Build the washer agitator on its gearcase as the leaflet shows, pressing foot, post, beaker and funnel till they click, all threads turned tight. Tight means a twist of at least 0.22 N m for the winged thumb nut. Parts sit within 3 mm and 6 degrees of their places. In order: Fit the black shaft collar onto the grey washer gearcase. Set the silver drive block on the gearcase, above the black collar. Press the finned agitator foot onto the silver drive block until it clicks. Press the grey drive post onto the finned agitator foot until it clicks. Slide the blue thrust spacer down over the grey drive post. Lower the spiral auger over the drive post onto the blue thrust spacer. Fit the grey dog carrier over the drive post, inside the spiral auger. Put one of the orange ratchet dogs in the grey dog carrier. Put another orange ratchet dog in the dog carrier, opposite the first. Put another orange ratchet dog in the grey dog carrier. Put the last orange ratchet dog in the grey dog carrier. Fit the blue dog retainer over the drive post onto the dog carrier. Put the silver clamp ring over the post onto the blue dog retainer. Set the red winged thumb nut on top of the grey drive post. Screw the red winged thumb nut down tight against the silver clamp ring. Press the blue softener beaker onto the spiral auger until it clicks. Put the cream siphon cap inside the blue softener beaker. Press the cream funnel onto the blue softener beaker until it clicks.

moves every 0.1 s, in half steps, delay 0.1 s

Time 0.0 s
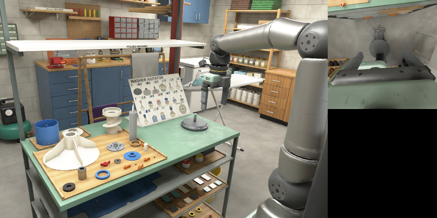C520 R553577475500600500577500564110e592508394

hold
B504500500
B516500500
B531500500
B544500500
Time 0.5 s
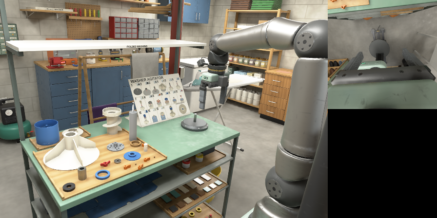C520 R550577478500600500577500564110e590508396

B553500500
B557500500
B556500500
B550500499
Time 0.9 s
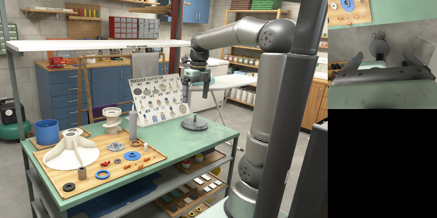C520 R535577497500600500577500564110e576508413

B541500499
B528500500
B513500500
hold
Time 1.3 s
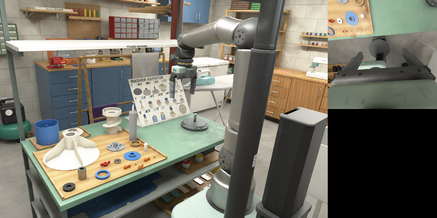C520 R524577510500600500577500564110e563508427

hold
hold
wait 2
R500498500
R500488500e500488500
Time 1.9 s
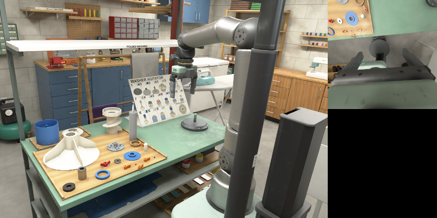C520 R525577509500600500577500564110e563508428

R500474500e500472500
R500460500e500462500
R500450500e500460500
R500452500e500460500
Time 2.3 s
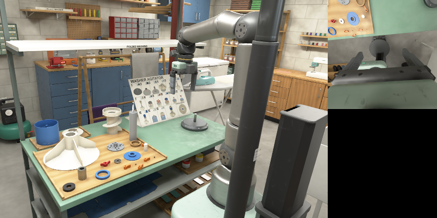C520 R525571509500600500577500564110e563503428

R500458500e500460500
R500462500e500460500
R500460500e500460500
R500462500e500460500
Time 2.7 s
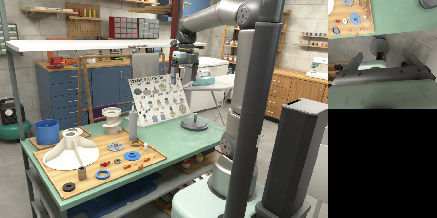C520 R525561509500600500577500564110e563494428

R500466500e500460500
R500478500e499464502
hold
hold
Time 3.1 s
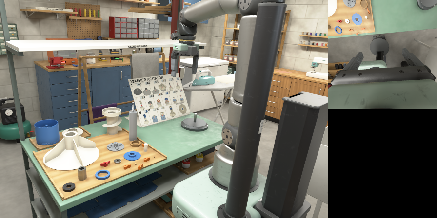C520 R525554509500600500577500564110e563485428

hold
hold
hold
R491508492500496500500
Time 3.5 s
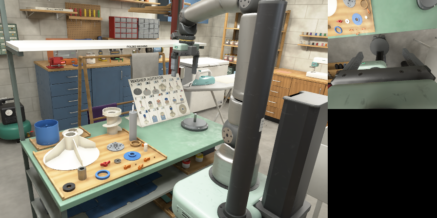C520 R525554509500600500577500564110e563485428

R478518483500490500500
R456534469500482500500
R438550455502474501460
R426558445501468503460
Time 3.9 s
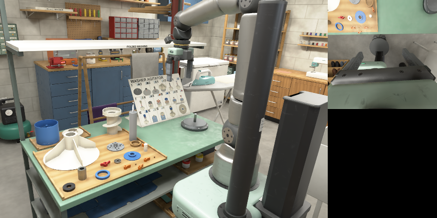C520 R518560504500600500570500572109e563485427

R421560442501464503460
R418562442501462503500
R416562441501462503500
R416560441501464503500
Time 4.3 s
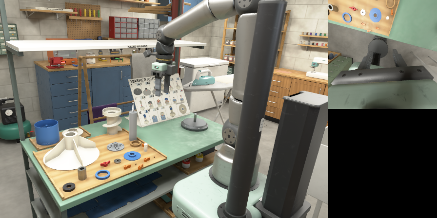C520 R500573491498600500547500588056e560485428

R415560443501464503500
R414560442501464503500
R414558442501466503500
R414558442501468503500
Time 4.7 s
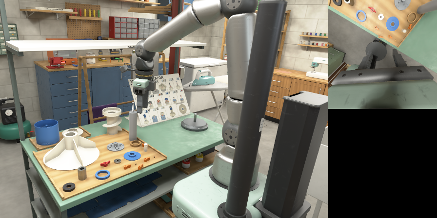C520 R481587478497600500521500598056e552486435

R414560442501468503500
R414560442500470504500
R415560443498472503500
R414560445501472503500
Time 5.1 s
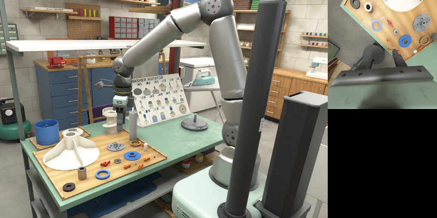C520 R462600465495600499497501600056e538490443

R413562446501474503500
R416564446500476504500
R418566447500476504500
R418568447501478503500
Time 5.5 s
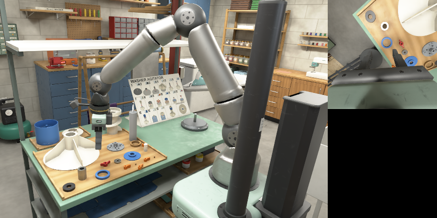C520 R443615453494600498477501597056e520499449

R421570449501480503500
R431572456500482504500
R443572463500486504500
R460566474501490503500
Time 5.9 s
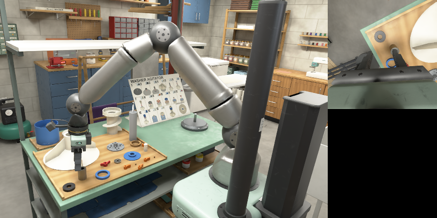C520 R427631442493600497462500593056e502513449

R472556484500494500500
R485538493
R493524496
R498510499501500503500
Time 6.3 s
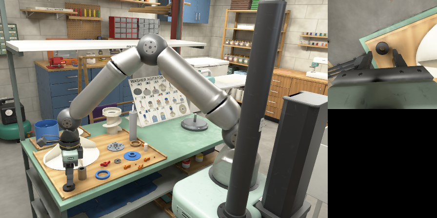C520 R421642438493600496459500591056e493522448

hold
hold
R500500500
R500502500
R500508500
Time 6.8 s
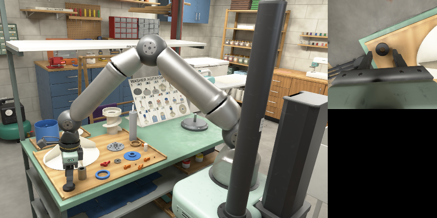C520 R421642438492600497459500591056e492523448

R498516499
R498526499
R497530501
R497524501
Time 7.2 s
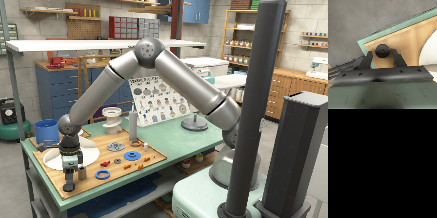C520 R421647438492600497459500591056e491525448

R498514499
hold
R500502500
R500502500500500500460
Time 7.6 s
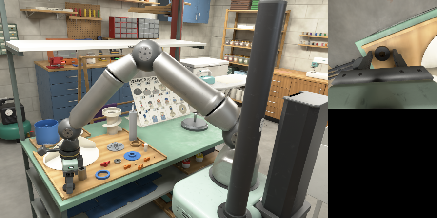C520 R420649438492600497459500591056e489527448

R500500500500500500460
R500500500500500500460
R500500500500500500490
R500500500500500500490
R500500500500500500490
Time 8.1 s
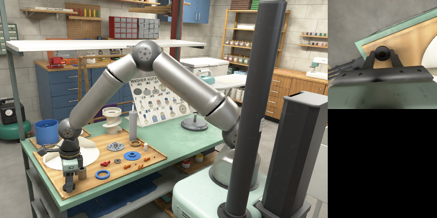C520 R420650438492600497459500591041e489527448

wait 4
R500492500
R500480500
R504460505
R513440513500502500500
R530430534500510500500
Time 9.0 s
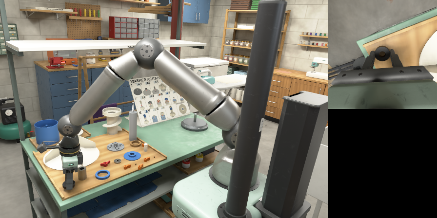C520 R421645438492600497459500591041e491525448

R546430554498518499500
R562440573498526499500
R571452586501532498500
R576464592501534498500
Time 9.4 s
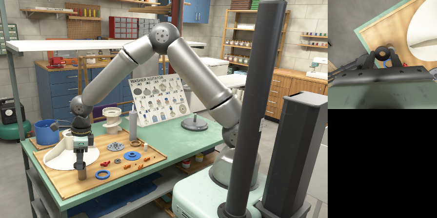C520 R430630450491600497471500596041e504512452

R578472593498534499500
R579478596498534499500
R579482596501534498500
R579486596501534498500
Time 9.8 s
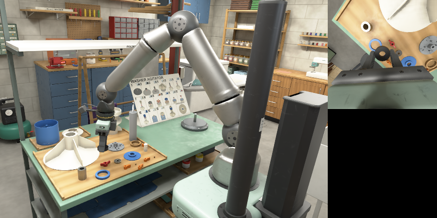C520 R448623470491600499497500600041e518503456

R580486597500534500500
R582488598500534500500
R580492597500534500500
R579494596501534498500
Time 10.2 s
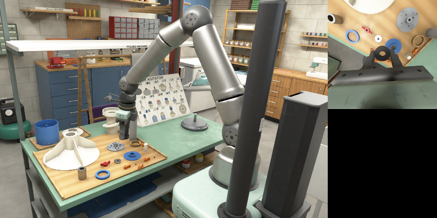C520 R466620492491600502524500597041e528499460

R579494596501534498500
R580494597500534500500
R580498597500534500500
R579498599500534500500
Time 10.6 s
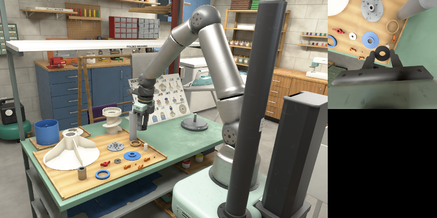C520 R483619513492600504548500587041e536499465

R580498597500534500500
R582500598501534498500
R580502597501534498500
R579504599500534500500
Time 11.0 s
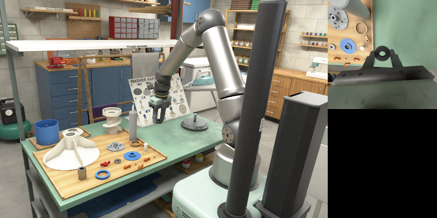C520 R501619535494600506570500572041e541502473

R579504599502534501500
R580506597502534501500
R580506597501534498500
R580508597501534498500
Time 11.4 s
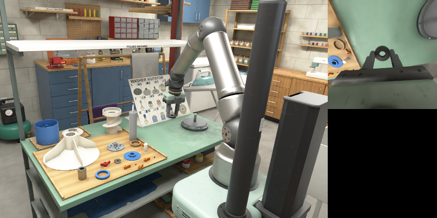C520 R519620557495600507586500551041e545508483

R579510596500534500500
R579510596502534501500
R579514596502534501500
R575516591501530498500
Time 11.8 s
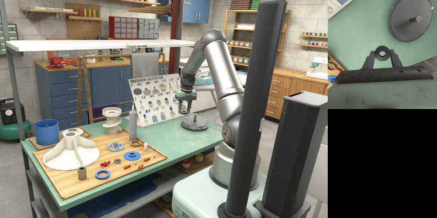C520 R537622579497600508596500527041e549519496

R567518584501526498500
R554520571502518501500
R544522557502510501500
R528518537
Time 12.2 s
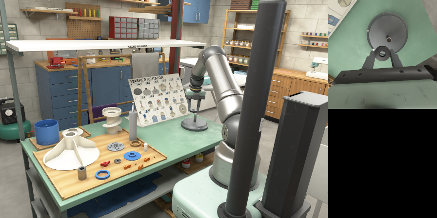C520 R552626597499600508600500507041e555535508

R515512521
R506504509
hold
hold
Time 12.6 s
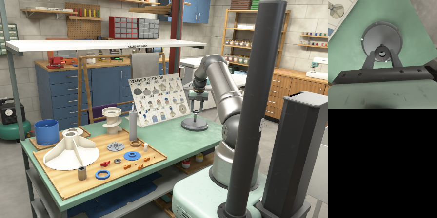C520 R556628603499600508600500506041e557543511

R500500500500502500500
hold
hold
hold
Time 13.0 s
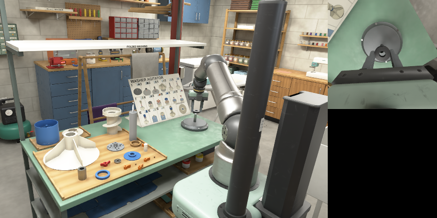C520 R556628603499600509600500505041e557543511

R497504501
R496508502500498500500
R496512502
R499516502
R499522502
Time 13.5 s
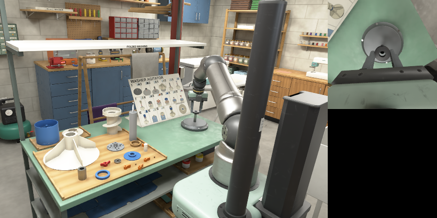C520 R556630603499600509600500506041e557544512

R500532500
R500540500
R500546500
R500542500
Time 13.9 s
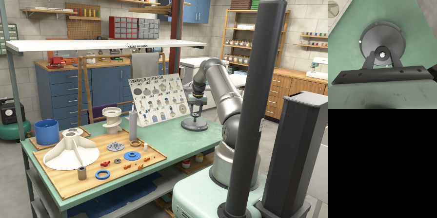C520 R556637603499600509600500506041e557547513

R500532500
R500522500
R500512500
hold
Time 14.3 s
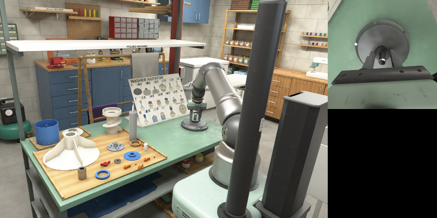C520 R556644603499600508600500506041e557551515

hold
R500502500
hold
hold
R501504498
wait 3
R500504500500500500519
hold
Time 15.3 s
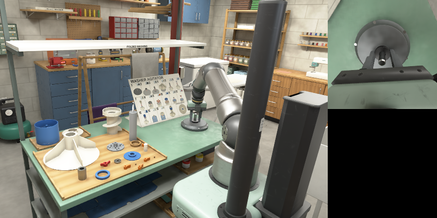C520 R556645603499600509600500506041e557551515

hold
hold
R501494498
R499486497
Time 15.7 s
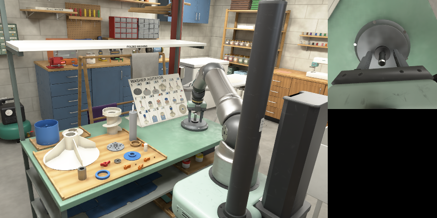C520 R556645603499600509600500506060e557552515

R498470484
R495456463
R483448437500496500500
R467454415500492500500
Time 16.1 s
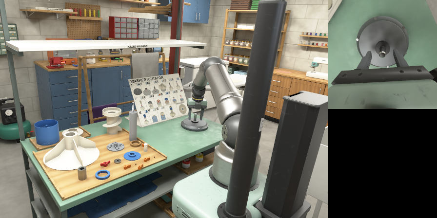C520 R555639599499600509600500506060e556543511

R450462401498490499489
R436470397498488499500
R427478399498484499500
R421484401497482501500
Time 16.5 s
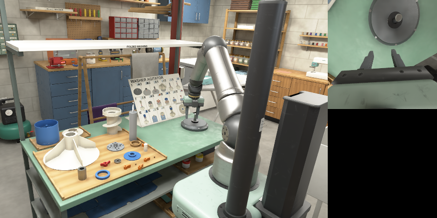C520 R545630578499600509599500513049e551521498

R417488404499480502500
R417490404500478500500
R414490404498478499500
R412492408498476499500
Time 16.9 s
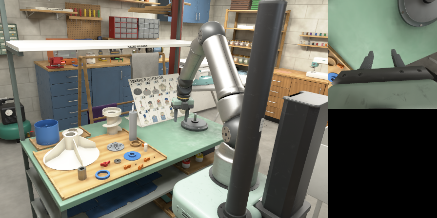C520 R527627557497600509596500528049e544509485

R414496409500474500500
R412496408499474502500
R411498409497474501500
R411500409498472499500
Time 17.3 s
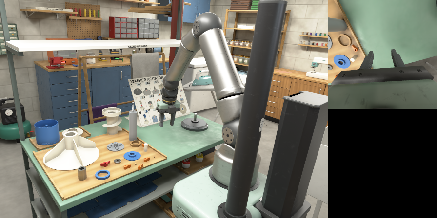C520 R507626536496600508589500546049e538503474

R411500409500470500500
R411500409500470500500
R410502411500470500500
R410502411499470502500
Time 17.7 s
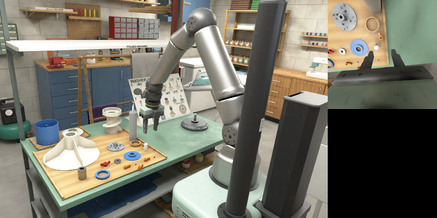C520 R488626516495600507576500565049e531501465

R410504411499470502500
R410506411500470500500
R409506408500470500500
R411506409500472500500
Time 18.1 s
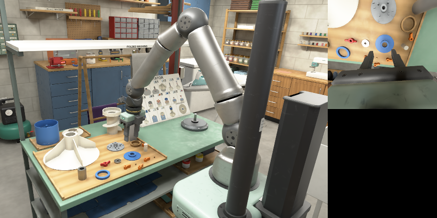C520 R467627496493600505559500581049e523502459

R413510410498474499500
R411512409500472500500
R414512411499474502500
R422512414499476502500
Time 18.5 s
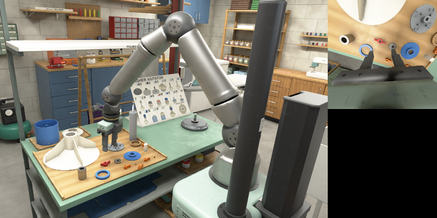C520 R448629475492600504540500592049e512506453

R432514425500480500500
R444514435500484500500
R460512451500488500500
R476508470499492502500
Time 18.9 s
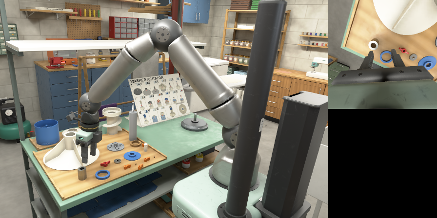C520 R432632458492600502525500597049e502512447

R486504484
hold
hold
hold
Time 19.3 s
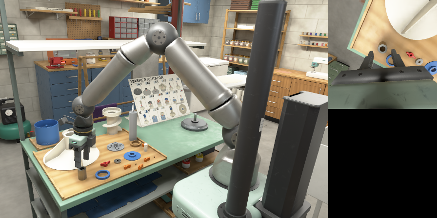C520 R429633454492600501522500598049e500513446

hold
hold
hold
R500498500
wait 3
R500508500
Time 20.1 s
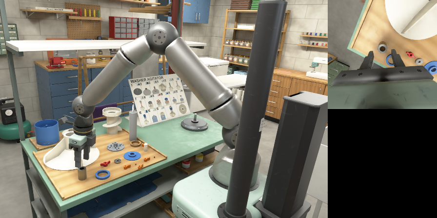C520 R429633454491600501522501598049e500513446

R499516502
R497530501
R496540500
R494542501
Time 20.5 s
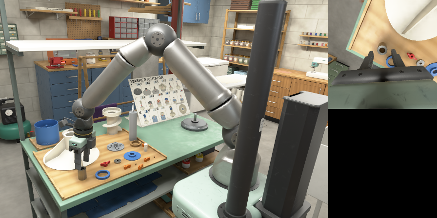C520 R429637454491600501522501598049e498515446

R496538502
R497526501
R498512499
R500504500
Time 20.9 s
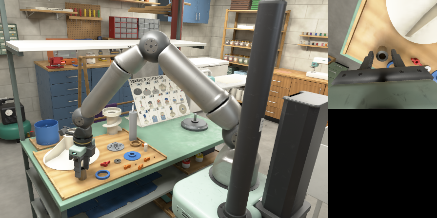C520 R428645454492600501522501598049e494520447

hold
R502500501500500500460
R502500501500500500460
R500500500500500500460
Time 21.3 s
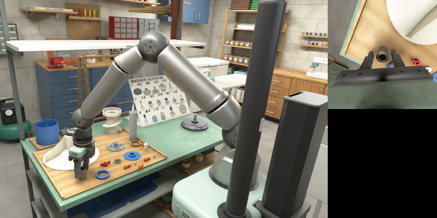C520 R428645454491600501522501598041e494520447

hold
hold
hold
R500492500
R502482501
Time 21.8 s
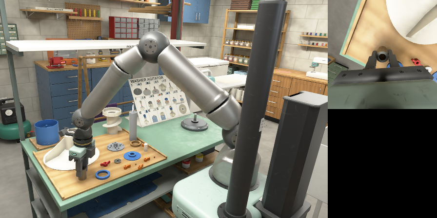C520 R428645454491600501522501598030e494520447

R508466510
R519452522500502500500
R538446541500506500500
R555448562500512500500
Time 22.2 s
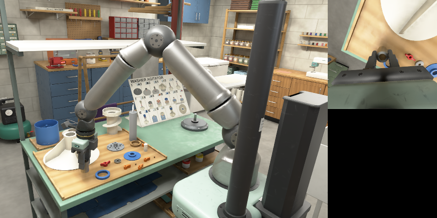C520 R431636458491600502523500597030e499516448

R566456578500518500500
R575466586501522498500
R577472590501524498500
R578476593500526500500
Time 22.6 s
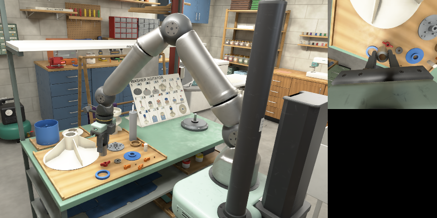C520 R446627475492600503537500593030e511507452

R578480593498526499500
R577482590498524499500
R577482590500524500500
R579484591501524498500
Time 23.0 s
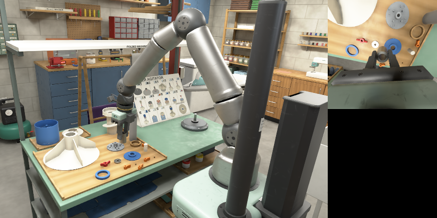C520 R464623496492600504554501584030e522502458

R578486593501524498500
R578488593500526500500
R580488594500524500500
R580490594501524498500
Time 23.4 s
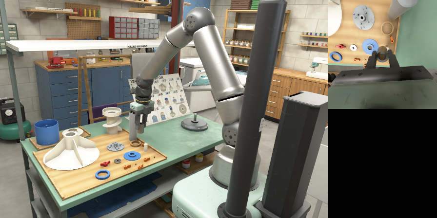C520 R481620517494600505569501572030e530501464

R579492591501524498500
R579492591502524501500
R579492591502526501500
R579494591500526500500
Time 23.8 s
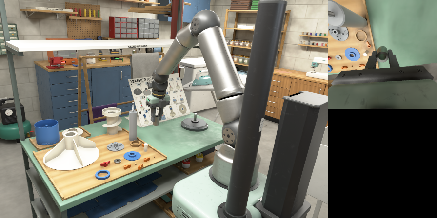C520 R499618537495600507582500558030e536502471

R578496593500524500500
R580496594500524500500
R581496592501524498500
R579498591501524498500
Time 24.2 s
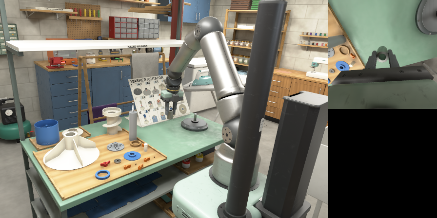C520 R517617558496600507591500541030e541507481

R578502593500524500500
R580504594502524501500
R581504592503524499500
R579506589503524499500
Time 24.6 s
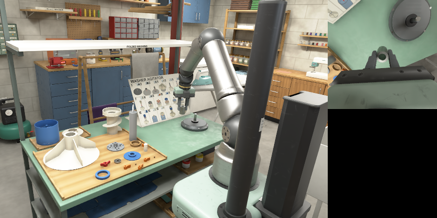C520 R535617579498600508597500523030e547516493

R573512585500522500500
R568516579500520500500
R556520565502514501500
R544522550503508499500
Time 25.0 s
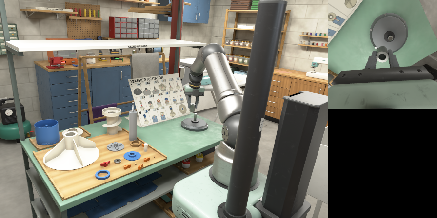C520 R550620597499600508600500507030e553531505

R530518531
R515512517
R505504508500500500500
hold
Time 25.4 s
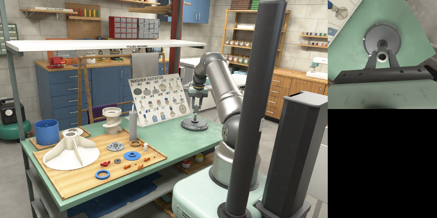C520 R556624603500600509600500505030e556541510

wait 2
R500502500
R500504500
R500510500
R499514502
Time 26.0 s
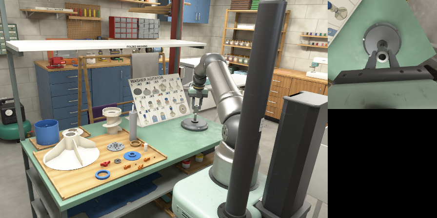C520 R556624603500600509600500505030e556542511

R499522502
R500528500
R500536500
R500540500
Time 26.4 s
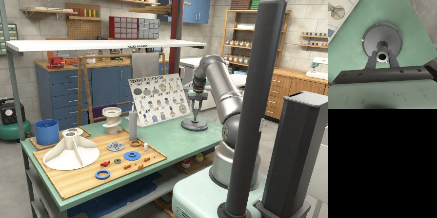C520 R556629603500600509600500505030e556544512

R500536500
R498526499
R500516500
R500508500
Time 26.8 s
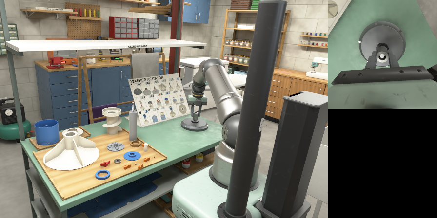C520 R556637603500600509600500505030e556547513

hold
R500502500
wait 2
R500502500500500500517
hold
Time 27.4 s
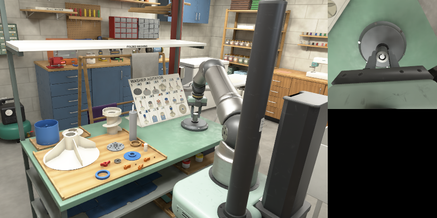C520 R556638603500600509600500505030e556548513

hold
hold
R500494500
R500486500
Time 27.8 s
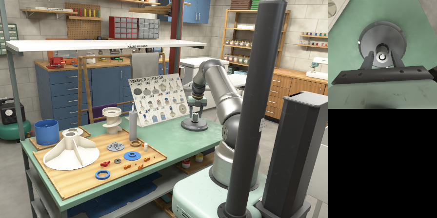C520 R556638603500600509600500505047e556548513

R499472497
R497454491
R488442474500498500500
R476436452500494500500
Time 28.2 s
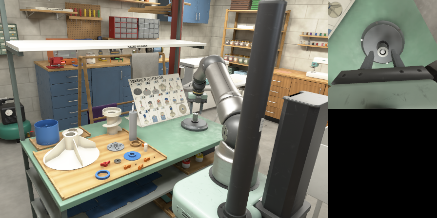C520 R555630602500600509600500505047e556544512

R462438433500488500529
R447444420500484500500
R433452416500482500500
R424460418500480500500
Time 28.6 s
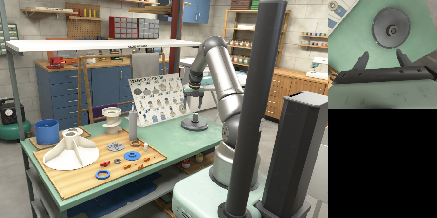C520 R545617586499600510599500515076e552524500

R419466419500476500500
R414472419500474500500
R411476421499474502500
R409480423501472503500
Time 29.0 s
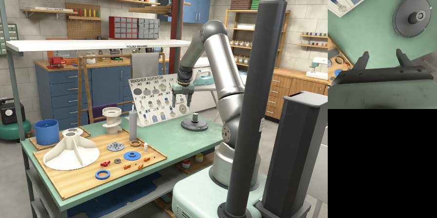C520 R527610568497599510594500533076e547510486

R407484426502472501500
R406486425500470500500
R403488426500470500500
R403490428501470503500
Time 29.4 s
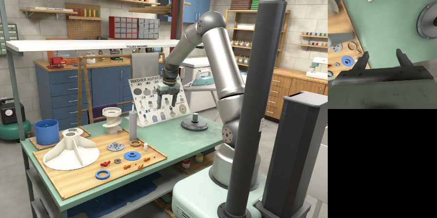C520 R506606551494599510585500553076e542503475

R401492429501468503500
R401494432500468500500
R400496431500468500500
R399498432501470503500
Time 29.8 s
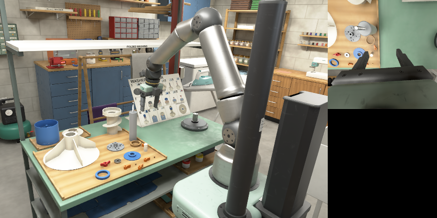C520 R484604535491599509569500572076e537500468

R400500433501470503500
R397502434501468503500
R396504436501470503500
R398506437502472501500
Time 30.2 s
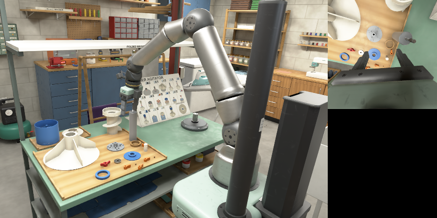C520 R461605521487599507550501587076e530502465

R397508438502472501500
R393510441501472503500
R394514443501472503500
R394518446501474503500
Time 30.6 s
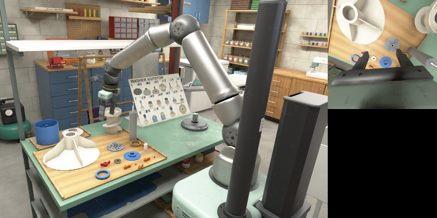C520 R438607507485599505530500595076e519507465

R397520450501476503500
R403524459501480503500
R412528470501484503500
R429530481500490500500
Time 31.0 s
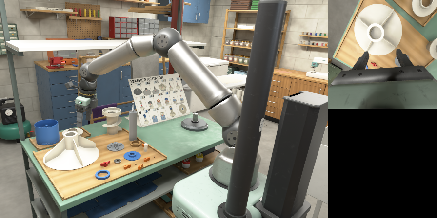C520 R416612497483599502513500599076e505518465

R449524491500494500500
R469516497
R487508499
R496504500
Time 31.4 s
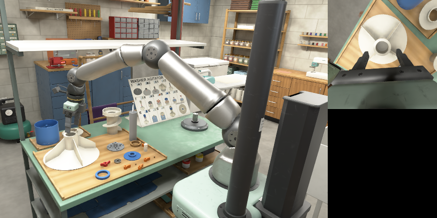C520 R406616495483599501509500600076e496528465

hold
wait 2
R498506499
R497516501
R494532501
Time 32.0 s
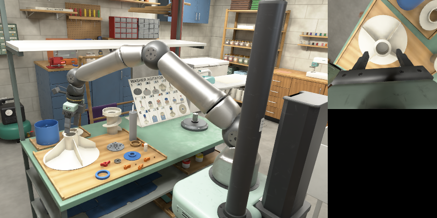C520 R405617495483599501509500600076e496529465

R492544502
R490546501500502500500
R493540500
R496528500
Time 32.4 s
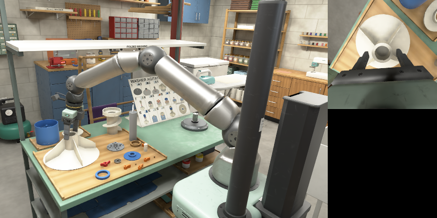C520 R404625495483599501510500600076e493534466

R497514501
R499506502
hold
hold
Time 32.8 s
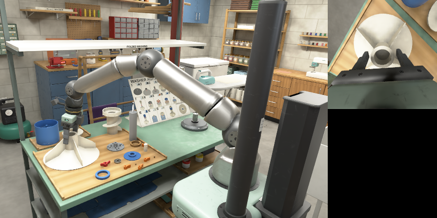C520 R403630495483599501510500599076e491536466

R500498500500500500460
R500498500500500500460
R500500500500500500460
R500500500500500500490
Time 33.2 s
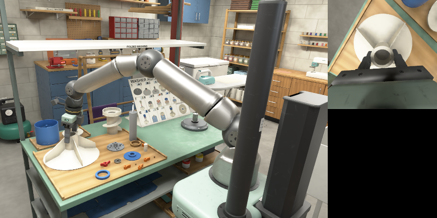C520 R403629495483599501510500599056e491536466

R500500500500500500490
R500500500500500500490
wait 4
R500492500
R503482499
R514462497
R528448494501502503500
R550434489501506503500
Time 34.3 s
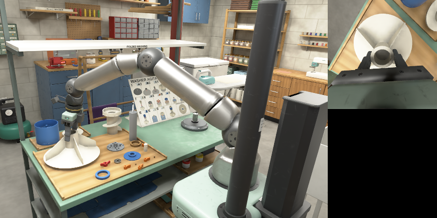C520 R404626495484599501510500599056e493533466

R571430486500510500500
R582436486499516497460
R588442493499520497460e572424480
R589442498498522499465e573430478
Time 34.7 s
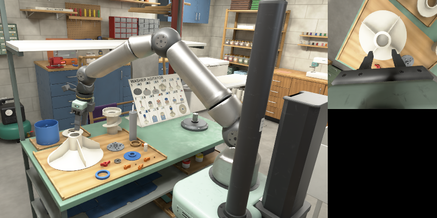C520 R418611492482598503518500598035e505515461

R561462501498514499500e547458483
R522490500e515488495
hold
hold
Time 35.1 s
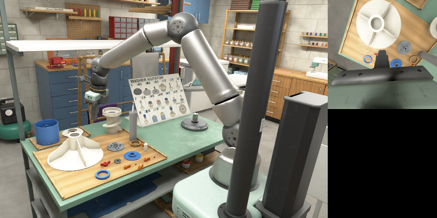C520 R431603492483598505528500596000e516506458

hold
R497502501
R487508501500498500500
R472516503500494500500
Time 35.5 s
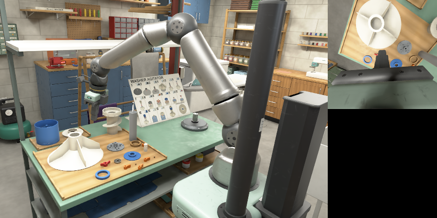C520 R431603492483598505528500596000e516506458

R446530506500488500500
R428540508500484500540
R426542507500486500540
R439540506502488501540
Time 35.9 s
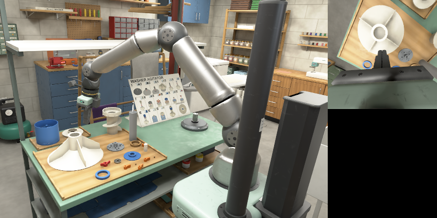C520 R420609493483599503520500598015e507515462

R461530506502490501536
R479518503
R491508499
hold
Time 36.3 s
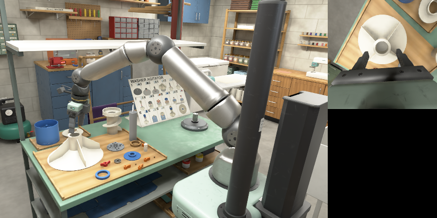C520 R410616494483599502513500599076e499524465

hold
hold
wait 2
R501500503
hold
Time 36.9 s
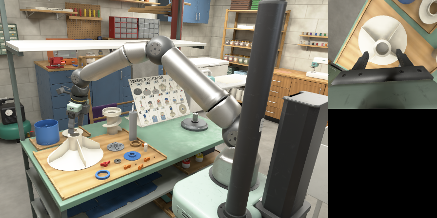C520 R410617494483598502513500599076e499524465

hold
hold
R498506499
R496516500
R493532500
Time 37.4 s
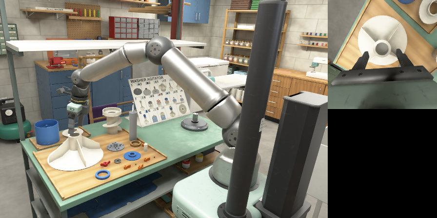C520 R410617494483598502513500599076e499525465

R493544500500502500500
R492546502
R493540500
R494526501
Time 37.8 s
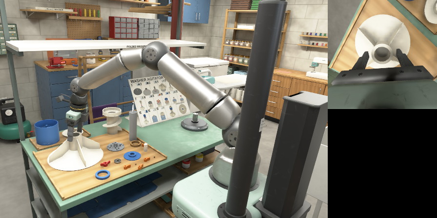C520 R408627495483599503514500599076e496529466

R497514501
hold
hold
R500500500500500500460
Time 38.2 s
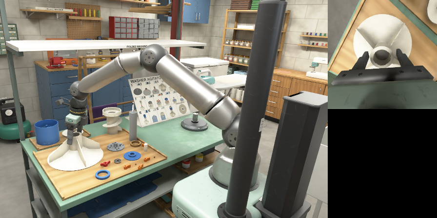C520 R408630495483598503514500599076e494532466

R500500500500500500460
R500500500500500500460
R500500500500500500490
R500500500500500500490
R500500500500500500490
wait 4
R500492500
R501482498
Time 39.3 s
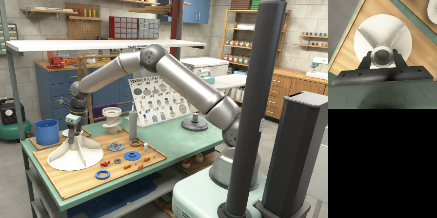C520 R408629495483598503514500599056e494532466

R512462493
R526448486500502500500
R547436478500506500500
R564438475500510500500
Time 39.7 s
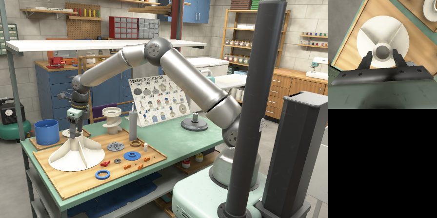C520 R412621492482598503515500599057e498526465

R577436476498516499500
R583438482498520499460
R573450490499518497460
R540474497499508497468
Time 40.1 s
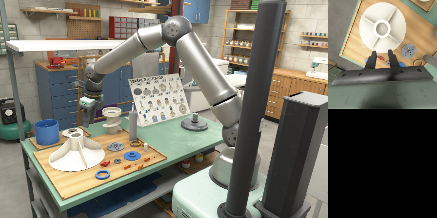C520 R429607488482598505527500596016e512508458

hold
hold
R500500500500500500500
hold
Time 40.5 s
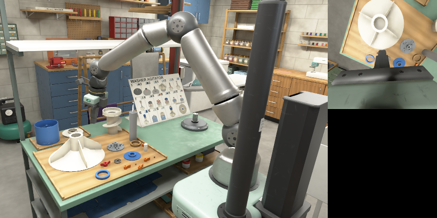C520 R431605488483598505529500596000e516505456

hold
R492504502500498500500
R480512506499496497500
R459522512499492494500
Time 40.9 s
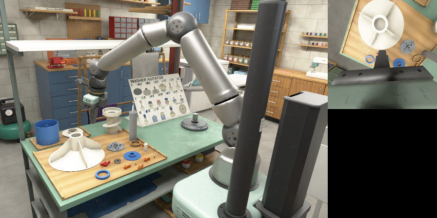C520 R430605488483598505528500596000e515505456

R436532518498486492540
R429538518498484492540
R435540515498486492540
R455532511499488494540
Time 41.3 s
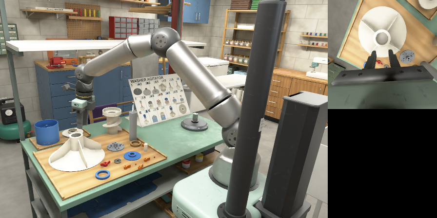C520 R417613492489599502519500598042e504517462

R474522507499492497534
R489512502
R496504500
hold
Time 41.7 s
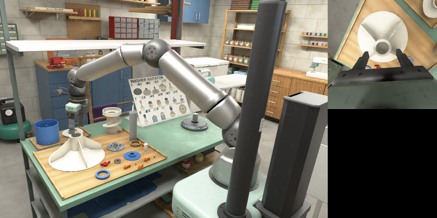C520 R412617493492600501514500599076e497527464

hold
R500502500
R500506500
R499514502
R497528501500502500500
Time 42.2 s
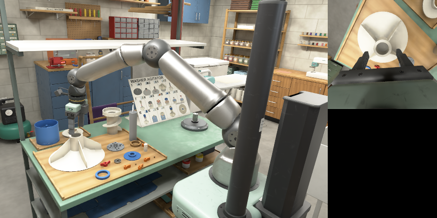C520 R411617493492600501514500599076e496527464

R497542501
R494550501
R494552501
R497548501
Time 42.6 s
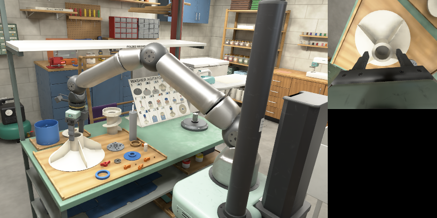C520 R411626493492600501515500599076e494531465

R497538501
R497524501
R499512502
hold
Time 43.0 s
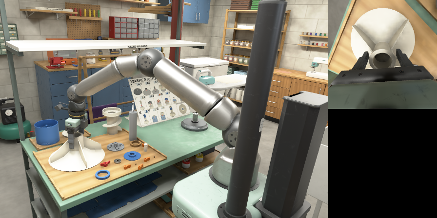C520 R410634493492600501515500599076e492536466

R500500500
R500500500500500500460
R500500500500500500460
R500500500500500500460
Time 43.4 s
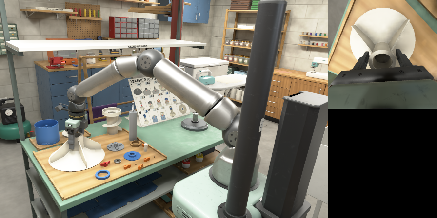C520 R410635493492600501515500599059e491536466

R500500500500500500490
R500500500500500500490
R500500500500500500490
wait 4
R500496500
R500492500
R500486500
R500480500
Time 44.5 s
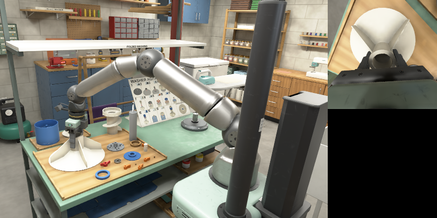C520 R410634493492600501515500599057e492536466

R500482500
R500484500
hold
hold
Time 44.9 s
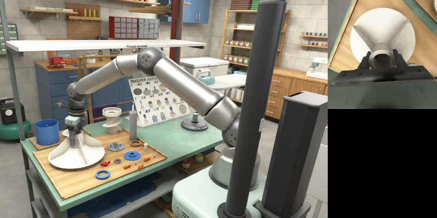C520 R410631493492600501515500599057e492534466

hold
R500488500
R504476498
R514452493502502501500
R526430488500504500500
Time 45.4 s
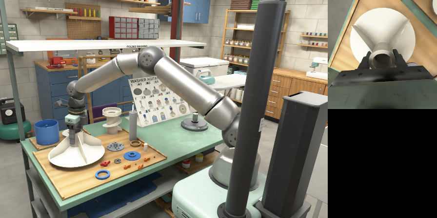C520 R410629493492600501515500599057e493533465

R539414487500510500500
R550410489500514500500
R559408493500516500500
R565412502500520500500
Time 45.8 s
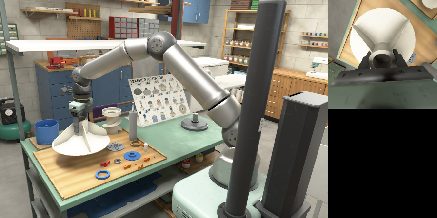C520 R418612491491600502522500598057e502519461

R573418512498522499500
R579424518498520499500
R584432525500520500500
R586438532501522498500
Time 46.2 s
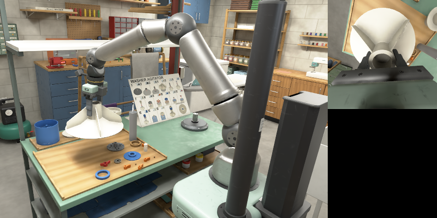C520 R434594493491600503536501593057e517504456

R588446540501522498500
R588454545500520500500
R589462550498520499500
R591468554498520499500
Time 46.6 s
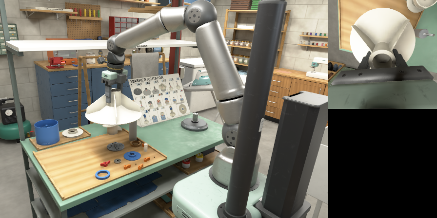C520 R453582501492600505551500586057e531496452

R589474557500520500500
R590478560500522500500
R589482562501522498500
R588488564501520498500
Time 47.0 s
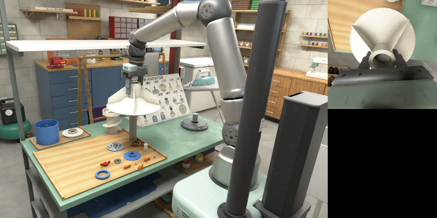C520 R473577513493600505564501577057e540492451

R585492567500520500500
R584498569500522500500
R583502570500522500500
R583504570500520500500
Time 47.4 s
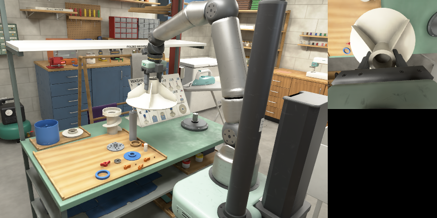C520 R493576528494600506576500565057e545491453

R582508572501520498500
R579514573501520498500
R577516573500520500500
R576520575500522500500
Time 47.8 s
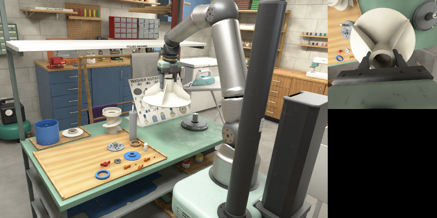C520 R511578544496600507585500553057e547494460

R573524575502522501500
R570526576502520501500
R570530576501520498500
R567534577501522498500
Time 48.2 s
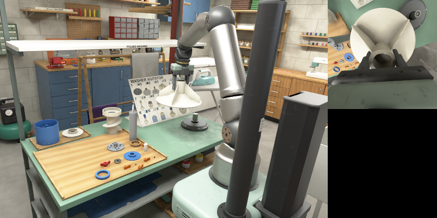C520 R527584561496600508593501538057e548499472

R563538576500520500500
R562540578500520500500
R556546579500522500500
R550550577502520501500
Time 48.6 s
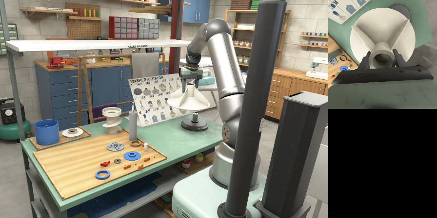C520 R542592579498600508597500523057e550510487

R547554575503518499500
R541554569501516498500
R530550560500512500500
R521548549
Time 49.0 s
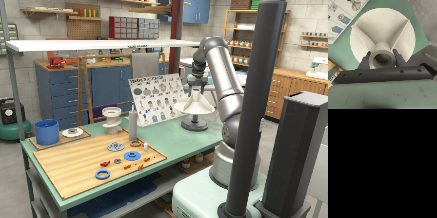C520 R552605595499600508600500508057e553527502

R513546532503502499500
R505542518
R502530508500500500500
R501520503
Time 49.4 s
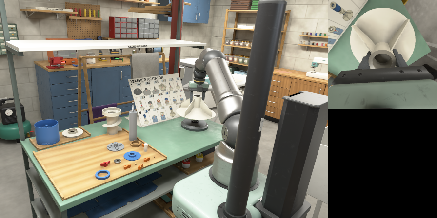C520 R556616603500600509600500505057e555539509

hold
hold
hold
R500498500
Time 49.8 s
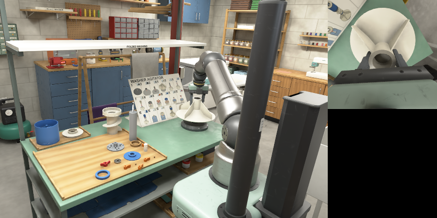C520 R556619604500600508600500505057e555540510

hold
R499498497504500500500
R500500496509500501500
R501500491516500501500
R500504488521500501500
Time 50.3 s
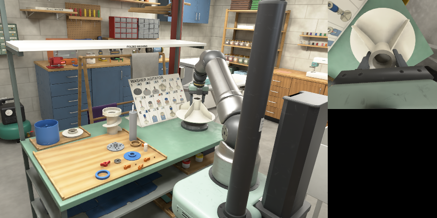C520 R556619603499599512600500505057e555537509

R500504488519500500500
R500504493512500500500
R500504500
R500502504
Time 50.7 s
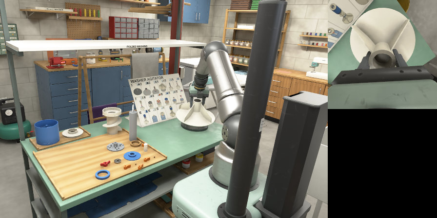C520 R556621601499597525600500505057e554528504

R500504507496500500500
R500500507491500499500
R500500507488500500500
R500500504487500499500
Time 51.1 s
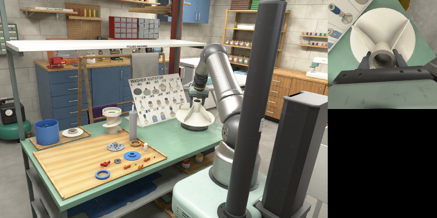C520 R556622603499598521600500505057e555532506

R500502504487500499500
R500504504488500500500
R501510503491500499500
R500518500496500500500
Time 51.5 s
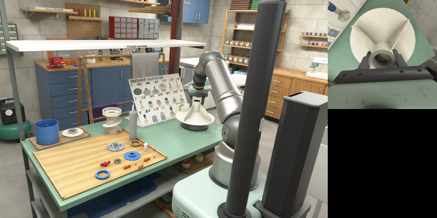C520 R556623604500599511600500505057e555540510

R501524498
R501522498
R499518497
R500516500
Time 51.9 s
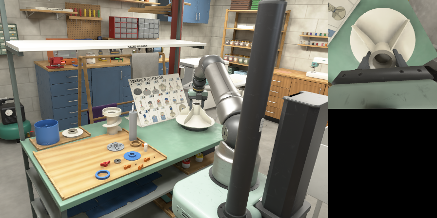C520 R556628604500600509600500505057e555544512

R500520500
R500526500
R500530500
R500532500
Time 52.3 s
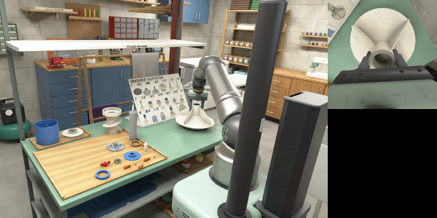C520 R556628604499600509600500505057e555544512

R500530500498500499500
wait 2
R500526500
R500522500
R500514500
R500504500
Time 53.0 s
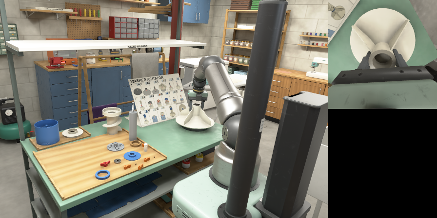C520 R556629604499600509600500505057e555544512

R500498500
R500492500
hold
R500490500
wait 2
R500492500498500499517
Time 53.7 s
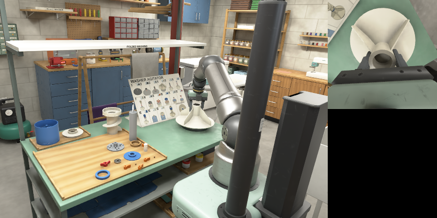C520 R556629604499600509600500505057e555544512

hold
hold
hold
R499500497
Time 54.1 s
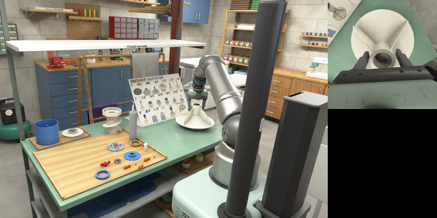C520 R556627604500600509600500505074e555544512

R499488497
R500470500
R500452500
R494438494
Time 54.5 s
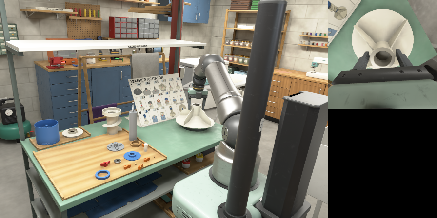C520 R556624604500600508600500506074e555543511

R482430484502498501500
R462430466504492500500
R441432448504488500500
R424440434506486502484
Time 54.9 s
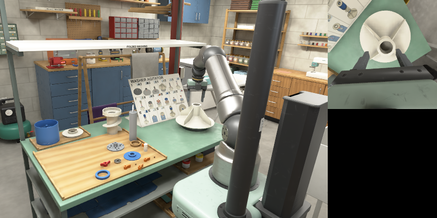C520 R551609600499599510600500508074e553532505

R413450428509484501500
R409458423509482501500
R406464420508482503500
R406470420508482503500
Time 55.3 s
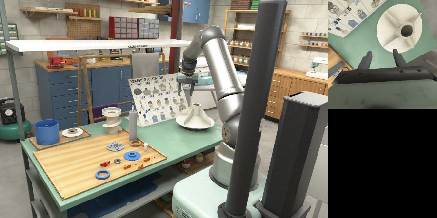C520 R533598584497599516598500520058e546513489

R404474419508480503500
R404478419508478503500
R403480421508476503500
R401484422507476504500
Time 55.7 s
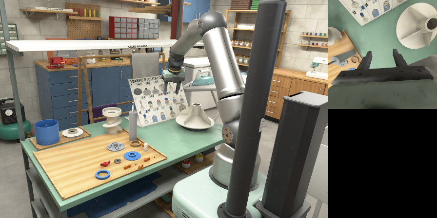C520 R512592566492597522594500535058e542501473

R399490421507476504500
R401496424507476504500
R403502428507478504500
R415508440505480503500
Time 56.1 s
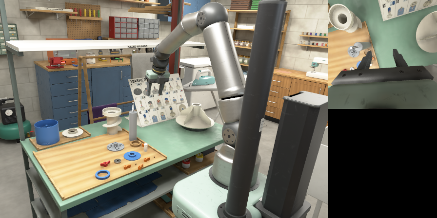C520 R489589549484595526585500552058e540496462

R428516453503482502500
R447520468502488504500
R466516483501494503500
R484508492500496500500
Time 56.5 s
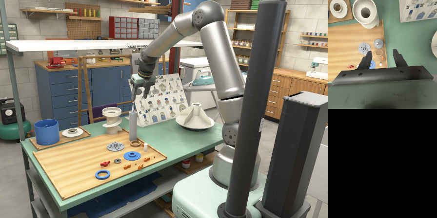C520 R473592538479594527578500563058e536496459

R494502498
hold
hold
hold
R499506502
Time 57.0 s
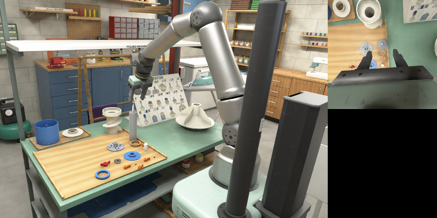C520 R471593537478594526577500564058e535497459

R498514503
R496526507
R494538510
R490546512
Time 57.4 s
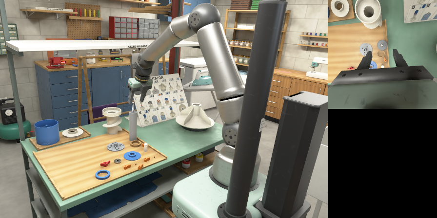C520 R470598538478594526577500564058e533498461

R489548514
R489550514
R489550514
R490542512
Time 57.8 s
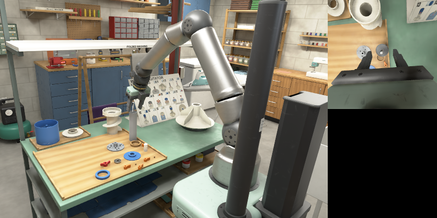C520 R468609541479594526577500564058e529503467

R492532509
R497520505
R499510502
hold
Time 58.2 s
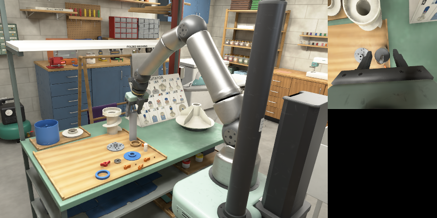C520 R466615543478594526577500564058e526507470

R500500500
R500500500500500500460
R500500500500500500460
R500500500500500500460
R500500500500500500490
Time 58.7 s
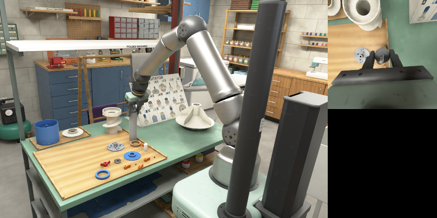C520 R466615543478594526577500564039e525507471

R500500500500500500490
R500500500500500500490
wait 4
R500494500
R502484501
R508464505
R520448513500504500500
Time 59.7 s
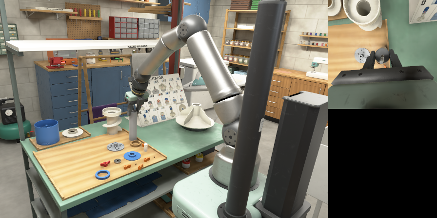C520 R466614543478594526577500564039e526506470

R540436526500508500500
R558432540500512500500
R576436551500516500500
R585444557500520500500
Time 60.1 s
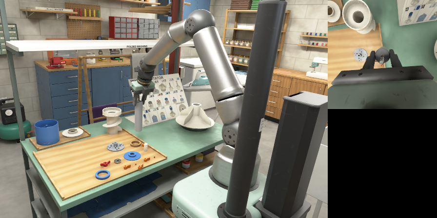C520 R475600548480594527581500559039e532502467

R590448563502520501500
R591452566502520501500
R593456567500522500500
R594462565500522500500
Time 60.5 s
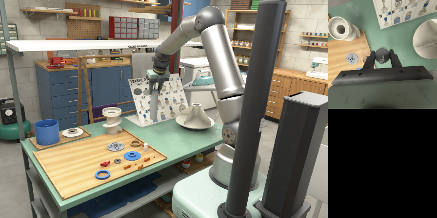C520 R495589562484594530589500546039e540499468

R594466565500520500500
R597466567500520500500
R596470569500520500500
R596474569501520498500
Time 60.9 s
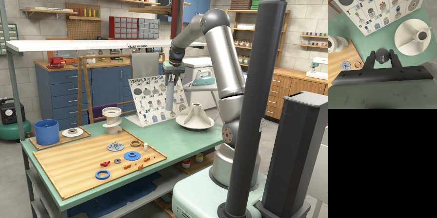C520 R516581577489594532595501532039e545501474

R596478569501520498500
R595482566500520500500
R592490564502520501500
R584498559502518501500
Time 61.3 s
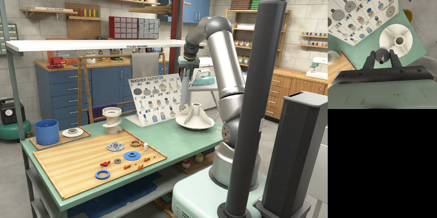C520 R537576592494594533599500516039e550507484

R570508547501512498500
R554516537501508498500
R534514524500506500500
R518510512
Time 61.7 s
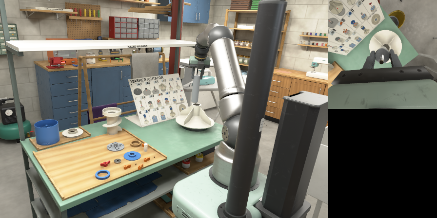C520 R553577603498594534600500506039e555515493

R507506504
R502502501
hold
hold
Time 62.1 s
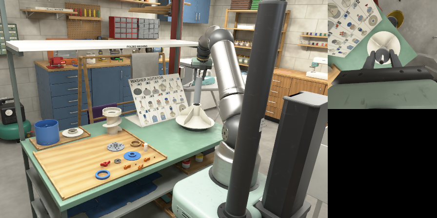C520 R556579605498594534600500505039e556517495

R500500500
R500504500
R501510498
R501514498
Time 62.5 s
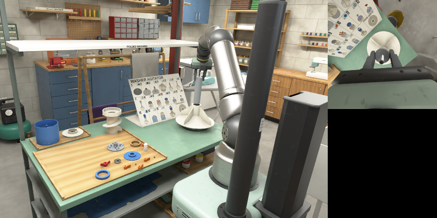C520 R556580605498594534600500505039e556517495

R500522500
R500532500
R500534500
R500530500
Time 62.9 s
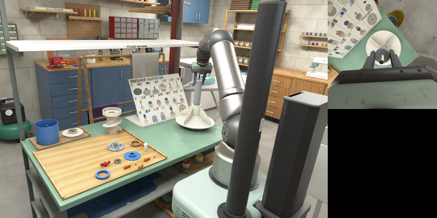C520 R556586605498594534600500505039e556517495

R501524498
R500518500
R500520500
R500528500
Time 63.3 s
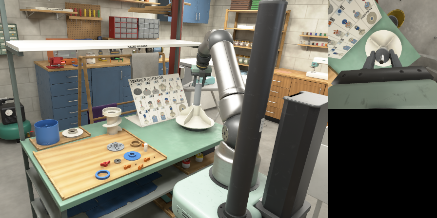C520 R556589605498594534600500505039e556518496

R500530500
R502532501
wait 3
R502528501
R502524501
R502514501
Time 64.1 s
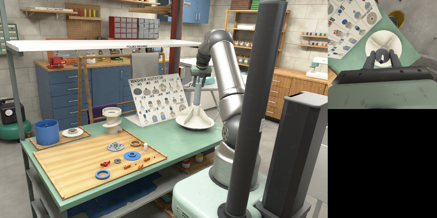C520 R556589604498594535600500505039e556517495

R502506501
R502498501
R502494501
R502492501
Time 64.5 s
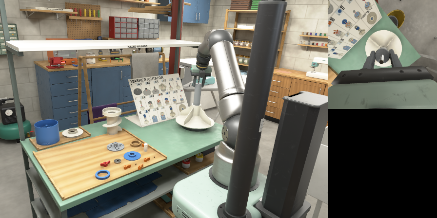C520 R556589604498594534600500505039e556517495

hold
hold
R502492501498500499517
hold
hold
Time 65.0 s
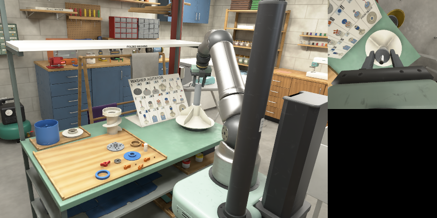C520 R556588605498594534600500505055e556518496

hold
R500496500
R500486500
R498472492
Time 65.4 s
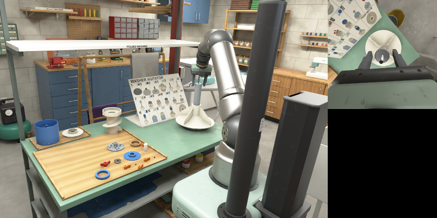C520 R556587605499594533600500505056e556518496

R494458480
R478458460502496501500
R457478437506492502500
R436502426509488501520
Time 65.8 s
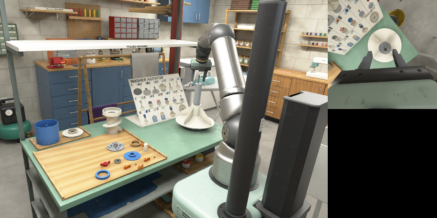C520 R552579598497594535600500507056e555512490

R418522424509484501500
R410536425509484501500
R407542426509482501500
R408546424508480503500
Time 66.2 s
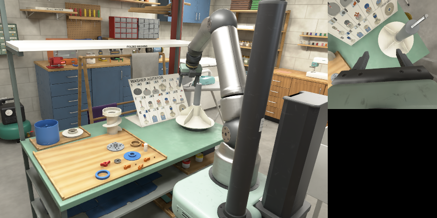C520 R534585581492591541598500519076e551500475

R410548425509480504500
R411548424509480504500
R413548420509480504500
R416550420509480504500
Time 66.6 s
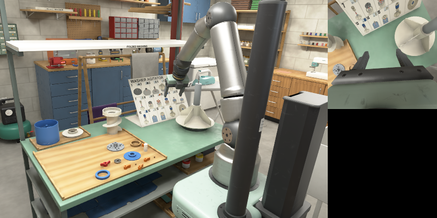C520 R514595564483587546594500534076e548496465

R418550416509478504500
R419548415508478505500
R423548412508478505500
R423548410508476505500
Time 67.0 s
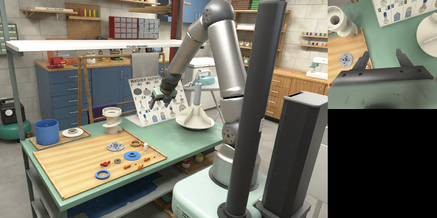C520 R496606546473583549587500549076e544494460

R426548407508476505500
R430548405507476507500
R432546402509474508500
R436544399509474508500
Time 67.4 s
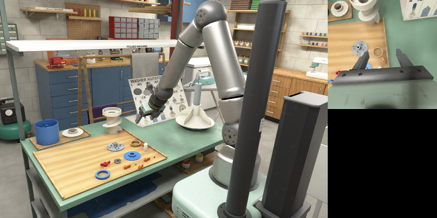C520 R480617525460578548577500564076e538496459

R437544395506474509500
R441542393506472509500
R446542392506472509500
R448540388506472509500
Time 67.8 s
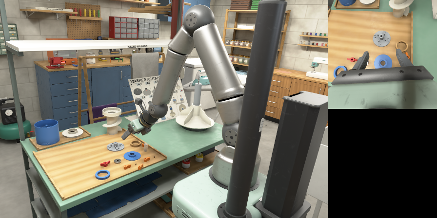C520 R467627501446572543562500579076e529499460

R450538385506472509500
R457536386505472508500
R462534392503472509500
R469528404502476508500
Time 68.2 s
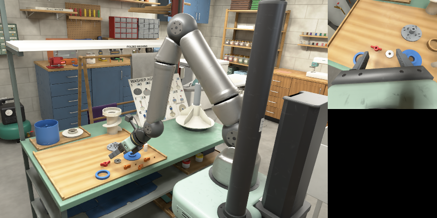C520 R456635476433567533543500590076e516506459

R477522418501480503500e463530495
R485516438501484503500
R491510463499490502500
R494506480500494500500
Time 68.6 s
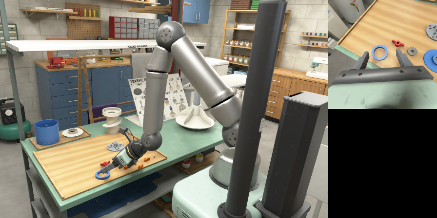C520 R452639460427564523531500595076e507512458

hold
hold
hold
R497506501
R493512503
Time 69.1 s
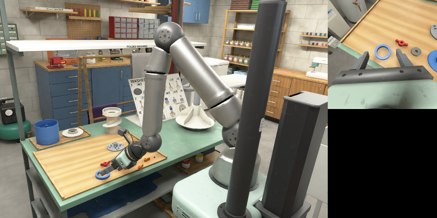C520 R451640458427564522529500596076e506513458

R485522505
R478528508
R477530506
R480524506
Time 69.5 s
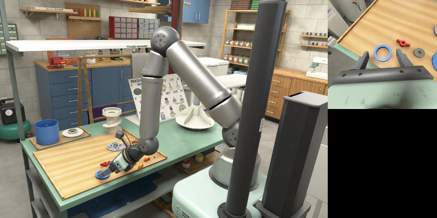C520 R448644459427564522529500596076e502518459

R488516504
R494508501
R497504501
hold
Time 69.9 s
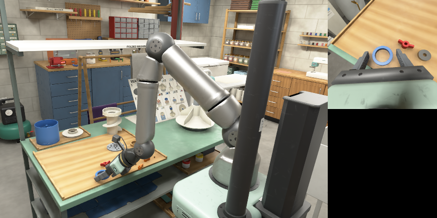C520 R445648460427564522529500596076e499522461

R500500500
R500500500500500500460
R500500500500500500460
R500500500500500500460
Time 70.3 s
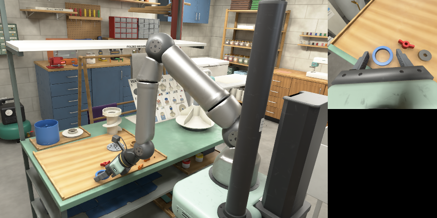C520 R445648460427564522529500596074e499522461

R500500500500500500490
R500498500500500500490
R500500500500500500490
hold
R500500500
hold
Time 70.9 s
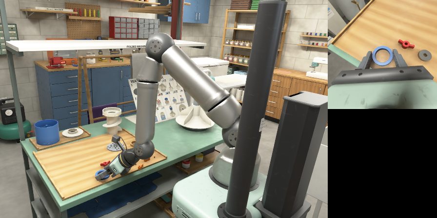C520 R445648460427564522529500596057e499522461

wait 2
R500492500
R499482502
R501466510
R499450523500502500500
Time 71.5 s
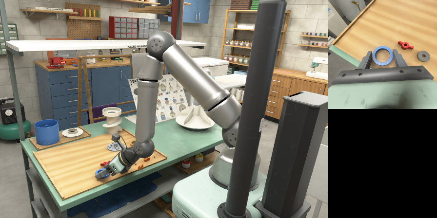C520 R445646460427564522529500596057e500520460

R504436545500506500500
R512428567500512500500
R524426584500516500500
R537430590500520500500
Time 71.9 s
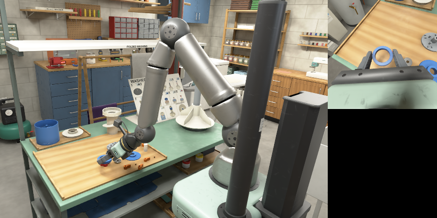C520 R446633470428564526534500594057e512508458

R548434592500524500500
R553438591500524500500
R557440592500524500500
R561442594500524500500
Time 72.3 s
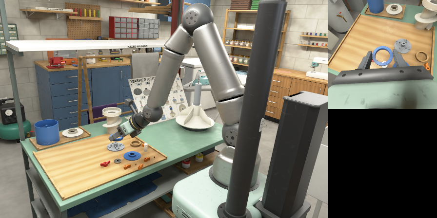C520 R456618490433564537549500587057e529497456

R562444592500524500500
R565446592500524500500
R567448591501522498500
R569450589501522498500
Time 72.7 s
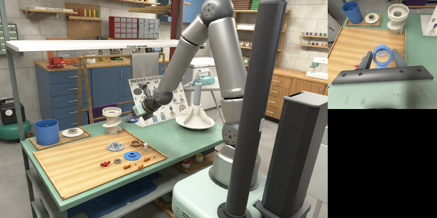C520 R470605511441564549564501577057e542491451

R569452589500524500500
R570452590500524500500
R573452590500524500500
R574454588500524500500
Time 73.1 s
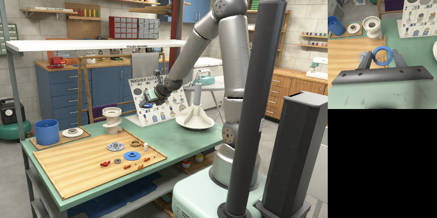C520 R485594531451565558577500564057e551489449

R576456589500524500500
R577456588502524501500
R577456588502524501500
R579456589501524498500
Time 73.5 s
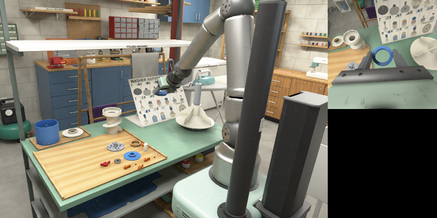C520 R502584551462564566587500549057e557489450

R581460588501522498500
R582462586500522500500
R582462586500524500500
R581464585500524500500
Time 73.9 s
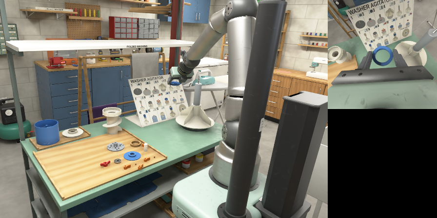C520 R520575570474564572594500533057e561490455

R582466586502524501500
R586470584502524501500
R581476578500520500500
R575482572501518498500
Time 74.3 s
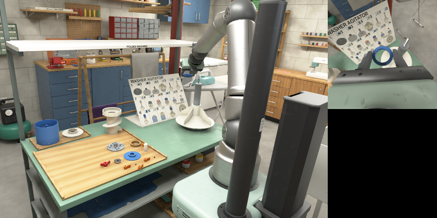C520 R539568589488564575599501515057e562493464

R568492561501514498500
R550502544500508500500
R535504527
R521504516
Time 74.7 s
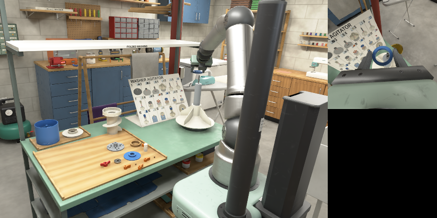C520 R553566603496565576600500505057e565498473

R507502507
hold
R500500500
hold
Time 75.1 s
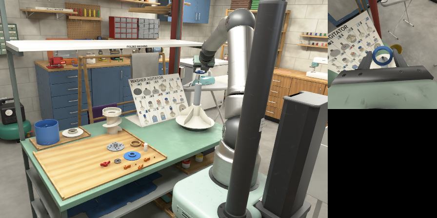C520 R556567605496565576600500505057e567499475

R500502500
R498510499
R498518499
R500534500
R500546500
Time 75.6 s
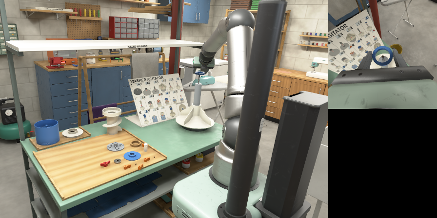C520 R556569605496565576600500505057e567500475

R500550500
R500548500
R498538499
R498532499
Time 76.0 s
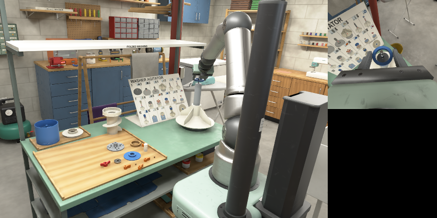C520 R556579605496565576600500505057e565502479

R501534498
R500542500
R500548500
R500552500
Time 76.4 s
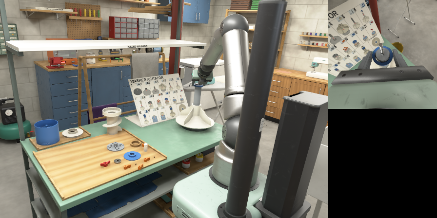C520 R556587605496565576600500505057e564504482

R500554500
R500554500
R500554500
R501554498
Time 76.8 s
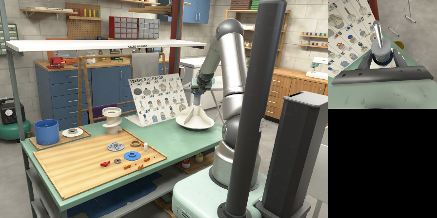C520 R556599605496565576600500505057e561508487

R500552500
R500548500
R500538500
R500526500
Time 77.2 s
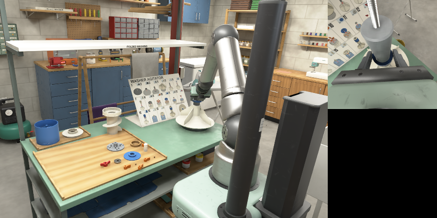C520 R556611605496565576600500505057e559513492

R501516498
R500508500
R500504500
hold
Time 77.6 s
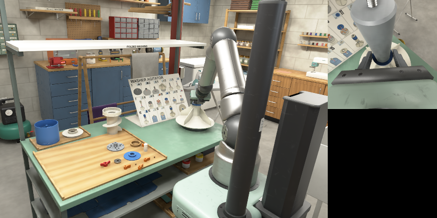C520 R556615605496565576600500505057e558515494

hold
R500502500500500500517
hold
hold
hold
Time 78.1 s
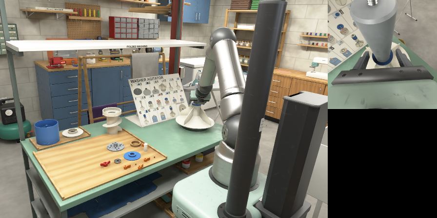C520 R556615605496564576600500505074e558515494

R500496496
R500490488
R494480472
R482470455497498501500
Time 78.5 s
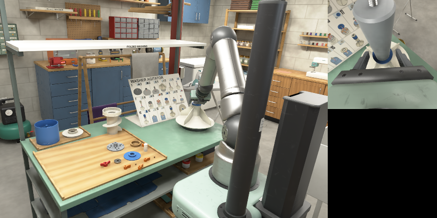C520 R556614603496564576600500505074e558514493

R459468438497492501500
R435472432496486500500
R410478433494484498536
R393482438491480499500
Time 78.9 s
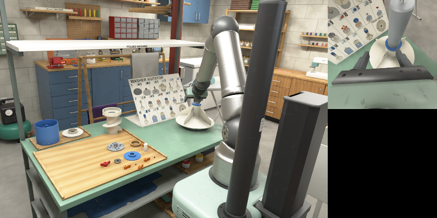C520 R544607589490566574599500512074e556505483

R385488442491478499500
R385490450492478497500
R378492453492476497500
R379496455492476497500
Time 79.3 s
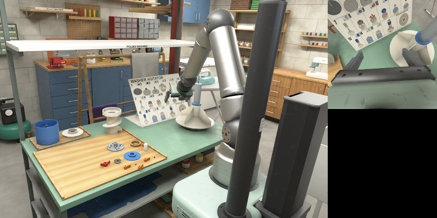C520 R519604577480571568596500529110e549501474

R380498458492478497500
R376498460492478497500
R377500461492476497500
R378502464493476496500
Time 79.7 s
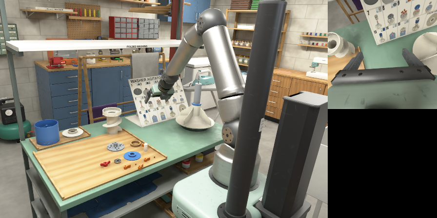C520 R491604567470575559589500545110e542501472

R374504466493478496500
R376506468493480496500
R381508474493480496500e463530521
R387512480493482496500
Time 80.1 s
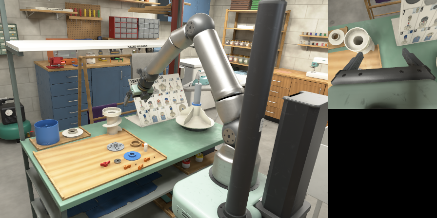C520 R464605560464579549581500559110e532505473

R402516487495486497500
R418518490498488499500
R440514497498492499500
R462510499
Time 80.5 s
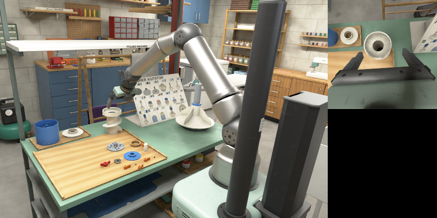C520 R444608557462582543574500567110e523513478

R481506500499498502500
hold
hold
hold
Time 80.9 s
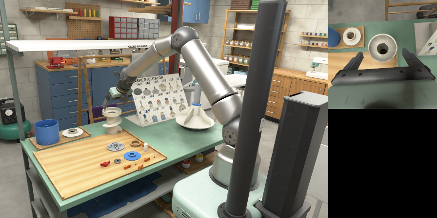C520 R440609557461582541573500568110e521516480

R498506503
R495512508
R489524514
R485534516
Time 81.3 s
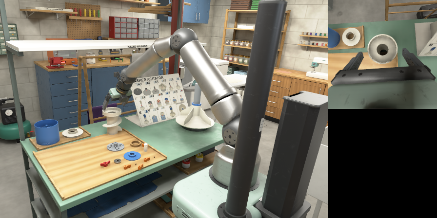C520 R439611558461582542573501568110e520517480

R484538518
R485532516
R491520511
R494510506
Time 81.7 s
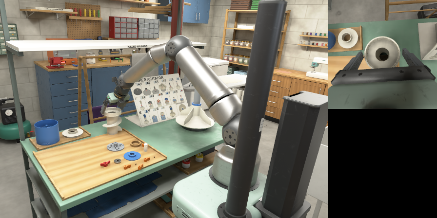C520 R436619562461582541573501568110e516524484

hold
hold
R500500500500500500460
R500500500500500500460
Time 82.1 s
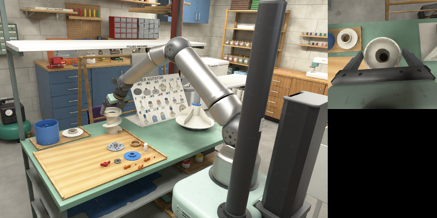C520 R435620563461582542573501568107e516526485

R500500500500500500460
R500500500500500500490
R500500500500500500490
R500500500500500500490
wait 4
R500492500
R503482499
R512460500
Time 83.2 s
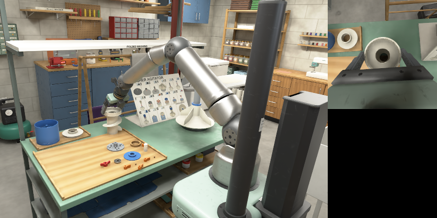C520 R435619562461582541573500568099e516525485

R524442499502502501500
R547424501502506501500
R568416506500512500500
R584414514500516500500
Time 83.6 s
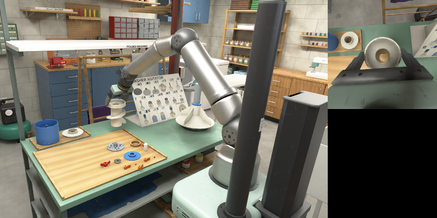C520 R443605563462582543575500566099e521517481

R591416521500516500500
R596420528498518499500
R598422532498518499500
R596424531501518498500
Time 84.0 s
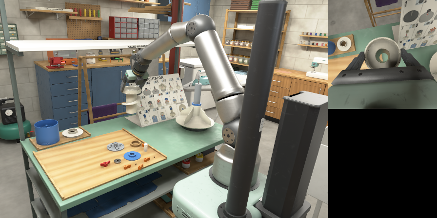C520 R463587568468582547583501555099e533506475

R598424532503518499500
R599428535500518500500
R599430538500518500500
R599430538500518500500
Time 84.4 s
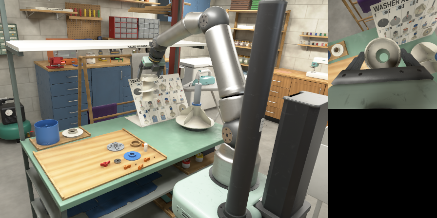C520 R485571575475582551590500543099e543499470

R599432538500518500500
R603432540502518501500
R603436540500518500500
R603436540500518500500
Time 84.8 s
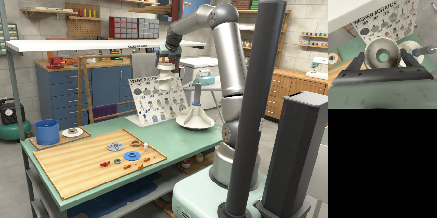C520 R508556584482582554595500530099e551497468

R602440542501518498500
R605442544503518499500
R602446544502518501500
R602456544500518500500
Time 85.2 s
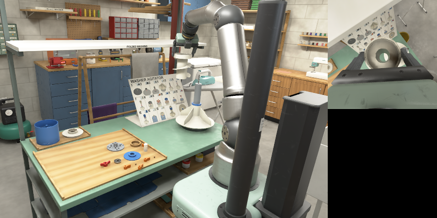C520 R531542593490582557599500517099e556497471

R598464544500516500500
R582480539500512500500
R564496534501508498500
R541504524
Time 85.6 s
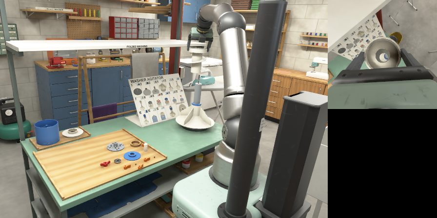C520 R551536602496582557600500506099e560502479

R523506512502502501500
R509504504
hold
hold
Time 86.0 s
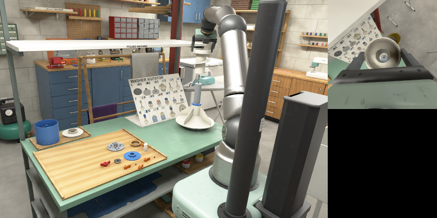C520 R556538605497582557600500505099e562504482

R500498500
R500500500
R500508500
R500518500e507498497
R500536500e508498495
R501550498
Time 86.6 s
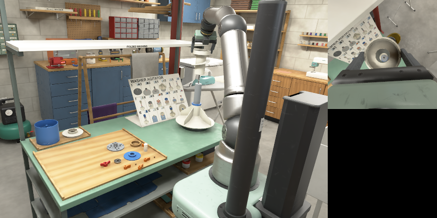C520 R555540605497582557600500505099e563504482

R498550499
R499544497
R501538498
R500534500
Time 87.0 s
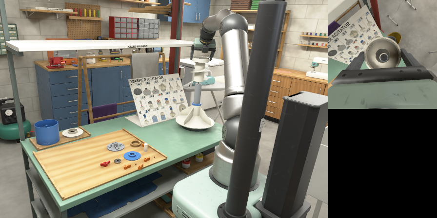C520 R556551605497582557600500505099e563503481

R500538500
R498546499
R498552499
R500556500
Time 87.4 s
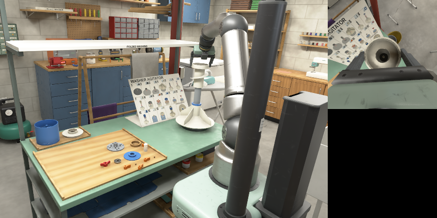C520 R555560605497582557600500505099e563504481

R501556498
R501556498
R501554498
R500552500
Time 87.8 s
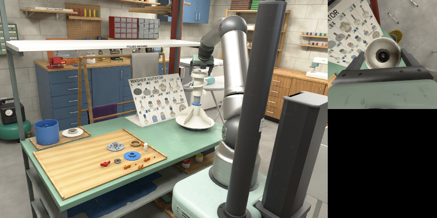C520 R556573605497582557600500505099e563505483

R498540499
R498530499
R500518500
R500508500
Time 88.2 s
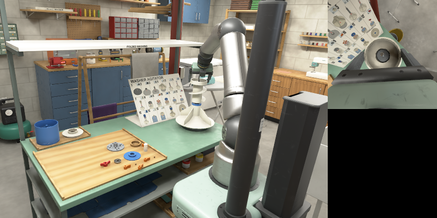C520 R555582605497582557600500505099e563507485

hold
R501500498
hold
hold
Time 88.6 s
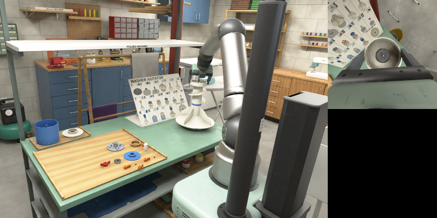C520 R555583605497582557600500505099e563507485

hold
R500500500500500500511
hold
hold
hold
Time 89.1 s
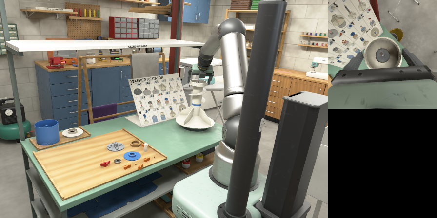C520 R556583605497582557600501505110e563507485

hold
R499492494
R500482486
R495468471
R487460458498498499500
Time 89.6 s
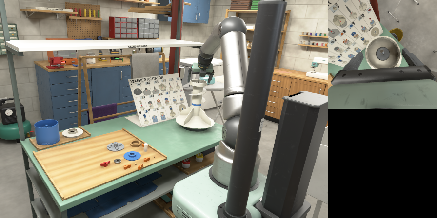C520 R555581602497582558600501505110e563506484

R465466440498494499500
R444482424497492501460
R425502416496490500460
R414520416496486500460
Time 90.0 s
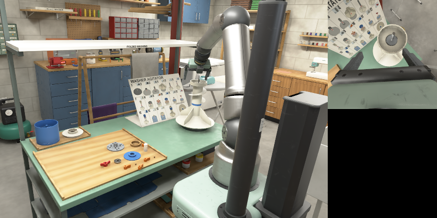C520 R546575588494582556600501510110e561498472

R409536420494486501500
R409542423493486500500
R408546424494484498500
R407550426496482500460
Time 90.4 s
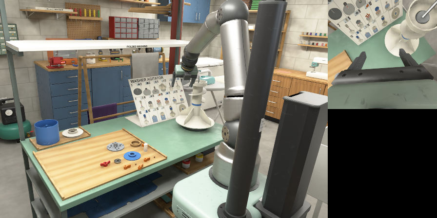C520 R526583570489585552598501521077e556493462

R407552426496482500468
R408554429494482498500
R407556430494482498500
R408560432496482500500
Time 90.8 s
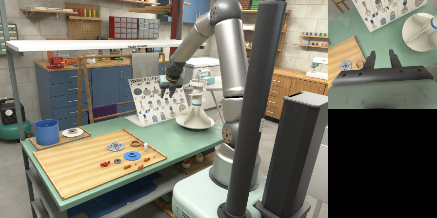C520 R505595554483587547594501534038e550493459

R410562433497482498500
R409562434497482498500
R408562436494482498500
R410564440495482497500
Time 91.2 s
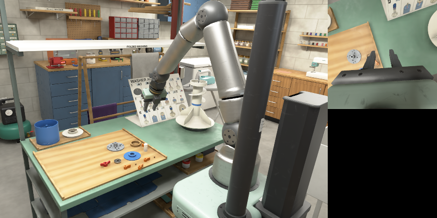C520 R485608539478588542589501546038e539496460

R409568442497482498500
R409568442497482498500
R417566449497486498500
R423564453498488499500
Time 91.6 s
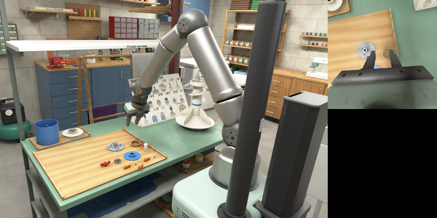C520 R465623526475590536582500558038e524502462

R434558462498488499500
R448546474498490499500
R465530484500494500500
R480518490500496500500
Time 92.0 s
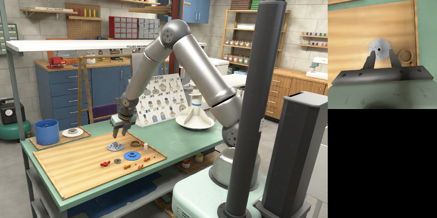C520 R451635519473591532577500564038e511511462

R492510495
hold
hold
hold
R499506502
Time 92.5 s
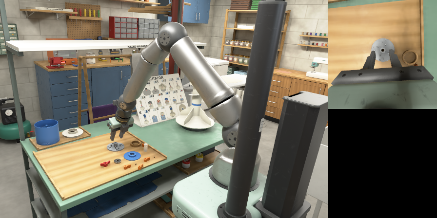C520 R450637518473591532576500565038e509513462

R497516505
R494528510
R492534512
R492526509
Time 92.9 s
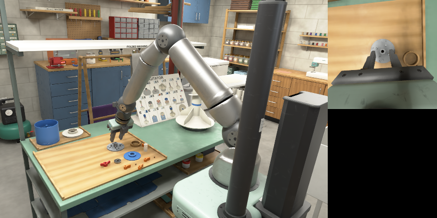C520 R449640519473591532576500565038e507516464

R494514506
R499506502
hold
hold
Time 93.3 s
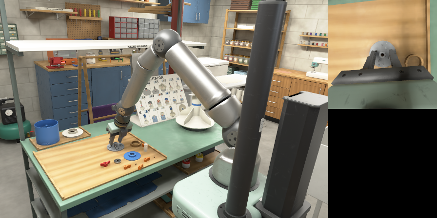C520 R448644521473591532576500565038e505519465

R500500500500500500462
hold
hold
hold
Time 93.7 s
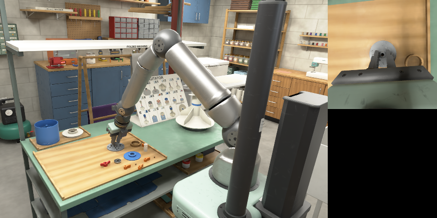C520 R448644520473591532576500565018e505519465

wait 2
R500492500
R502482501
R507464504
R516444513
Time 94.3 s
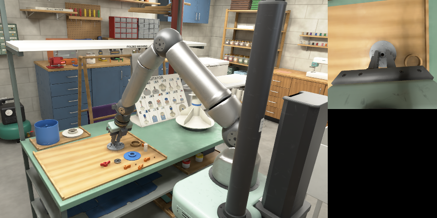C520 R448642521473591532576500565018e506518465

R533426526e563454512
R548416540500502500500e579452518
R560414551
R568416553500502500500
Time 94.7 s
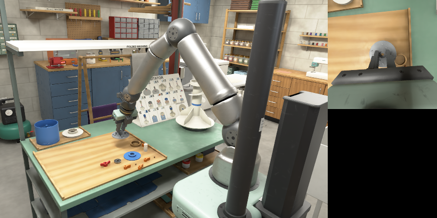C520 R455627526473591533577500564018e518508467

R572420558500504500500
R574424559500504500500
R577428561
R579430563500504500500
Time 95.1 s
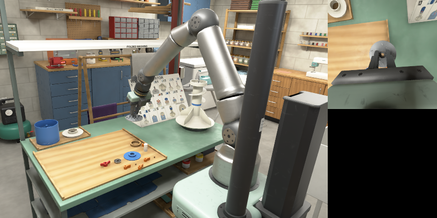C520 R470609539474591533578500563018e537501468

R579432563
R580434564500502500500
R581436566500504500500
R581438566
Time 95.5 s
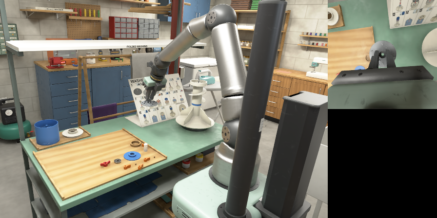C520 R488594553474590534579500561018e550497469

R584440566500504500500
R585440567
R585442567500504500500
R585446567
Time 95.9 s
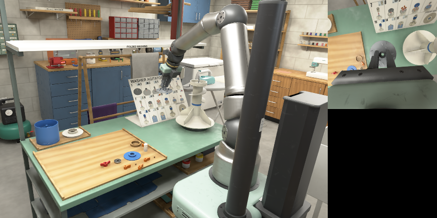C520 R507580567475591534581500559018e559497470

R587448568500504500500
R589450569
R588454571500502500500
R588458571500504500500
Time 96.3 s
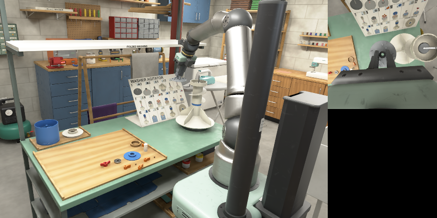C520 R527568582476591534582500557018e565500476

R587468568
R583478563503502499500
R572494554503502499500
R555506540500502500500
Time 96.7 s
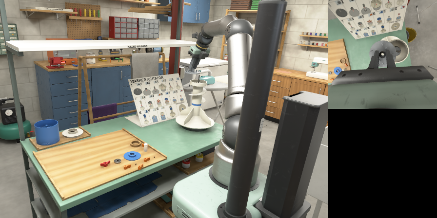C520 R546561597477591535583500555018e571509487

R535510527500502500500
R519510515
R508506505
hold
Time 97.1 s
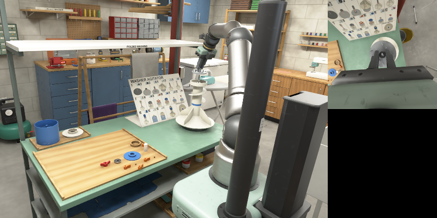C520 R555562604477591535584500554018e574515493

hold
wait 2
R500502500
R501504498e508500498
R501510498
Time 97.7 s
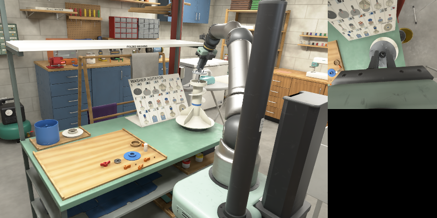C520 R555563604477591535584500554018e574515493

R500516500
R497524501
R500534500
R500542500
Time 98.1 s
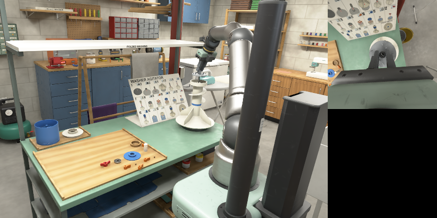C520 R555566604477591536584500554018e575515493

R500546500
R501540498
R501530498
R500516500
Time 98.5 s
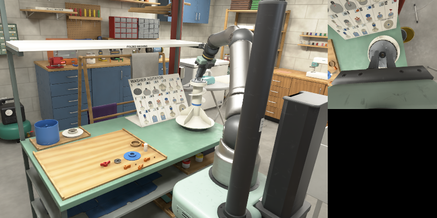C520 R555576604477591536584500554018e576515493

R500508500
R500504500
hold
hold
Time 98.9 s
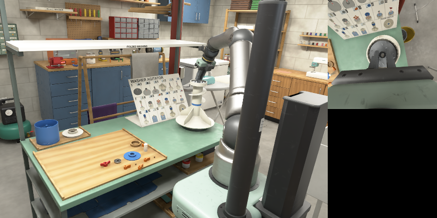C520 R555578604477591536584500554018e576516493

R500502500500500500518
hold
hold
hold
R500492500
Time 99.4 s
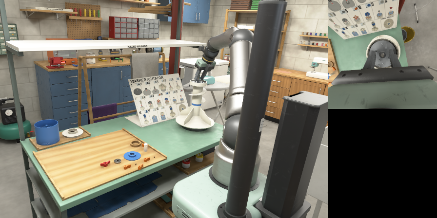C520 R555579604477591536584500554036e576516493

R501484498
R500470486500502500500
R499454468497506501500
R490452441494514501494
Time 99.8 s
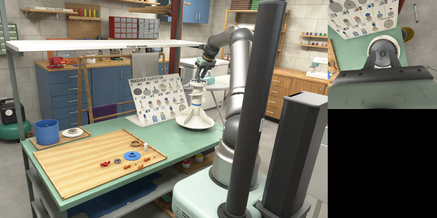C520 R555575603477591536584500554036e576514492

R478472412490522501500
R464496393486528500500
R456518388484532502500
R449534391486532500500
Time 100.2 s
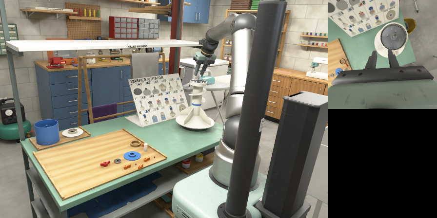C520 R550569585482593533592504540030e572501477

R446540392487530499500
R445544393487530499500
R444548395487528499500
R443550399491528496500
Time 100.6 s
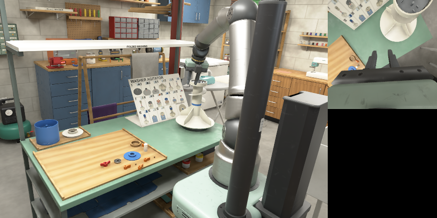C520 R539577561489596527599507516030e564492461

R442552401492526497500
R442554401493526496500
R444556402493524496500
R441558403496522495500
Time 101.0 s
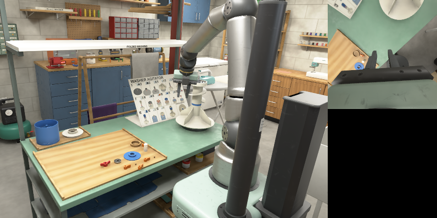C520 R526589538497597523600504495030e558489451

R442558405499522494500
R441560407500522496500
R441562410500520496500
R441564410502518497500e465508511
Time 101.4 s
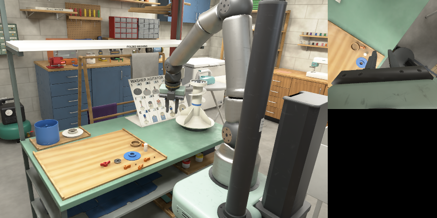C520 R513602517504597522598500478030e553488447

R440564412505516496500
R440566412505516496500
R439568413507516497500
R441570422508516498500
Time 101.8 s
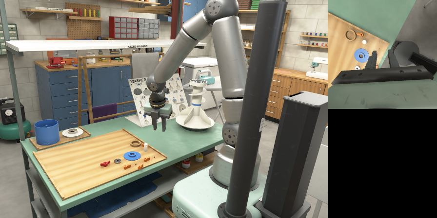C520 R500617497511596524594498466030e542491450

R444570428510514499500
R451566440508510498500
R459560457507506500500
R471548474
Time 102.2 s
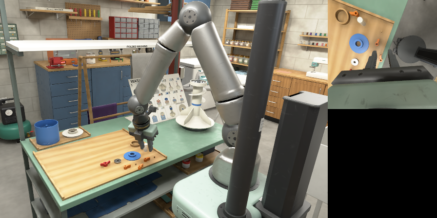C520 R488632481515594529590499457030e522499450

R481532485502498501500
R492516495
R497506498
hold
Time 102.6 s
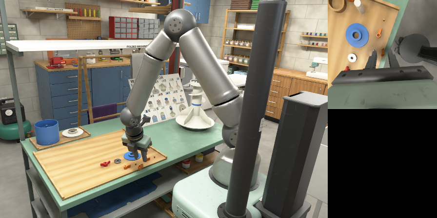C520 R483640477515594531590500457030e513504448

hold
R502506504
R504516505
R505526508
R506530509
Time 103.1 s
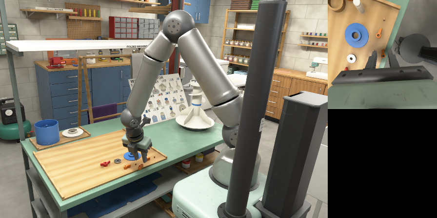C520 R483642478515594531590500457030e512505449

R505524508
R504514505
hold
R500502500
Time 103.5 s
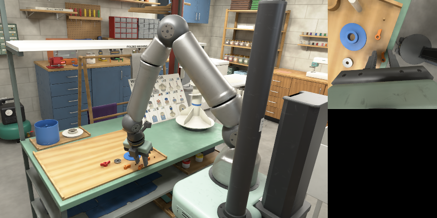C520 R485647480515594531590500457030e508508450

hold
R500500500499502502470
R500500500
R500500500500500500500
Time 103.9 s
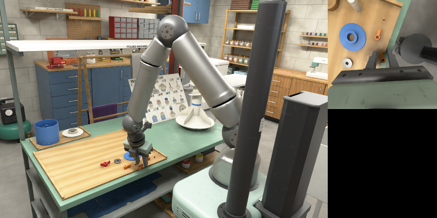C520 R485647480515594531590501456013e508508450

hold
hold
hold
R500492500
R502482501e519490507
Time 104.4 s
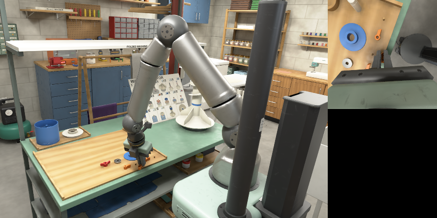C520 R485647480515594531590500456007e508508450

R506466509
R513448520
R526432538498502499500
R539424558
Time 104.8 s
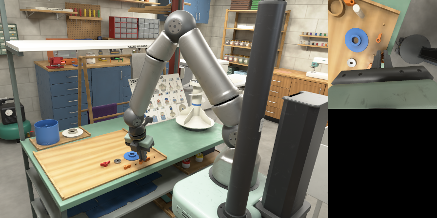C520 R486640482514594531590501456007e515503451

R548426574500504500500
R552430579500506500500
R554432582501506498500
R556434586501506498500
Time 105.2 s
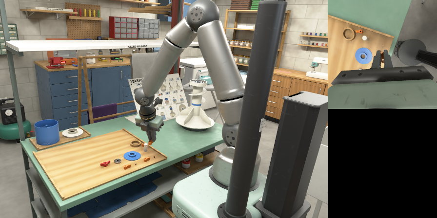C520 R496623497515594530589500454008e532495452

R555436588500506500500
R556438591500504500500
R559440590501504498500
R559442590501506498500
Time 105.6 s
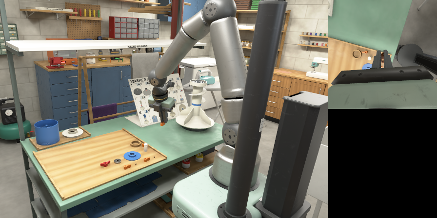C520 R508609516517594529587500450007e544491452

R557444589500506500500
R557444592502506501500
R560444591
R557446592500504500500
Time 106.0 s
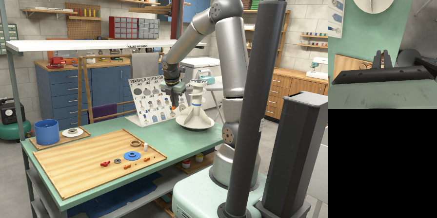C520 R521596536518594529584500446007e549491454

R559448593500506500500e517512540
R559448593501506498500e518516545
R561448594501506498500
R558452595500506500500
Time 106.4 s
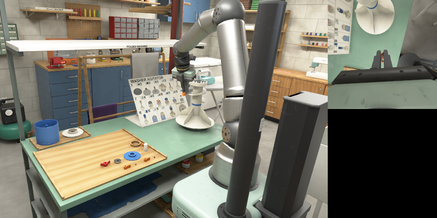C520 R535584557519594528582500443007e553494463

R558454595502504501500
R560454596503504499500
R560456596501506498500
R559460597500506500500
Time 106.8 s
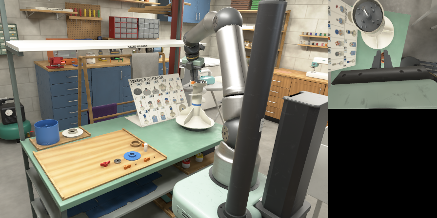C520 R548573578520594527580500440007e556500476

R556468593502504501500
R552478586503504499500
R540494571
R528512556
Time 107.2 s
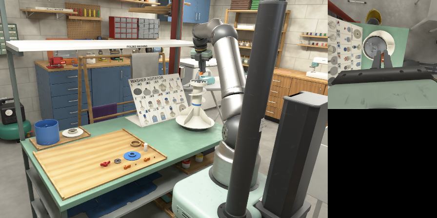C520 R560565598521594526578500437007e558515493

R518528535
R507536519
R500530507
R499522502
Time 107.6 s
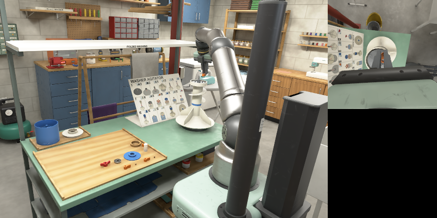C520 R565571607521594526577500437007e560525502

R500512500
hold
hold
R500502500
R500506500
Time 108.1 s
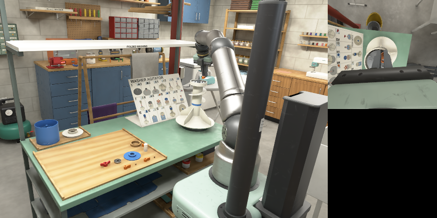C520 R565574607521594527578500437007e560525502

R498510499
R498514499
R500514500
R500514500
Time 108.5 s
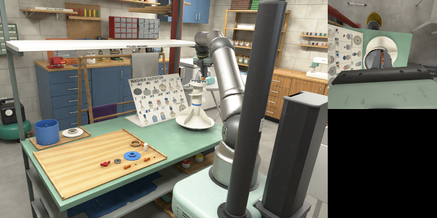C520 R564576607522594527577500437007e559525501

R500516500
R500514500
R500510500
R500506500
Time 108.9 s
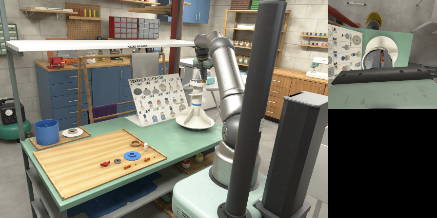C520 R565579607522594527577500437007e559524501

hold
hold
R500502500500500500512
hold
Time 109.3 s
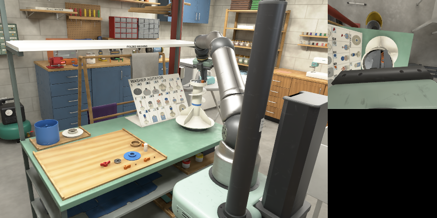C520 R565580607521594527578500437007e559524501

hold
hold
R500494500
R500484500
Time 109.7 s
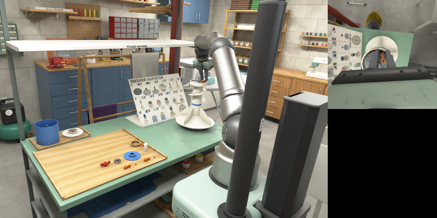C520 R565580607521594527578500437019e559524501

R496464495500498500500
R493442486498494499500
R481438464496484500511
R462456437493468500500e511430443
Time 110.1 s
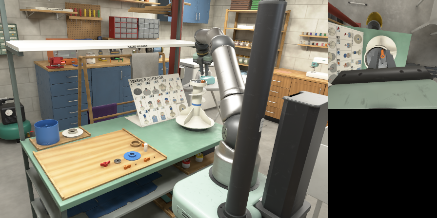C520 R563570605521594527580499440019e559523500

R447482416490456501500
R436512404490450501500
R430534402490446501500
R428544401490444501500
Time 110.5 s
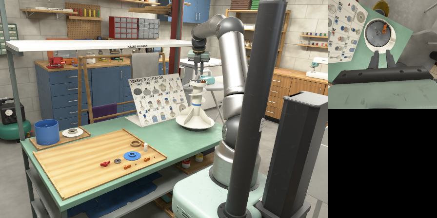C520 R551569586512596526596496471019e561506484

R430550402492444502500
R431554403492444502500
R433556405492444502500
R432558406493442503500
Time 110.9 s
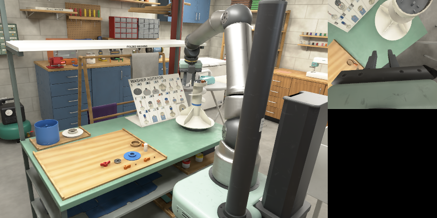C520 R535580564500597523599496514030e562496470

R431560408493440503500
R433560409495438504500
R434560410495438504500
R433562409498438503500e507500500
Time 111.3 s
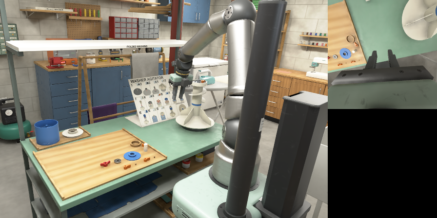C520 R520594544488598517582500558030e562493463

R433562409498436503500
R436562411497436505500
R433562412498436506500
R435562413500436507500
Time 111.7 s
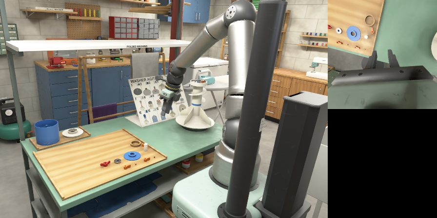C520 R505608523480598507544502590030e563494464

R437560414500436507500
R438560415500436507500
R440560416500436507500
R440558416499436509500
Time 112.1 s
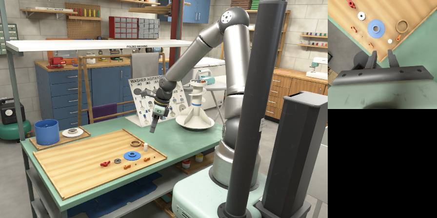C520 R491621504474596496496503600030e561498473

R440558419501438510500
R443556423501440510500
R447548430500450507500
R456540443500464504500
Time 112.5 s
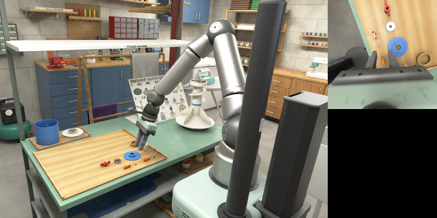C520 R478634486472595483450501587030e554508486

R466530457500476504500
R480520473501486503500
R490510486
hold
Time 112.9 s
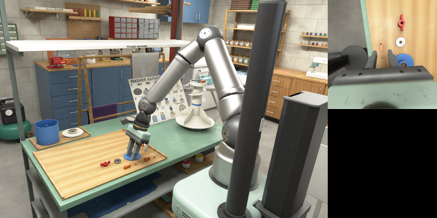C520 R472640478473594479437500577030e545515490

R500500500
hold
hold
R500508500
R498516496500498500500
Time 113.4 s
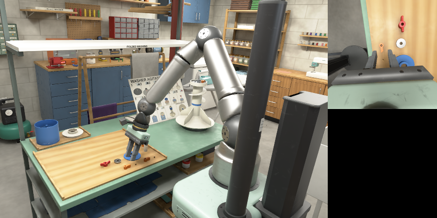C520 R471640478473594479437500578030e544515490

R494526494
R494532491500498500500
R494526494
R495514497
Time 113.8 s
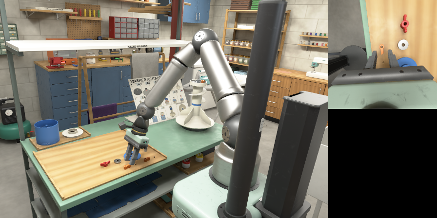C520 R470645476473594478436500577030e540518492

hold
hold
R500500500500500500470
hold
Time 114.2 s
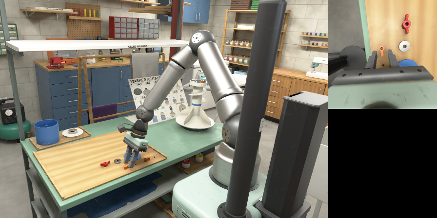C520 R470647476473594478436500577030e538519492

hold
hold
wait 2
R500492500
R502482501
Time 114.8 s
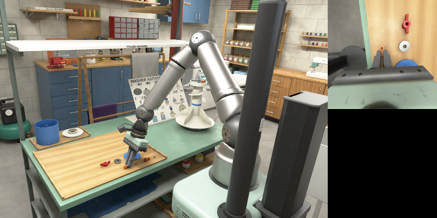C520 R470647476473594478436500577007e538519492

R506462509500502500500
R513444520500508500500
R526432538498522499500
R534428558498538499500
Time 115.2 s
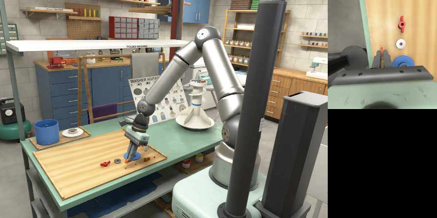C520 R471639478473594479438499579007e545514490

R542428572500552500500
R545430579500560500500
R547434582500562500500
R547436585500562500500
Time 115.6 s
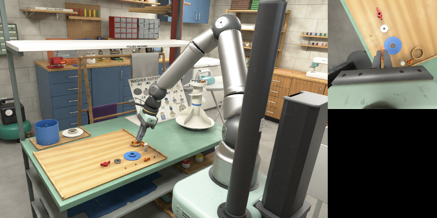C520 R480623493467594490471500596007e559503479

R548438588500564500500
R550440589500564500500
R552442588500564500500
R554444590500564500500
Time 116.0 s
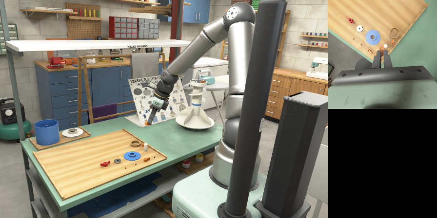C520 R491609513466594507520500598007e564494466

R554444590500562500500
R553444591501562498500
R554446590501564498500
R557448589500564500500
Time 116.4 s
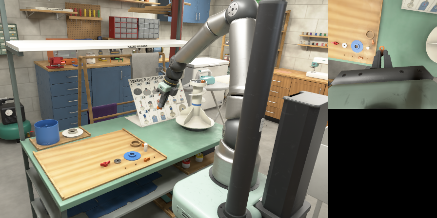C520 R503596533473594522564500577007e563491459

R559448590500564500500
R557448589501564498500e494508520
R557450589501564498500
R560452591500564500500
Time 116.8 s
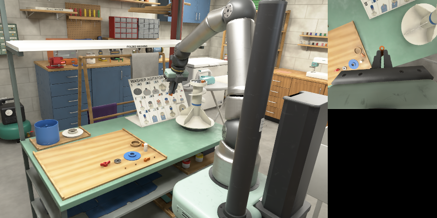C520 R516585553487594531593500537007e561492461

R559454590502564501500
R559454590503564499500
R560456588501564498500
R560460588500562500500
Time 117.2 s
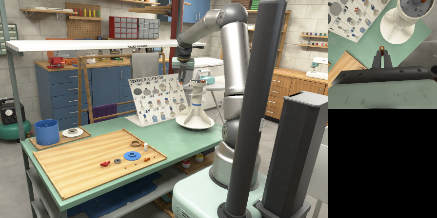C520 R529574573503594534599501488007e558497470

R559466586500558500500
R555474581501554498500
R545492570501538498500
R536510554501522498500
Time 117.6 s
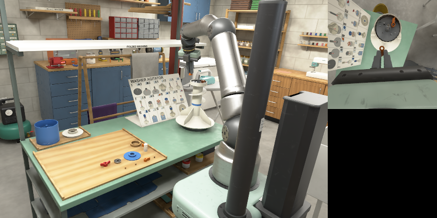C520 R542566591518594528584500446007e553509487

R526526533502512501500
R512536518
R505532508
R501524503
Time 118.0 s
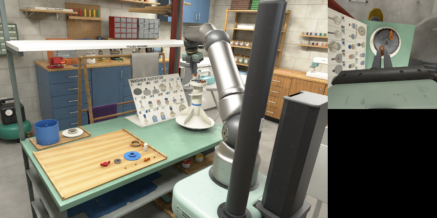C520 R548571600521594527577500437007e553518495

hold
R498502499
hold
hold
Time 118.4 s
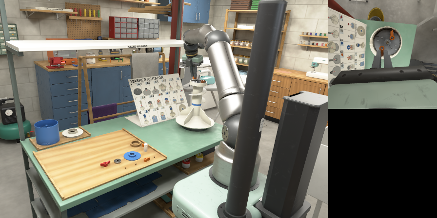C520 R548574600521594527577501437007e553518496

R500502500501500498500
R500506500502500497500
R500510500504500498500
R500512500504500498500
R500512500
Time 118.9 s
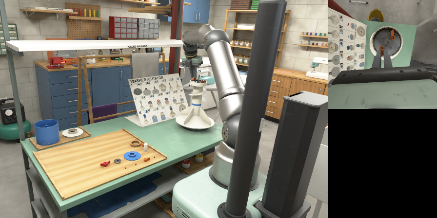C520 R548575600523593528577500437007e552517495

R500514500
R502516501
R500516500500500500500
R500510500
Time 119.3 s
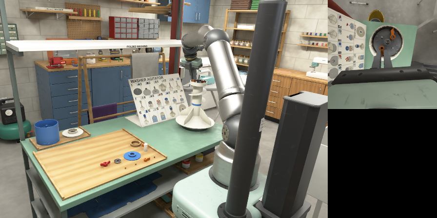C520 R548578600523593529577500437007e552517495

R500504500
hold
hold
R500502500500500500512
hold
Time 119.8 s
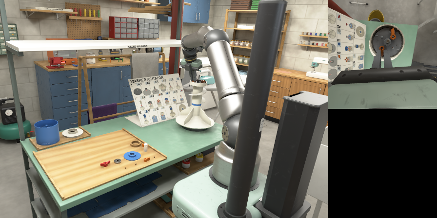C520 R548579600524593529577500437007e552517495

hold
hold
R500496500
R498486499
R493474486500494500500
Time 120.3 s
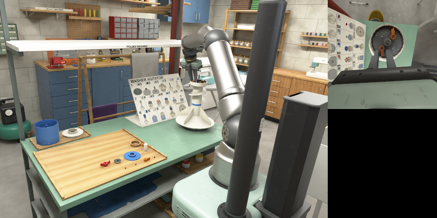C520 R548580600524593529577500437019e552517495

R483466468496486500500
R471476446491472499500e513458458
R459500426488456497500e517448447
R455520414486446496511
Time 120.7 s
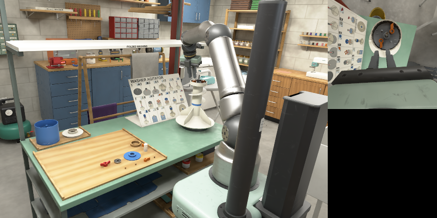C520 R544574593520594529584498446019e553511489

R450536411483440496500
R453546415482438498500
R455548419484438499500
R455548419487438499500
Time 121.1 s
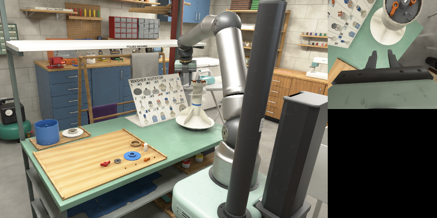C520 R534581574511596525599492489030e557501477

R455550419488436500500
R455552421490436501500
R459552424490436501500
R457552422490436501500
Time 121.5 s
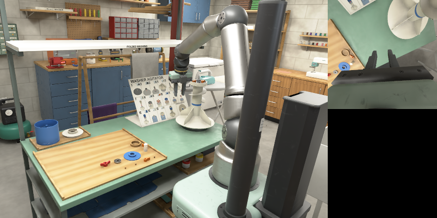C520 R524592556500598520592492538030e559497471

R459552424492436502500e517498499
R461552425493436503500
R462554426493436503500
R459554426495436504500
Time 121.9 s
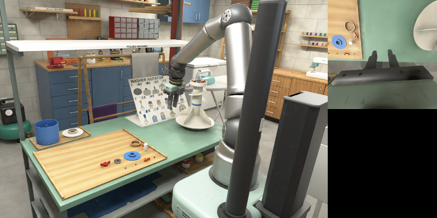C520 R515604539492599512563496578030e562496470

R461554427495436504500
R463554428495436504500
R463552431496436507500
R463552431497436508500
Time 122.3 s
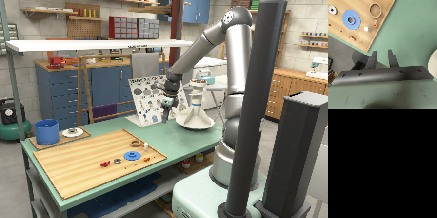C520 R506616523486599502518500598030e564499474

R463554431497436508500
R464554434497438508500
R466554435498440511500e502542552
R468552439499446509500
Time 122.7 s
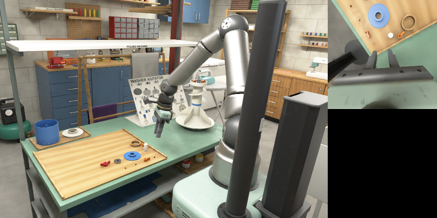C520 R498628508481598492469502595030e564505483

R473548449498458506500
R478540460500470504500
R488526474501484503500
R494512487499494502500
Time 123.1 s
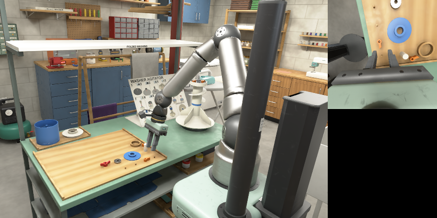C520 R492639496480597484439500579030e561513492

hold
R500502500
hold
hold
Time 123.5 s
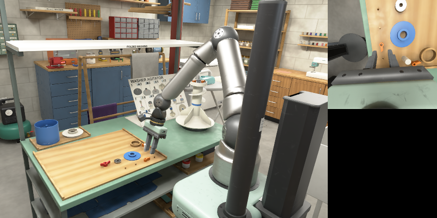C520 R491640494480597483436500577030e560514493

R500508500
R497516498
R493526496500498500500
R494530494
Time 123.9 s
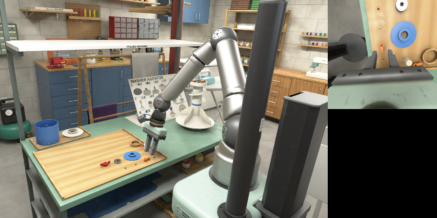C520 R491642494480597483436500577030e558515494

R496524495
R498514496
hold
hold
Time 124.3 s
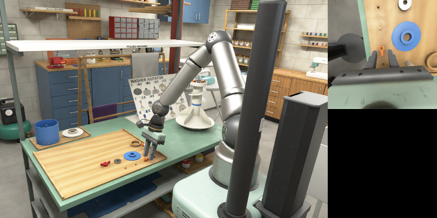C520 R490648493480597483436500577030e555518496

R500500500500500500470
hold
hold
hold
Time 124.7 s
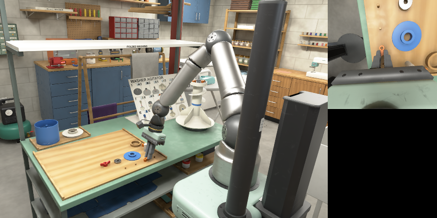C520 R490648493480597483436500577007e555518496

hold
hold
R500492500
R499482502
R505464508500502500500
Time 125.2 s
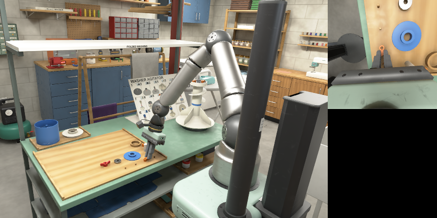C520 R490647493480597483436500577007e555518496

R514446519500506500500
R527430536500512500500
R536420554500520500500
R544418569500530500500
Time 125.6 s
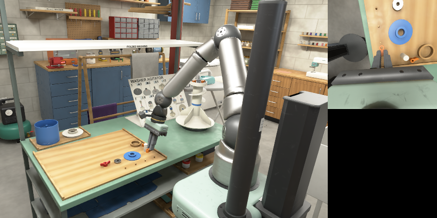C520 R493636497479597485440500580007e563512490

R549422575500534500500
R552424581500536500500
R554426582497536501500
R556428583498536499500
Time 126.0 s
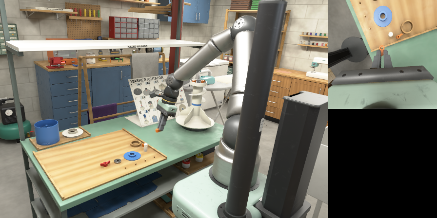C520 R503618514476597491461499592007e576504480

R556432586500536500500
R555432588500536500500
R557434589500536500500e519498489
R558436587500536500500
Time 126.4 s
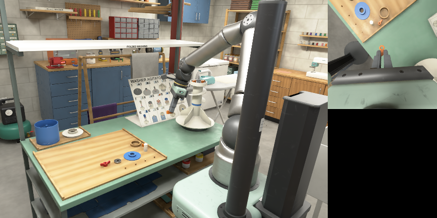C520 R516602533474597497488500599007e581500474

R560436588500536500500
R559436590500536500500
R559440590501536498500
R559442590501536498500
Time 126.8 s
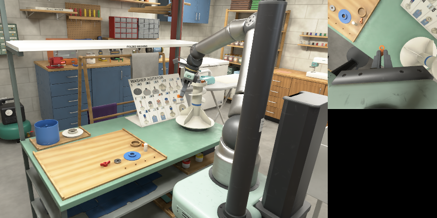C520 R529587552474596504516501599007e584501474

R561442589500536500500
R563444591500534500500
R562448592503534499500
R560456588503534499500
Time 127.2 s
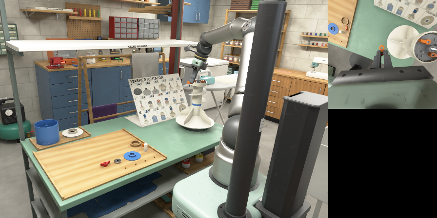C520 R543574573476597510542501591007e584506481

R557466582500530500500
R549486567500522500500
R539506551501512498500
R523522531501506498500e508530524
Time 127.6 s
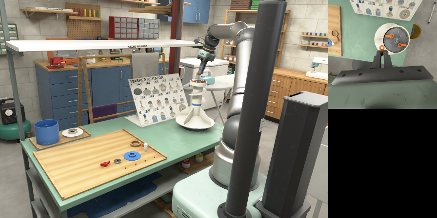C520 R555567590479597515561501579007e582515492

R511534516
R506532506
R502522501
R500510500502500501500
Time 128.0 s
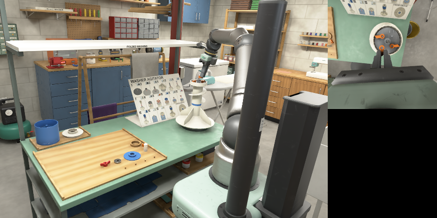C520 R559573595480597516563500577007e584520496

hold
hold
hold
R499502502
R502504501502500504500
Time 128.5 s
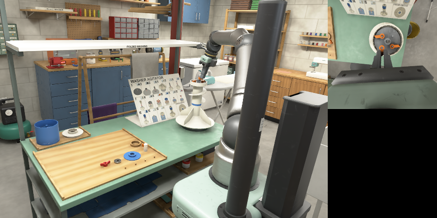C520 R559574595480596517563500577007e584520496

R502506501503498507500
R503508499505496508500
R502514501
R502516501
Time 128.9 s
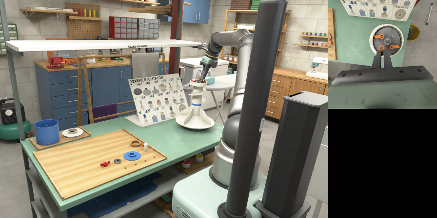C520 R559576595476595519562500578007e587519495

R500518500502500501500
R500516500
R500510500
R500508500
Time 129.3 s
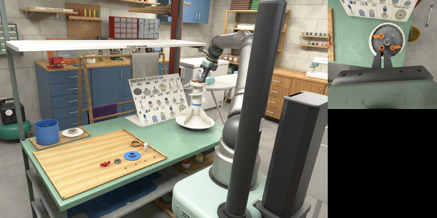C520 R559579595475595520562500579007e588520494

hold
hold
hold
R500500500500500500512
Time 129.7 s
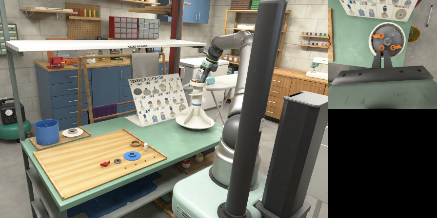C520 R559580595475595520562500579007e588520494

hold
hold
hold
hold
R498492499
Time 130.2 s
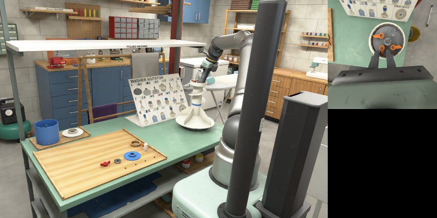C520 R559580595475595520562500579019e588520494

R497482493
R486472477
R472472458501498503511
R453492436502498504500
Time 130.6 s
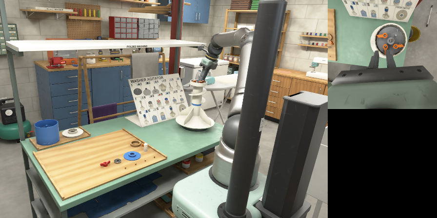C520 R557576592474595520562500579019e588517492

R437522424502498504500
R426544419502496504500
R426556424504496505500
R424562425504496505500
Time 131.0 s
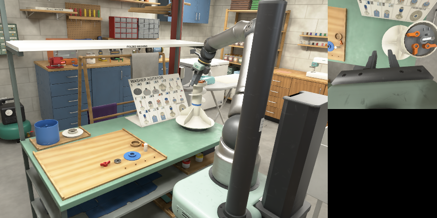C520 R543582575471593521560500580030e586506480

R423566427502496504500e487482480
R424568430502496504500e486490489
R425570432502498504500
R423572431502496504500
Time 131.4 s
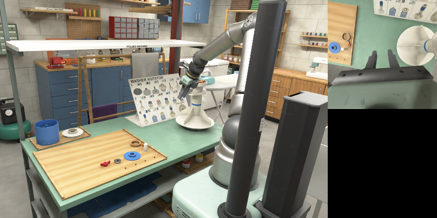C520 R526597559468592523558500582030e583501475

R424572434504496505500
R427574436504496505500
R425574435502496504500
R424576437501498506500
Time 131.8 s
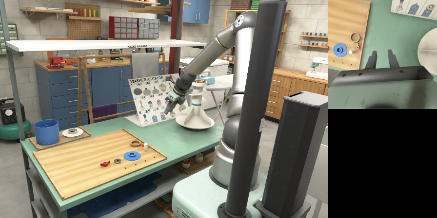C520 R509613544464590525556499583030e575501476

R426576438503498507500
R428572442504496505500
R434568448504496505500
R443560459502498504500
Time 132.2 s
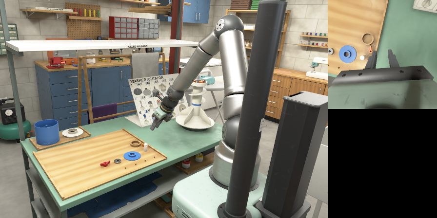C520 R492630531459588526553500584030e560504482

R454548468502500504500
R469532478
R483520489
R493508496
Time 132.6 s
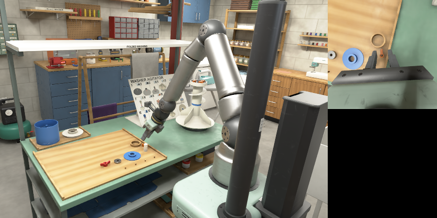C520 R483639525457586527553500585030e546509485

hold
hold
hold
R496508502
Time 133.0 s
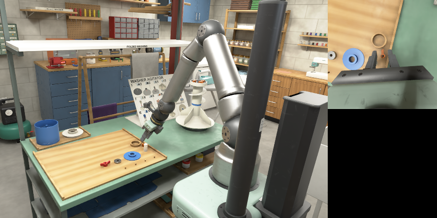C520 R483640525457586527553500585030e544509485

R492516505
R488526507
R487530509
R490524508
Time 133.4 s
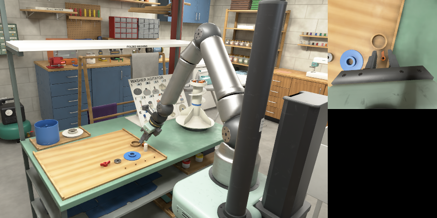C520 R481644526457587527553500585030e542512487

R493514503
hold
hold
R500500500500500500470
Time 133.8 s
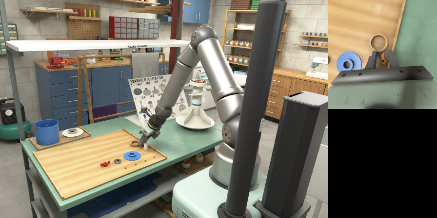C520 R480647526457586527553500585030e539515489

R500500500
hold
hold
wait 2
R500492500
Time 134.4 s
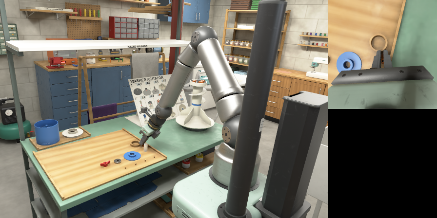C520 R480647526457586527553500585007e539515489

R501480503
R509460508
R517440518
R529422533500502500500
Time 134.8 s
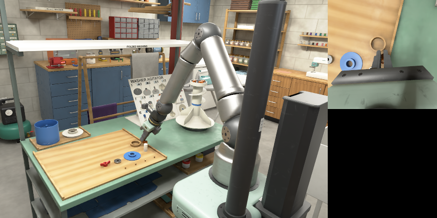C520 R481640528458586527553500585007e542512487

R541412548
R552408560500502500500
R557408567500502500500
R557412570500502500500
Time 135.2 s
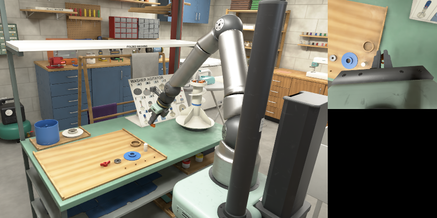C520 R491621539458586528555500584007e559504482

R558416573500502500500
R560420577499504502500
R561422579
R562424581500502500500
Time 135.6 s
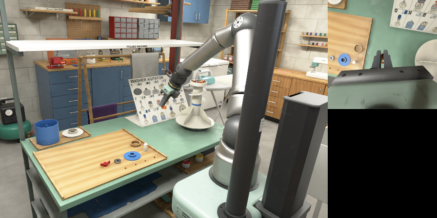C520 R504602555459587528557500582007e574502479

R562426581500504500500
R563430583
R565432584500502500500
R566434586500504500500
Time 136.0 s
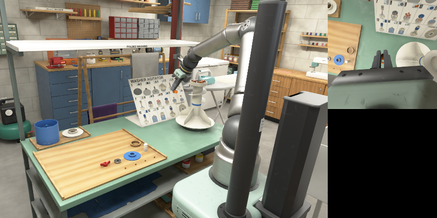C520 R518585574459587529558500581007e582505480

R566436586
R569440589503504499500
R569446589
R566454585500502500500
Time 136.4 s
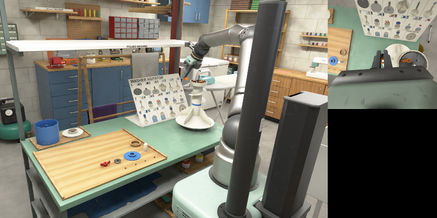C520 R534571593460587530560500580007e585512488

R565464580500504500500
R558486566
R547506549
R532526532
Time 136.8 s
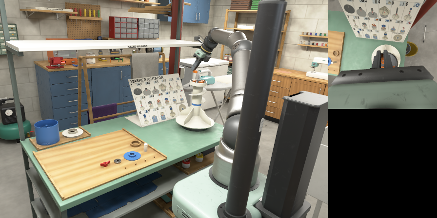C520 R547565609460587530561500579007e582526501

R515538517
R506534506
R502524501
R500510500
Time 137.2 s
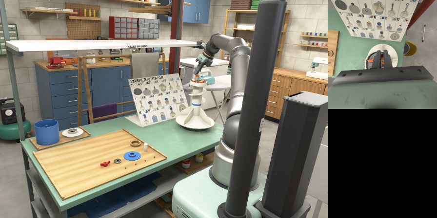C520 R551573612461587531561500579007e583532505

R500502500
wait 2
R500502500
R500504500500498500500
R500508500500496500500
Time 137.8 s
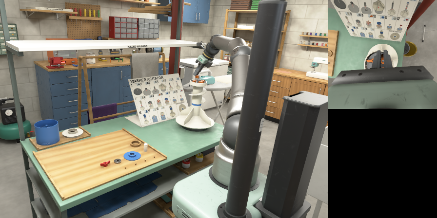C520 R551574612461587531561500579007e583532504

R500510500
R500514500500498500500
R500516500
R500516500
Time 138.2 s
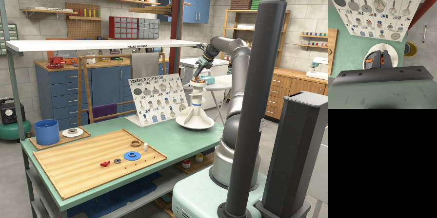C520 R551576612460587530560500580007e584533505

R500512500
R498508499
R498508499
hold
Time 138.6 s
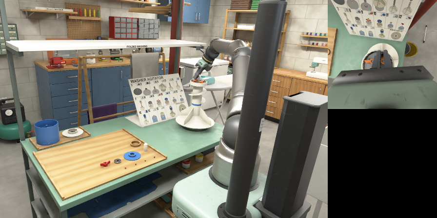C520 R551579612460587530560500580007e584533505

hold
R502502501500500500512
hold
R500500500
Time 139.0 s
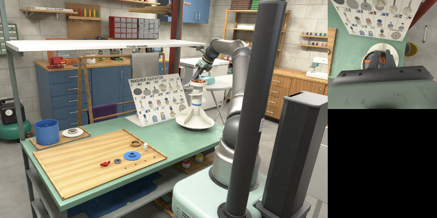C520 R551579612460587530560500580019e585533505

hold
R501494498
R505488496
R513474491
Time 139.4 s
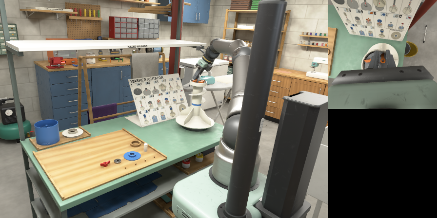C520 R551578612460587530560500580019e585533504

R519458486
R522450476
R518452464
R501462446497502501500e527446451
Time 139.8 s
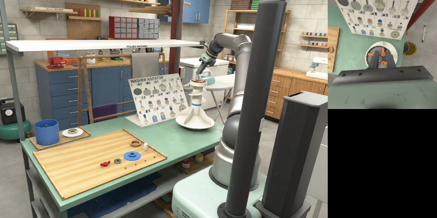C520 R555569608460586530560500580019e587528501

R482482424496504500500
R462506407495504497535
R447526402493506496500
R439540403492508497500
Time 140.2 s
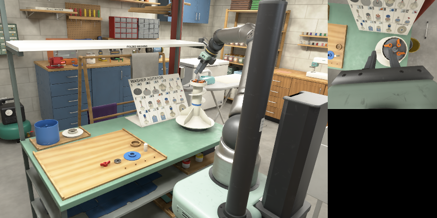C520 R550567590462588529562501578048e591513487

R436550407492508497500
R436552407493506496500
R434554410493504496500
R433556412495504497500e472474465
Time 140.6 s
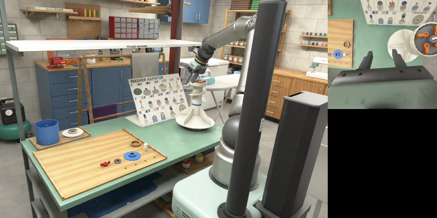C520 R535578569466590527567503575054e586501473

R432556413495502497500
R434558414495502497500
R432560418495502497500
R433560419496500495500
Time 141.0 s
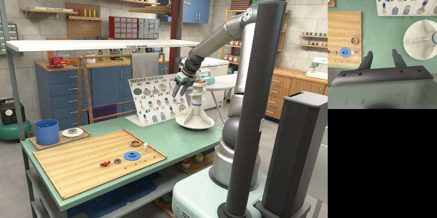C520 R520591550469592525569504573054e578495466

R432560418
R430562420498500496500
R432564421498498496500
R431566422
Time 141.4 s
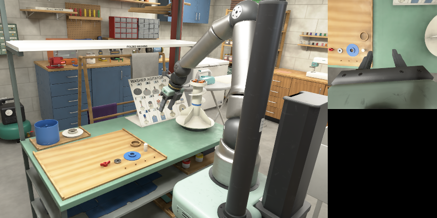C520 R505605532472593523568503573054e568494464

R431566422499498497500
R432566428499498497500
R436564433499498497500
R440562438501496498500
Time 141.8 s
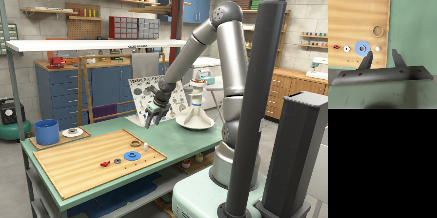C520 R490620516473594522567502574054e553495466

R439564439
R442564446501498498500
R450556456501496498500
R461546468501494498500
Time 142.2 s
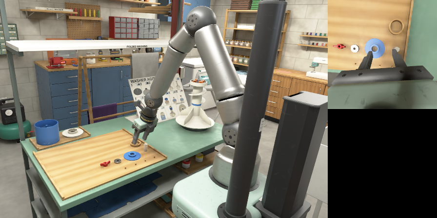C520 R477634503474594522566501575054e531500463

R476530482
R487518491500498500500
hold
R498502499500498500500
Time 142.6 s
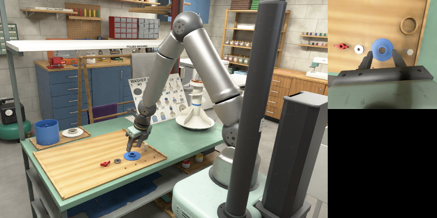C520 R472640499474594522564500577054e520504461

hold
hold
R500508500
R497518501
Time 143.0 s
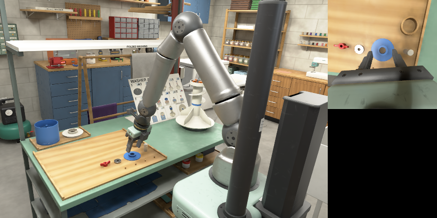C520 R472641499474594522563500578054e520505461

R492530505
R491536506
R494528506
R496514502
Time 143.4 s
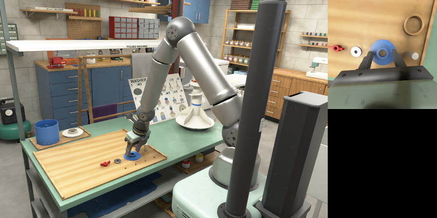C520 R471647500474594521563500577054e515509463

R497506501
hold
hold
R502498501500500500460
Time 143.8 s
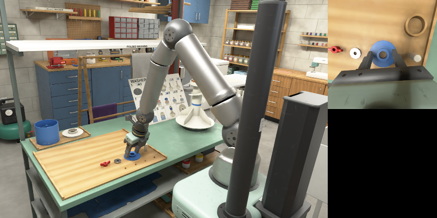C520 R470648501474594522563500578054e513510464

R502500501500500500460
R500500500500500500463
hold
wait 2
R500494500
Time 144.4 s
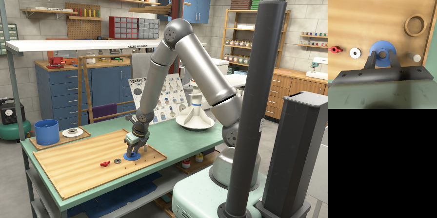C520 R470648501474594522563500578034e513510464

R502482501
R506462509
R511444516500502500500
R523428534500508500500
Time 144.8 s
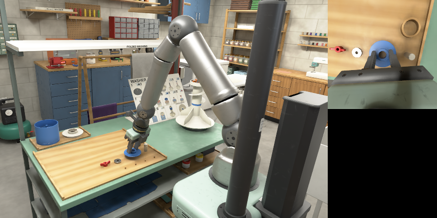C520 R471642502474594522563500577034e517507463

R536420552500512500500e593462515
R548416566500516500500
R555418573500518500500
R558422573499520502500
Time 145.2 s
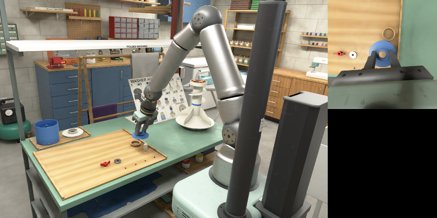C520 R480624514476594525571500570034e536499465

R561424575500520500500
R563426576500520500500
R566430576500520500500
R568432579500520500500
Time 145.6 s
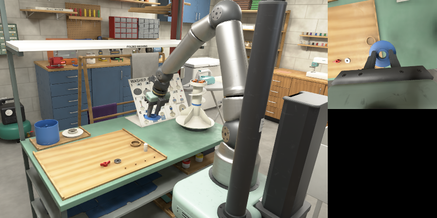C520 R494607531480594528581500559034e551494463

R566434578500520500500
R568434579500520500500
R571436579500520500500
R569438580500520500500
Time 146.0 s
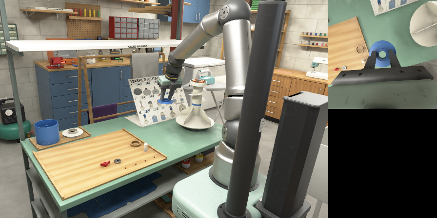C520 R509592548484594530589501545034e558493462

R570440580501520498500
R571442582501520498500
R573444583500520500500e521516535
R573446585500520500500
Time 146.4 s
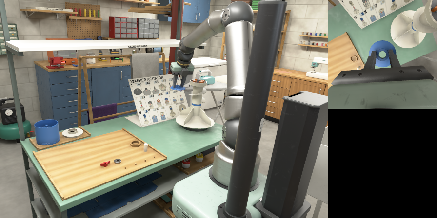C520 R525579566489594532595500531034e561495466

R573448585502520501500
R572452584503520499500
R575458586501520498500
R567470584500518500500
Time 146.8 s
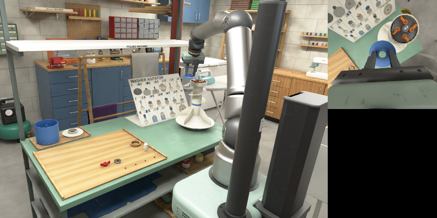C520 R541568585494594534599500516034e565500476

R562482578500516500500
R547502564503512499500
R532520549503506499500
R518534531
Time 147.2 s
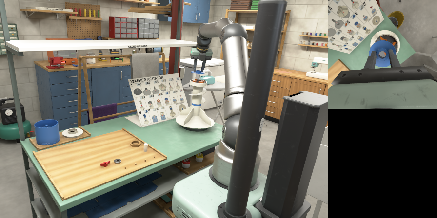C520 R554566601498594534600500506034e567511490

R511540516500502500500
R504534505
R502522501
R500510500
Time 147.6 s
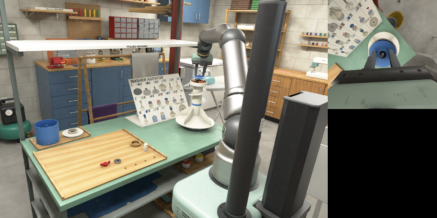C520 R556573604498594534600500505034e567516494

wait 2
R500500500
R500502500
R500506500
R500508500
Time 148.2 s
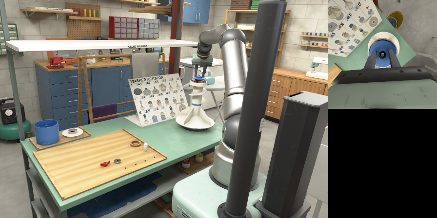C520 R556574604498594534600500505034e567516494

R500510500
R500512500
R498512499
hold
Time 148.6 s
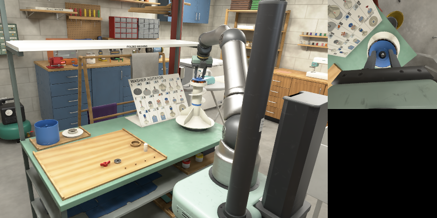C520 R556576604498594534600500505034e568516495

R500502500
hold
hold
R500502500500500500518
hold
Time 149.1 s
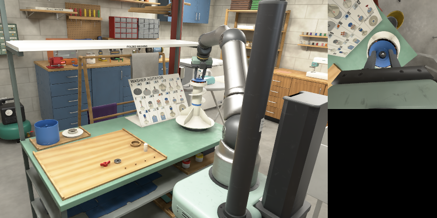C520 R555577604498594534600500505039e568516495

hold
hold
R500494500
R499486497
R493474486
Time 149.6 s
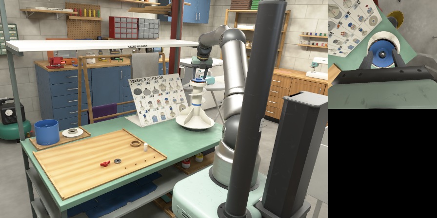C520 R556577604498594534600500505052e568516494

R484462466500496500500
R469464442500490500497e504450446
R450486418502486501500
R436510407502482501500
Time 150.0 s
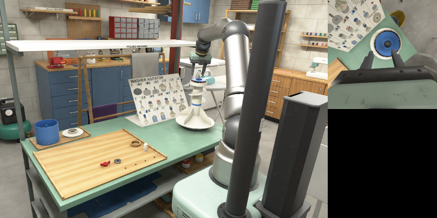C520 R550570594496594535600500510049e568509487

R430526402500478500500
R429538404500476500500
R428546406500474500500
R426548407501474503500
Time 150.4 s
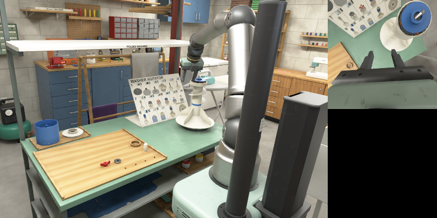C520 R535577573490593535596500527049e566497471

R425550409501472503500
R428552408500472500500
R427554410500472500500
R426556412501470503500
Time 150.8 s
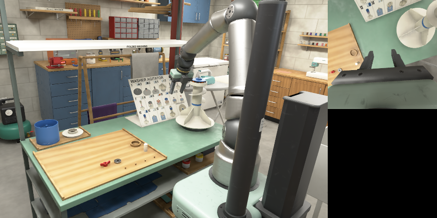C520 R518588552483593533589500546049e563492461

R428558413501468503500e494498494
R427558415502468501500e492500502
R425560414502468501500e486504507
R425560414502468501500
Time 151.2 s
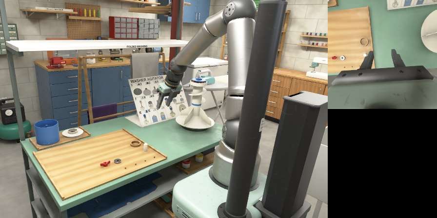C520 R502601533474592529575500566049e561491459

R427562415501466503500
R427562415501466503500
R428564416502466501500
R425564416502464501500
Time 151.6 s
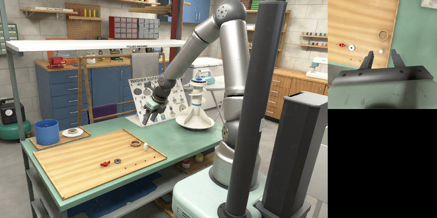C520 R485615514466592522555500583049e554494463

R426566419501464503500
R430566424501468503500
R434564429502470501500
R439558439502474501500
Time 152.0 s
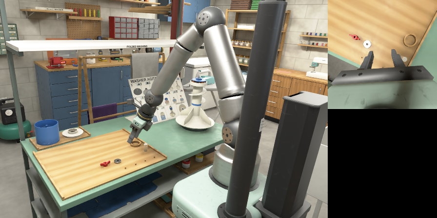C520 R469630496460591513532500595049e540500468

R449552453499480502500
R464540467499486502500
R479526481
R489512491500498500500
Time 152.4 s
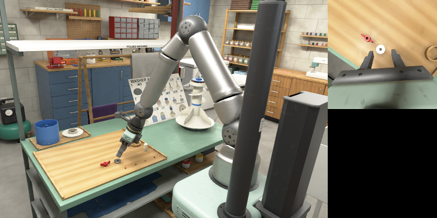C520 R459640487458591508518500598049e526507471

R495504497500498500500
hold
hold
R499508502
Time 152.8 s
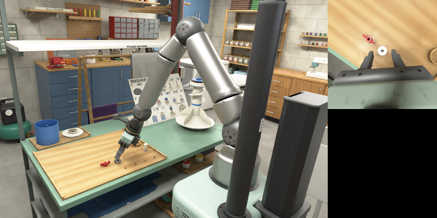C520 R458641486458591507517500598049e524508471

R494518501
R490528501
R487534501
R489526502
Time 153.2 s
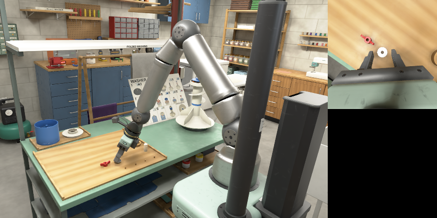C520 R457646486458591507517500598049e520511472

R494514501
R497506501
hold
hold
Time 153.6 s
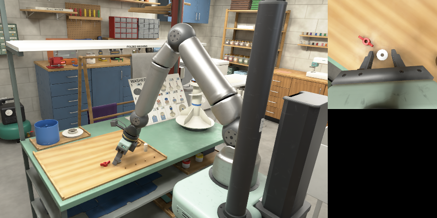C520 R455649487458591507517500598049e517514473

R500498500500500500460
R500500500500500500460
R500500500500500500465
hold
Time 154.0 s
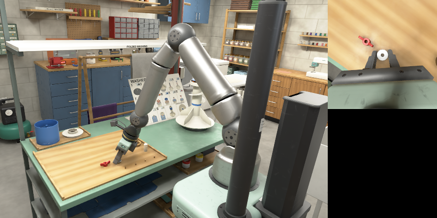C520 R455649487458591507517500598031e517514473

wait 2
R500492500
R502482501
R507464507500502500500
R514446519500504500500
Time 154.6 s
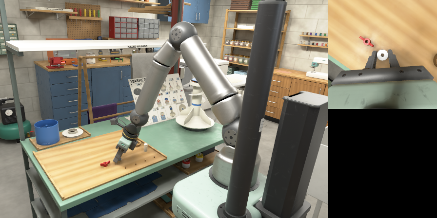C520 R456646487458591507518500598031e518512472

R531432537500508500500
R546424554500516500500
R555422566500522500500
R559424574500526500500
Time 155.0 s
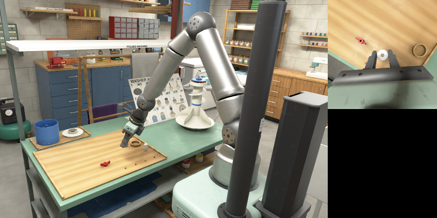C520 R464630496459590512527500596031e533504471

R563428579500528500500
R565430580500530500500
R567432581500530500500
R567434581500528500500
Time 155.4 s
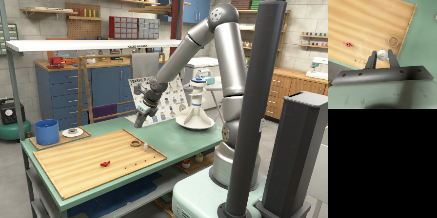C520 R478614514463590521548500588031e550496467

R567436584500528500500
R567436584500530500500
R568438582500530500500
R570438583500530500500
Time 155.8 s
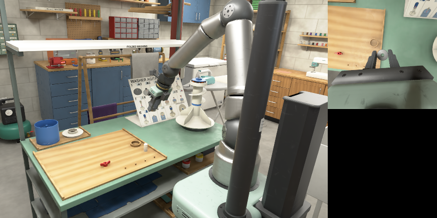C520 R493600532468590528566500575031e560493462

R569440585500530500500
R571440586500528500500
R572440584500528500500
R572442584501530498500
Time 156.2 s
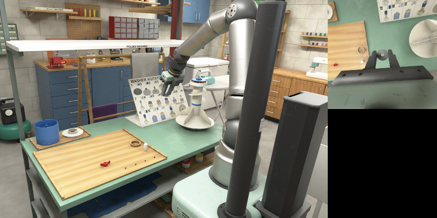C520 R509586551475591534581501559031e563492461

R572444584501530498500e512510522
R572446584500530500500
R575446586500530500500
R572446587500528500500
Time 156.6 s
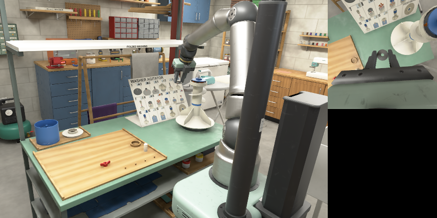C520 R525574570483591538592501538031e566494465

R574450588503528499500
R575454586503530499500
R571458582500528500500
R569466578500524500500
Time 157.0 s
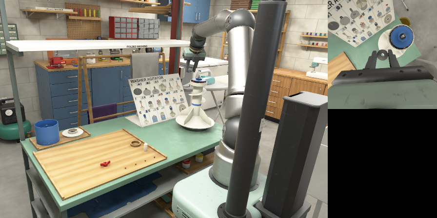C520 R542562589492591541599501517031e567500475

R561480568501518498500
R547492552503512499500
R532500535
R520504520
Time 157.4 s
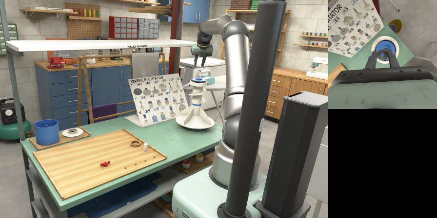C520 R554559602498591542600500505031e568509487

R508502510500500500500
R501500503
hold
hold
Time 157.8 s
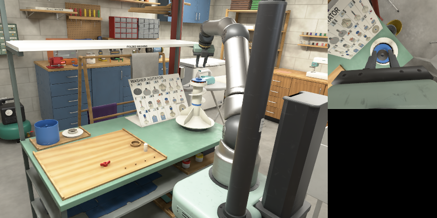C520 R556559604498591542600500505031e569511490

R498506499
R498514499
R500526500
R500536500
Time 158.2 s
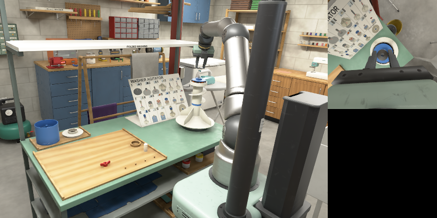C520 R555562604498591542600500505031e569511490

R500536500
R500532500
R500526500e509502501
R500520500
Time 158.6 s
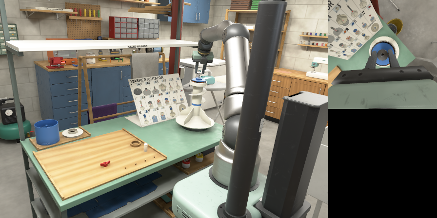C520 R555569604498591542600500505031e569511490

R501516498
R498516499
R500514500
R500514500
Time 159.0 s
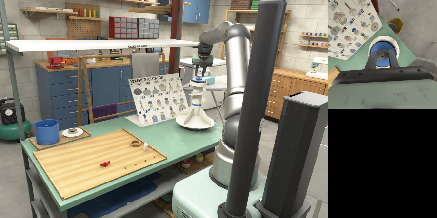C520 R556573604498591542600500505031e570512490

R500510500
R500506500
hold
hold
R500502500500502500517
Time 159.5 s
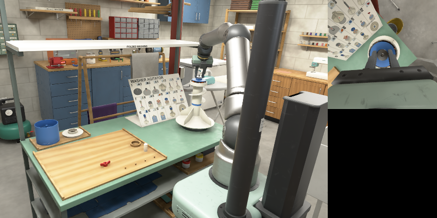C520 R556575604498590543600500505031e570512490

hold
hold
R500500500
R498496499
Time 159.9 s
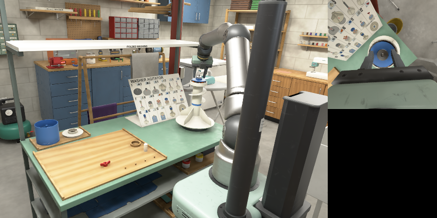C520 R556575604498590543600500504048e570512490

R498488499
R491476487500496500500
R478466472500492500500
R459472450498484499500
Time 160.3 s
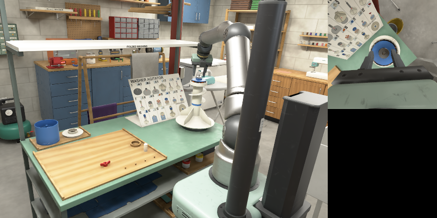C520 R554571602497590543600500506048e570511489

R437492428496474500500
R425514416494466498490
R421528411497462498500
R420538410497460498500
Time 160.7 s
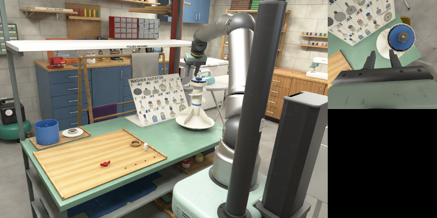C520 R540571586489592539596500527038e569502479

R420542410495458497500
R422544414496456500500e505486474
R422546414496456500500e507490481
R423548412496456500500
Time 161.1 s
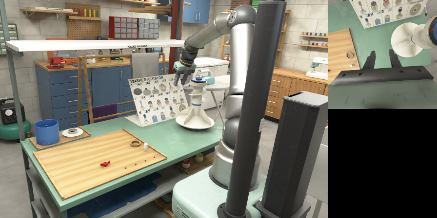C520 R522581567479593531582499557038e568497470

R422550414498456499500
R424550415498454499500
R422550414497452501500
R422554414497452501500
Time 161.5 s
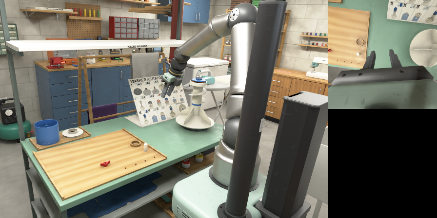C520 R505592547471593521558499582038e567495468

R425554414499452502500
R425554414499452502500
R427554415499452502500
R425556416499450502500
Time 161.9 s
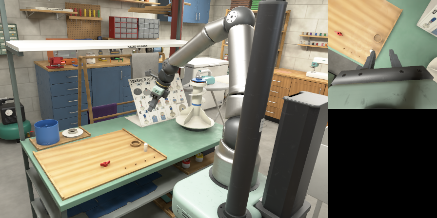C520 R488604528465593509524500597038e565498472

R427556417499450502500e481536552
R428556416498452503500e473540554
R428556416498452503500e462542552
R428558416500450504500
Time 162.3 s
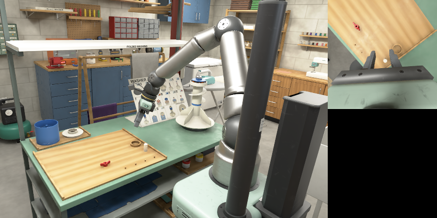C520 R472616509463593494486501599038e560505483

R429560418500452504500
R433558423500454504500
R438556427500458504500
R446552437500466504500
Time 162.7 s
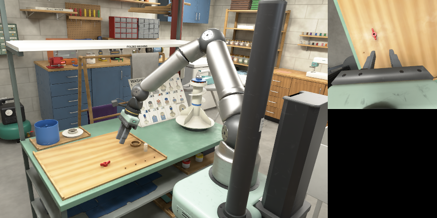C520 R456630491465591480451501587038e548517493

R456544450500474504500
R468534465499484502500
R482522479500492500500
R490510489
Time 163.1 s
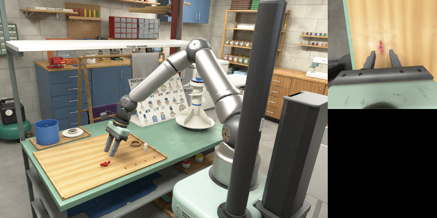C520 R447639481468591473436500577038e536527498

hold
hold
hold
R498506499
R498512496500498500500
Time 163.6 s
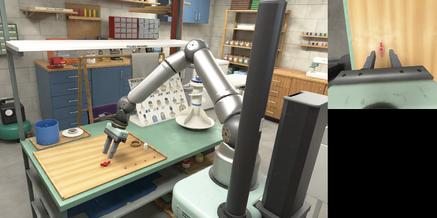C520 R447640480467591473436500577038e535528498

R495522492
R492532490
R489532488
R489528491
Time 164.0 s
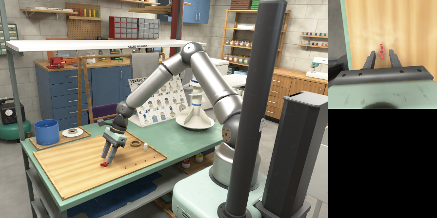C520 R445645479468591473435500576038e532530498

R494518494
R497510498
hold
hold
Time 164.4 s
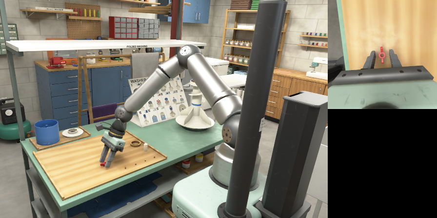C520 R444649477468591473435500576038e528533498

R500500500500498500462
hold
hold
hold
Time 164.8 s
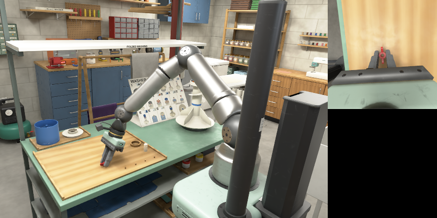C520 R444649477468591473435500576019e528533499

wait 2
R500492500
R502482501
R507464507500502500500
R517446518500504500500
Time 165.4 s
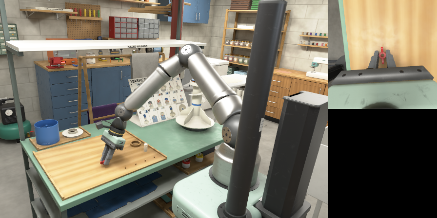C520 R444646478468591473435500576019e529532498

R534432536500510500500
R545424553500518500500
R555424566497528501500
R562428573497534501500
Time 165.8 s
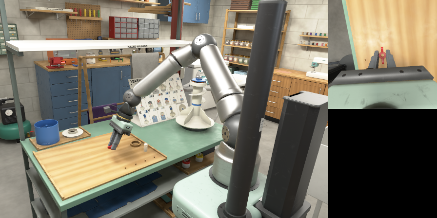C520 R452630487465591477444499583019e541522496

R564430577500536500500
R566432578500536500500
R568434579498536499500
R568436582498534499500
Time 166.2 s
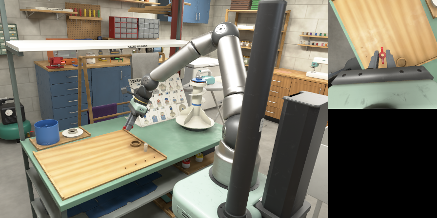C520 R467615504459590487469500595019e559511489

R567438581500534500500
R568440582500536500500
R570440583500536500500
R570440583500536500500
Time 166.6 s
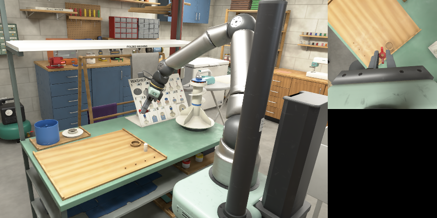C520 R482601523457590498496500600019e571503480

R570440583500536500500
R572442584501536498500
R573444585501536498500e517492480
R572444584500536500500
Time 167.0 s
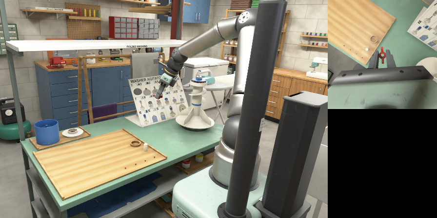C520 R498587541459591510524500597019e576499473

R573444585500536500500
R573444585500536500500
R576446585500536500500
R576448585500536500500
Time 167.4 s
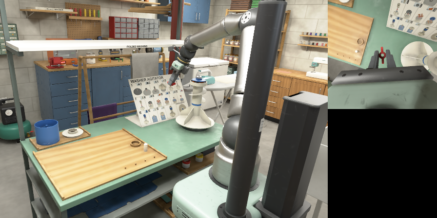C520 R515575560463591521549501587019e578498471

R575450586501536498500
R577452588501538498500
R577452588502538501500
R578454586502536501500
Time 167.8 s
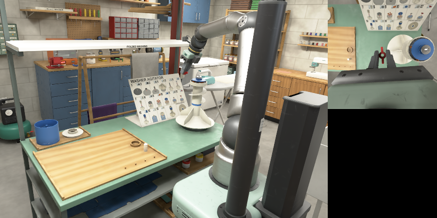C520 R532563580470591530572501569019e578501476

R576462582501532498500
R570470576501530498500
R562482566500522500500
R552492552500514500500
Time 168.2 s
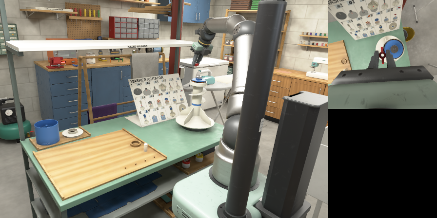C520 R548555597478591536586500550019e578508486

R535502534
R519504519
hold
hold
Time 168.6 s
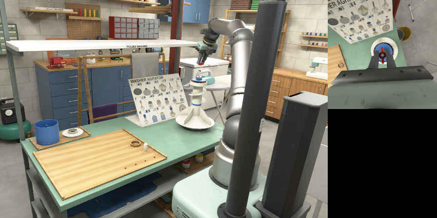C520 R555555604480591537588500547019e578515493

R500500500
hold
R500502500
R497510501e510502499
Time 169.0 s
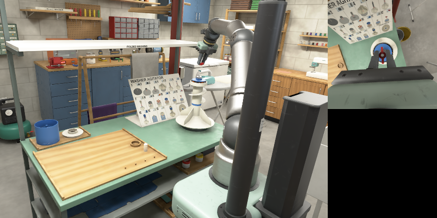C520 R555556604480591537588500547019e578516493

R499522502
R501540503
R499550502
R499548502
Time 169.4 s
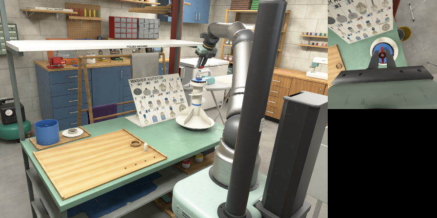C520 R555562604480591537588500547019e580516493

R500540500
R500528500
R500520500
R500514500
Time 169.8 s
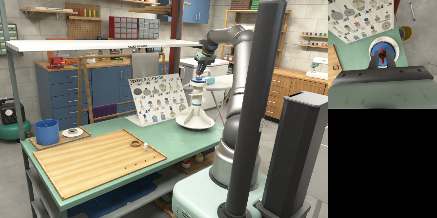C520 R555570604480591537588500547019e581516493

R500508500
hold
hold
R500504500500528500500
R502504501500554500500
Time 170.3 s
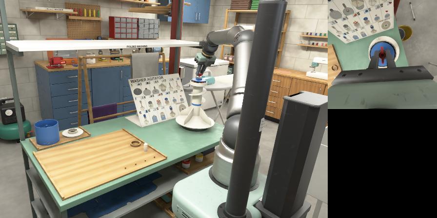C520 R555571604480591537588500547019e581516493

R502504501500570500500
R503504499499576502500
R503504499500572500500
R503504499500562500500
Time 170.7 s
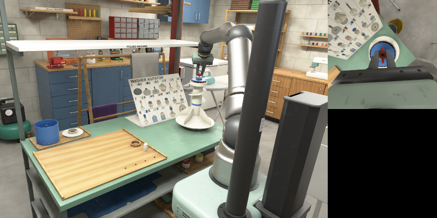C520 R556571605500591542600500499019e571512491

R500502500499538502500
R500502500500512500540
R498502499500502500540
R498502499499500502540
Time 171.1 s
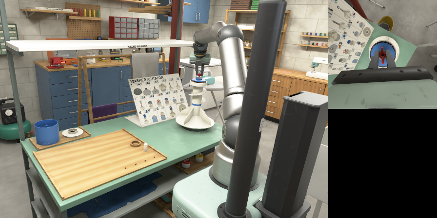C520 R556571605512591541596500470020e564513492

hold
R498498499
R481492485499498509500
R465486473495496518500
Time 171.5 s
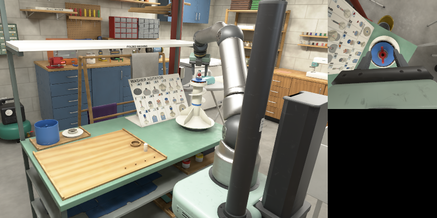C520 R556572604512591540596501470060e564513492

R469486475495496523500
R475492487495496523500
R481494493495494523500
R480496494494492520500
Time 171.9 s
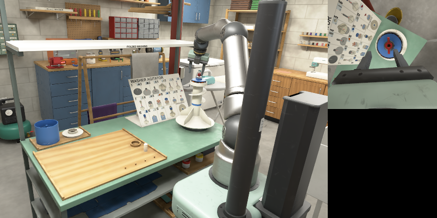C520 R549569600497593537595515473060e567510489

R481498497498492511500
R477500502501494503500
R471500512501494498500
R470502524501492498500
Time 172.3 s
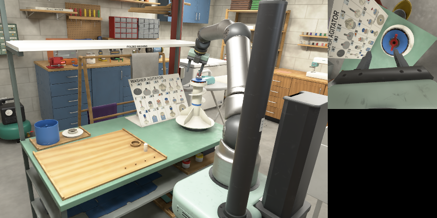C520 R545568599486593535595522477061e569511489

R481502533501490498500
R495502542502490497500
R511504543502490497500
R521504537502490497500
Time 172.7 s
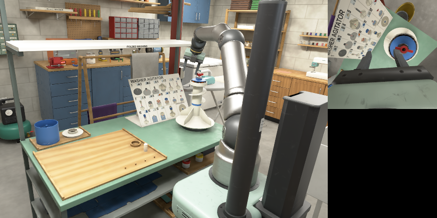C520 R541568606486593535596521484060e566518496

R534502522503490495500
R541502507503490495500
R538500489502490497500
R536502473500490496500e536466471
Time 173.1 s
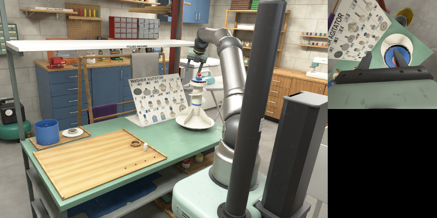C520 R547569610486593535598518492060e568523501

R524502459500490496500e532454458
R508502450500492496500e519450453
R492502450500492496500
R478502457500490496500
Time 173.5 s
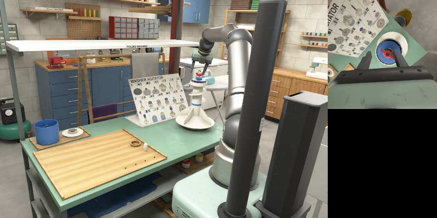C520 R552569603486593535599515499060e574514493

R465500473502490497500
R460500488502490497500
R460500507499490497500
R463502524499490497500
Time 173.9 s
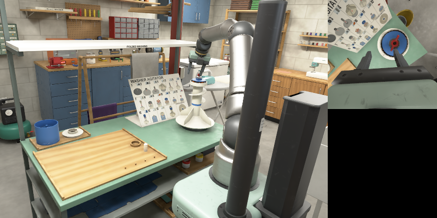C520 R546570597487592536599512507061e573509487

R479504536502490497500
R495502544502490497500
R508502543502490497500
R521504535502490497500
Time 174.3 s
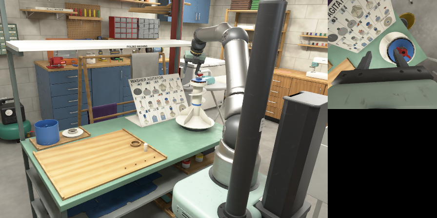C520 R541570603486593535599509514060e569516495

R534502517502490497500
R542502505502490497500
R542502487502490497500
R538502470502492497500
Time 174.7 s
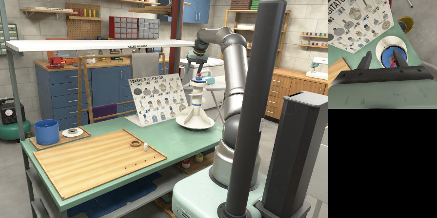C520 R547570608486593535597506522060e571521498

R525502457500492496500
R513502451500490496500
R495502452500490496500
R479500458500492496500
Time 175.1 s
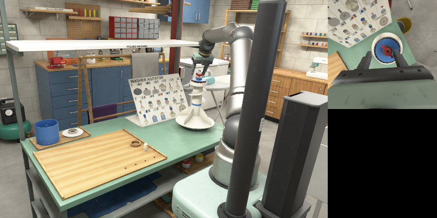C520 R553571600486593535595503530060e576512490

R466502476500490496500
R460502491499490497500
R459502509499490497500
R463500524502490497500
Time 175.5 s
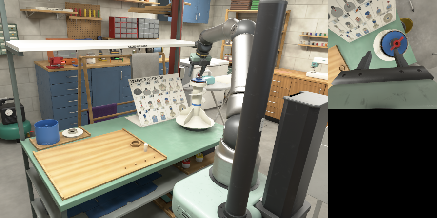C520 R547571594486593535593500536061e575508486

R476502537502490497500
R492502542502490497500
R507504540502490497500
R524502532502490497500
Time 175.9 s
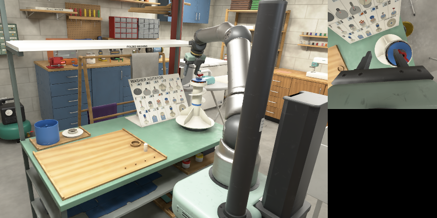C520 R542571601486593535590497543060e571514493

R536502518502490497500
R543502504502490497500e529504500
R543502485502490497500
R543502470500492496500
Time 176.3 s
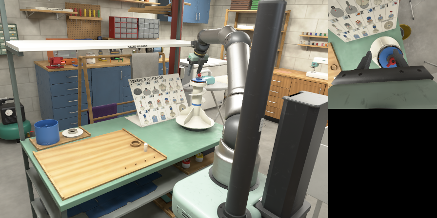C520 R548572605486593535586494550060e574518496

R527502458500492496500
R514502452502490497500
R495502456502490497500
R479500465500490496500
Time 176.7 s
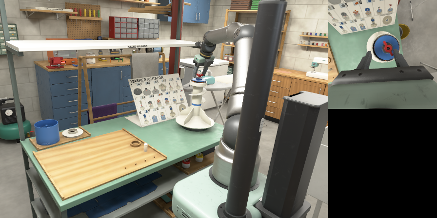C520 R554572597486593535582491556060e580511488

R466502478499490497500
R459502493499490497500
R457502511500490496500
R462502526502490497500
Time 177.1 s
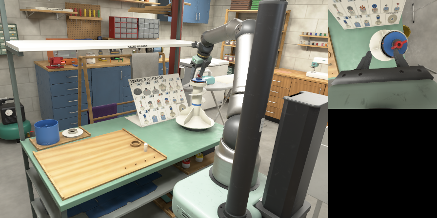C520 R548572592486593535578488562060e578508485

R479500536502490497500
R493502541502490497500
R510502540502490497500
R523502531499490497500
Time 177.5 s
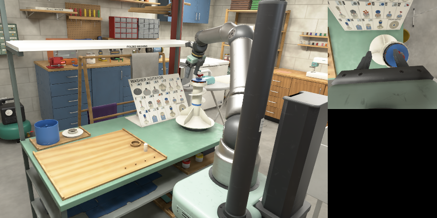C520 R543573599486593535572485567060e575513491

R537502517496490495500
R547502501493490493500
R547502485491492492500
R543502473489492491500
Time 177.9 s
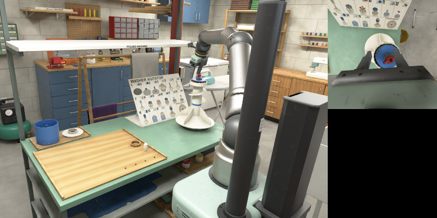C520 R550573603487594531566485573060e576518496

R533500471488494492500
R516498482487496494500
R500500512487498494500
R492502538489498495500
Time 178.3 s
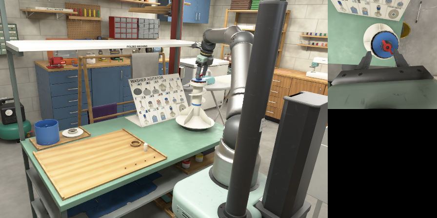C520 R557573598491597522562488578060e578518496

R493504533492500497500
hold
hold
hold
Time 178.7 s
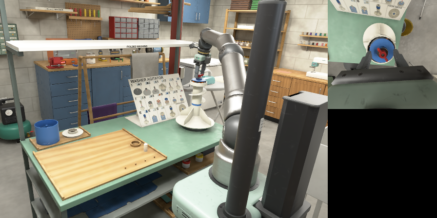C520 R555573603493598516561491579060e571530505

hold
hold
R502498501500500500466
R501498503499506502500
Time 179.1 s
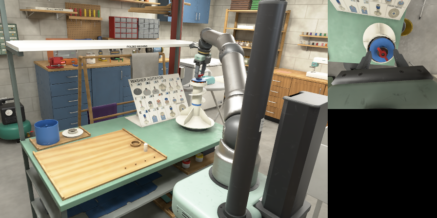C520 R555573603493598517561491579060e571530505

R502500501496544507500
R500500500494584513500
R500498500494602517500
R500498500494604517497
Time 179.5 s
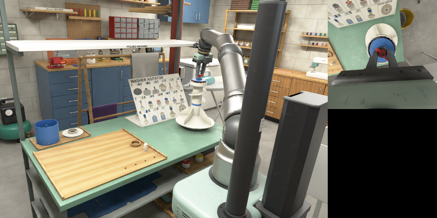C520 R556573603494598516589498546026e570531505

R500500500494604517500
R500500500494604517500e501500503
R500500500494604517500
R500500500494606517500
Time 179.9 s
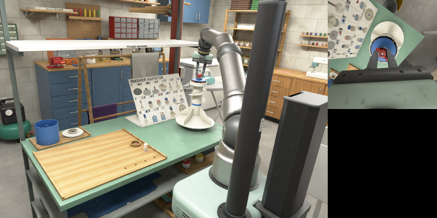C520 R556573603493598516594512468024e569530505

R500500500494606517500
R500500500494598517500
R500500500495560511500
R500500500498522503500
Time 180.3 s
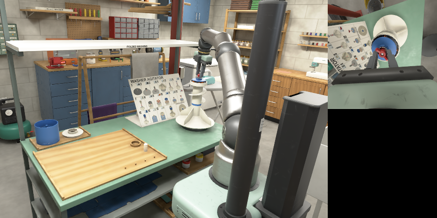C520 R556573603494598516547517413026e567529505

R500500500499506502500
hold
R500500500499502502518
hold
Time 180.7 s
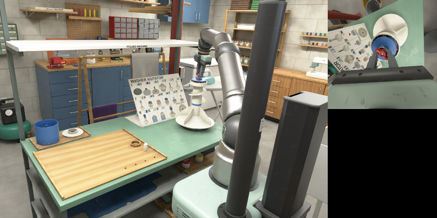C520 R556573603494598516544517412026e567529505

hold
hold
R500500500
R501492498
R498480496
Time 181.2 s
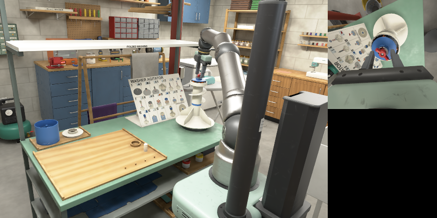C520 R556573604494598516543517411044e567530505

R485466486502496501500
R467460474503492499500
R439466461508482498500
R412484453514472497540
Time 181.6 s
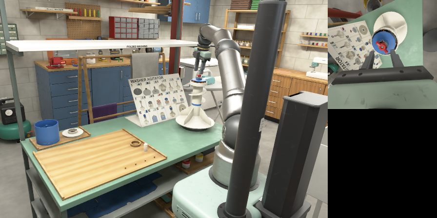C520 R552566600493598517545518413044e566525502

R399500447518466497540
R392514447520462499540
R389522450521460497533e488452445
R388524452521460497500
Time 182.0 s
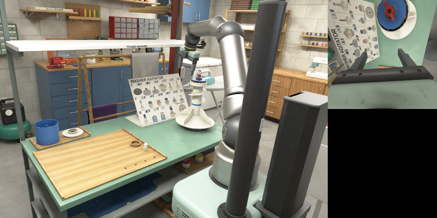C520 R531566589489596527566528430085e562508486

R388526452521460497500
R387528451523458498500
R388530452523460498500
R389532450523460498500
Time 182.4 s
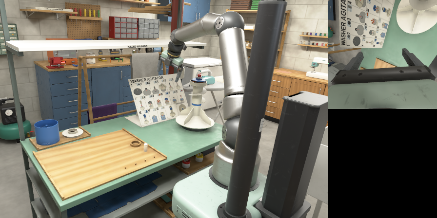C520 R505572579481590539584535459109e558501477

R388532452524460499500
R390532453524462499500
R387534454524462499500e468504498
R387534454524464499500
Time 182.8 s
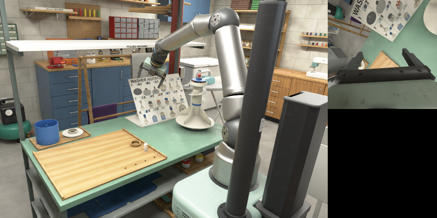C520 R481579568469582547592538494109e552500473

R390534453523464501500
R388536452525464502500
R390536453526466500500
R388536452526466500500
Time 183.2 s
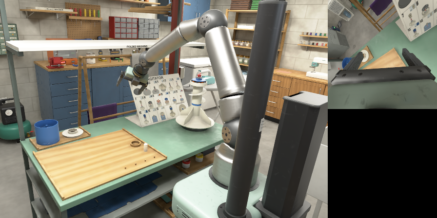C520 R456587557455573552589536527109e541502473

R392536454525470502500
R397534457524472504500
R393532455527472503500
R392534457528472504500
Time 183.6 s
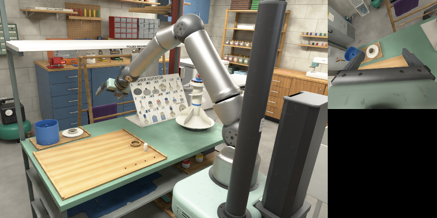C520 R431595547442563552579529554109e519507465

R389536455528472504500
R389538457528474504500
R389540457527476506500e407584445
R389542457529478507500e414592449
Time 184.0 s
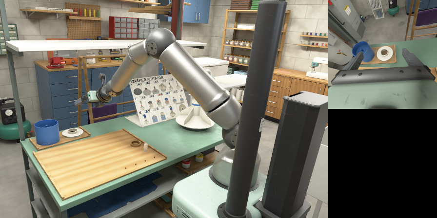C520 R407603537429550550564517575109e497520453

R395542461527480506500e429594459
R403540466525484506500
R417538473517488506500
R434534481509490504500
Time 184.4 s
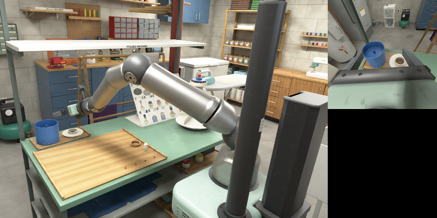C520 R383612528419537546551503586109e480540444

R457526493
R475518498
R488508500500500500500
hold
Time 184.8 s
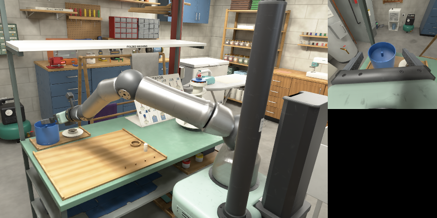C520 R372618524417534544547500588109e476551444

hold
hold
R496508502
R492518505
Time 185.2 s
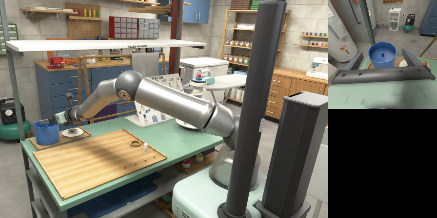C520 R372618525417534544547500589109e476552444

R483530508
R474540512
R467546514
R468546517
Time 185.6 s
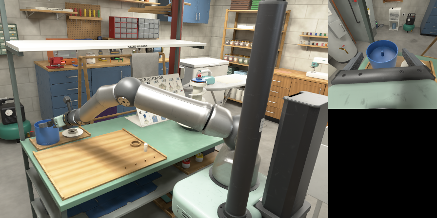C520 R368624526417534544547500588109e475559448

R470542517
R474536514
R482524510
R492512505
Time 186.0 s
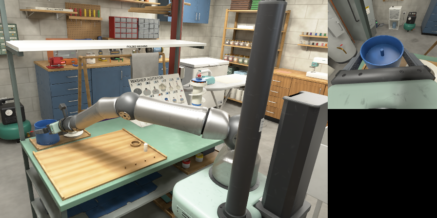C520 R361634530417534544547500588109e475574455

R497504501
hold
hold
R500500500500500500460
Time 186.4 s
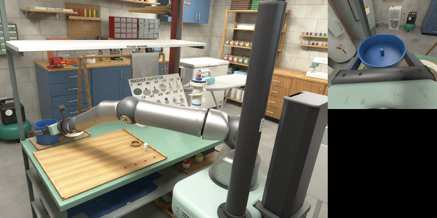C520 R360635530417534544547500588109e475577456

R500500500500500500460
R500500500500500500490
R500500500500500500490
R500500500500500500490
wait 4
R500492500
R502482501
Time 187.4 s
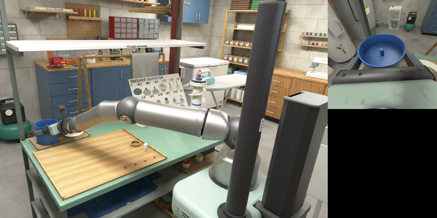C520 R360635530417534544547500588107e475577456

R512462503
R526446507e501434484
R550432515500504500500
R573426523500510500500
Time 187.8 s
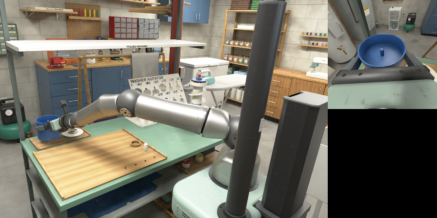C520 R363628531417534544547500588107e475568455

R589424531500514500500
R596426536500516500500
R600432541500518500500
R603434540500520500500e526426474
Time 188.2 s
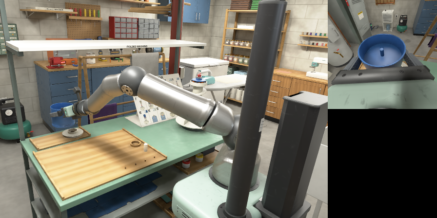C520 R381611538421534551555500584107e479546448

R604438541500520500500e528434475
R604440541501518498500
R608442543500518500500
R609444544500520500500
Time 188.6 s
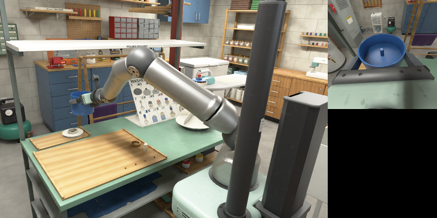C520 R404598546429534562566500575107e486530444

R609446544500520500500
R608448546500518500500e537452498
R610450547501518498500e539456499
R609452544501520498500e544456502
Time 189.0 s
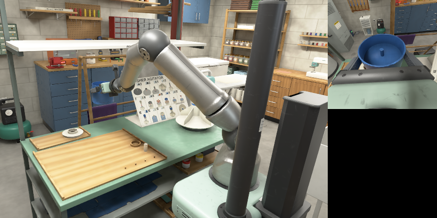C520 R429586556438534571576501565107e495518443

R612452544500520500500e544458505
R612452544500518500500e545462508
R611454545500518500500e547466509
R611456545500518500500e546468510
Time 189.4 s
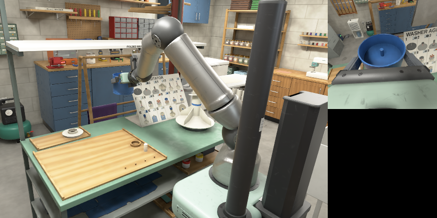C520 R453575566449534579584500554107e505508445

R612456544500518500500
R612458544500518500500
R614460545500518500500
R614460545500518500500
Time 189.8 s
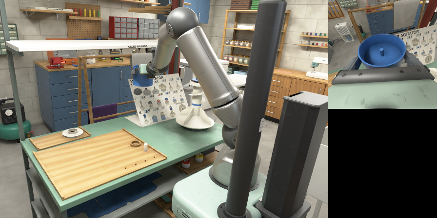C520 R479565575461534585591500542107e516501447

R615462543500520500500
R614464545500520500500
R614466545500518500500e536490521
R617468544500518500500
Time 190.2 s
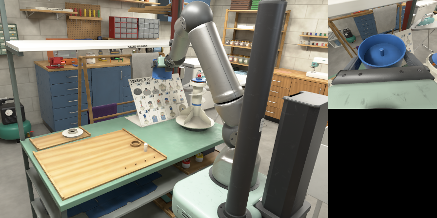C520 R504557585474534590596500528107e527497452

R617470544502518501500
R617472544502518501500
R615480543500518500500
R607486540500516500500
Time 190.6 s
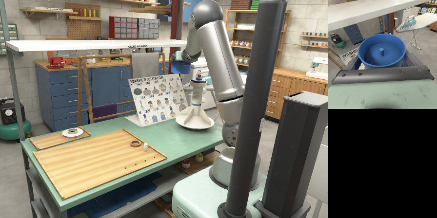C520 R530551595486534593599501514107e536495457

R594498535500512500500
R577512528500508500500
R552526519
R530540512e484520528
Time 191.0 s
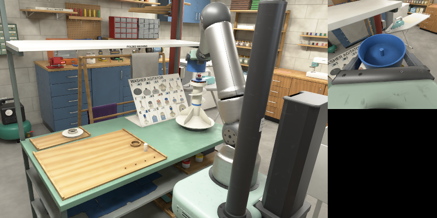C520 R551550603495534594600501505107e543497465

R513548506
R503548502
R503536499
R501524498
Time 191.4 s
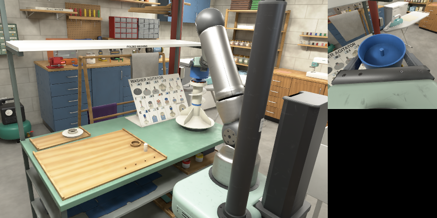C520 R555560605495534594600501505107e539501471

hold
R500502500
hold
hold
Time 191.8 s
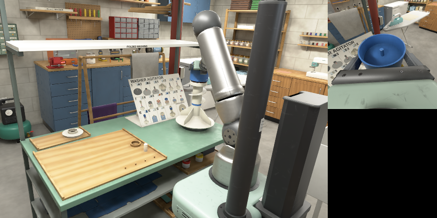C520 R556563605495534594600501505107e537502472

R501500503497500501500
R500500504493500500500
R499502509487500499500
R500502512484500499500
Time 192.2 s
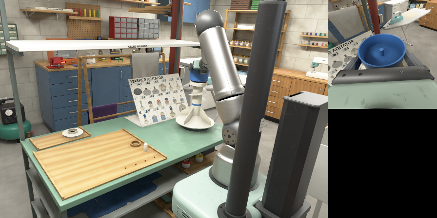C520 R555564606496538592600501505107e539502472

R502504508487500501500
R501504503493500500500
R498506499496500500500
R498510496
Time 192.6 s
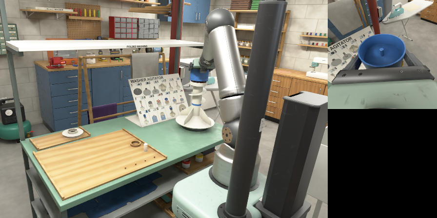C520 R555565607496546589600501504107e549500473

R502510494504500500500
R498508492509500501500
R497504493512500500500
R503504492512500500500
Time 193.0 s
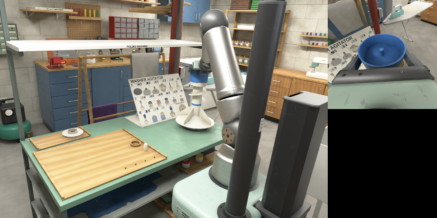C520 R555567606496542591600501504107e544501473

R502506494512500500500
R500506496510502499500
R499510497
R500516500
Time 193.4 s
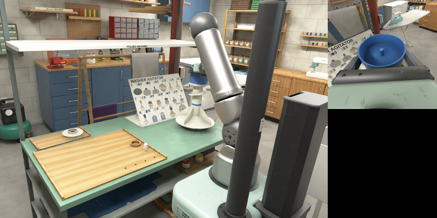C520 R555567605496534594600500504107e535504473

R502522501499500502500
R500528500
R499532502
R499534502
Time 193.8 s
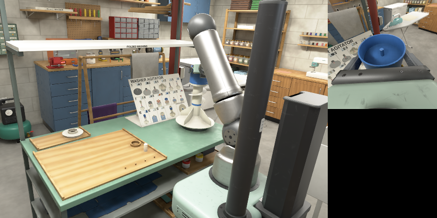C520 R556567605496532595600501504107e534505474

hold
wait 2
R499528502
R499524502e500502504
R500514500
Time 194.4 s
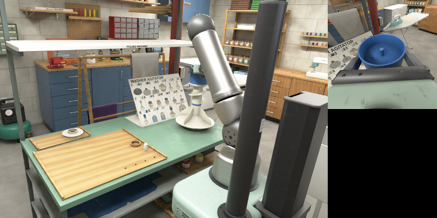C520 R556568605496531595600501504107e533506474

R500504500
R500498500
R501494498
R499492497
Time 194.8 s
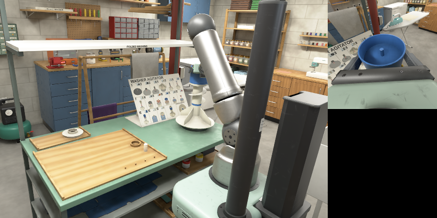C520 R556567605496533594600501504107e534505474

hold
hold
R499494497499500502510
hold
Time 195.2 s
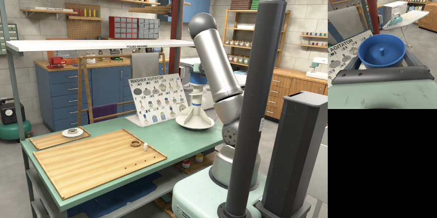C520 R556567605496534594600500504107e534504474

R500500493
R501502487
R501492469
R501484453
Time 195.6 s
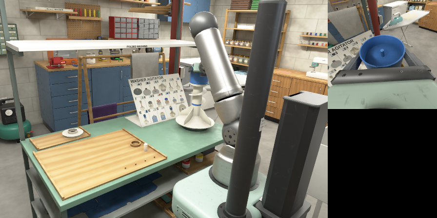C520 R556566604496534594600501504110e535503472

R497486438
R490494427497498501500
R476508415490496501500
R461528406484496502500
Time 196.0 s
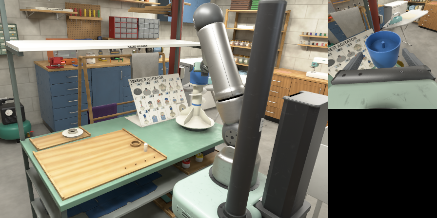C520 R555563590495535594600501505110e537496461

R444546402479494503460
R433558405475492503460e521480442
R429564407473492502460e513486454
R425568409473490502460e509490463
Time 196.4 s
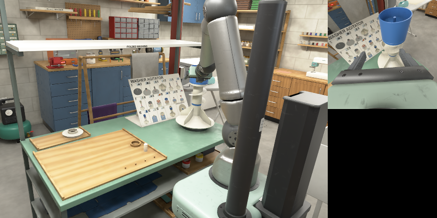C520 R544572569490548587600504509077e542490446

R425570414474490500467e505494474
R423572417473488497500e499498483
R420574417473488497500
R424574418474488495500
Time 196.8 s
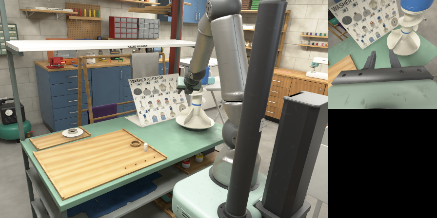C520 R527587550484564575599506515035e543489439

R423576420475488494500
R424576422475488494500
R423578424477486492500
R426578426478486490500
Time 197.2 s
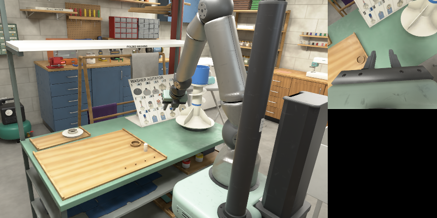C520 R510604532481578560597506523035e536490439

R429580433479488489500
R434578441480488490500
R443572452484490492500
R456564462488492492500
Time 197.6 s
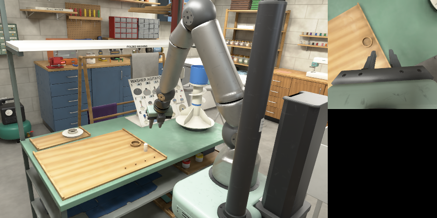C520 R494622518483587546595502532035e525496444

R467550474493494496500
R481532485497496498500
R492516495
R497506498
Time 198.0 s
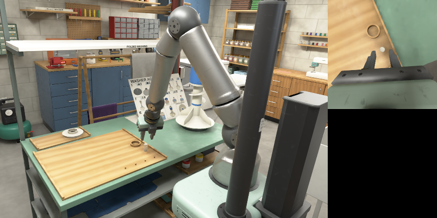C520 R487633511485591540593500536035e516502447

hold
hold
R501506503
R500514507
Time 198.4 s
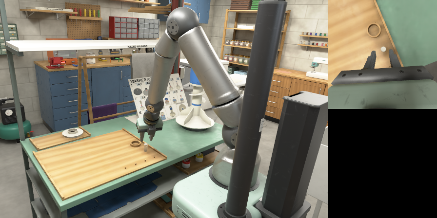C520 R486634511485591539593500536035e515502447

R500526512
R497534515
R497536515
R496532514
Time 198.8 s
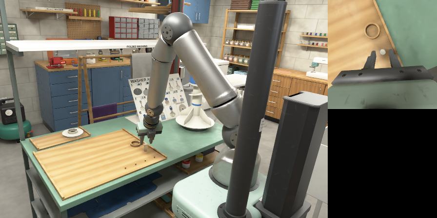C520 R486640514485591539593500536035e511506451

R496522509
R497512505
hold
hold
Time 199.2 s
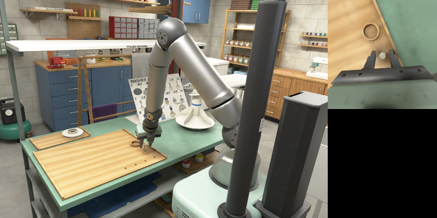C520 R485644516485591539593500536035e507510454

R500498500500500500464
hold
R500500500
hold
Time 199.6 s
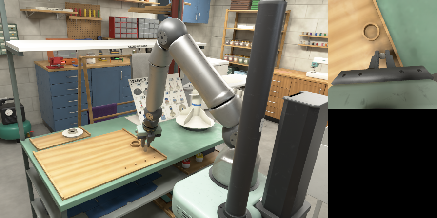C520 R485644516485591539593500536017e508510454

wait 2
R500494500
R502482501
R506460506
R512440515
R523420531500502500500
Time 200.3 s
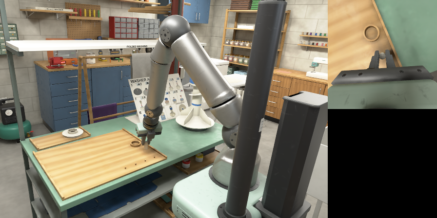C520 R486640516485591540593500536017e511507453

R535408546500506500500
R545404555500508500500
R548404562500508500500
R550406566500508500500
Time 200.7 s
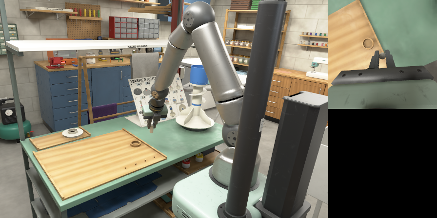C520 R493620525486590540595500532017e531496454

R552408567500508500500
R554410568500508500500
R555412569500508500500
R556414572500508500500
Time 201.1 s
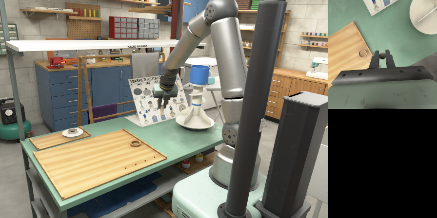C520 R504599540489591541596500526017e546491453

R558416573500508500500
R557416575500510500500
R558418576500510500500
R558422576500508500500e519508529
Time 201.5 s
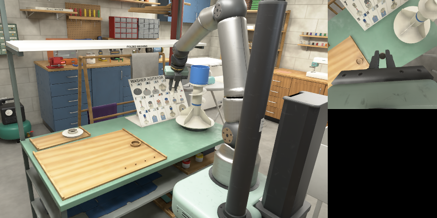C520 R517580556491591541598500520017e552491455

R562422578500508500500
R563424579500508500500
R562428581501508498500
R566432583503508499500
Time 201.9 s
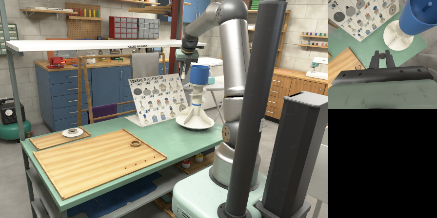C520 R531562573494591541599501514017e555493463

R567438584502508501500
R567452584500508500500
R562468581500508500500
R551492569503506499500
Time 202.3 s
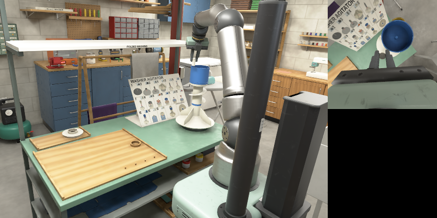C520 R546549592496591541600500508017e557502478

R541510555503504499500
R527516536
R514516519
R506508506
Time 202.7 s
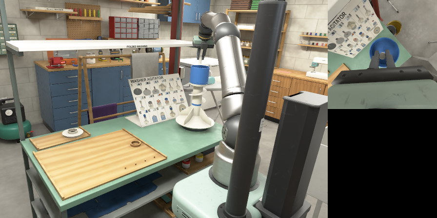C520 R555549604498591542600500505017e560511490

hold
hold
hold
R500502500
R500506500
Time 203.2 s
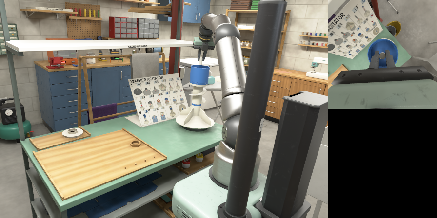C520 R556550605498591542600500505017e560512491

R500510500
R500514500500502500500
R500518500
R500518500
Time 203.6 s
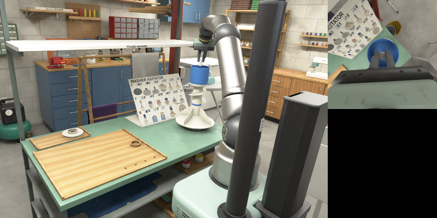C520 R556552605498591542600500504017e560512490

R500518500
R500518500
R500518500
R500516500
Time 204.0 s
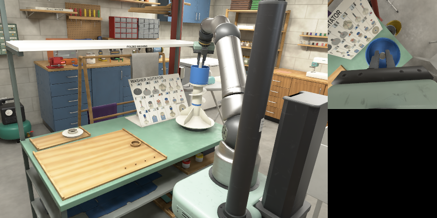C520 R556557605498591542600500504017e560511490

R500516500
R500516500
R500512500
R500508500
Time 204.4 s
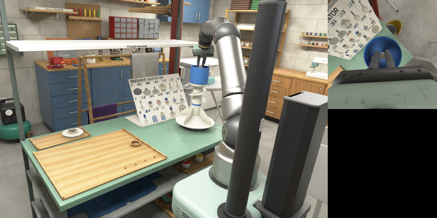C520 R556560605498591542600500504017e560511490

hold
hold
R500502500500500500517
hold
hold
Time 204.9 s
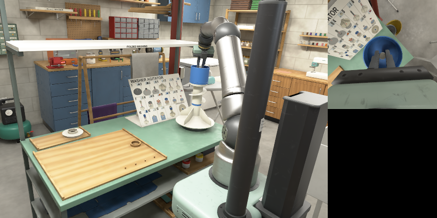C520 R556561605498590543600500504018e560511489

hold
R500494500
R500486500
R495472497500498500500
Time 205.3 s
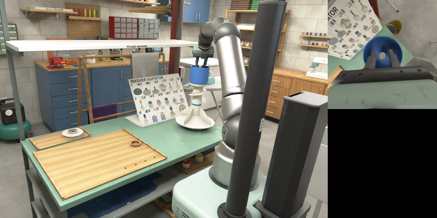C520 R556561605498590543600500504034e560511489

R484458492
R461454482502494501500
R434464469504488500500
R413484458504484500536
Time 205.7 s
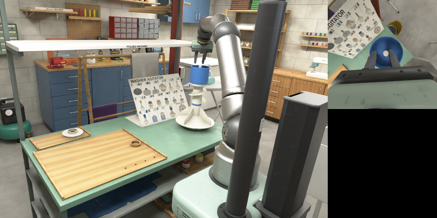C520 R552553603497590543600500506034e559509488

R399508454506484502500
R394526453509482501500
R394536453511480502500
R395542456509480504500
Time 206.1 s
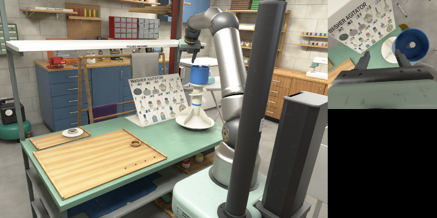C520 R530554593491588547598500519070e553501477

R395546456509482504500
R395548456509482504500
R397550457509480504500
R400554459509482504500
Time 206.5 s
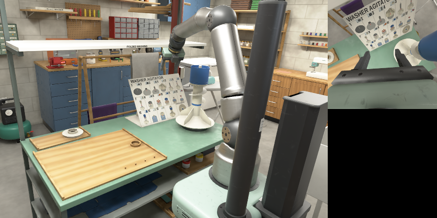C520 R507564583481583552594501533070e549498469

R400556459508482503500
R397556460508482503500
R399556461508482505500
R399558461510482506500
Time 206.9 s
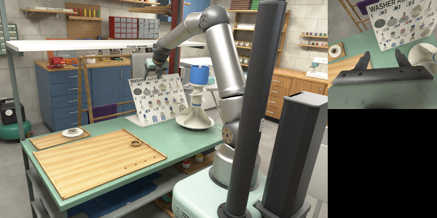C520 R484576574472579554589500546070e542499468

R401560462508482505500
R399560461508482505500
R400560464507482507500
R400560464507484507500
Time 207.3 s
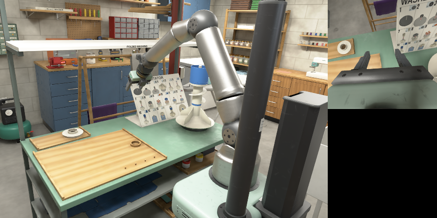C520 R461589566461574555581500558070e533503470

R401562465507484507500
R401562465507484507500
R404562469507486507500
R401564469507486507500
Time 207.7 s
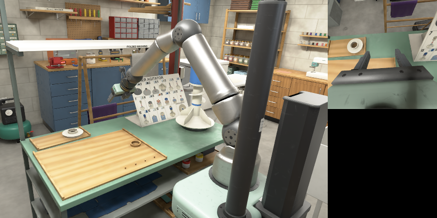C520 R439603558451569553573501568070e520511473

R400564471509486508500
R402566475509486508500
R402566475507488507500
R404564479505490508500
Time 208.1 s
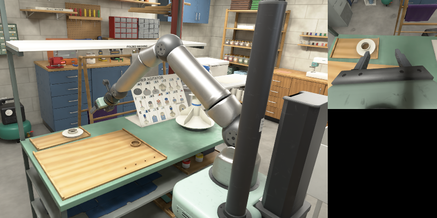C520 R417617551441563551566500575070e505525474

R410558485505490508500
R423552493506492506500
R436544499504494505500
R453532503
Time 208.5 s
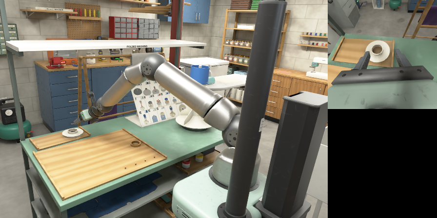C520 R397631548435558549560500580070e493543475

R472518506500498500500
R486508503
R496502502
hold
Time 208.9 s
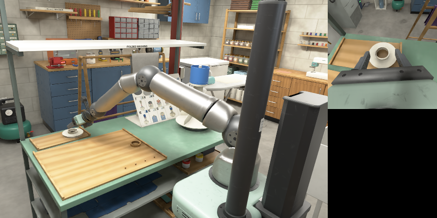C520 R390636548433557548558500581070e490552476

hold
hold
R497506501
R493514503
R488524507
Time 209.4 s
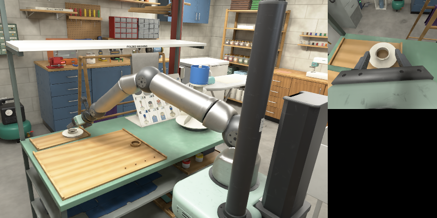C520 R389637548433557548558500581070e490553476

R482530510
R481532511
R482528512
R489518510
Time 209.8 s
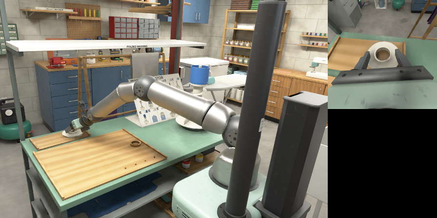C520 R385643551433558548558500581070e488562477

R495508504
R497502501
hold
R500502500500500500460
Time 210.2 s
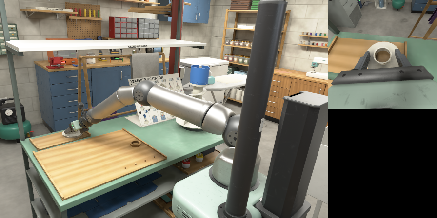C520 R384645551433557548558500581070e487567478

R500500500500500500460
R500500500500500500460
R500500500500500500490
R500500500500500500490
R500500500500500500490
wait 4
R500492500
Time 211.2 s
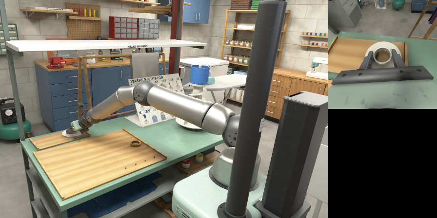C520 R384645552433557548558500581050e487567478

R502482501
R511462502
R522442507
R543426514500504500500
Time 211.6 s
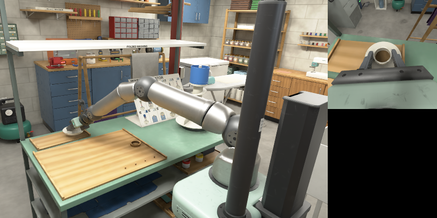C520 R386639552433557548558500581050e488563478

R565420521500510500500
R581418526500514500500
R590422530500516500500
R595424533500516500500
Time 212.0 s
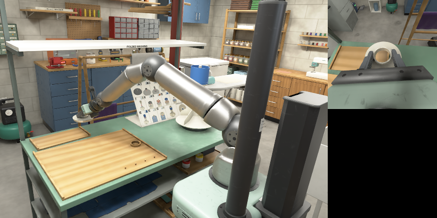C520 R401622557437557553565500576050e495542477

R598426532500518500500
R598428532498518499500
R598430532498518499500
R602432534500518500500
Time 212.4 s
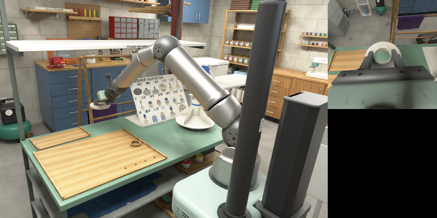C520 R422605563444557560574501567050e505524473

R604434534501518498500
R603434533501518498500
R603434533500518500500
R604436534500518500500
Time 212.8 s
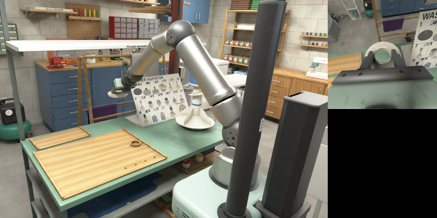C520 R445590571453557568582500557050e516511468

R604438534500516500500
R604440534500516500500
R607440533498518499500
R605440532500518500500
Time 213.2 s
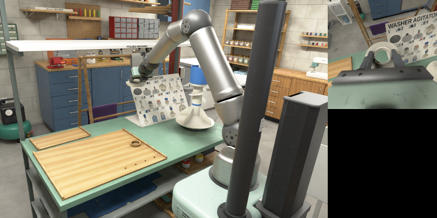C520 R469577578462557573589500546050e528502465

R605442532500518500500
R609446534500518500500
R609446534500516500500
R610448533500516500500
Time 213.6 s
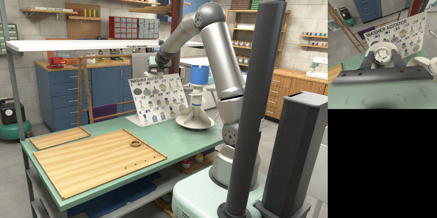C520 R493564585472557577594501533050e538497462

R610448533500518500500
R611452534500518500500
R613456535500518500500
R615460536500518500500
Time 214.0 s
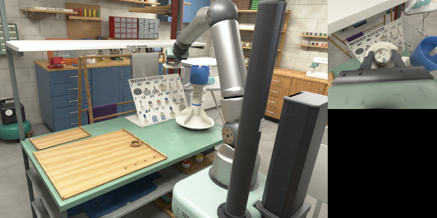C520 R518553593483557580598501520050e547494461

R613464535500516500500
R610476533500516500500
R604488531501514498500
R584502525501510498500
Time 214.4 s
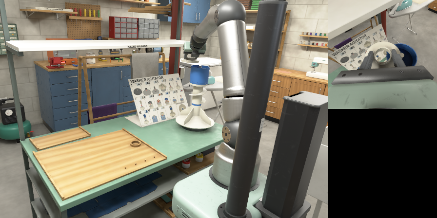C520 R542547600493557582600501508050e554494464

R565516521500506500500
R541518514
R523512508
R509506501
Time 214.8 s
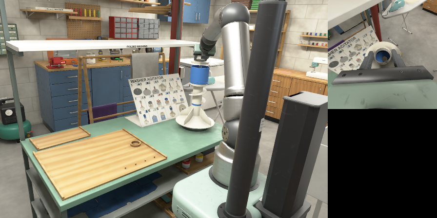C520 R555549604496557582600501504050e559495468

hold
hold
hold
R500502500497500501500
R500504500493500500500
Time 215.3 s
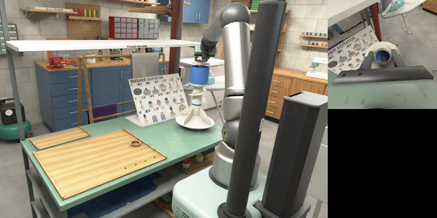C520 R556550604496558582600501504050e560496468

R499506502487500499500
R499510502484502499500
R500512500487502499500
R500512500491500499500
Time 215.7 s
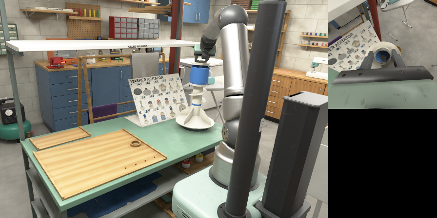C520 R556552605497565576600500503050e559497471

R501510503
R500510504
R499506502506500502500
R500506500511500502500
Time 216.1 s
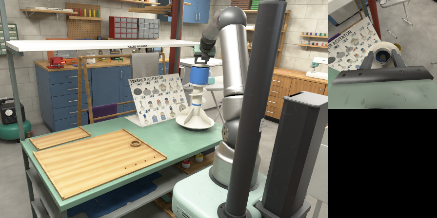C520 R556554605497567574600500504050e558498473

R501506498512500500500
R498506499512500500500
R499506497512500500500
R500508496509500501500
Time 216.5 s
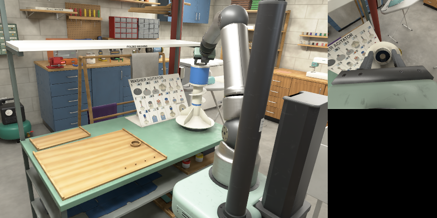C520 R555555605497560580600501504050e559497471

R499512497504500500500
R500518500
R500526500
R500532500
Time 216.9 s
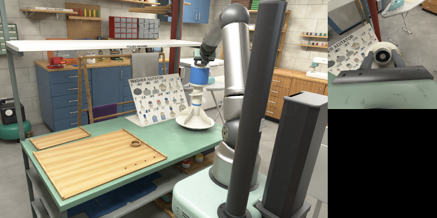C520 R556556604497556583600501504050e559496469

R500534500
R499536502
hold
hold
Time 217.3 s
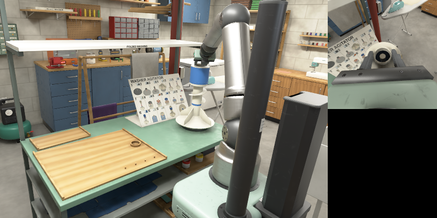C520 R556556604497554584600501504050e560496469

hold
R499532502
R499526502
R500516500
R500506500
R500500500
R498494499
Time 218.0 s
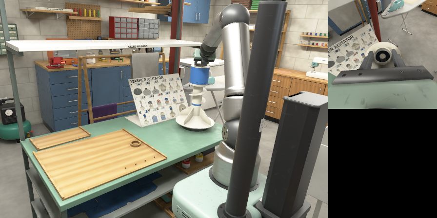C520 R556556604497556583600501504050e560496469

hold
R500492500
hold
hold
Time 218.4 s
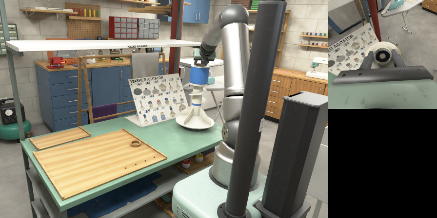C520 R556555605497557582600500504050e559496469

R499496497500500500518
hold
hold
hold
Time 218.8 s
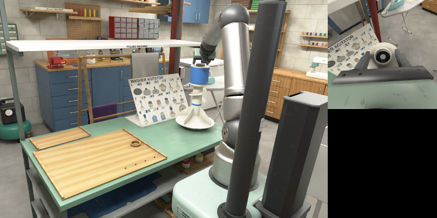C520 R556554604497557582600500504068e559496469

R500502500
R500496493
R501490484
R502484463
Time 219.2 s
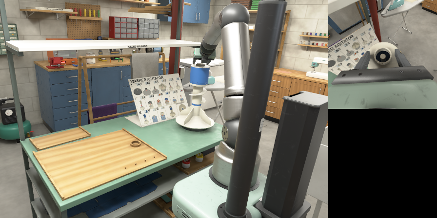C520 R556554604497557582600501504068e559496468

R504478446
R506476428
R505482418
R503488414
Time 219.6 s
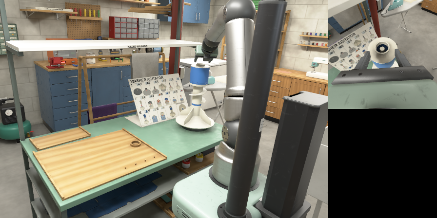C520 R556550592497557582600501504068e560491457

R501492417498498499500
R502496427
R504496438
R501496458
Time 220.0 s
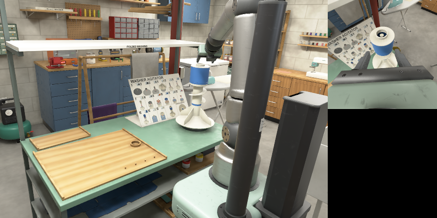C520 R557548574496557582600500504068e563486440

R499498476
R501500491
hold
hold
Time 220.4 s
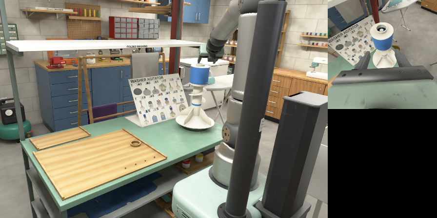C520 R557547568496557582600500505068e564485434

hold
hold
hold
hold
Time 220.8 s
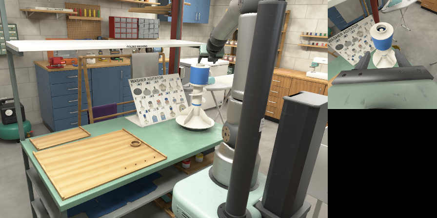C520 R557547568496558582600500504068e564485434

hold
hold
hold
hold
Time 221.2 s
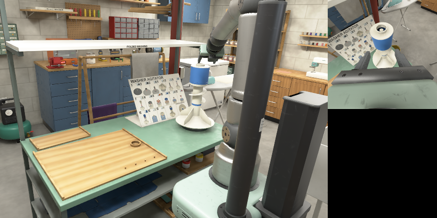C520 R557547568496558582600500504068e564485434

done
